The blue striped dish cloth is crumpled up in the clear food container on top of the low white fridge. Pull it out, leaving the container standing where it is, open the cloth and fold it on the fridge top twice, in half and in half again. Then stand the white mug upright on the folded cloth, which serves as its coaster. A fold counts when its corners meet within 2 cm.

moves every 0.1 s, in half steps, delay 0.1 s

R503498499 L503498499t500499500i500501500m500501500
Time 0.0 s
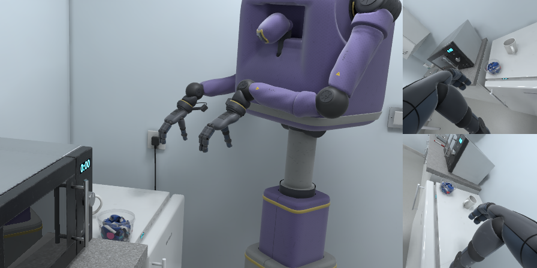C513 R478616709500600500418500442083t517489604i526592607m507592607e559555759 L517601631501600500582499558083t517511604i526408607m507408607e594555595

R492494491499500502500 L491496495501504503500t500489501i500512500m500512500
R473488475497500505500 L471496490501510505500
R453480457496500507500 L448496482504518509500t500486501i500511500m500511500
R435474441493500508500 L427492474505526512500t500487500i500511500m500511500
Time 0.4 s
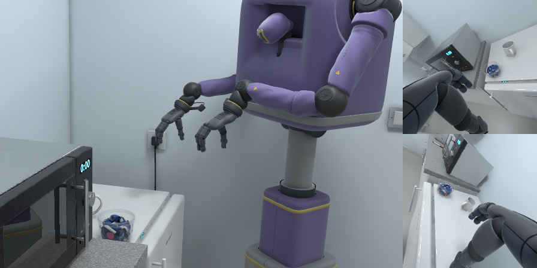C513 R473615706497600498418497442083t517489604i526592607m507592607e556556757 L512601630498600501585501553067t517501605i526419607m507419607e593554594

R425468434492500509500 L414490469505530515500t500487500i500512500m500512500
R425460434493500512500t500501500i500499500m500499500 L411492469505532515500t500488500i500512500m500512500e457464478
R440454444490494510500t500511501i500488500m500488500 L413492470507532516500t500499500i500501500m500501500e454462483
R459456463483484506500 L415492471507530516500t500492499i500505499m500502499e452460491
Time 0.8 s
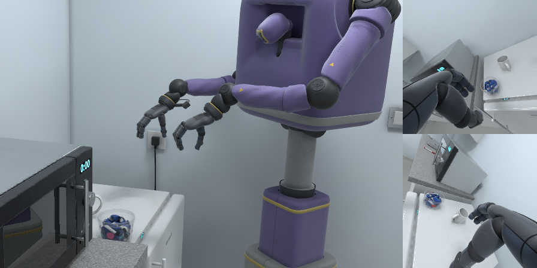C513 R457608691490599493419488442083t517490605i526591607m507591607e544560748 L492600623489599506594508533039t517486606i526432607m507432607e586548590

R471458474477474503500t500515501i500489500m500489500 L423492474505528515500t500498500i500505500m500505500
R477458480476470502500t500513500i500489500m500489500 L431492479505526512500t500497500i500505500m500505500
R480454484476470502500t500513500i500488500m500488500 L444492481504520509500t500498500m500501500
R484454484476472502500t500511500i500488500m500488500e453476517 L461494487502514508500t501486498i500509498m500504499e460462509
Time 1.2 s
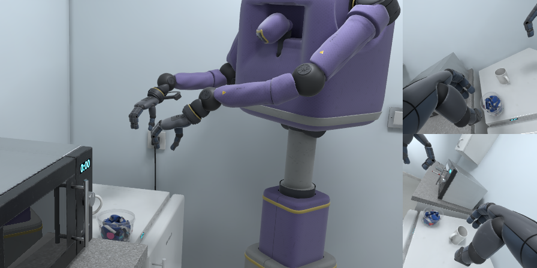C513 R450599685491596475432476431052t517507606i526575607m507575607e531556752 L475599618482597513598516514032t517483606i526436607m507436607e575539589

R485450482476472502500t500504500i500495500m500495500e458482501 L480494491501508505500t500499500i500501500m500501500e473470503
R486448480476470502500t500503500i500495500m500495500 Lt500494499i500506499m500503500
R485448482476470502500t500502500 Lt499506501i500498501m500498501
R484448484474472501500i500497499
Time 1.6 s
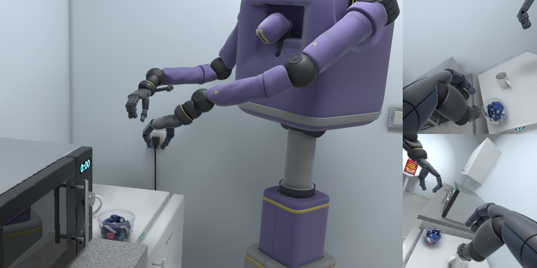C513 R446588681497590457449462423036t517514606i526566607m507566607e522551754 L470598616480597515598519509022t517477605i526439606m507439606e569533590

R482448483475470499500t501511498i500491498m500495499 L504498500i500498500m500498500
R483450481477470500500t500503499i500496499m500498499
R485452482477472503500t500499500i500501500m500501500
R486456485480476502500
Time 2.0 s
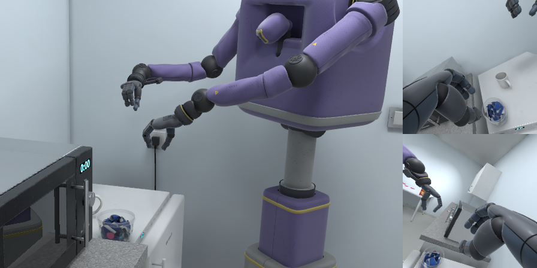C513 R441578677508581442466448422025t517520605i526561606m507561606e513549747 L470598616480597515598519509029t516482606i526437606m507437606e569534590

R491464488483480502500
R496474491488486500500
R499484495495492501500
hold
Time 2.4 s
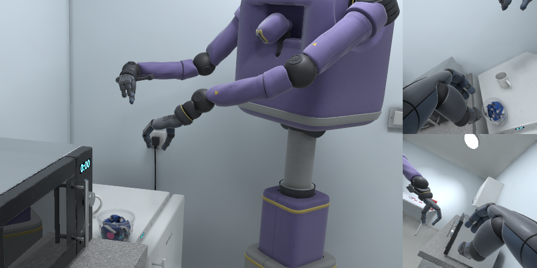C513 R439571674516574435477439425031t517517605i526564606m507564606e505546741 L471598616480597515598519509029t516482606i526437606m507437606e569534590

R504496500500500500500
hold
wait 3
R505494499 L507494500
R507494500
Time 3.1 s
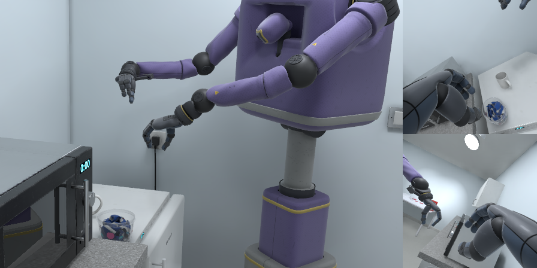C513 R439571674516574435477438425031t517517605i526564606m507564606e504546740 L471598616480597515598519509029t516482606i526437606m507437606e569534590

hold
hold
L504496500
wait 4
R504494500e497506501 Le499506495
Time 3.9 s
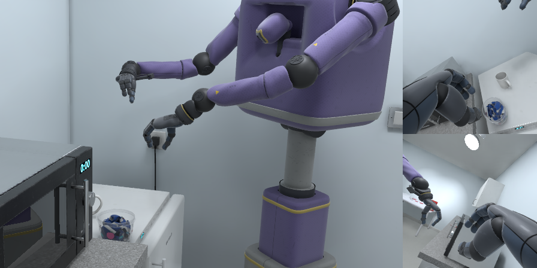C513 R439571674516574435477438425031t517517605i526564606m507564606e504546740 L471598616480597515598519509029t516482606i526437606m507437606e570534590

Re496512502
Re496512502 L504496500e499510490
Re496510502 Le499508490
Re496514502 L505496499e501512491
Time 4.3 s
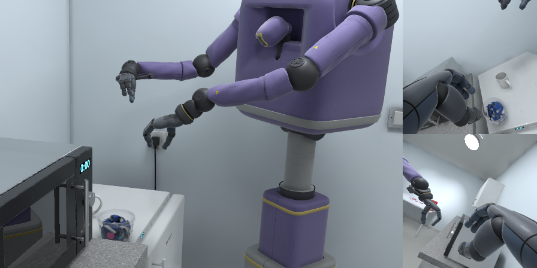C513 R439570674516574435477438425031t517517605i526564606m507564606e504548741 L471598616480597515598519509029t516482606i526437606m507437606e570536588

Re496516502 Le501514491
Re496516502 Le499514490
Re495518504 Le497514489
Re494520503 Le498516487
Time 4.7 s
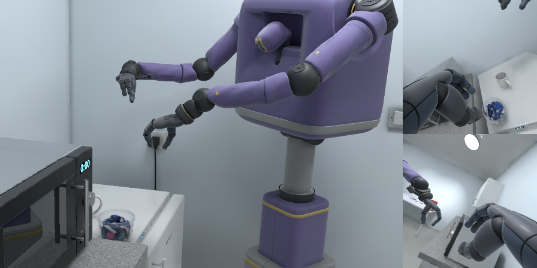C513 R439570674516574435477438425031t517517605i526564606m507564606e504551743 L471598616480597515598519509029t516482606i526437606m507437606e571539586

Re493522505 Le498518487
Re493522505 Le498520487
R504496498e493524505 Le498520487
Re493526505 Le498520487
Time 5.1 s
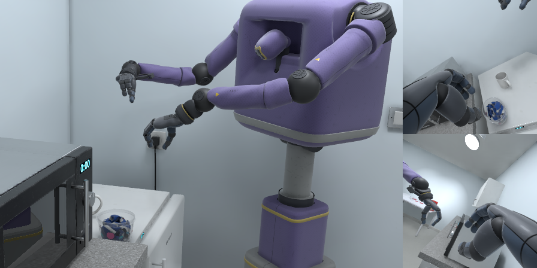C513 R439570674516574435477438425031t517517605i526564606m507564606e504556744 L471598616480597515598519509029t516482606i526437606m507437606e571543583

Re493526505 Le498522487
Re491526504 Le498522487
Re491528504 Le496522486
Re490528506 L504496500e496522486
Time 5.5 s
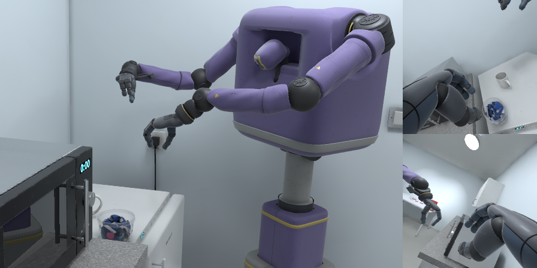C513 R439570674516574435477438425031t517517605i526564606m507564606e502562746 L471598616480597515598519509029t516482606i526437606m507437606e571548579

Re488528505 Le495524488
Re489528503 Le495524488
Re487528502 Le494522490
Re487528502 Le494522490
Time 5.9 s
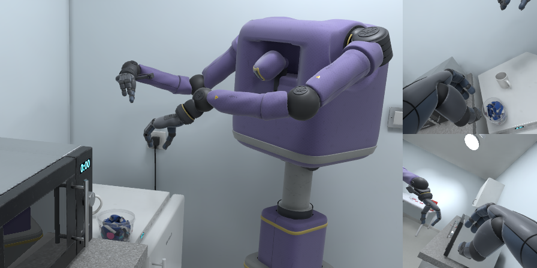C513 R439570674516574435477438425031t517517605i526564606m507564606e501569748 L471598616480597515598519509029t516482606i526437606m507437606e570553576

Re487528502 Le494524490
Re487526502 Le494522490
Re486526501 Le493522492
Re486526501 Le493524492
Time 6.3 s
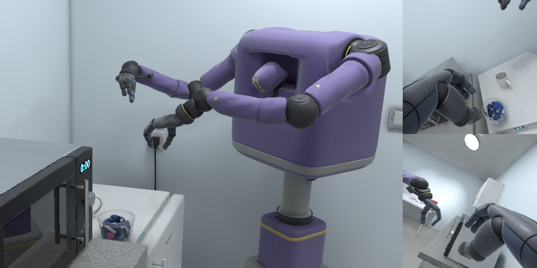C513 R439570674516574435477438425031t517517605i526564606m507564606e498575749 L471598616480597515598519509029t516482606i526437606m507437606e569558574

Re486526501 L504496500e493524492
Re484526500 Le493522492
Re485526498 Le493522492
Re485524498 Le492522493
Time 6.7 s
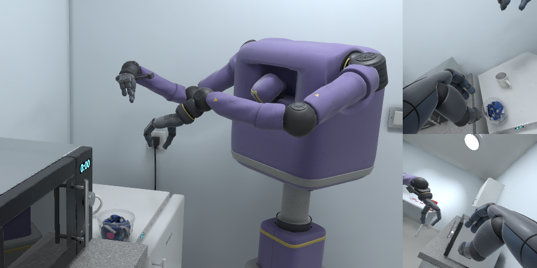C513 R439570674516574435477438425031t517517605i526564606m507564606e496581750 L471598616480597515598519509029t516482606i526437606m507437606e568564572

Re485524498 Le492520493
Re483524497 Le492522493
Re483524497 Le492522493
Re483524497 Le491522495
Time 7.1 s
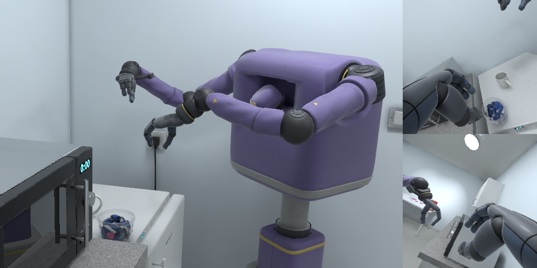C513 R439570674516574435477438425031t517517605i526564606m507564606e493587750 L471598616480597515598519509029t516482606i526437606m507437606e566568570

Re483522497 Le491522495
Re484522495 Le491522495
Re482522494 L504498500e491520495
R503498499e482522494 Le491520495
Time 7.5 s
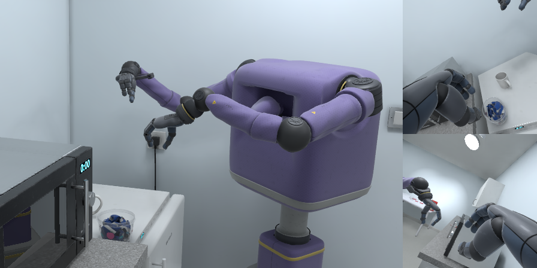C513 R439570674516574435477438425031t517517605i526564606m507564606e489592750 L471598616480597515598519509029t516482606i526437606m507437606e565573569

Re482522494 Le490522497
Re482520494 Le490520497
Re482520494 Le490520497
Re483520493 Le490520497
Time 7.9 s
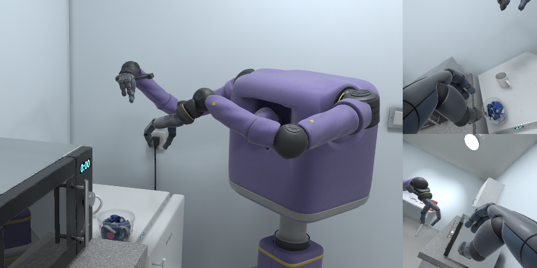C513 R439570674516574435477438425031t517517605i526564606m507564606e486597750 L471598616480597515598519509029t516482606i526437606m507437606e563578568

Re483520493 Le490520497
Re482520492 Le490520497
R504498500e482520492 L504498500e488522497
Re482518492 Le489520498
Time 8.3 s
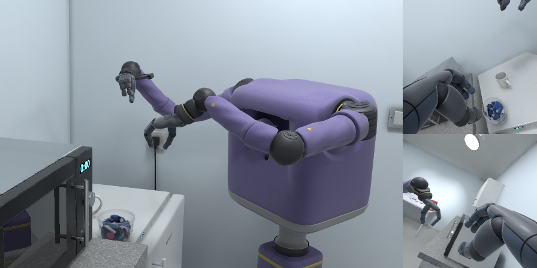C513 R439570674516574434477438425031t517517605i526564606m507564606e482601749 L471598616480597515598519509029t516482606i526437606m507437606e560582567

Re484514491 Le491516499
Re487512490 Le491512499
Re489512491 L504498500e494512499
Re488510493 Le494514499
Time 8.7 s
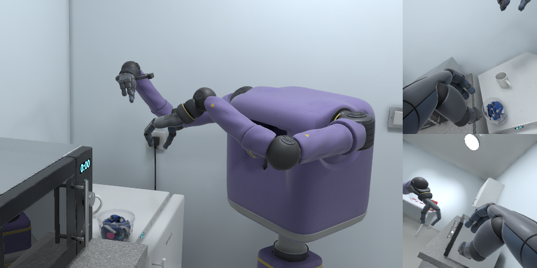C513 R439570674516574434477438425031t517517605i526564606m507564606e479605748 L471597616480597515598519509029t516482606i526437606m507437606e559585566

R503498499e488508493 Le493512500
Re491508492 Le493510500
Re491508492 Le496508500
hold
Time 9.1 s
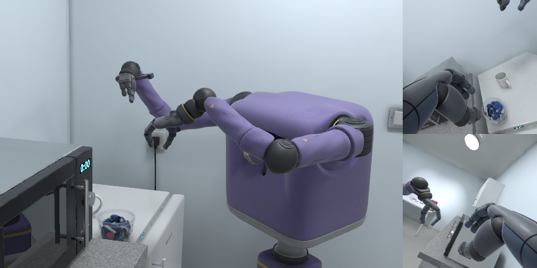C513 R439570674516574434477438425031t517517605i526564606m507564606e477607747 L471598616480597515598519509029t516482606i526437606m507437606e557588566

R503500499e492506493 L503500499e496508500
Re494506494 Le496508500
hold
hold
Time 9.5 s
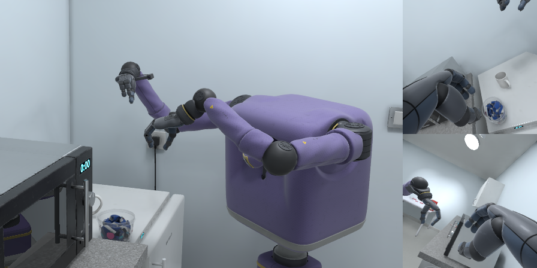C513 R439571674516574434477438425031t517517605i526564606m507564606e476608746 L471598616480597515598519509029t516482606i526437606m507437606e556589566

hold
hold
hold
hold
R504506498e494512490 L504506498e494522503
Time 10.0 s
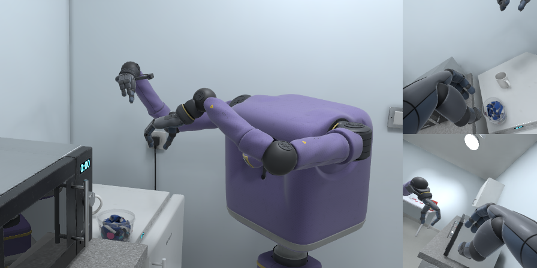C513 R439570674516574434477438425031t517517605i526564606m507564606e476608746 L471598616480597515598519509029t516482606i526437606m507437606e556589566

R504518498e492526486 L504520498e490544506
R501530498503500499500e491538488 L501534498e487558506
R501540498e493546492 L500540500e485564505
R503548499500500500500e494554494 L503548499e486570504
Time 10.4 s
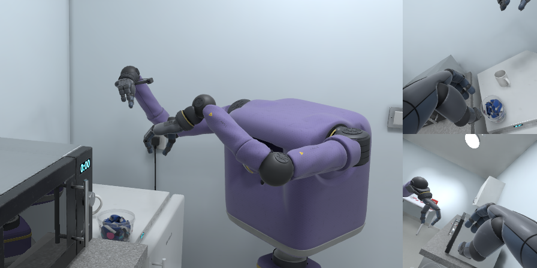C513 R439576674516574435477439424031t517517605i526564606m507564606e475613745 L471604616480597515598519509029t516482606i526437606m507437606e555597566

R503550499e496556495 L504548500e487570502
R504544498e494552494 L503544499e488562500
R504538498e492546493 L503538499e488554500
R504538500e493546496 L503540499501500498500e488554500
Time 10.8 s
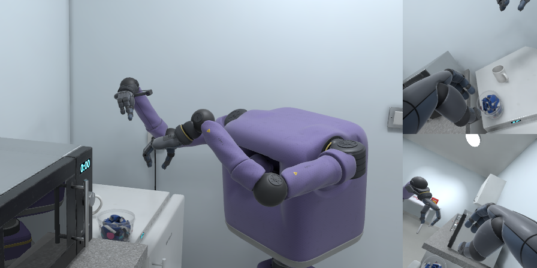C513 R439587674516574435477439424031t517517605i526564606m507564606e474625744 L471614616480597515598519509029t516482606i526437606m507437606e552612566

R504536500e493544496 L504536500e487552499
R503536499e491544495 L504536500e487552499
R503536499e491544495 L503538499e488554497
R504536500e492544498 L503536499e487554499
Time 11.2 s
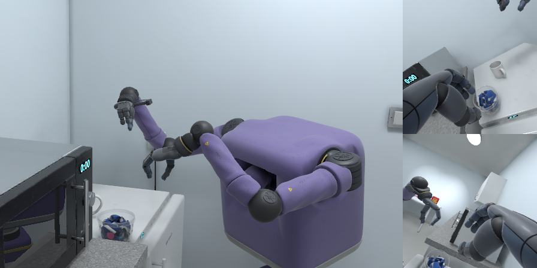C513 R439596674516574435477439424031t517517605i526564606m507564606e473635744 L471624616481597516598518509029t516482606i526437606m507437606e549623566

R504538500e492546498 L504538500e487556499
R504536500e491546495 L504538500e487556499
R504536500e491544495 L503536499e487554499
R504534500e492544498 L504534500e486554501
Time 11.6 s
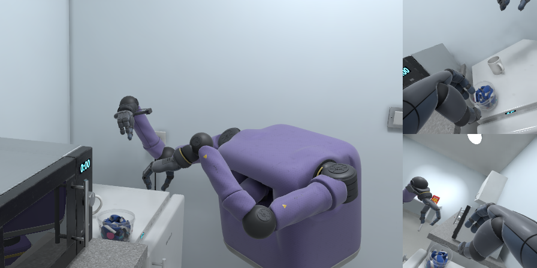C513 R439605674516574435477439424031t517517605i526564606m507564606e471645743 L471632616481597516598518509029t516482606i526437606m507437606e546635566

R504532500e490542497 L504532500499500502500e483554502
R506526501e488538497 L504526500e480550502
R506512501e490524497 L504512500e484536504
R506500501 L505500503e492518507
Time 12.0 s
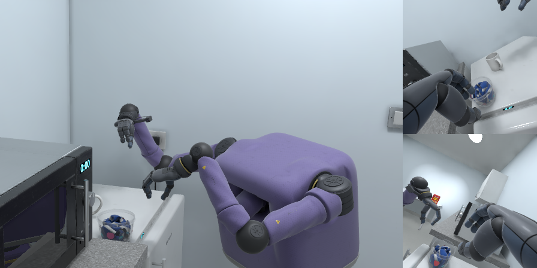C513 R439612674517574435477439424031t517517605i526564606m507564606e469654743 L471639616480597516598518509029t516482606i526437606m507437606e543647566

R508494502499500502500
R504498500 L504498500
hold
hold
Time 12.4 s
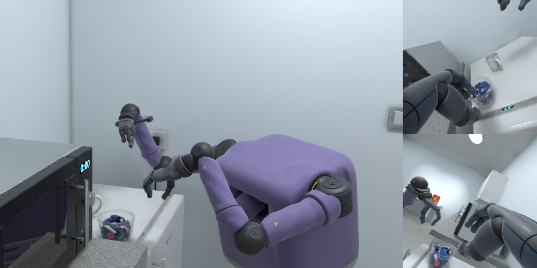C513 R440611674516574435477438425031t517517605i526564606m507564606e469655743 L471639616480597515598519509029t516482606i526437606m507437606e541648567

L485506503502498501500e501494498
L465514508503496502500e498482496
L446520510506494501500e494470499
L430528513508492502500e488460505
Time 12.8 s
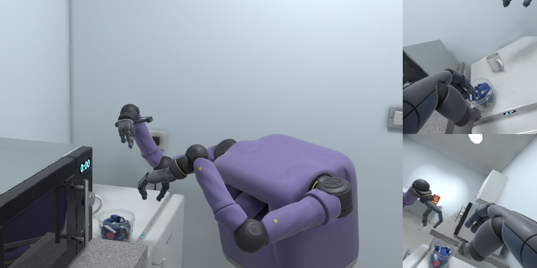C513 R439612674516574435477438425031t517517605i526564606m507564606e469655743 L466641617479596517598519511029t516482606i526437606m507437606e541646567

L424528516508492502500e485454514
R504498500 L422530515508492502500e479452525
L432526514508492502500e480458530
L445520512506492501500e484468532
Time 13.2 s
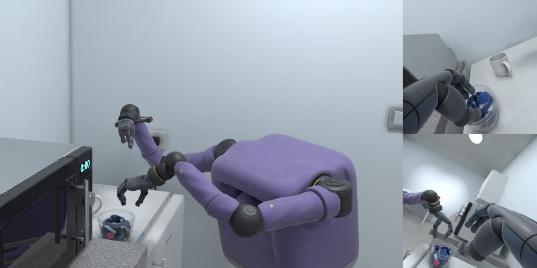C513 R439612674516574435477438425031t517517605i526564606m507564606e469655743 L448648620477595521596519518029t516482606i526437606m507437606e538637569

L460512509505496503500e487472527
L474510506503498502500e491480520
L487502502502498501500e495490513
hold
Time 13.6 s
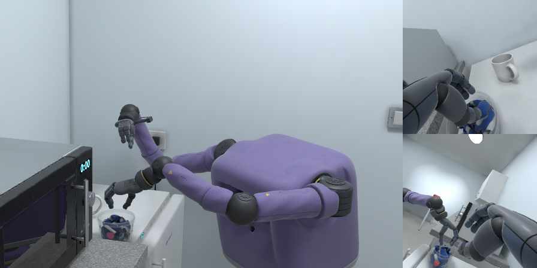C513 R439612674516574435477438425031t517517605i526564606m507564606e469655743 L440651622476594523596519522029t516482606i526437606m507437606e535630575

L503498499
hold
L504500500
L502512501501500498500e498498503
L499526502500500496500e499494506
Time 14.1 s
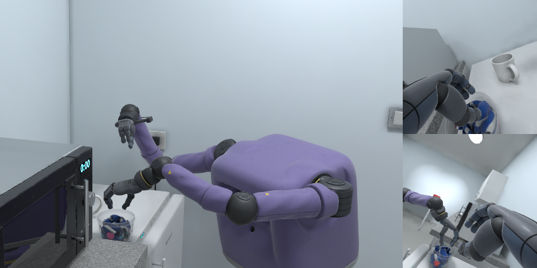C513 R439612674516574435477438425031t517517605i526564606m507564606e469655743 L440652622476594523596519523029t516482606i526437606m507437606e535630575

L498534503500500496500e497494510
L499534506502500497500e497496510
L500532504502500497500e496504511
L499526502500500496500
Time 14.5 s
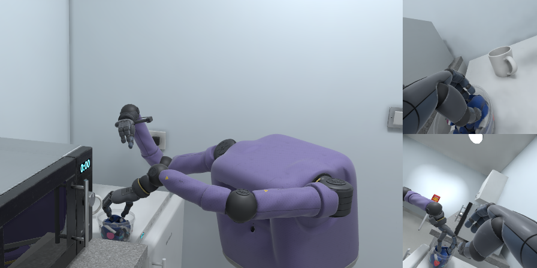C513 R439612674516574435477438425031t517517605i526564606m507564606e469655743 L439660623479595524596515523029t516482606i526437606m507437606e534628576

L502514501
hold
hold
Lt500494500i500505500m500505500
L503498499
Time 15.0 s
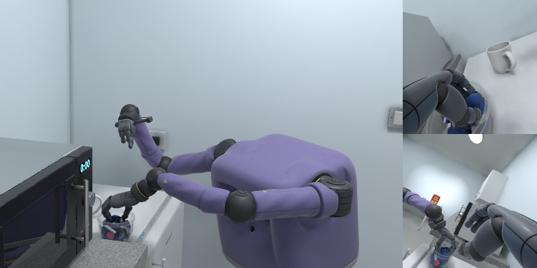C513 R439612674516574435477438425031t517517605i526564606m507564606e469655743 L438663623481595524596514523029t516482606i526437606m507437606e534629578

Lt500494500
Lt500495500i500505500m500505500
Lt500495500
Lt500495500i500505500m500505500
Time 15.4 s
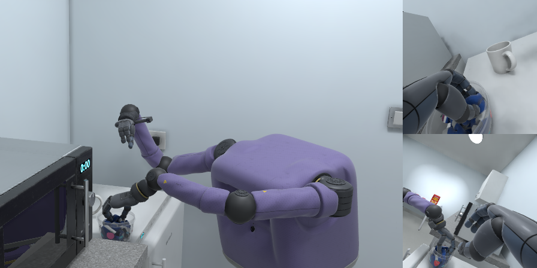C513 R439612674516574435477438425031t517517605i526564606m507564606e469655743 L438663623481595524596514523017t516476606i526443606m507443606e534630578

Lt500495500i500505500m500505500
Lt500495500i500505500m500505500
Lt500495500i500505500m500505500
Lt500494500i500505500m500505500
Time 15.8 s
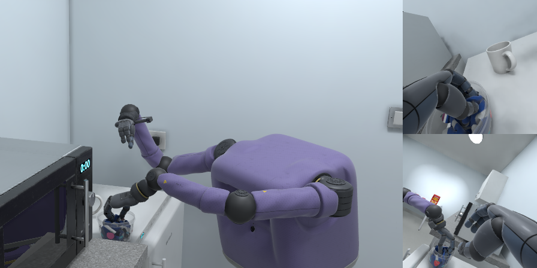C513 R439612674516574435477438425031t517517605i526564606m507564606e469655743 L438663623481595524596514523005t517470606i526449606m507449606e534630578

Lt500494500i500505500m500505500
Lt500494499i500505500m500505500
Lt500493499i500506500m500506500
Lt500497499i500507499m500502499
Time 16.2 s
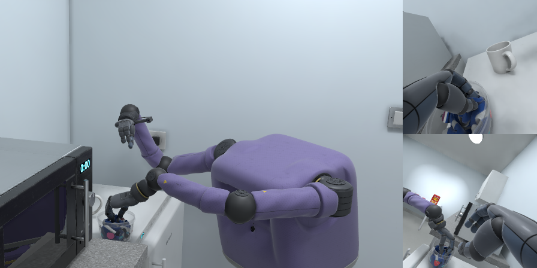C513 R439612674516574435477438425031t517517605i526564606m507564606e469655743 L438663623481595524596514523000t516467607i526453607m507453607e534630578

Lt501492498i500504498m500503498
Lt501487496i500507496m500505497
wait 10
L504492500
L504474500e502482501
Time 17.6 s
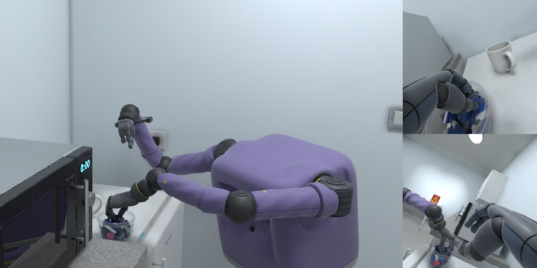C513 R439612674516574435477438425031t517517605i526564606m507564606e469655743 L438663623481595524596514523000t517467607i526454608m507454608e534630578

L503454499e500462504
L503438499e500458507
L504428500e501462510
L504428500e502460513
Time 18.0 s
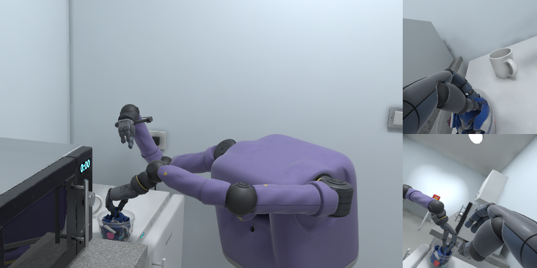C513 R439612674516574435477438425031t517517605i526564606m507564606e469655743 L438655623481595524596514523000t517467607i526454608m507454608e534623578

L505426499e504452514
L508424498497500505500e508454507
L510418499496500511500e508458502
L514406496493502517500e515456495
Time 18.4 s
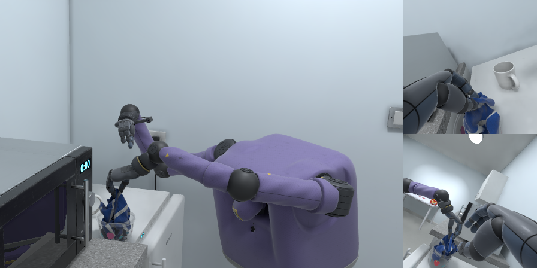C513 R439612674516574435477438425031t517517605i526564606m507564606e469655743 L438639623479595523596516523000t517467607i526454608m507454608e535612580

L516402493488502521500e517450494
L513424494490500517500e515458497
R504496498 L511454497496500511500e510470499
R503496490500502493500 L510462494497500510500e509480496
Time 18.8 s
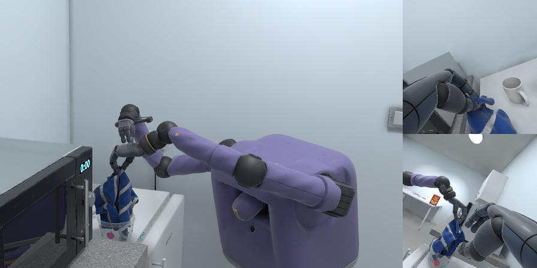C513 R440612674516574435477438425031t517517605i526564606m507564606e469655743 L440620622467593517593529520000t517467607i526454608m507454608e539602578

R507490481498506483500 L516448493493502512500e513476494
R510488471496508475500 L518436492492502514500e518472492
R509486464495510469500 L523424488493502517500
R510486459496512467500 L530412485493500519500
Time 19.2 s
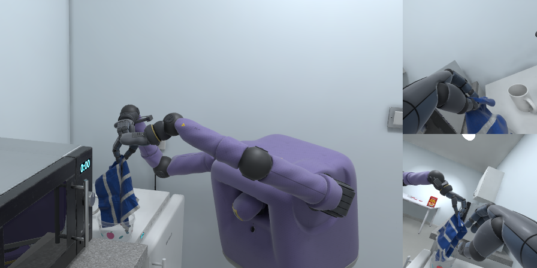C513 R440610670522571433468440426031t517517605i526564606m507564606e468655743 L442610620459590513591538518000t517467607i526454608m507454608e543595576

R511486458497512466500 L534404481492500521500
R512484459495512465500 L539400476491502523500
R512484459494512466500 L543400474492502521500e538464478
R511484458494512466500 L545404471493502519500
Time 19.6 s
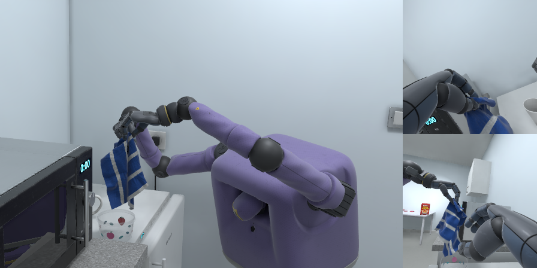C513 R442608661534561429447450432031t517517605i526564606m507564606e467654741 L448590616446584508584553515000t517467607i526454608m507454608e549588572

R510486459495512465500 L547406472493502519500
R511486458495512465500 L548408470493502519500
R512486459495512465500 L548412470494500518500
R511486460496512467500 L545420471495500516500e534478485
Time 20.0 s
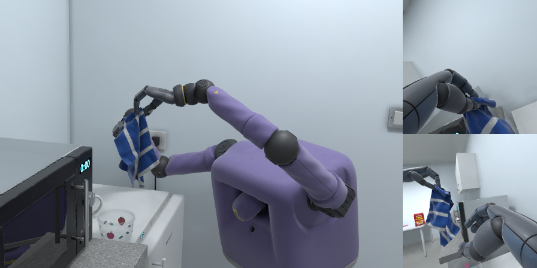C513 R444605652542548423430464439031t517517605i526564606m507564606e466653738 L457569610434575505575565511000t517467607i526454608m507454608e558581567

R511486460496514467500 L540426475495502516500e533480487
R512484459495514465500 L535438479495502513500e522488490
R512486459495512465500 L531450483497500510500e510500490
R509488464495510469500 L522460485498500508500
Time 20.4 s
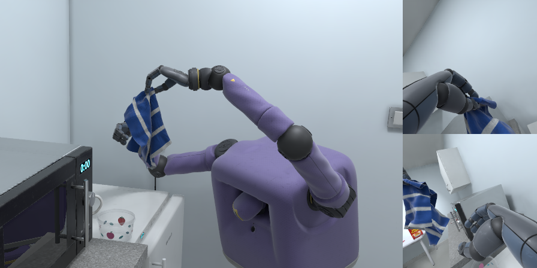C513 R446602643545534417417482447031t517517605i526564606m507564606e464652734 L465553604426568503568573507000t517467607i526454608m507454608e566577564

R511488469494510474500 L516470488499500506500
R510490475496508479500 L513480494
R507492483498504487500 L511488497499500502500
R504496493500502493500 L505494499499500502500
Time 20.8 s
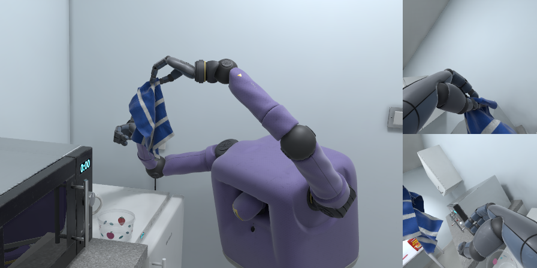C513 R448599636545522413411498454031t517517605i526564606m507564606e462651729 L468547602424564502564576507000t517467607i526454608m507454608e567577563

hold
L503498499
hold
hold
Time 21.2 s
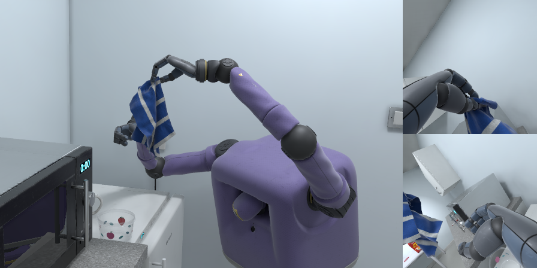C513 R448599635545520413411500454031t517517605i526564606m507564606e462651729 L469546602423564502564577506000t517467607i526454608m507454608e567577562

hold
hold
hold
hold
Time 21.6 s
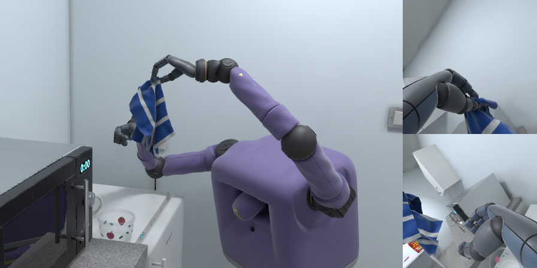C513 R448599635545521413411500454031t517517605i526564606m507564606e462651729 L469546602423564502564577506000t517467607i526454608m507454608e567577562

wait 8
R509488492498494496500
R514478483496488491500
R520470474496482484500
R524462467495478481500
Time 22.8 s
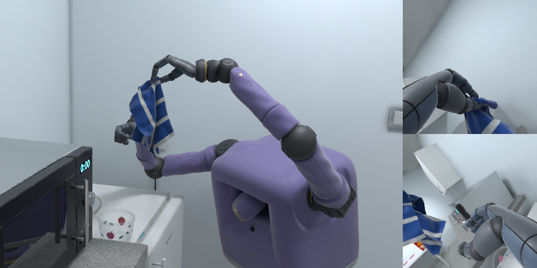C513 R449597633549518415413503450031t517517605i526564606m507564606e461650726 L469546602423564502564577506000t517467607i526454608m507454608e567577562

R526458464493476480500
R526460464491476479500
R524464467493480480500
R521468473494482483500
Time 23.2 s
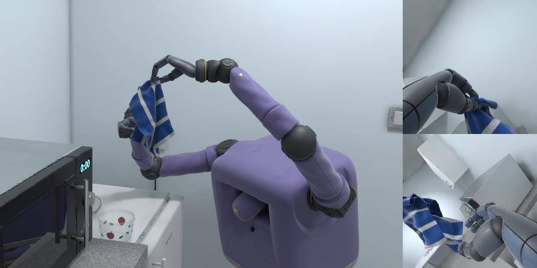C513 R454589626565505424425513436031t517517605i526564606m507564606e458648714 L469547602423564502564577506000t517467607i526454608m507454608e567577562

R516474480495486488500
R512482486498492492500
R507490495498496496500
hold
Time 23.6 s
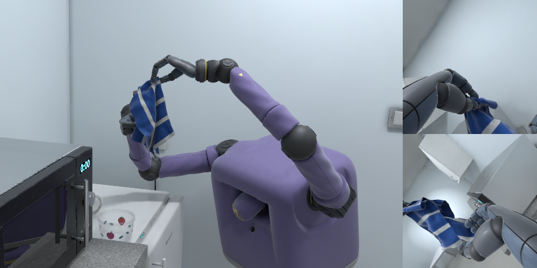C513 R458584621573496432433518428031t517517605i526564606m507564606e458646706 L469547602423564502564577506000t517467607i526454608m507454608e567577562

R503498499
hold
R505496499
R516496488t500505500i500497500m500499500
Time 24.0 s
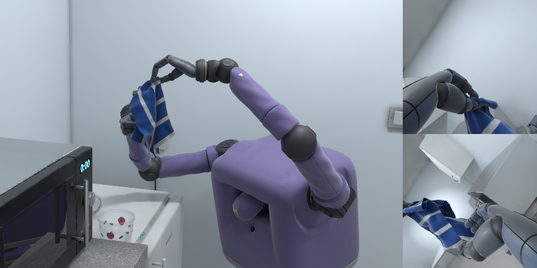C513 R458583621573495432434517427031t517517605i526564606m507564606e458646706 L469546602423564502564577506000t517467607i526454608m507454608e568577562

R527494474t500502500i500498500m500498500
R533494466t500506499i500496499m500498500
R534494464t500499500i500500501m500501500
R532494468i500500501m500500501
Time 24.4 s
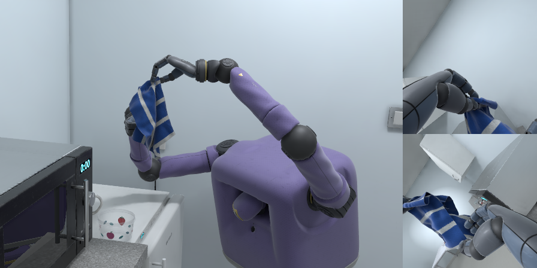C513 R463583615573495432434517427025t517521605i526561606m507561606e458645703 L469546602423564502564577506000t517467607i526454608m507454608e568577562

R526494476
R517496487i500499500m500499500
R507496495
hold
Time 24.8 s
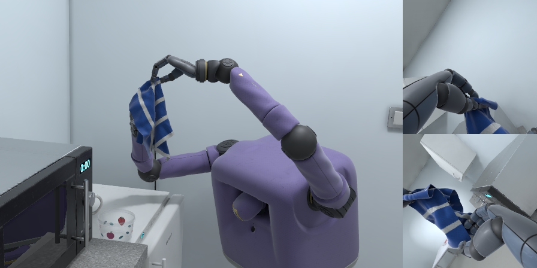C513 R467582611573495432434517427027t517519605i526562607m507562607e458645699 L469546602423564502564577506000t517467607i526454608m507454608e567577562

Rt500504501i500494500m500494500
Rt500504500
Rt500505500i500494500m500494500
Rt500505500i500494500m500494500
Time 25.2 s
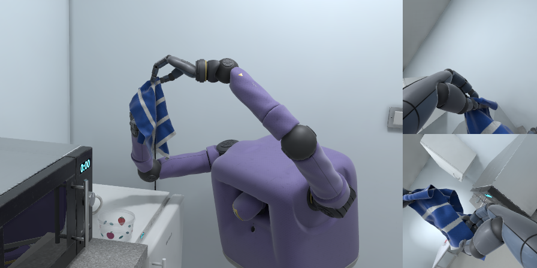C513 R467582611573495432434517427019t517522606i526556607m507556607e458644699 L469546602423564502564577506000t517467607i526454608m507454608e567577562

Ri500494500m500494500
Rt500504500i500494500m500494500
Rt500505500i500494500m500494500
Rt500505500i500494500m500494500
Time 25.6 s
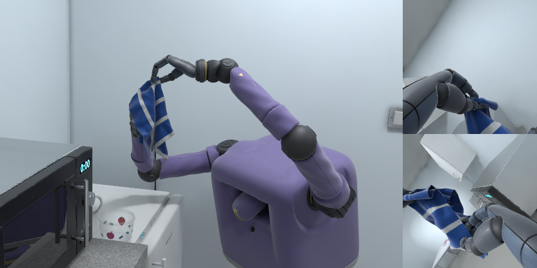C513 R467582611573495432434517427007t517527606i526549607m507549607e458644699 L469546602423564502564577506000t517467607i526454608m507454608e567577562

Rt500505500i500494500m500494500
Rt500505500i500494500m500494500
Rt500506500
Ri500496499m500496499
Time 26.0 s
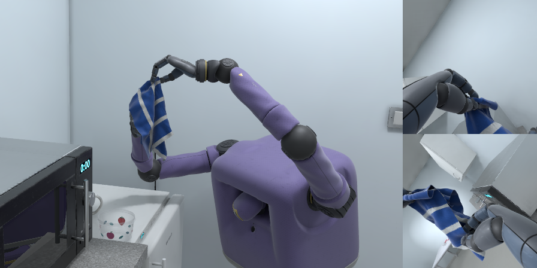C513 R467582611573495432434517427000t517530607i526544608m507544608e458644699 L469546602423564502564577506000t517467607i526454608m507454608e567577562

Rt501514495i500490495m500493497
Rt502525489i500483490m500489494
Rt503532484i500478486m500486493
hold
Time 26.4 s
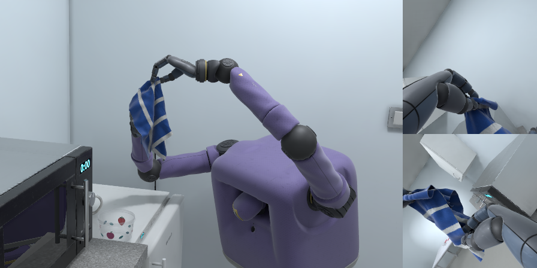C513 R467582611573495432434517427000t517532606i526542608m507542608e458644699 L469546602423564502564577506000t517467607i526454608m507454608e567577562

hold
Rm500488493
hold
hold
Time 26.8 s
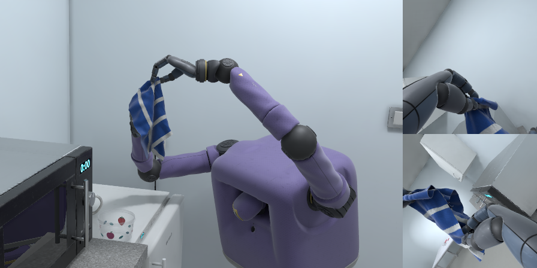C513 R467582611573495432434517427000t517532606i526542608m507542608e458644699 L469546602423564502564577506000t517467607i526454608m507454608e567577562

hold
hold
hold
R502494501502502508500 L507496495
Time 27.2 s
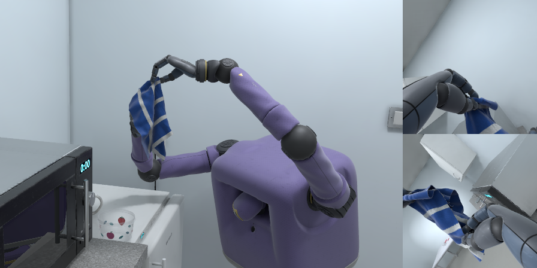C513 R467582611573495432434517427000t517532606i526542608m507542608e458644699 L469546602423564502564577506000t517467607i526454608m507454608e567577562

R502488501503506515500 L509494489503502499500
R502480501504508525500 L514494480506502497500
R501478498504510533500 L518496473508502498500
R501476498505510535500 L524500467511504497500
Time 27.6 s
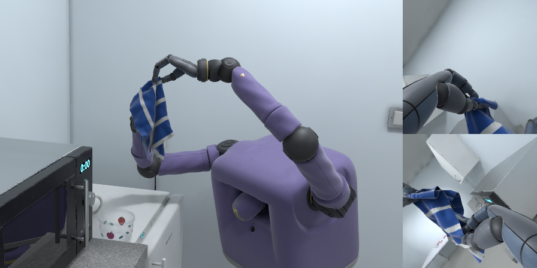C513 R466580611570507429429509430000t517532606i526542608m507542608e457641699 L470546599424565504565575508000t517467607i526454608m507454608e568577561

R500476500507510536500 L528508460512504495500
R500476500505510535500 L530516460515504495500
R501476498505512535500 L531522462515504495500
R503476499505512535500 L528532463516504493500e526530459
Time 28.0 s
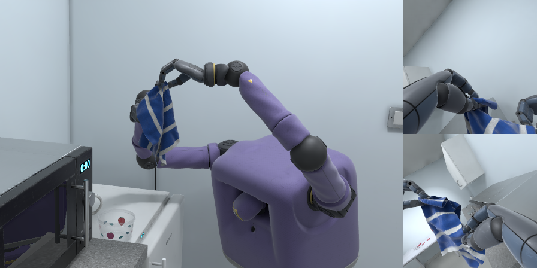C513 R466576610560527424423491436000t516533606i526542608m507542608e456632699 L476549590426566513568572514000t517467607i526454608m507454608e572581553

R502478501505510535500 L526538467517506494500e526532459
R500478500505510535500 L524542470518506492500
R500478500505510535500 L523544476518506492500
R502478501505510535500 L518548485518506492500
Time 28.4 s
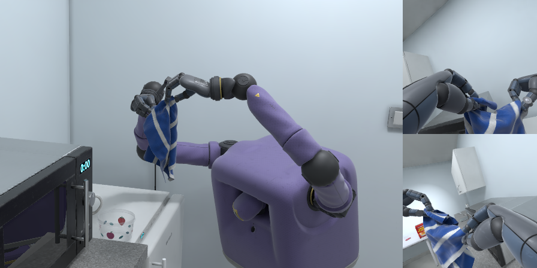C513 R465572610543544422423473442000t516533606i526542608m507542608e457624699 L481558584431568525572566520000t517467607i526454608m507454608e578588545

R502478501504512537500 L512550491517504494500
R503478499504512537500 L506548497517504494500
R503480499505510535500 L504542500516506493500
R501480498505510535500 L501538505513506494500
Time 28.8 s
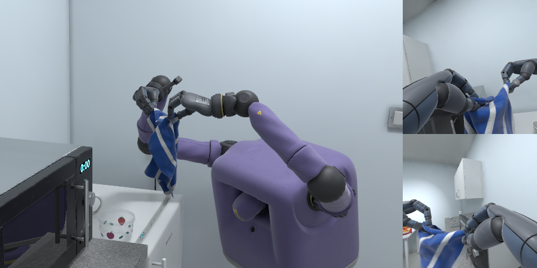C513 R464568610523556420428454447000t516533606i526542608m507542608e457617699 L483569582435567537576560526000t517467607i526454608m507454608e582596538

R500480500505512535500 L498532508512504495500
R502480501505512535500 L494524510512502495500
R503482499505510535500 L494518510509502496500e493506500
R501482498507510536500 L495508509505502499500
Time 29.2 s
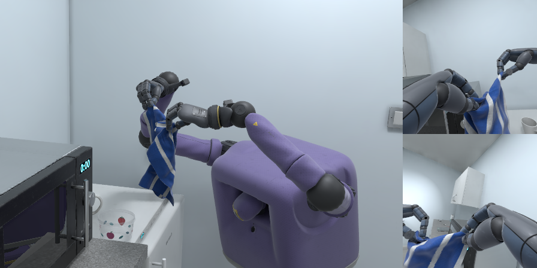C513 R463565609500562422438438451000t516533606i526542608m507542608e458612699 L482576584439565544579554529000t517467607i526454608m507454608e581601536

R501484498505510535500 L495498504504502500500t501489497i500506497m500505498
R501482498505510535500 Lt500497499i500499499m500498500
R500484500505510535500 Lt500511500i500486500m500489500
R501486498509512533500 Lt500520499i500478499m500479499
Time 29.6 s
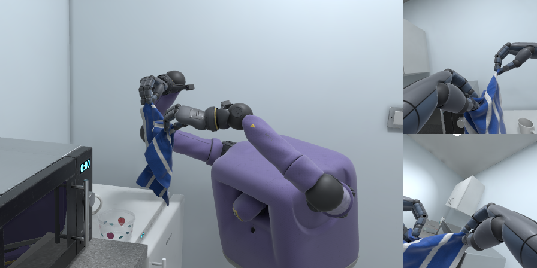C513 R462562609477563426453426452000t516533606i526542608m507542608e459608698 L481577584439564547579553530000t517467607i526453608m507453608e581601537

R501488498515514530500 L504498500500498500500t500520499i500480499m500483499
R502488497521514524500e515462495 L512506495505494499500t500515499m500487499
R502488497525516521500 L520518489511488497500
R504488498525516521500 L532530481518482497500
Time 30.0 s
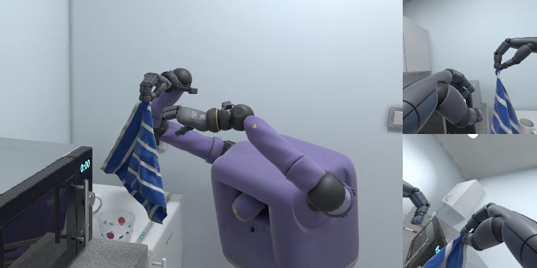C513 R461560608457565437464424447000t516533606i526542608m507542608e462601698 L482578583439564547579552534040t517487606i526432607m507432607e582601536

R502490497526516522500 L539538476524478495500i500499500m500499500
R500490496527518521500 L538544478525476493500
R502490497527518521500 L532546484525476493500
R501490498525516521500 L522542490525476493500
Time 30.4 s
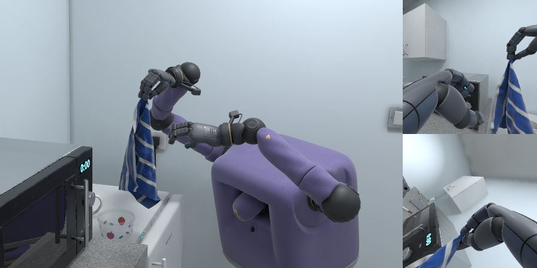C513 R461558607439567458468430436000t516533606i526542608m507542608e466592694 L490587579433558546573541554044t517490606i526430607m507430607e590606532

R499492497525516521500 L511538497526476494500
R499492497527518521500 L505536503526474494500
R499492497526518520500 L503536506525474493500
R501492498525516521500 L499536509525476493500e482502503
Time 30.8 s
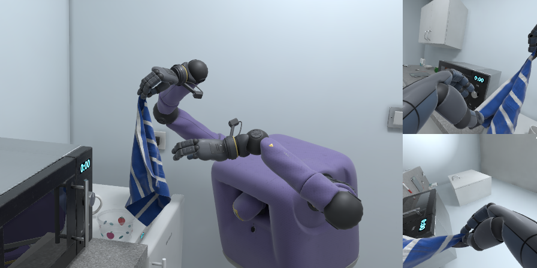C513 R460557607425563480469439427000t516533606i526542608m507542608e472585690 L492596578427552543562526574044t517490606i526430607m507430607e591609530

R499494497525516521500 L497536510525476496500
R499494497527516521500 L497534510523478497500
R499494497527516521500 L497528510519482495500
R500494496525516521500 L498520508515486495500
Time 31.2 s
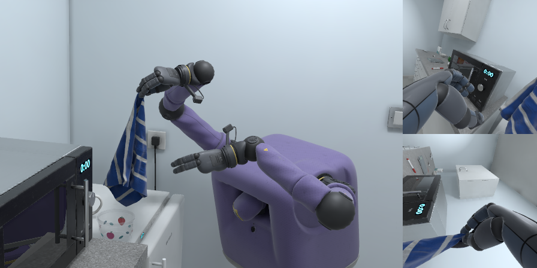C513 R459555606414552501469450420000t516533606i526542608m507542608e477580686 L491604579421548539549509587044t517490606i526430607m507430607e587610531

R499494497525518521500 L499512506509490496500
R499494497526518520500e526484483 L500506504
R499494497527516521500 L501500503502498501500
R499496497526516522500 L502498504
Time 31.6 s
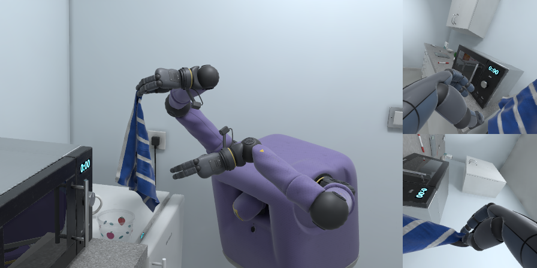C513 R458554606409538519465459416000t516533606i526542607m507542607e483576681 L490607580420547537543503590044t517490606i526430607m507430607e583611532

R497496498525516521500
R497496498524514519500 L501498503
R498496499520514516500
R500496500515510513500
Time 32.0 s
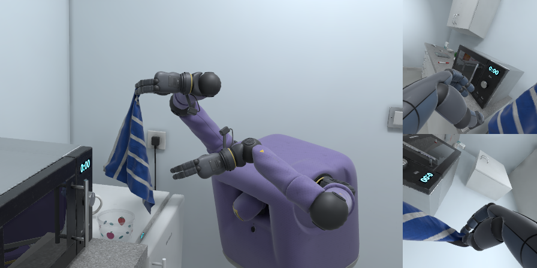C513 R457553605408516537460471413000t516533606i526542607m507542607e487575677 L490607580419546537543503590044t517490606i526430607m507430607e583611532

R499498502509506508500
R501498503505504503500
R501498503
hold
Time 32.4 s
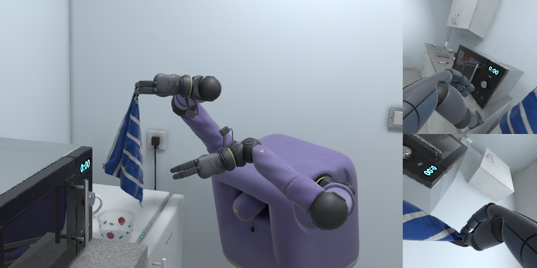C513 R457553605410509542457475413000t516533606i526542607m507542607e489574675 L490607580419546537543503590044t517490606i526430607m507430607e583611532

hold
hold
hold
R499498506 L500498504
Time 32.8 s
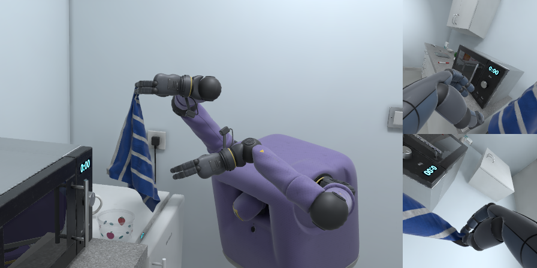C513 R457553605410509542457475413000t516533606i526542607m507542607e489574675 L490607580419546537543503590044t517490606i526430607m507430607e583611532

L499498506
hold
hold
hold
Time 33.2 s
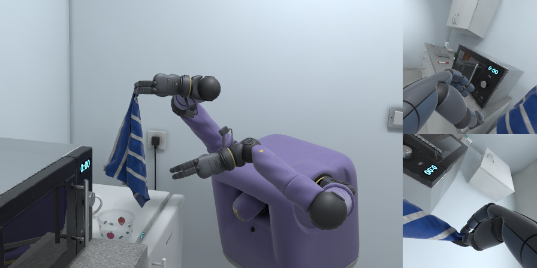C513 R457553606410509542457475413000t516533606i526542607m507542607e488574676 L490607580419546537543503590044t517490606i526430607m507430607e583611533

hold
hold
hold
hold
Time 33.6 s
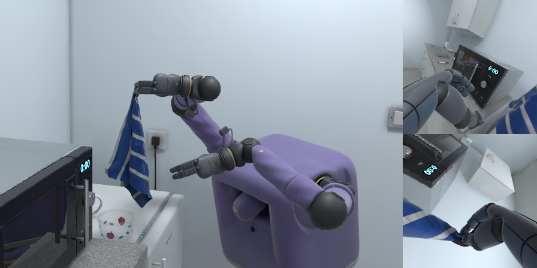C513 R457553605410509542457475413000t516533606i526542607m507542607e488574676 L490607580419546537543503590044t517490606i526430607m507430607e583611533

hold
hold
hold
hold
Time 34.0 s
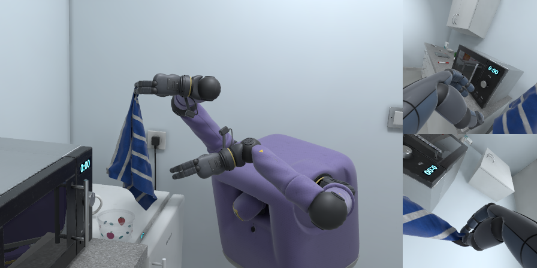C513 R457553605410509542457475413000t516533606i526542607m507542607e488574676 L490607580419546537543503590044t517490606i526430607m507430607e583611533

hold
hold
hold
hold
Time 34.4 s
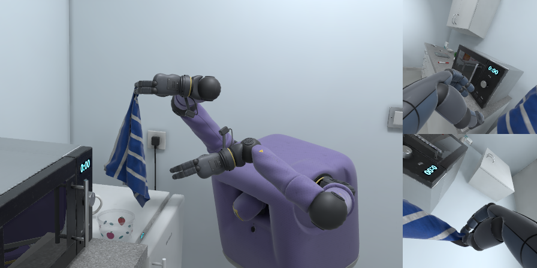C513 R457553605410509542457475413000t516533606i526542607m507542607e488574676 L490607580419546537543503590044t517490606i526430607m507430607e583611533

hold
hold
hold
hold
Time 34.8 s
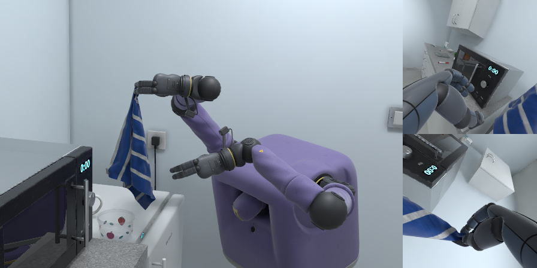C513 R457553605410509542457475413000t516533606i526542607m507542607e488574676 L490607580419546537543503590044t517490606i526430607m507430607e583611533

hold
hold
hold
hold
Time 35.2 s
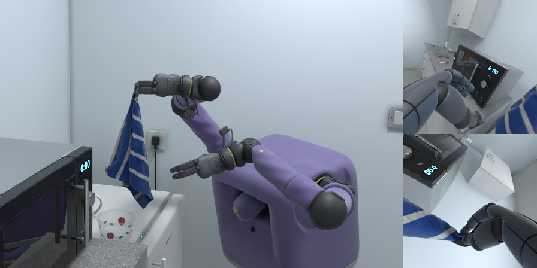C513 R457553605410509542457475413000t516533606i526542607m507542607e488574676 L490607580419546537543503590044t517490606i526430607m507430607e583611533

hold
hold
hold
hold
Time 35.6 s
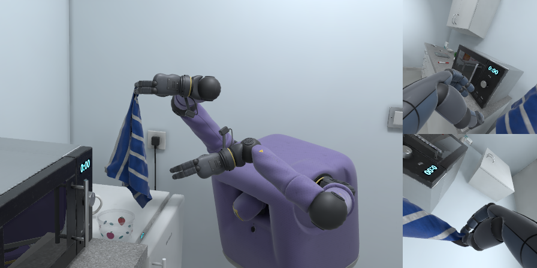C513 R457553605410509542457475413000t516533606i526542607m507542607e488574676 L490607580419546537543503590044t517490606i526430607m507430607e583611533

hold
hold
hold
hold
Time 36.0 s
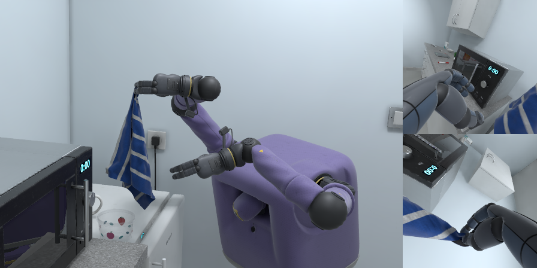C513 R457553605410509542457475413000t516533606i526542607m507542607e488574676 L490607580419546537543503590044t517490606i526430607m507430607e583611533

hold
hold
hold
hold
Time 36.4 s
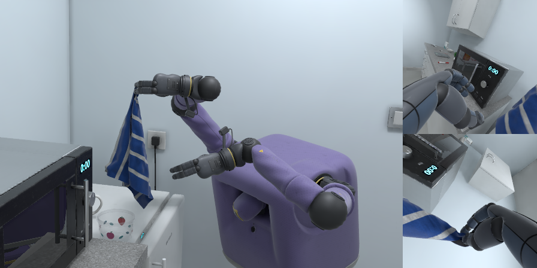C513 R457553605410509542457475413000t516533606i526542607m507542607e488574676 L490607580419546537543503590044t517490606i526430607m507430607e583611533

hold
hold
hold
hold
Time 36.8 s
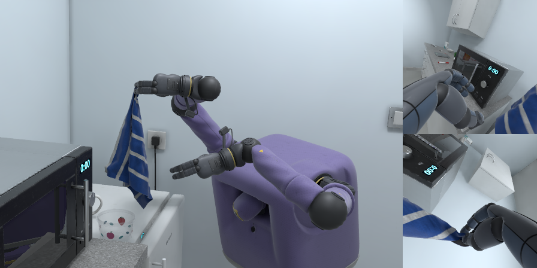C513 R457553605410509542457475413000t516533606i526542607m507542607e488574676 L490607580419546537543503590044t517490606i526430607m507430607e583611533

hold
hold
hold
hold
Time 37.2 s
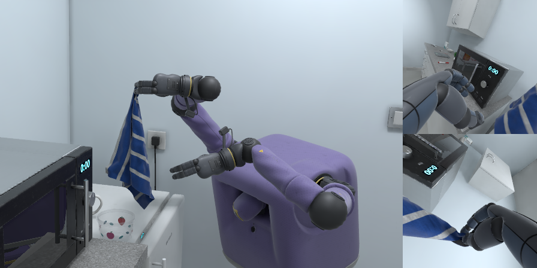C513 R457553605410509542457475413000t516533606i526542607m507542607e488574676 L490607580419546537543503590044t517490606i526430607m507430607e583611533

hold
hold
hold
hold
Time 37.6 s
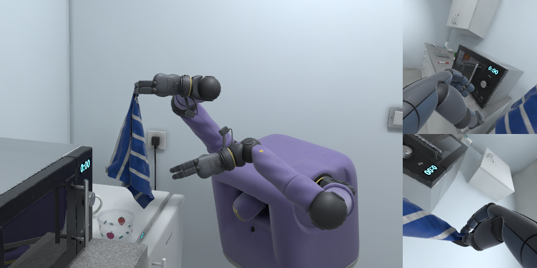C513 R457553605410509542457475413000t516533606i526542607m507542607e488574676 L490607580419546537543503590044t517490606i526430607m507430607e583611533

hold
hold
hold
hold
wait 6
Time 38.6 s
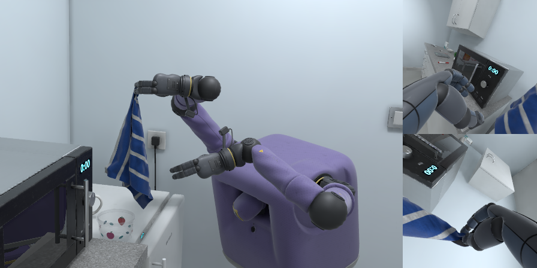C513 R457553605410509542457475413000t516533606i526542607m507542607e488574676 L490607580419546537543503590044t517490606i526430607m507430607e583611533

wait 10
R502498504500498500500
R502498504500494500500
R500498504500490500500
R501498505500488500500
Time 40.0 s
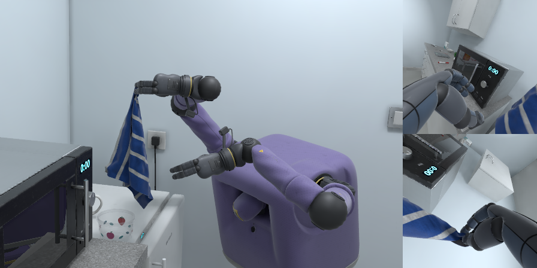C513 R457553605409509540459475412000t516533606i526542607m507542607e488574677 L490607580419546537543503590044t517490606i526430607m507430607e583611533

R501496505500482500500
R503496506500478500500
R500498507500472500500
R500498507500468500500e469510545
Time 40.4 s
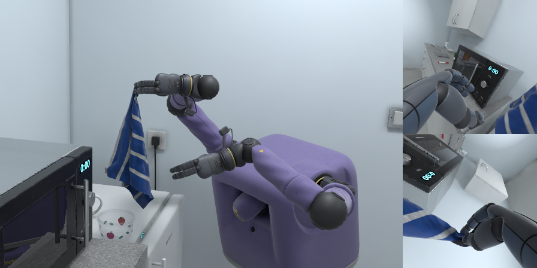C513 R457553606404509528471475408000t516533606i526542607m507542607e484575682 L490607580419546537543503590044t517490606i526430607m507430607e583611533

R501496510500466500500
R504494509500464500500
R500498507500464500500
R500498507498462499500
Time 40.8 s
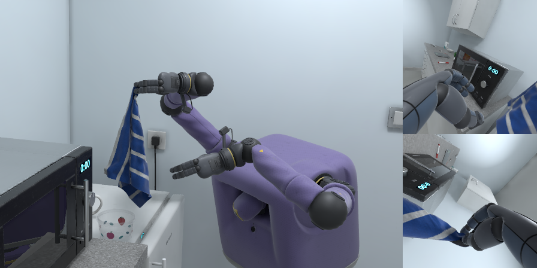C513 R457553606400509503495475403000t516533606i526542607m507542607e477578692 L490607580419546537543503590044t517490606i526430607m507430607e583611533

R499496509498462499500
R499496509500462500500
R499496506500462500500
R499496506500464500500e480528535
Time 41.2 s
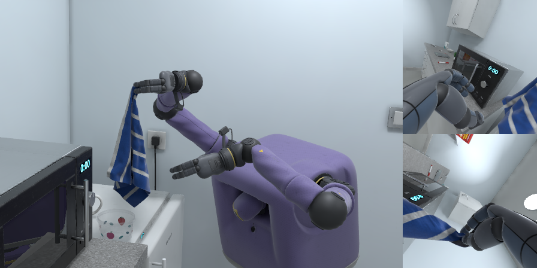C513 R456553607404509474523474406000t516533606i526541607m507541607e470585702 L490607580419546537543503590044t517490606i526430607m507430607e583611533

R499496506500464500500
R499498506500462500500 L501498503500502500500t500495500i500504500m500504500
R499498506500462500500 L495502509502506501500t500496500i500503500m500502500
R499498506500462500500 L488508516504512505500t500496500i500504500m500504500
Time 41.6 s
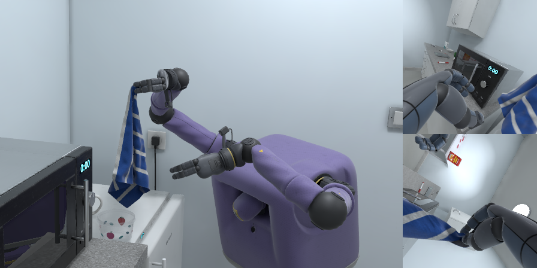C513 R456553607415509449548474416000t516533606i526541607m507541607e466591709 L490607581420546537544503590043t517489606i526431607m507431607e583611532

R499496506500462500500 L479514527508520509500t500497499m500502499
R500496504500464500500 L474518536512524511500t500500499i500501500m500501500e488536497
R498496503500464500500 L471520539511526513500t500500499e488538497
R500496504500464500500 L472520540511528513500t500501500
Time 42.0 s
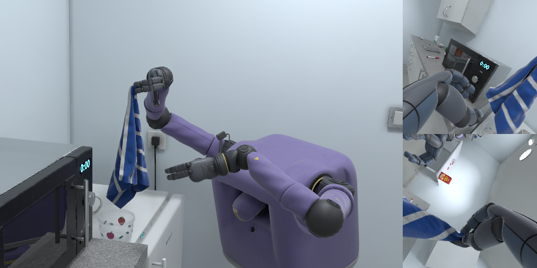C513 R456552607432509427569474433000t516533606i526541607m507541607e463596712 L485610586423539550555500583035t517485605i526434606m507434606e581617532

R501498503500466500500 L475520534510524510500t500500501
R501498503502470501500 L479516527510520510500
R502496504499474502500 L485510521507516508500
R502496504499478502500 L491506516504510505500
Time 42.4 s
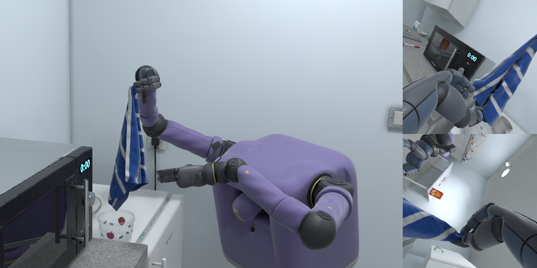C513 R455552608452510413584474452000t516533606i526541607m507541607e460603707 L479615594431528567569500572036t517486606i526434607m507434607e577625532

R501498503500484500500
R502498501500488500500 L502498504502502501500
R504496500500492500500 L503498502
R504498500500496500500
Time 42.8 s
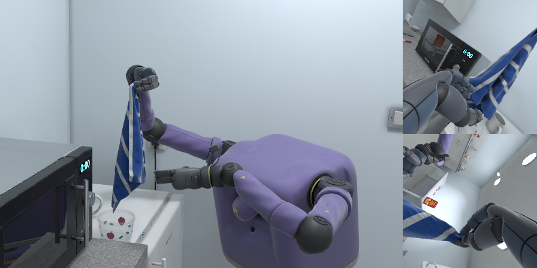C513 R455552608464509407589474463000t516533606i526541607m507541607e459606703 L478616596434525570573500569036t517485606i526434607m507434607e576628533

R502498501
hold
hold
hold
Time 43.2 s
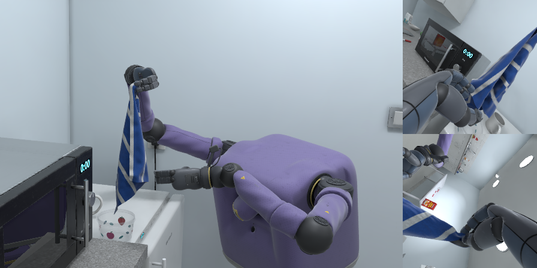C513 R455552608466509406590474465000t516533606i526541607m507541607e459606702 L478616596434525571573500569036t517485606i526434607m507434607e576628533

hold
hold
R504496500 L503496499
hold
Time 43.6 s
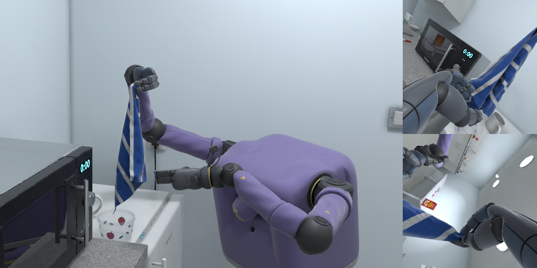C513 R455552608466509406590474465000t516533606i526541607m507541607e459606702 L478616596434525571573500569036t517485606i526434607m507434607e576628533

hold
hold
hold
hold
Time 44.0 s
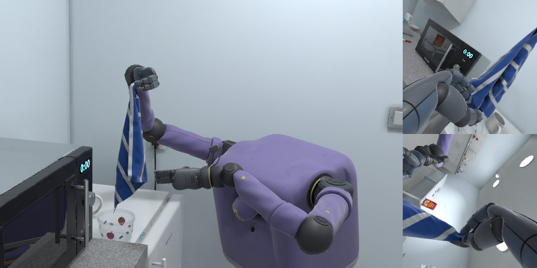C513 R455552608466509406590474465000t516533606i526541607m507541607e460606702 L478616596434525571573500569036t517485606i526434607m507434607e576628533

hold
hold
hold
hold
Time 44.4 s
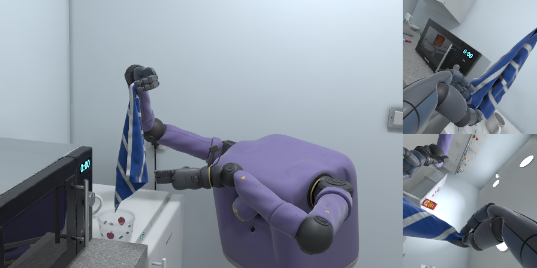C513 R455552608466509406590474465000t516533606i526541607m507541607e460606702 L478616596434525571573500569036t517485606i526434607m507434607e576628533

hold
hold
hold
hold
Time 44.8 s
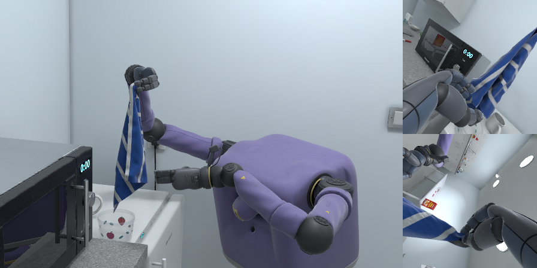C513 R455552608466509406590474465000t516533606i526541607m507541607e460606702 L478616596434525571573500569036t517485606i526434607m507434607e576628533

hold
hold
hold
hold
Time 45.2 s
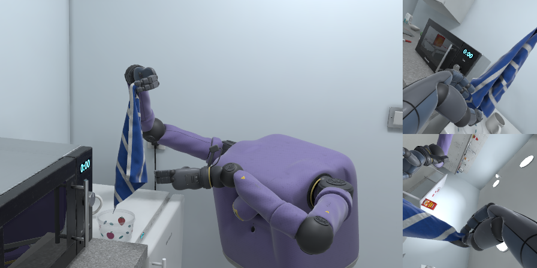C513 R455552608466509406590474465000t516533606i526541607m507541607e460606702 L478616596434525571573500569036t517485606i526434607m507434607e576628533

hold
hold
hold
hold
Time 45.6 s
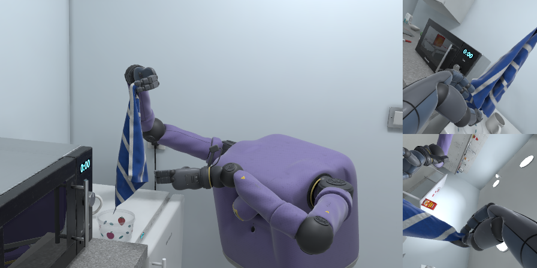C513 R455552608466509406590474465000t516533606i526541607m507541607e460606702 L478616596434525571573500569036t517485606i526434607m507434607e576628533

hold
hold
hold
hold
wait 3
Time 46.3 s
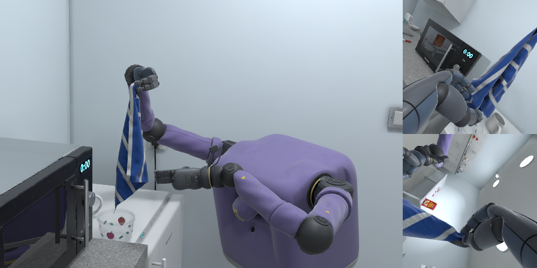C513 R455552608466509406590474465000t516533606i526541607m507541607e460606702 L478616596434525571573500569036t517485606i526434607m507434607e576628533

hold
L507498492500508500500
R503498502 L512498479500516500500
R506498501500498500500 L516498465502524501500e550488481
R505498503500496500500 L517496459503530502500t500498500i500501500e554476483
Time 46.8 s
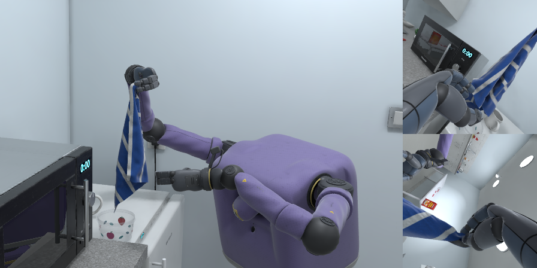C513 R456552608466509406590474465000t516533606i526541607m507541607e460606702 L480616593440525576578499562036t517485606i526434607m507434607e580627531

R505498503500494500500 L511494469503526502500t500494499i500503499m500502499e538472490
R507498504500494500500 L504494481503522502500t500499500i500501500m500501500
R508496507499494502500 L500494488503520502500t500496499i500503499m500502499
R508498507499492502500 L497496489503518502500t500501500i500501500m500501500
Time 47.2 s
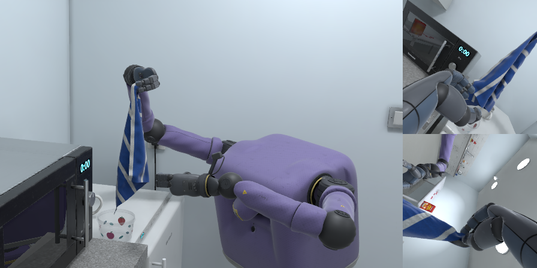C513 R456552608470509405591474469000t516533606i526541607m507541607e459607701 L481615587455522587589499546031t517482606i526435606m507435606e588622529

R510498506500488500500 L495496493502522501500
R510498506500486500500 L496498495502526501500
R515498511500480500500e501500487 L496496495503530502500
R517498514500476500500 L494496494503534502500
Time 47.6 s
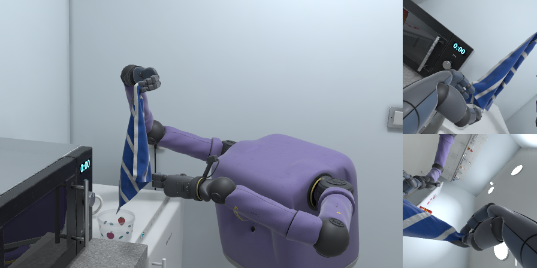C513 R458552609479509403594474477000t516533606i526541607m507541607e459608700 L480615585470519594595499531031t517483606i526436606m507436606e585627530

R520498516500472500500 L494496494503534502500
R522500518500468500500 L494496494506534501500
R524500519500466500500 L494496494504530500500
R525498517500466500500 L493496496503526502500
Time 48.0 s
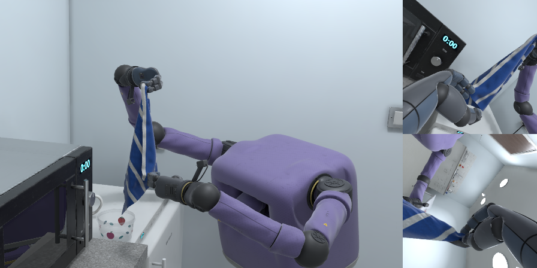C513 R463553612501509400597474499000t516533606i526541607m507541607e460608696 L479614583495515599600499505031t517483606i526436606m507436606e575638534

R523498516500466500500 L495496497503520502500
R523500516500468500500e511498458 L498498499502514501500
R521500512500474500500e511500458
R517500510500478500500e511500460
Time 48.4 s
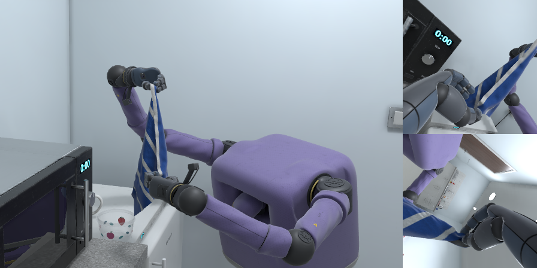C513 R468553616525509404594474522000t516533606i526541607m507541607e461608689 L478614582508513599600500492031t517483606i526436606m507436606e567639538

R516498509500480500500 L502496501500500500500
R514498508500482500500
R512498507500488500500
R510498506500492500500
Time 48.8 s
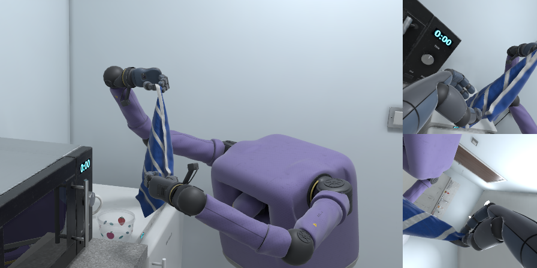C513 R471553617539509408590474536000t516533606i526541607m507541607e464607682 L478614582508513599600500492031t517483606i526436606m507436606e567639538

R506498506500494500500
R505498503500496500500
hold
hold
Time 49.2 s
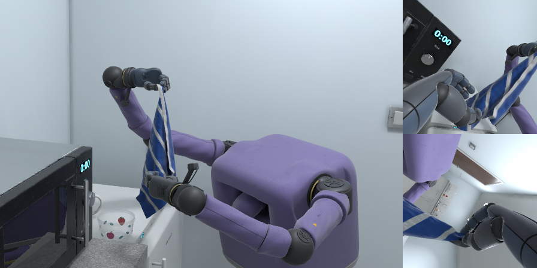C513 R472553618542509410588474539000t516533606i526541607m507541607e464607681 L478614582508513599600500492031t517483606i526436606m507436606e567639538

hold
hold
hold
hold
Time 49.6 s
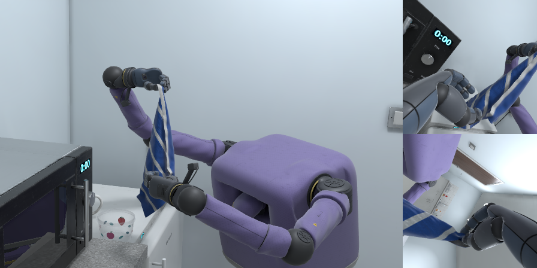C513 R472553618542509410588474539000t516533606i526541607m507541607e464607681 L478614582508513599600500492031t517483606i526436606m507436606e567639538

hold
hold
hold
hold
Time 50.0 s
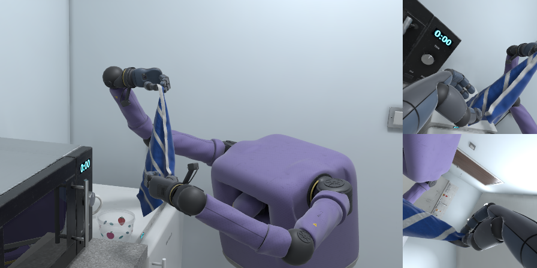C513 R472553618542509410588474539000t516533606i526541607m507541607e464607681 L478614582508513599600500492031t517483606i526436606m507436606e567639538

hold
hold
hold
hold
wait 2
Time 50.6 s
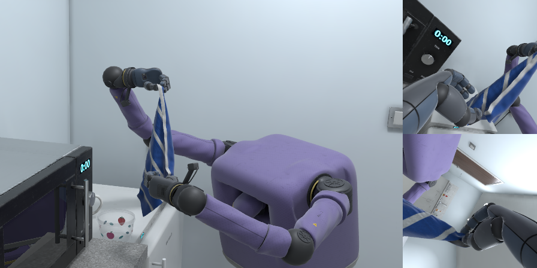C513 R472553618542509410588474539000t516533606i526541607m507541607e464607681 L478614582508513599600500492031t517483606i526436606m507436606e567639538

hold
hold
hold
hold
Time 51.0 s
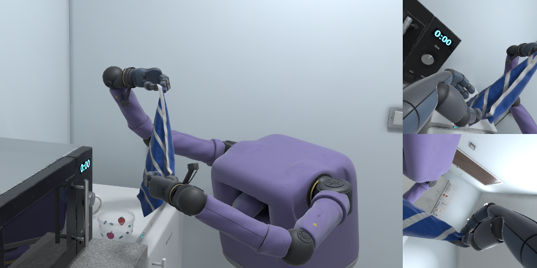C513 R472553618542509410588474539000t516533606i526541607m507541607e464607681 L478614582508513599600500492031t517483606i526436606m507436606e567639538

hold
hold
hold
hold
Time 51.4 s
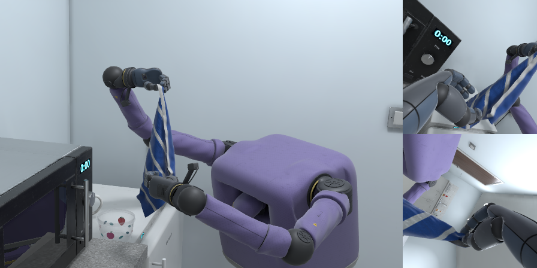C513 R472553618542509410588474539000t516533606i526541607m507541607e464607681 L478614582508513599600500492031t517483606i526436606m507436606e567639538

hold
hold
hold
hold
L505502524500504500500t500499500i500501500m500501500
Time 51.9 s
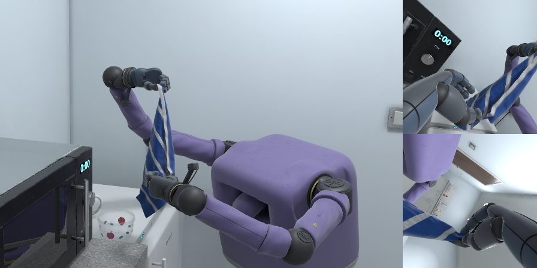C513 R472553618542509410588474539000t516533606i526541607m507541607e464607681 L478614582508513599600500492031t517483606i526436606m507436606e567639538

L506504545500506500500t500496500i500502500
L507506564500508500500t500499500i500499500m500499500
L510508571500510500500i500501500m500501500e487506511
L516508565500508500500
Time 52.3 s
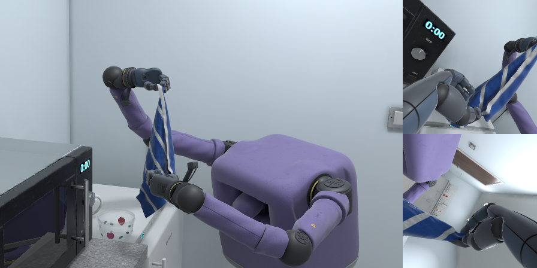C513 R472553618542509410588474539000t516533606i526541607m507541607e464607681 L479615590512513598599500488028t517481606i526437606m507437606e565640540

L522504554499506502500t500501500i500501500m500501500
L523502541
R503498502 L521500528
L514500515
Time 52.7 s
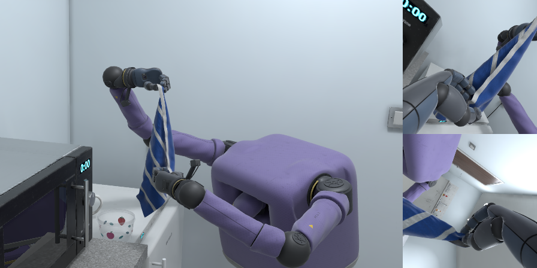C513 R472553618542509410588474539000t516533606i526541607m507541607e464607681 L483617602517514598599501483029t517482606i526438606m507438606e565642540

hold
hold
Lt500495500i500504500m500504500
hold
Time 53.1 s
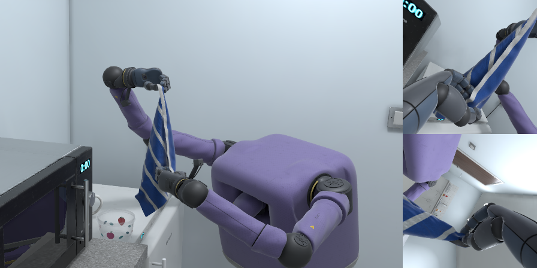C513 R472553618542509410588474539000t516533606i526541607m507541607e464607681 L484617604517514598599501483029t517482606i526438606m507438606e566642539

Lt500495500i500504500m500504500
Lt500496500i500504500m500504500
Lt500496500i500504500m500504500
Lt500496500i500504500m500504500
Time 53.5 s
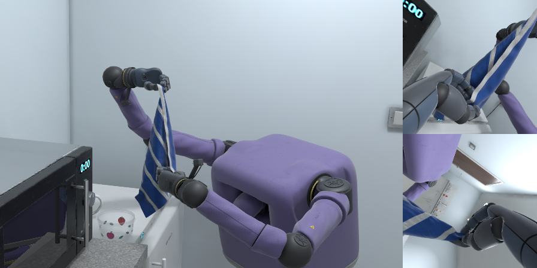C513 R472553618542509410588474539000t516533606i526541607m507541607e464607681 L484617604517514598599501483018t517476606i526443606m507443606e566642539

Lt500496500i500504500m500504500
Lt500496500i500504500m500504500
Lt500496500i500504500m500504500
Lt500495500i500504500m500504500
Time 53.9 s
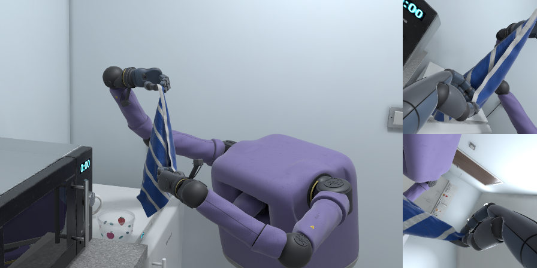C513 R472553618542509410588474539000t516533606i526541607m507541607e464607681 L484617604517514598599501483009t517472606i526448606m507448606e566642539

Lt500495500i500504500m500504500
Lt500495500i500504500m500504500
Lt499495500i500504500m500504500
Lt499495500i500504501m500504501
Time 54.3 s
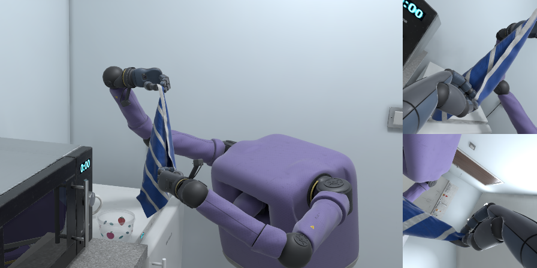C513 R472553618542509410588474539000t516533606i526541607m507541607e464607681 L484617604517514598599501483000t517467606i526453606m507453606e566642539

Lt500494499i500505500m500505500
Lt500494499i500506499m500506499
Lt501490497i500506497m500504498
Lt502479492i500512493m500508496
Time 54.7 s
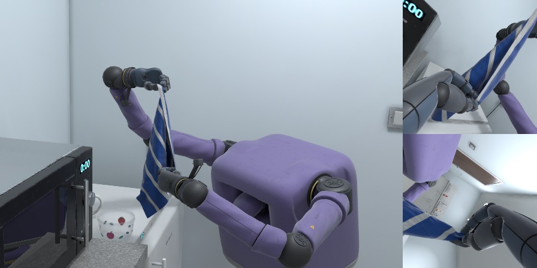C513 R472553618542509410588474539000t516533606i526541607m507541607e464607681 L484617604517514598599501483000t517466607i526455608m507455608e566642539

Lt503469486i500519488m500511494
Lt504468484i500520487m500512493
hold
hold
hold
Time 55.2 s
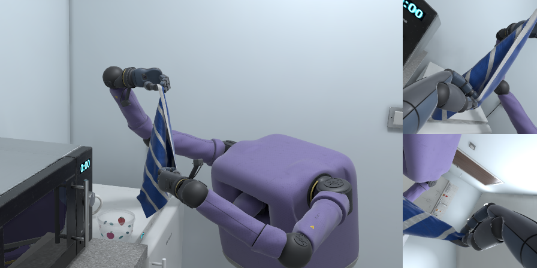C513 R472553618542509410588474539000t516533606i526541607m507541607e464607681 L484617604517514598599501483000t517464607i526455607m507455607e566642539

hold
hold
hold
hold
hold
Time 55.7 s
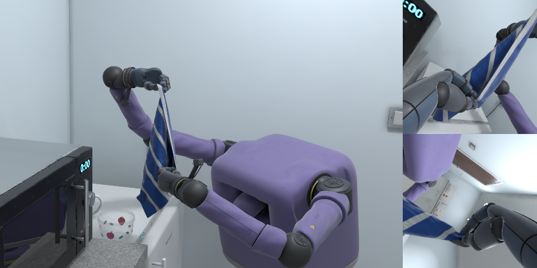C513 R472553618542509410588474539000t516533606i526541607m507541607e464607681 L484617604517514598599501483000t517464607i526455607m507455607e566642539

hold
hold
hold
R500498507 L502496504
R498500515499502502500 L500494507496500502500
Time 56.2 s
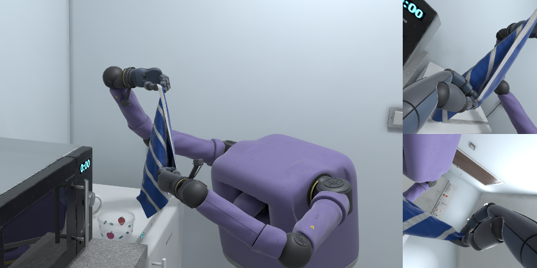C513 R472553618542509410588474539000t516533606i526541607m507541607e464607681 L484617604517514598599501483000t517464607i526455607m507455607e566642539

R494502527501506503500 L499490513491498504500
R488504537502510501500 L496488519489498507500
R483506553502512501500 L495486525486498508500
R477508563501514503500 L494484531483496509500
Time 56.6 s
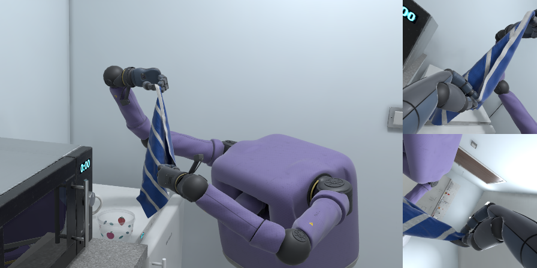C513 R470554623538510408590474535000t516533606i526541607m507541607e462609686 L483616606515519597599503484000t517464607i526455607m507455607e565639540

R473510575500516504500 L492478537479496513500
R470512584501520503500 L490476541476496514500
R465516593501522503500 L489472542475496515500e480446514
R463518599502522504500 L489470547474496517500
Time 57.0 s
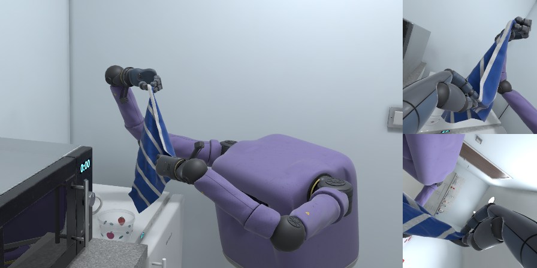C513 R462557641524511403595476521000t516533606i526541607m507541607e458615699 L480612615510537592599510486000t517464607i526455607m507455607e561631542

R463520599502522504500 L489468547474494517500
R464522597501522505500 L489468547472494516500
R464524597501522505500e506518577 L488464549472494516500
R463526599502522504500e513518581 L487460550472494516500
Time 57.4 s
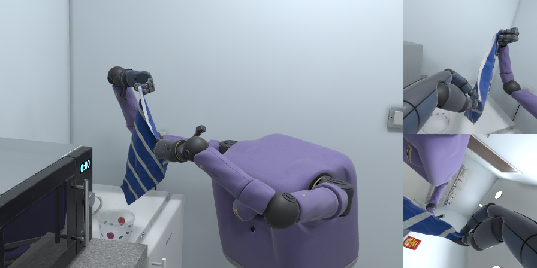C513 R454562660509512401597479506000t516533606i526541607m507541607e457621717 L477607623502554584597518486000t517464606i526456607m507455607e557618546

R464528597502522504500e517520575 L487460555472494516500
R466530594502524504500e521520572 L486458556471496518500
R467532592502524504500e524520567 L483458557471496518500
R468532590501524505500e527518564 L482456559473494519500
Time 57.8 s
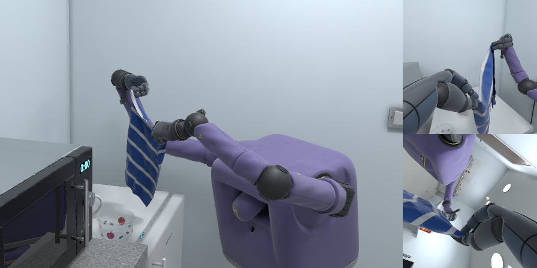C513 R443570684489514402597482486000t516533606i526541607m507541607e460625735 L472598636490572568595528485000t517464606i526456607m507456607e552603555

R471530585501524505500e529514561 L483458562474494517500
R473530582502524504500 L482458563472494516500
R475528576502522504500 L481462561473494514500e493442584
R478526566502520504500 L482466554478496515500e500442583
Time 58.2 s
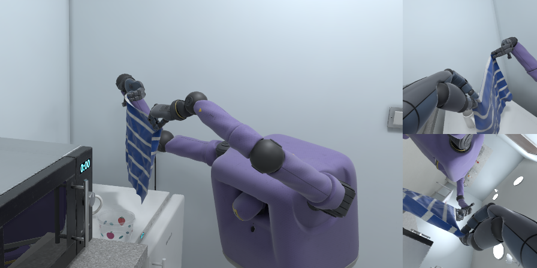C513 R436577703470514405594485468000t516533606i526541607m507542607e467629749 L467589650478583551591536482000t517464606i526456607m507456607e549590571

R484520555502516504500 L485470547480496514500e505454575
R488516544501514503500 L489476540484496512500e500472564
R491510532502512501500 L492482530488498509500e497488549
R493508524502510501500 L495486520490498506500
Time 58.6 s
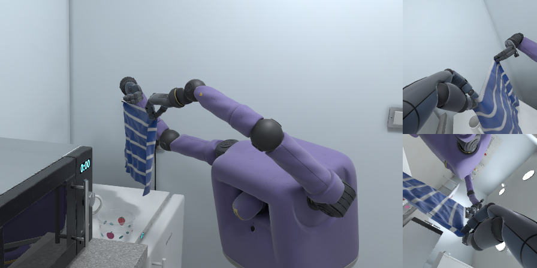C513 R431582715459514410590487457000t516533606i526542607m507542607e473630757 L463584659469587538589541479000t517464606i526456607m507456607e550579587

R498504515 L497490512494498503500
R501500510 L501492510498500503500
R502498504502502501500
L504496500499500502500
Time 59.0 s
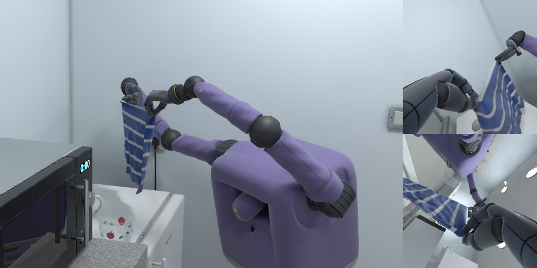C513 R430583718456514411588488454000t516533606i526542607m507542607e475630759 L461583662466588534588542477000t517464606i526456607m507456607e550578593

hold
hold
hold
hold
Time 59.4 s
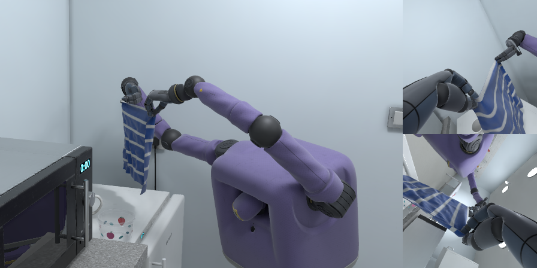C513 R430583718455515412588488454000t516533606i526542607m507542607e475629760 L462583662466588534588543477000t517464606i526456607m507456607e550578593

L505498496
R505496496
hold
R505498499 L505498499
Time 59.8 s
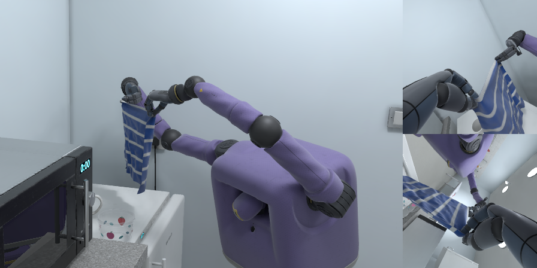C513 R430583718455515412588488454000t516533606i526542607m507542607e475629759 L462583662466588534588543477000t517464606i526456607m507456607e550578593

hold
hold
hold
hold
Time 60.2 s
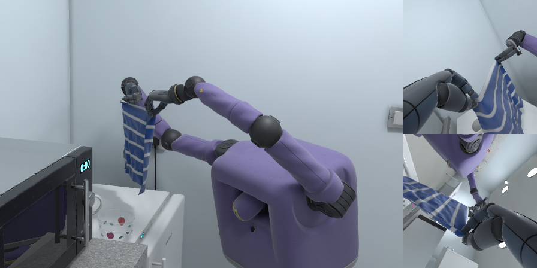C513 R430583718455515412588488454000t516533606i526542607m507542607e475630760 L462583662466588534588543477000t517464606i526456607m507456607e550578593

hold
hold
hold
hold
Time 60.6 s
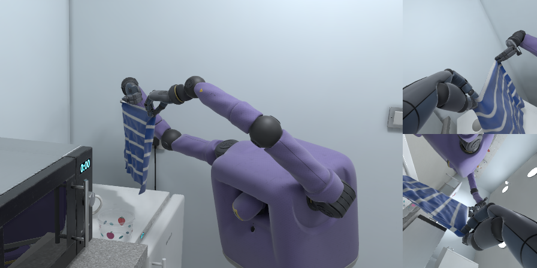C513 R430583718455515412588488454000t516533606i526542607m507542607e475630760 L462583662466588534588543477000t517464606i526456607m507456607e550578593

hold
hold
hold
hold
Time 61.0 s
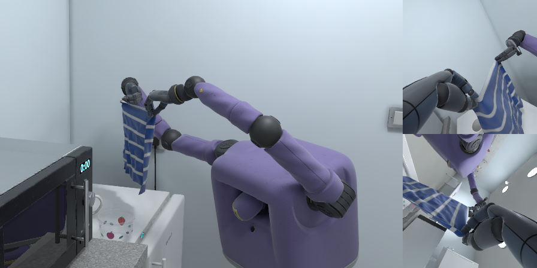C513 R430583718455515412588488454000t516533606i526542607m507542607e475630760 L462583662466588534588543477000t517464606i526456607m507456607e550578593

hold
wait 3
R504500500 L507500500501498498500
R507504500 L509504501502496497500
R512510500502500501500 L512508503503490495500
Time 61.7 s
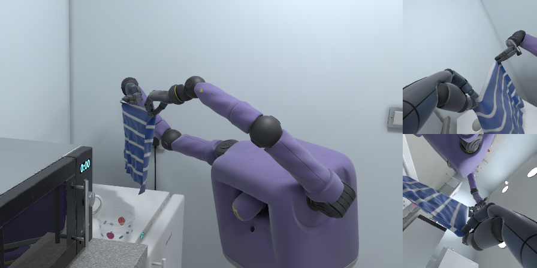C513 R430583718455515412588488454000t516533606i526542607m507542607e475630760 L462583662466588534588542478000t517464606i526456607m507456607e550578593

R513514501504498500500 L517514503507486492500
R518520501506498501500 L523522504509482489500
R521528500509498501500 L526530503509476484500
R522534501509496501500 L529532505510472483500
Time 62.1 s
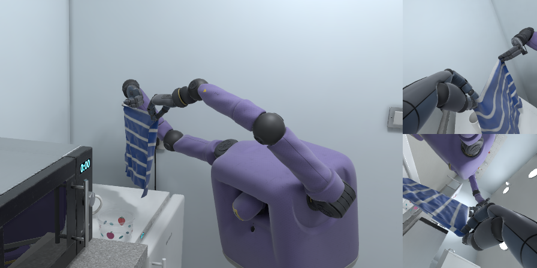C513 R432587718456517412588490454000t516533606i526542607m507542607e478632763 L465587663468588535592537489000t517464606i526456607m507456607e552575592

R522536501511496502500 L531536506513472482500e508490507
R521536500511498502500 L529536505513472482500e501496505
R522534501509498501500 L529534505512472484500e497502505
R522530501509496501500 L527530506509474484500e494506506
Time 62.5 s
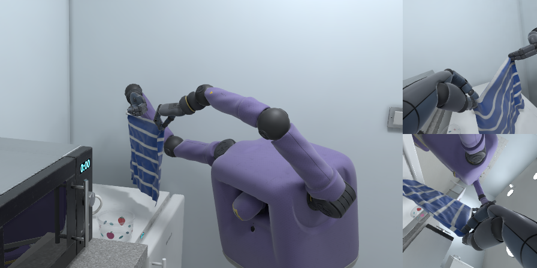C513 R435594719458523412589493455000t516533606i526542607m507542607e478639762 L470594664473589536596526508000t517464606i526456607m507456607e555572594

R518524501509498501500 L525528505508478486500e493504508
R513516501507498500500 L520520505506484490500
R512514500 L515512502505488491500
R510508499 L509508501503492495500
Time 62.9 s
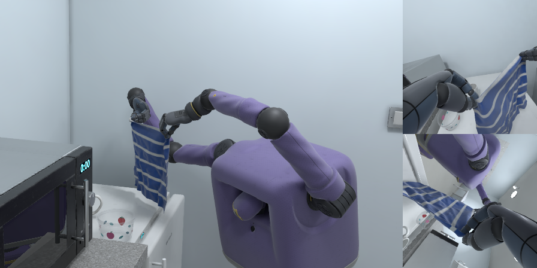C513 R439602719459528413590496457000t516533606i526542607m507542607e477644760 L475601666476589538595514528000t517464606i526456607m507456607e555572595

R504504498502500501500 L505506499503496499500
R490506497503500502500 L490508494501498503500
R476512493505500503500 L469512486499500509500e477522496
R462520490507500504500 L452520484496502514500e468536491
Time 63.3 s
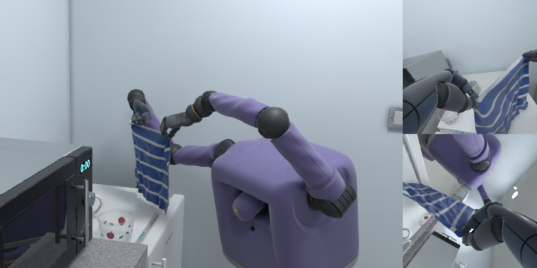C513 R438604719460530413590497457000t516533606i526541607m507542607e477645760 L475604665476589538594512533000t517464606i526456607m507456607e555572595

R457524487508502507500 L446524482497502517500e467538493
R453526485508502507500 L443528479496504519500e464544486
R452528479508502507500 L443530474495506520500e465550477
R447534472509504508500 L440538468493508524500e460562472
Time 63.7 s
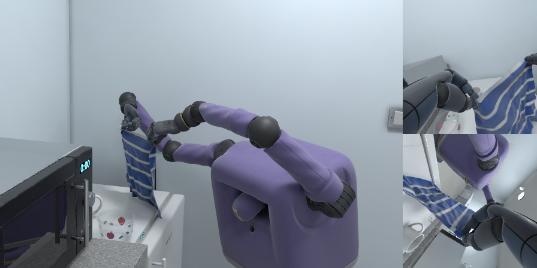C513 R428610716458533415590503456000t516533606i526541607m507542607e476641760 L462609661466587537592523530000t517464606i526456607m507456607e548580593

R443542467510506510500 L438542464493510528500e456580465
R441544466512506511500 L437544461492510530500e457588466
R444544465513506510500 L439546462490510529500e463586472
R450550466511504509500 L446552466488510528500e469592477
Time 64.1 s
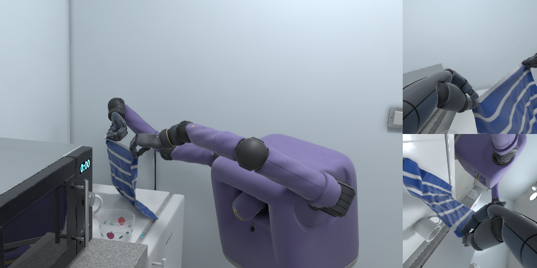C513 R415619709453536420588512454000t516533606i526541607m507542607e473639756 L448619654452581535588542522000t517464606i526456607m507456607e539595586

R457556470511504509500 L454556471488508525500e477584484
R463560476513504510500 L463560476487506522500e480588491
R468564479512502507500 L465564480486506520500e483588497
R471564478512502507500 L468566479487506518500e490574501
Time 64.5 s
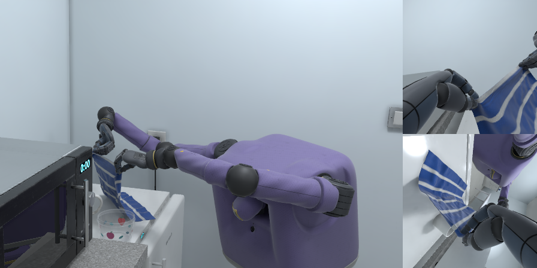C513 R404632703448540424585522453000t516533606i526541607m507542607e469642750 L436632647440574531580559512000t517464606i526456607m507456607e534614582

R473558479510502506500 L472560481487504518500e494564506
R480542486509502505500 L482544487491504516500e495550509
R487528490507502504500 L487530490495502509500e498536508
R496512495 L495512493497500505500
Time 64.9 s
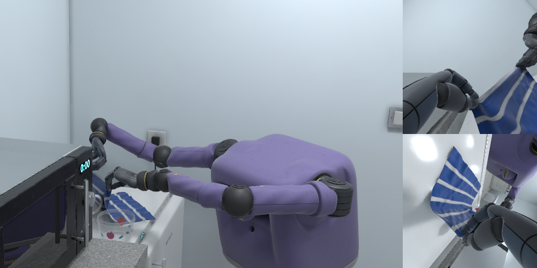C513 R398644699446543428584529454000t516533606i526541607m507542607e467645746 L430644644433569527573569504000t517464606i526456607m507456607e533628582

hold
hold
L503496499500500500500
L503496499
L504496500
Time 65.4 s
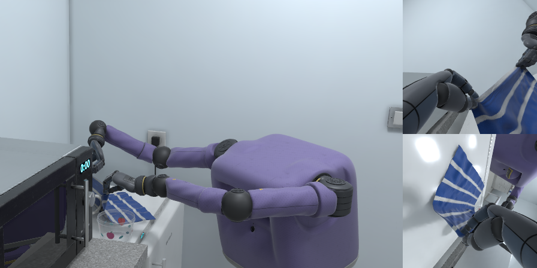C513 R396647698445544429583531454000t516533606i526541607m507542607e467645745 L428647642431568526571571502000t517464606i526456607m507456607e532630583

R511498502506496501500 L512498503498500499500
R518502506513492505500 L519502507e503508495
R525506510521488508500 L526506511498500496500e500516496
R530508513527486509500 L531510514496498495500e500514496
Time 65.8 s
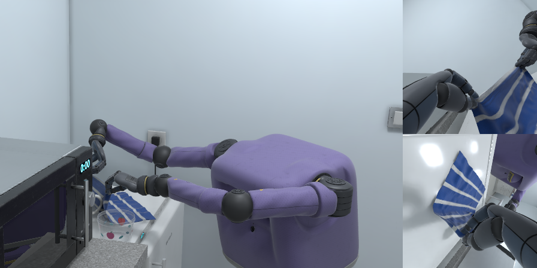C513 R398648699447548430584536460000t516533606i526541607m507542607e467645746 L431648644432569525571570501000t517464606i526456607m507456607e533630582

R532508512530484508500 L530510515496498495500
R531510514530482508500 L532512516494498494500
R533514515529482510500 L535518516494498494500
R538520515529482510500e515486525 L537522519496500495500e501518498
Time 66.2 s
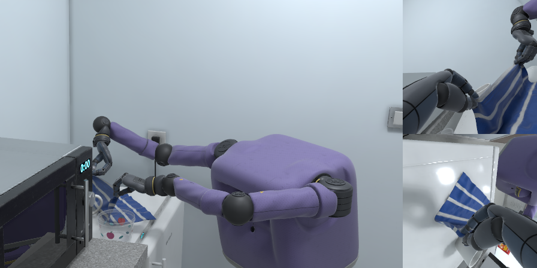C513 R404651702452559436585548480000t516533606i526541607m507541607e469643749 L437651647435573522574567500000t517464606i526456607m507456607e533632580

R537522517530484508500e516484528 L536524518496500495500e502530501
R534524517530484508500 L534524517496498495500e501526503
R534528517530484508500 L534528517494498494500
R534528517529482510500 L533530519494498494500
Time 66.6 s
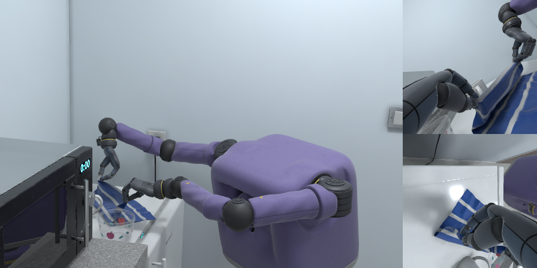C513 R411658706455570445583556502000t516533606i526541607m507541607e472640755 L444657651437576519577564498000t517464606i526456607m507456607e534637580

R532526516529482510500 L533530519496498495500e501528510
R529526514528484507500 L529528517496498495500e504538509
R528524512526486508500 L524524514496500495500e504530509
R525522510522488506500 L521522512498500496500e500518507
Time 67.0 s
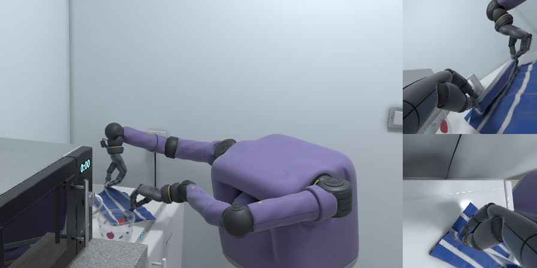C513 R418665710456578455578558525000t516533606i526541607m507541607e476638760 L450665655440579515579561497000t517464606i526456607m507456607e534642581

R518514508516490505500 L517516510498500496500
R513510505511494504500 L513512505
R508502502 L510502503
R506498501502498501500
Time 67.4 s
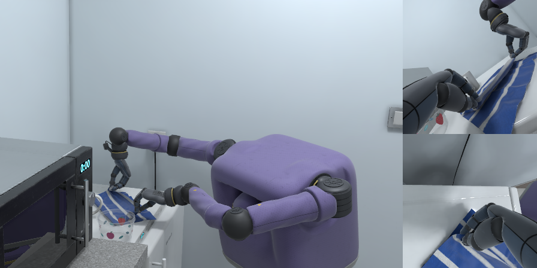C513 R421668711456581461573557536000t516533606i526541607m507541607e478636762 L453668657442580514581559496000t517464606i526456607m507456607e534645583

hold
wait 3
L501496498
R502496501
hold
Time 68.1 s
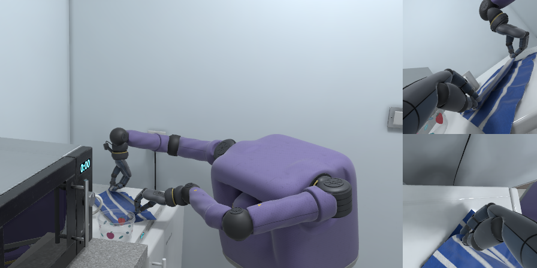C513 R421668712456581461573557537000t516533606i526541607m507541607e478636763 L453668657442580514581559496000t517464606i526456607m507456607e534645583

hold
R503498499
hold
R507500504 L509498505499496497500
R514504508500498500500 L517504510500494493500
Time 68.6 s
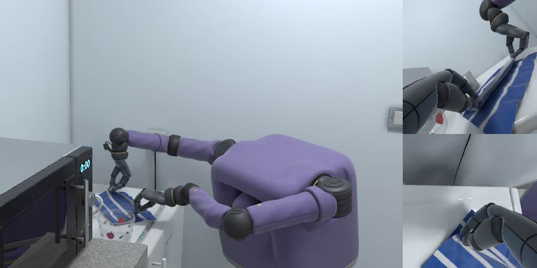C513 R421668712456581461573557537000t516533606i526541607m507541607e478636762 L453668657442581514581559496000t517464606i526456607m507456607e534645583

R521506512500496500500 L527510513500492488500
R525508512500494500500 L531512514501490487500
R525508512500494500500 L530510515501490487500
R522506510500496500500 L527510513500490488500
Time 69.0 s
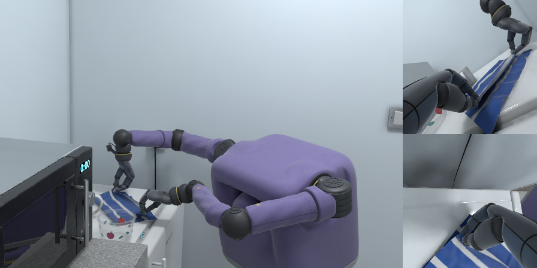C513 R425671714457581460572557539000t516533606i526541607m507541607e481631766 L459671660449585510586551502000t517464606i526456607m507456607e533646586

R517504507t504526488i500484489m500491495 L518506508498494492500t503474488i500516490m500509495
R510500503500498500500t502511495i500499497m500504500 Lt501490495i500504496m500498499
Rt501493499i500513500m500511499 Lt500509499i500488499m500490500
Rt501485500i500515500m500518499 L503498499t500516500i500485500m500487500
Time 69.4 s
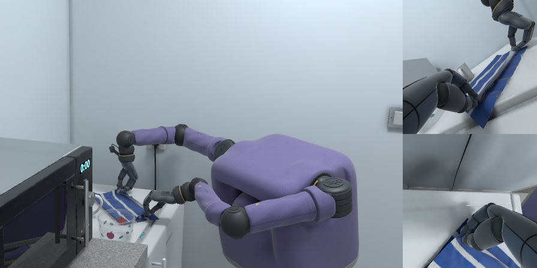C513 R427672715458581459571557540000t516534605i526544607m507544607e484626769 L462673661453588508588547505000t517464606i526454607m507454607e533646588

Rt501483500i500518499m500516499 Lt500519500i500484500m500486500
Rt500490500i500510499 Lt500512500i500491500
Rt500497500i500505500m500505500 Lt500505500i500497500m500497500
Ri500503501m500502501 Lt500501500
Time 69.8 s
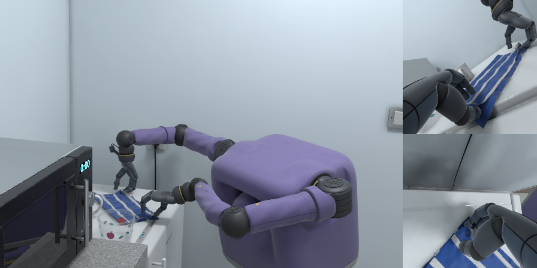C513 R427672715458581459571557540025t517519605i526560606m507560606e484626769 L462673661453588508588547505027t517481606i526438607m507438607e533646588

Ri500503501
hold
Ri500504501
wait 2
Ri500504501
R508490502i500505501 L509488501e499490497
R518474508 L521476500e499486495
R524466507499504497500t500498500i500506500m500503500 L531462495502500501500e501484487
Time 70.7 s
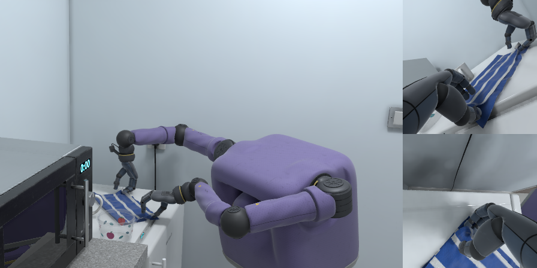C513 R427671716458581459571557540027t517519606i526561607m507561607e485626769 L462672662453588508588547505027t517481606i526439607m507439607e533645588

R522468499495512493500i500502500 L537454484503500499500e502482476
R513476489491520488500t500498500 L540448467504500498500e507482460
R507482483488526484500 L542446451504500498500e513464438
R505484480488528481500i500499500 L545440438505500499500e519442428
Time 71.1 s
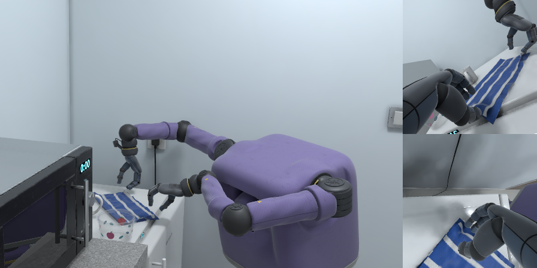C513 R431665716459582460577554532031t517517605i526564607m507564607e486623770 L469663658453588509588546506027t517481606i526439607m507439607e534642582

R505484480488528481500 L545440434505500499500e527426425
R504488477488528481500 L544442436506500497500e532440429
R505488475488528481500 L546440437506502497500e538462434
R503490474488528481500 L542446439505502496500e541476438
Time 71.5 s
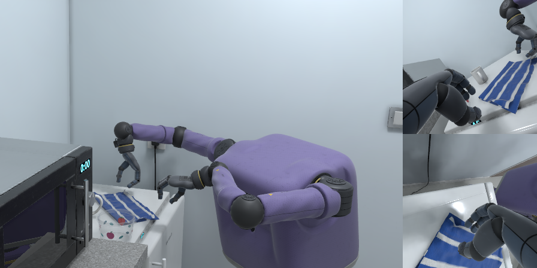C513 R431662711463584460589544509032t517517605i526564607m507564607e482629767 L479651644455588513589545507027t517481606i526439607m507439607e539628567

R503490474487528483500 L536452447504500498500e537480448
R504494472491528483500 L528462460503500499500
R503494474498530483500 L522470471503500499500
R503494474504530481500 L513482482
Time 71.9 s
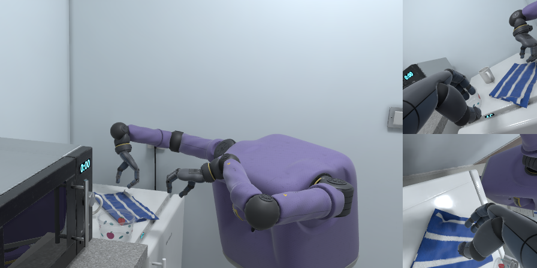C513 R432661705466585461594531486031t517517605i526564607m507564607e480633765 L486641633456588517590543508027t517481606i526439607m507439607e547623555

R505496475506530482500 L507492492
R505498475506530482500
R503498474506530482500
R504500472508530482500
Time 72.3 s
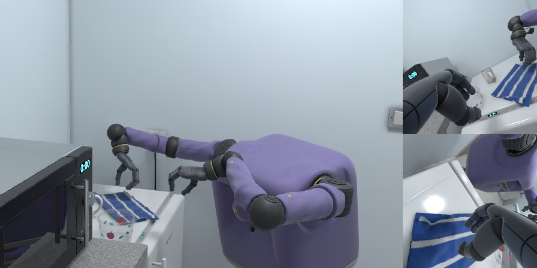C513 R432661700470591471592519466031t517517605i526564607m507564607e476638760 L487639631457588517590543509027t517481606i526439607m507439607e549623553

R504500472508530482500
R504500472507530483500
R504500472506530482500
R503500471507530481500
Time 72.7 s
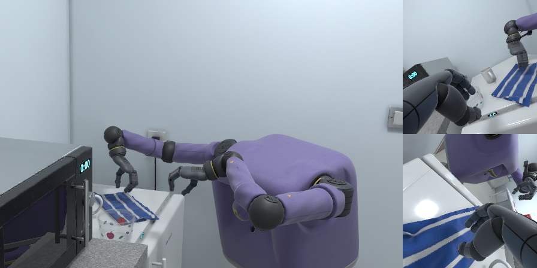C513 R432662694478596482584509446031t517517605i526564607m507564607e472642755 L487639631457588517590543509027t517481606i526439607m507439607e549623553

R503500471508530482500
R504502472507530483500
R504502472506530482500
R502500476506528482500
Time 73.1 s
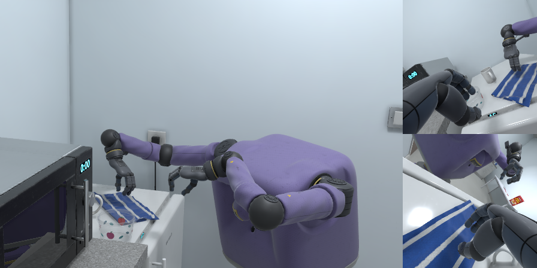C513 R433663688489599491570501429031t517517605i526564607m507564607e470644751 L487639631457588517590543509027t517481606i526439607m507439607e549623553

R501500478506526485500
R504500481504522489500
R504498486502514492500
R504498493503508495500
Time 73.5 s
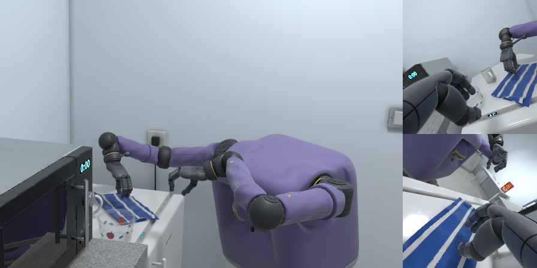C513 R433664684500600496555497416031t517517605i526564607m507564607e468646748 L487639631457588517590543509027t517481606i526439607m507439607e549623553

R504498498
hold
hold
R504514500
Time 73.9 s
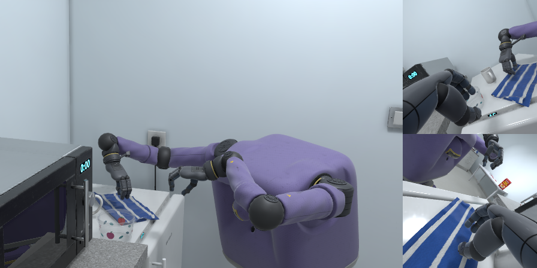C513 R433664683502600497552497414031t517517605i526564607m507564607e468646747 L487639631457588517590543509027t517481606i526439607m507439607e549623553

R504530500
R503538502
R503540502
R506536501
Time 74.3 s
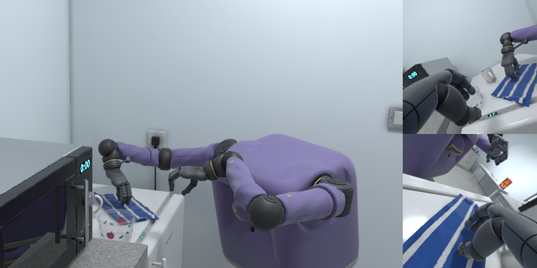C513 R433671683502600498552497414031t517517605i526564607m507564607e469648748 L487639631457588517590543509027t517481606i526439607m507439607e549623553

R504528500
R504518500
Rt500504501i500495500m500495500
hold
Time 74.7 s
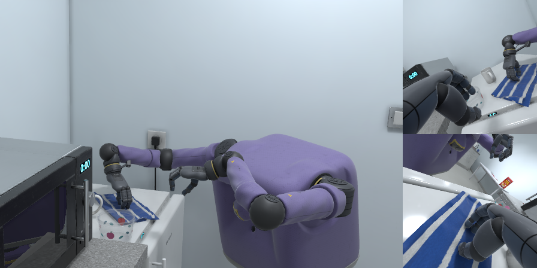C513 R434674683501600497551497414032t516517605i526564607m507564607e470649749 L488639631456588517590543509027t517481606i526439607m507439607e549623553

R503518499499498497500i500495500m500495500
Rt500505500i500495500m500495500
Rt500506500i500495500m500495500
Rt500501500i500495500m500495500
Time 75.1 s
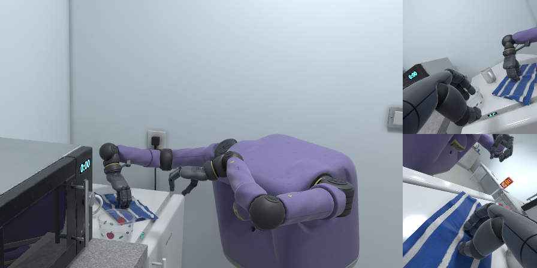C513 R434674683501600498552498415023t516518606i526557607m507557607e470649749 L488639631457588517590543509027t517481606i526439607m507439607e549623553

Ri500495500m500495500
Ri500495500m500495500
Ri500495500m500495500
Ri500495500m500495500
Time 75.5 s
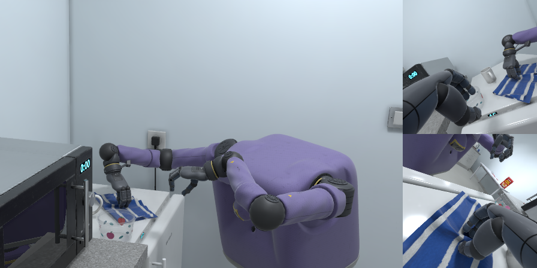C513 R434674683501600498552498415018t517518606i526551607m507551607e470649749 L488639631457588517590543509027t517481606i526439607m507439607e549623553

Ri500495500m500495500
Ri500495500m500495500
Ri500495500m500495500
Ri500495500m500495500
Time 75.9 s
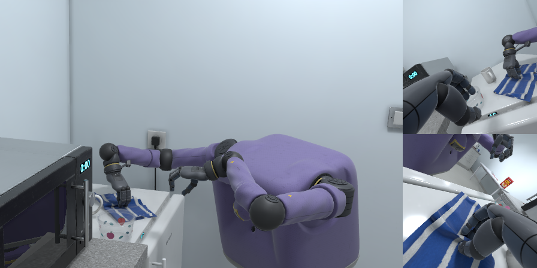C513 R434674683501600498552498415012t517518606i526546606m507546606e470649749 L488639631457588517590543509027t517481606i526439607m507439607e549623553

Rt500509499i500498499m500499500
Rt501521495i500492495m500496497
Rt503531490i500486491m500493496
Rt503529489i500485490m500492496
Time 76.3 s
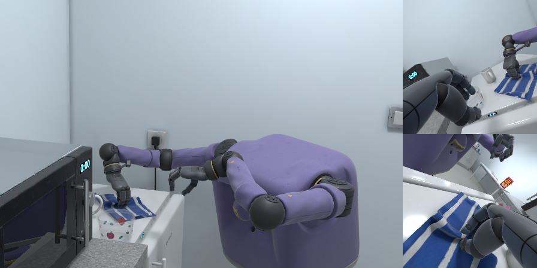C513 R433674683501600498552498415000t516526605i526540605m507540605e470649749 L488639631457588517590543509027t517481606i526439607m507439607e549623553

hold
Rt504526489i500485490
Rt504527489m500492496
Ri500484490
hold
Rm500491496
R505504499t504528489i500484490
R505484499
R504458498i500483489e491486492
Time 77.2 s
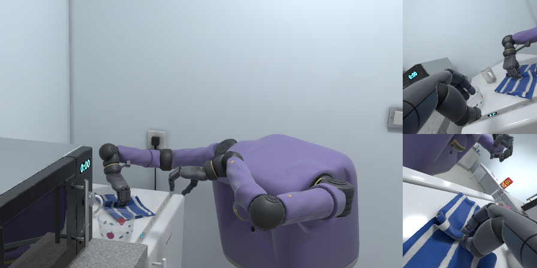C513 R434674683501600497552497415000t516527605i526539605m507539605e470649749 L487639631457588517590543509027t517481606i526439607m507439607e549623553

R504428498t503528488m500490495
R504414500
R504414500
R504416498500504500500t504529488
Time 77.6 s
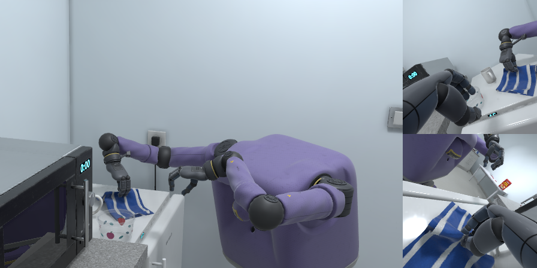C513 R434661683502600497552496415000t517527605i526539606m507540606e468645747 L487639631457588517590543509027t517481606i526439607m507439607e549623553

R504416493500510500500
R506420490500512500500
R507424488500514500500e487466483
R506436490500514500500e492462491
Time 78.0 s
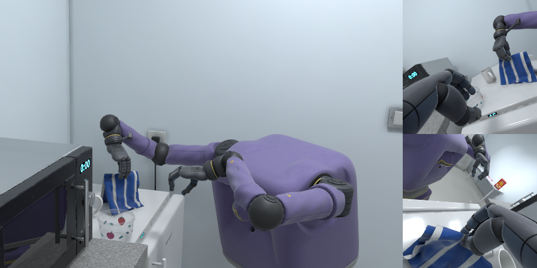C513 R434644682502600497547496412000t517527606i526540606m507540606e464640743 L487639631457588517590543509027t517481606i526439607m507439607e549623553

R506452494500510500500
R505472496500506500500
R504488498
hold
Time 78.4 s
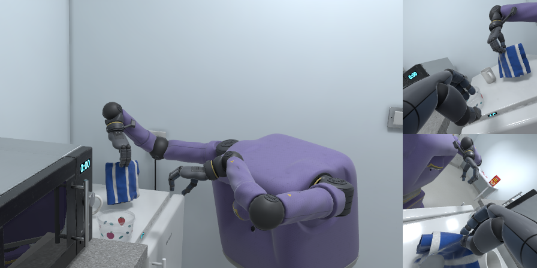C513 R435633680502600497540496408000t517528606i526540606m507540606e463634741 L487639631457588517590543509027t517481606i526439607m507439607e549623553

hold
hold
hold
hold
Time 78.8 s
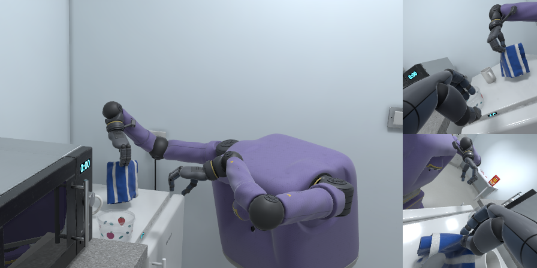C513 R435633680502600497540496408000t517528606i526540606m507540606e463634741 L487639631457588517590543509027t517481606i526439607m507439607e549623553

hold
R508518491
R509540489
R493550524490500497500
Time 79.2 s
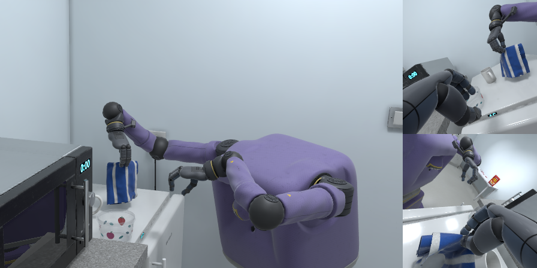C513 R435635679502600497540496408000t517528606i526540606m507540606e463635742 L487639631457588517590543509027t517481606i526439607m507439607e549623553

R474550566481500493500
R466552587478500490500
R466556587478500490500
R466560582477500491500
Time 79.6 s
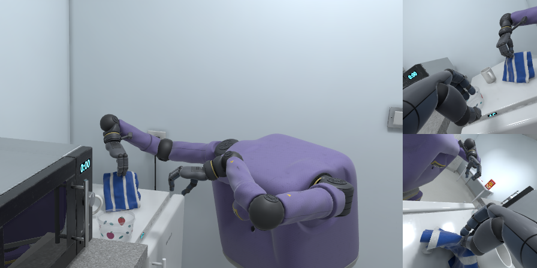C513 R431647690507599486539484410000t517528606i526540606m507540606e470639752 L487639631457588517590543509027t517481606i526439607m507439607e549623553

R469562577479500492500
R476558565483500493500e506510506
R482552552485500494500t503529487
R486552540487498495500
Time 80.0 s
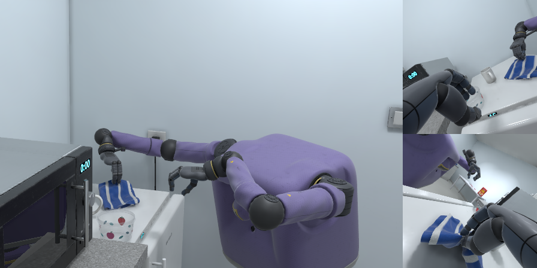C513 R423660706513595470538468413000t517528606i526540606m507540606e474640757 L487639631457588517590542509027t517481606i526439607m507439607e549623553

R490552533491498495500
R492542526493500496500
R496530519t503528488
R499514509498500499500t502519493i500492494m500498498
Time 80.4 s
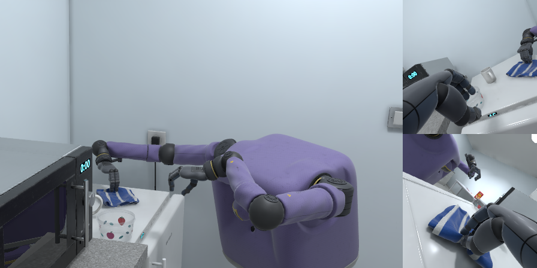C513 R420671714517591462536459417000t517528606i526540606m507540606e473645755 L487639631457588517590543509027t517481606i526439607m507439607e549623553

R502504504500500500500t501503498i500510499m500513500
Rt500489500i500518500m500522500
Rt500485501i500522500m500521500
Rt499482501i500515500
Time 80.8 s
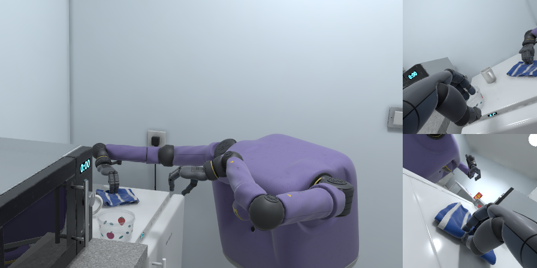C513 R419673716517590461536457417004t517531604i526550606m507550606e472646754 L487639631457588517590543509027t517481606i526439607m507439607e549623553

Rt499482501i500506500m500506500
Rt499482501
Rt499482502
R504504500t499482502
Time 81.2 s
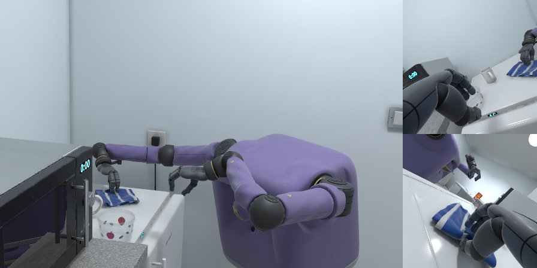C513 R420673715517590461537457417025t517523603i526564606m507564606e472645754 L488639631457588517590543509027t517481606i526439607m507439607e549623553

Rt499481502
hold
Rt499481501
hold
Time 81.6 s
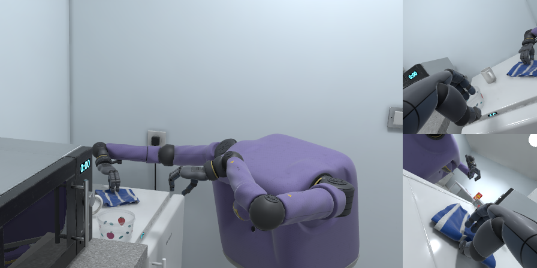C513 R420672715517591461537457417029t517520604i526564606m507564606e472645754 L488639631457588517590543509027t517481606i526439607m507439607e549623553

Rt500481501
R502506501
R502486501506504501500t500481501
R502458501511506504500
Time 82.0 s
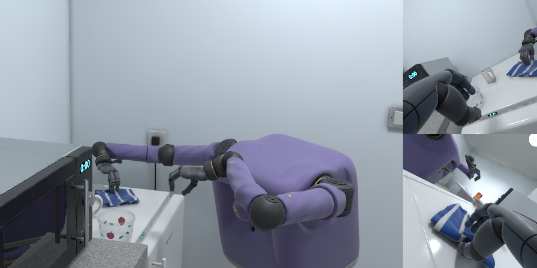C513 R420672715517591462536458417032t517516605i526564606m507564606e472645754 L488639631457588517590543509027t517481606i526439607m507439607e549623553

R501422494518510508500t499488500 L504496500
R499398478523514509500i500511500m500511500
R489412447518516506500t500491499i500523500m500523500
R477438420508516502500t501489498i500525500m500523500
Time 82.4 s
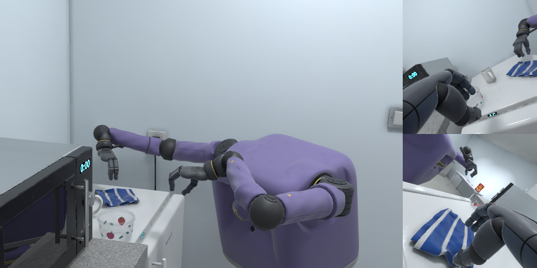C513 R418656713509596474531472409055t516499606i526570607m507570607e473639756 L488639631457588517590543509027t517481606i526439607m507439607e549623553

R473458403503514502500i500517500m500516500
R474464397503512502500t500495499m500508500e461496436
R474468397503512502500m500504500e463490432
R472470396503514502500
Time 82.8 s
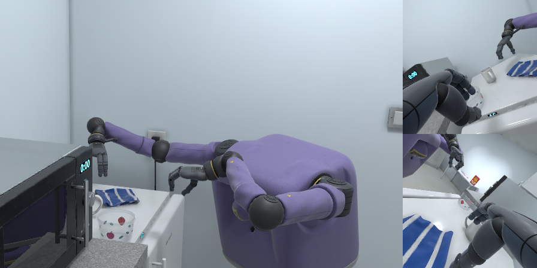C513 R412647692506597477521476405083t517489604i526591607m507591607e466639745 L487639631457588517590542509027t517481606i526439607m507439607e549623553

R472476396503514502500
R474484397503512502500
R476496405502510501500
R481508417502508501500
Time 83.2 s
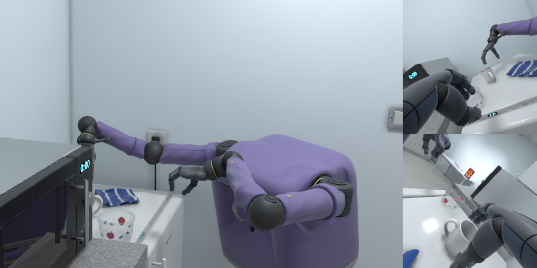C513 R405643669503598479513479403083t516488604i526592607m507592607e459636729 L488639631457588517590543509027t517481606i526439607m507439607e549623553

R487510439502506501500
R491506460
R498502480499502502500
hold
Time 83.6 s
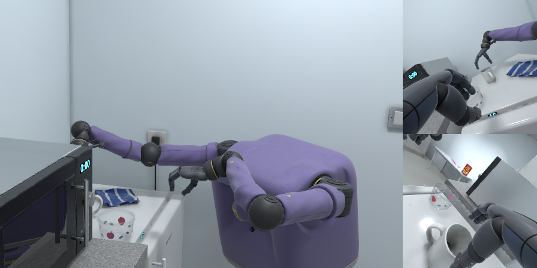C513 R401645657503598480509479403083t516489604i526592607m507592607e456634717 L488639631457588517590543509027t517481606i526439607m507439607e549623553

hold
hold
R505516496
R506536494
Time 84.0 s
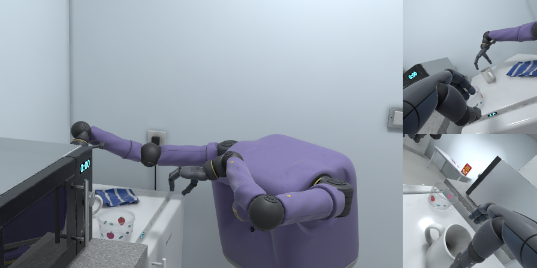C513 R401646657502598479509479403083t516489604i526592607m507592607e456635717 L488639631457588517590543509027t517481606i526439607m507439607e549623553

R506548494
R506548494
R504544493
R505534496
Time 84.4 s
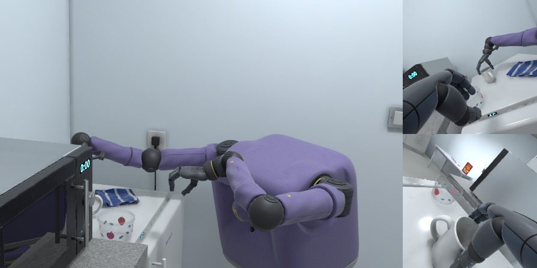C513 R402657655502598479509479403083t516489604i526592607m507592607e457641718 L488639631457588517590542509027t517481606i526439607m507439607e549623553

R505518496
hold
Rt501501501
Rt501506502i500496501m500498501
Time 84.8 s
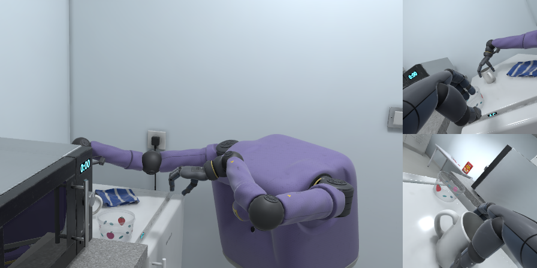C513 R402660655502598479509479403083t516488604i526593607m507593607e458643719 L488639631457588517590543509027t517481606i526439607m507439607e549623553

Rt500517504i500488502m500493501
Rt500519504i500486502m500492501
Rt500517503i500484501m500491501
Ri500484501m500491501
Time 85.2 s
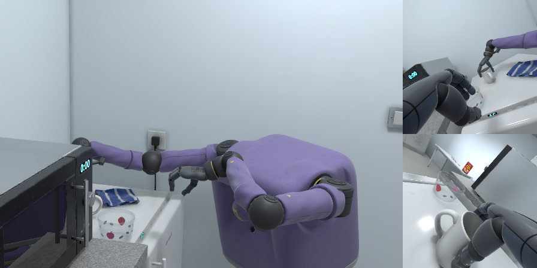C513 R402660655502598479509479403079t517495606i526589607m507589607e458643718 L488639631457588517590543509027t517481606i526439607m507439607e549623553

Rt499514502i500484501m500491501
Rt499516503
Rt499518503i500485502
hold
R504496500t500521503i500483502m500491502
R504476500t500522503i500481502m500490502
R505454503i500480502m500489502e496472495
R516436521t499522502i500478501m500488502
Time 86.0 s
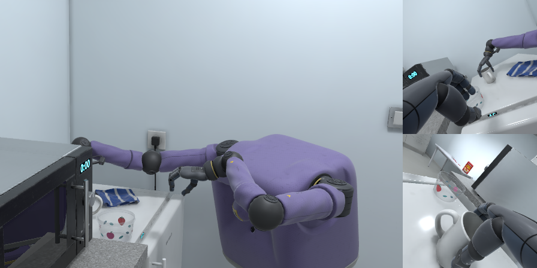C513 R402659655502598480509480402079t517495606i526590607m507590607e457642718 L487639631457588517590542509027t517481606i526439607m507439607e549623553

R527434546
R539458569t499524502i500477501m500487502
R549484584
R553496593
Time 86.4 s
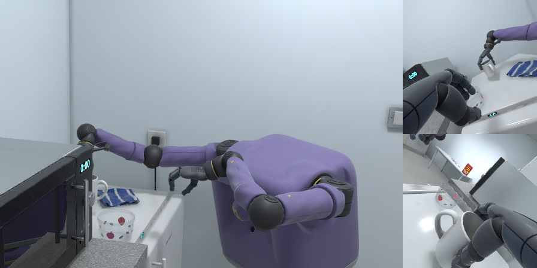C513 R407648664502598479509479403077t517495606i526588607m507588607e459639728 L488639631457588517590543509027t517481606i526439607m507439607e549623553

R553496593
R552496590
R550496589e553476588
R545500582
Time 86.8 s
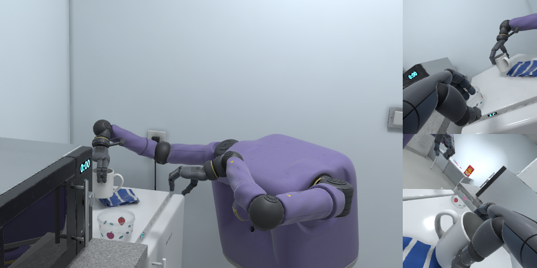C513 R417649684502598479509479403077t517496606i526588607m507588607e468640750 L488639631457588517590543509027t517481606i526439607m507439607e549623553

R540504567
R528510547
R520518530
R512526516
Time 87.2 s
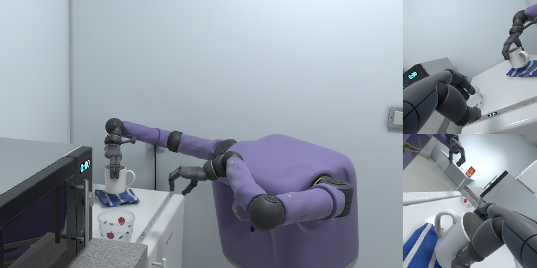C513 R425650699502598479509479403077t517496606i526588607m507588607e480632765 L488639631457588517590543509027t517481606i526439607m507439607e549623553

R508528509
R505526503
R504522500
R504512500
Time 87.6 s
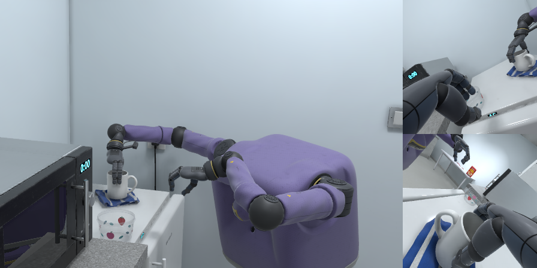C513 R426657701502598479509479403077t517496606i526588607m507588607e483628768 L487639631457588517590542509027t517481606i526439607m507439607e549623553

hold
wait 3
R503496499t499518502i500483501m500491501
Rt500506501i500494501m500497501
Rt500499500i500501500m500501500
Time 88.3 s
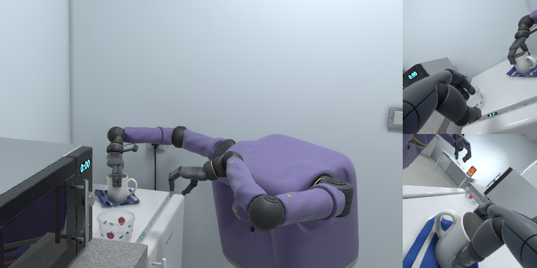C513 R426659701502598479509479403078t517495606i526588607m507588607e483628768 L488639631457588517590543509027t517481606i526439607m507439607e549623553

R504496500t500498500i500503500m500503500
Rt500498500
hold
hold
Rt500502501
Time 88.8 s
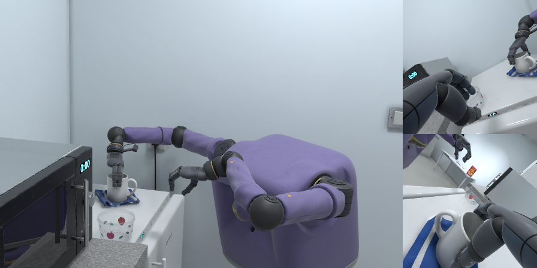C513 R426659701502598479509479403083t517489604i526592606m507592606e483628768 L488639631457588517590543509027t517481606i526439607m507439607e549623553

Rt500503501i500498501m500498501
hold
R503494499
R503476502t500504501
R504454505t500505501i500497500m500497500
R504436505i500497500
R505430503t500501500i500499500
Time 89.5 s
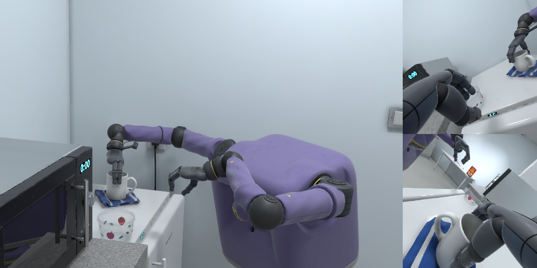C513 R426655702502598479509479403083t517492605i526591607m507591607e483628768 L487639631457588517590542509027t517481606i526439607m507439607e549623553

R506428497t500497499i500501500m500501500
R510422490t500496499i500502500m500502500
R517420482
R521422475t500498500
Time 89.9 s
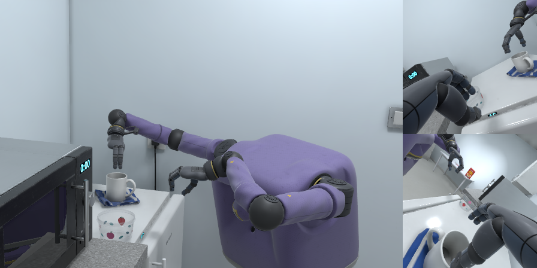C513 R427639701502598479509479403083t517492605i526591607m507591607e479631764 L488639631457588517590543509027t517481606i526439607m507439607e549623553

R518438478t500499500
R513458485t500499500
R508478493
hold
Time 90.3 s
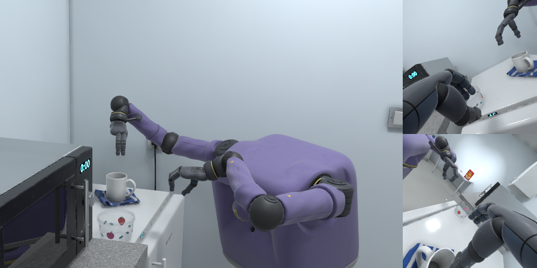C513 R430626697502598479509479403083t517489604i526591607m507591607e473633758 L488639631457588517590542509027t517481606i526439607m507439607e549623553

hold
hold
hold
hold
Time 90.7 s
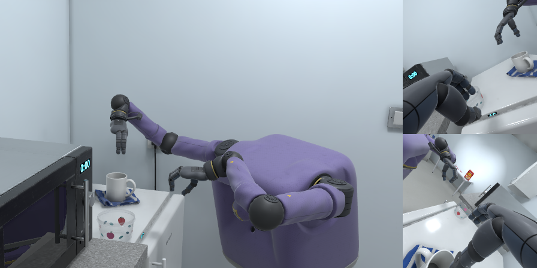C513 R430626697502598479509479403083t517489604i526591607m507591607e473633757 L488639631457588517590543509027t517481606i526439607m507439607e549623553

hold
hold
hold
hold
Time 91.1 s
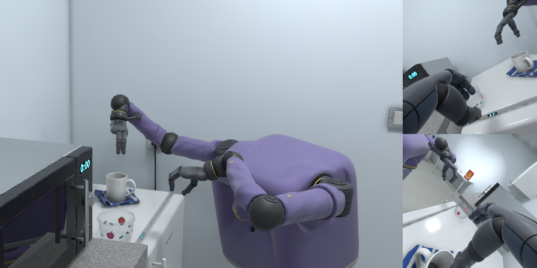C513 R430626697502598479509479403083t517489604i526591607m507591607e473633757 L488639631457588517590543509027t517481606i526439607m507439607e549623553

done
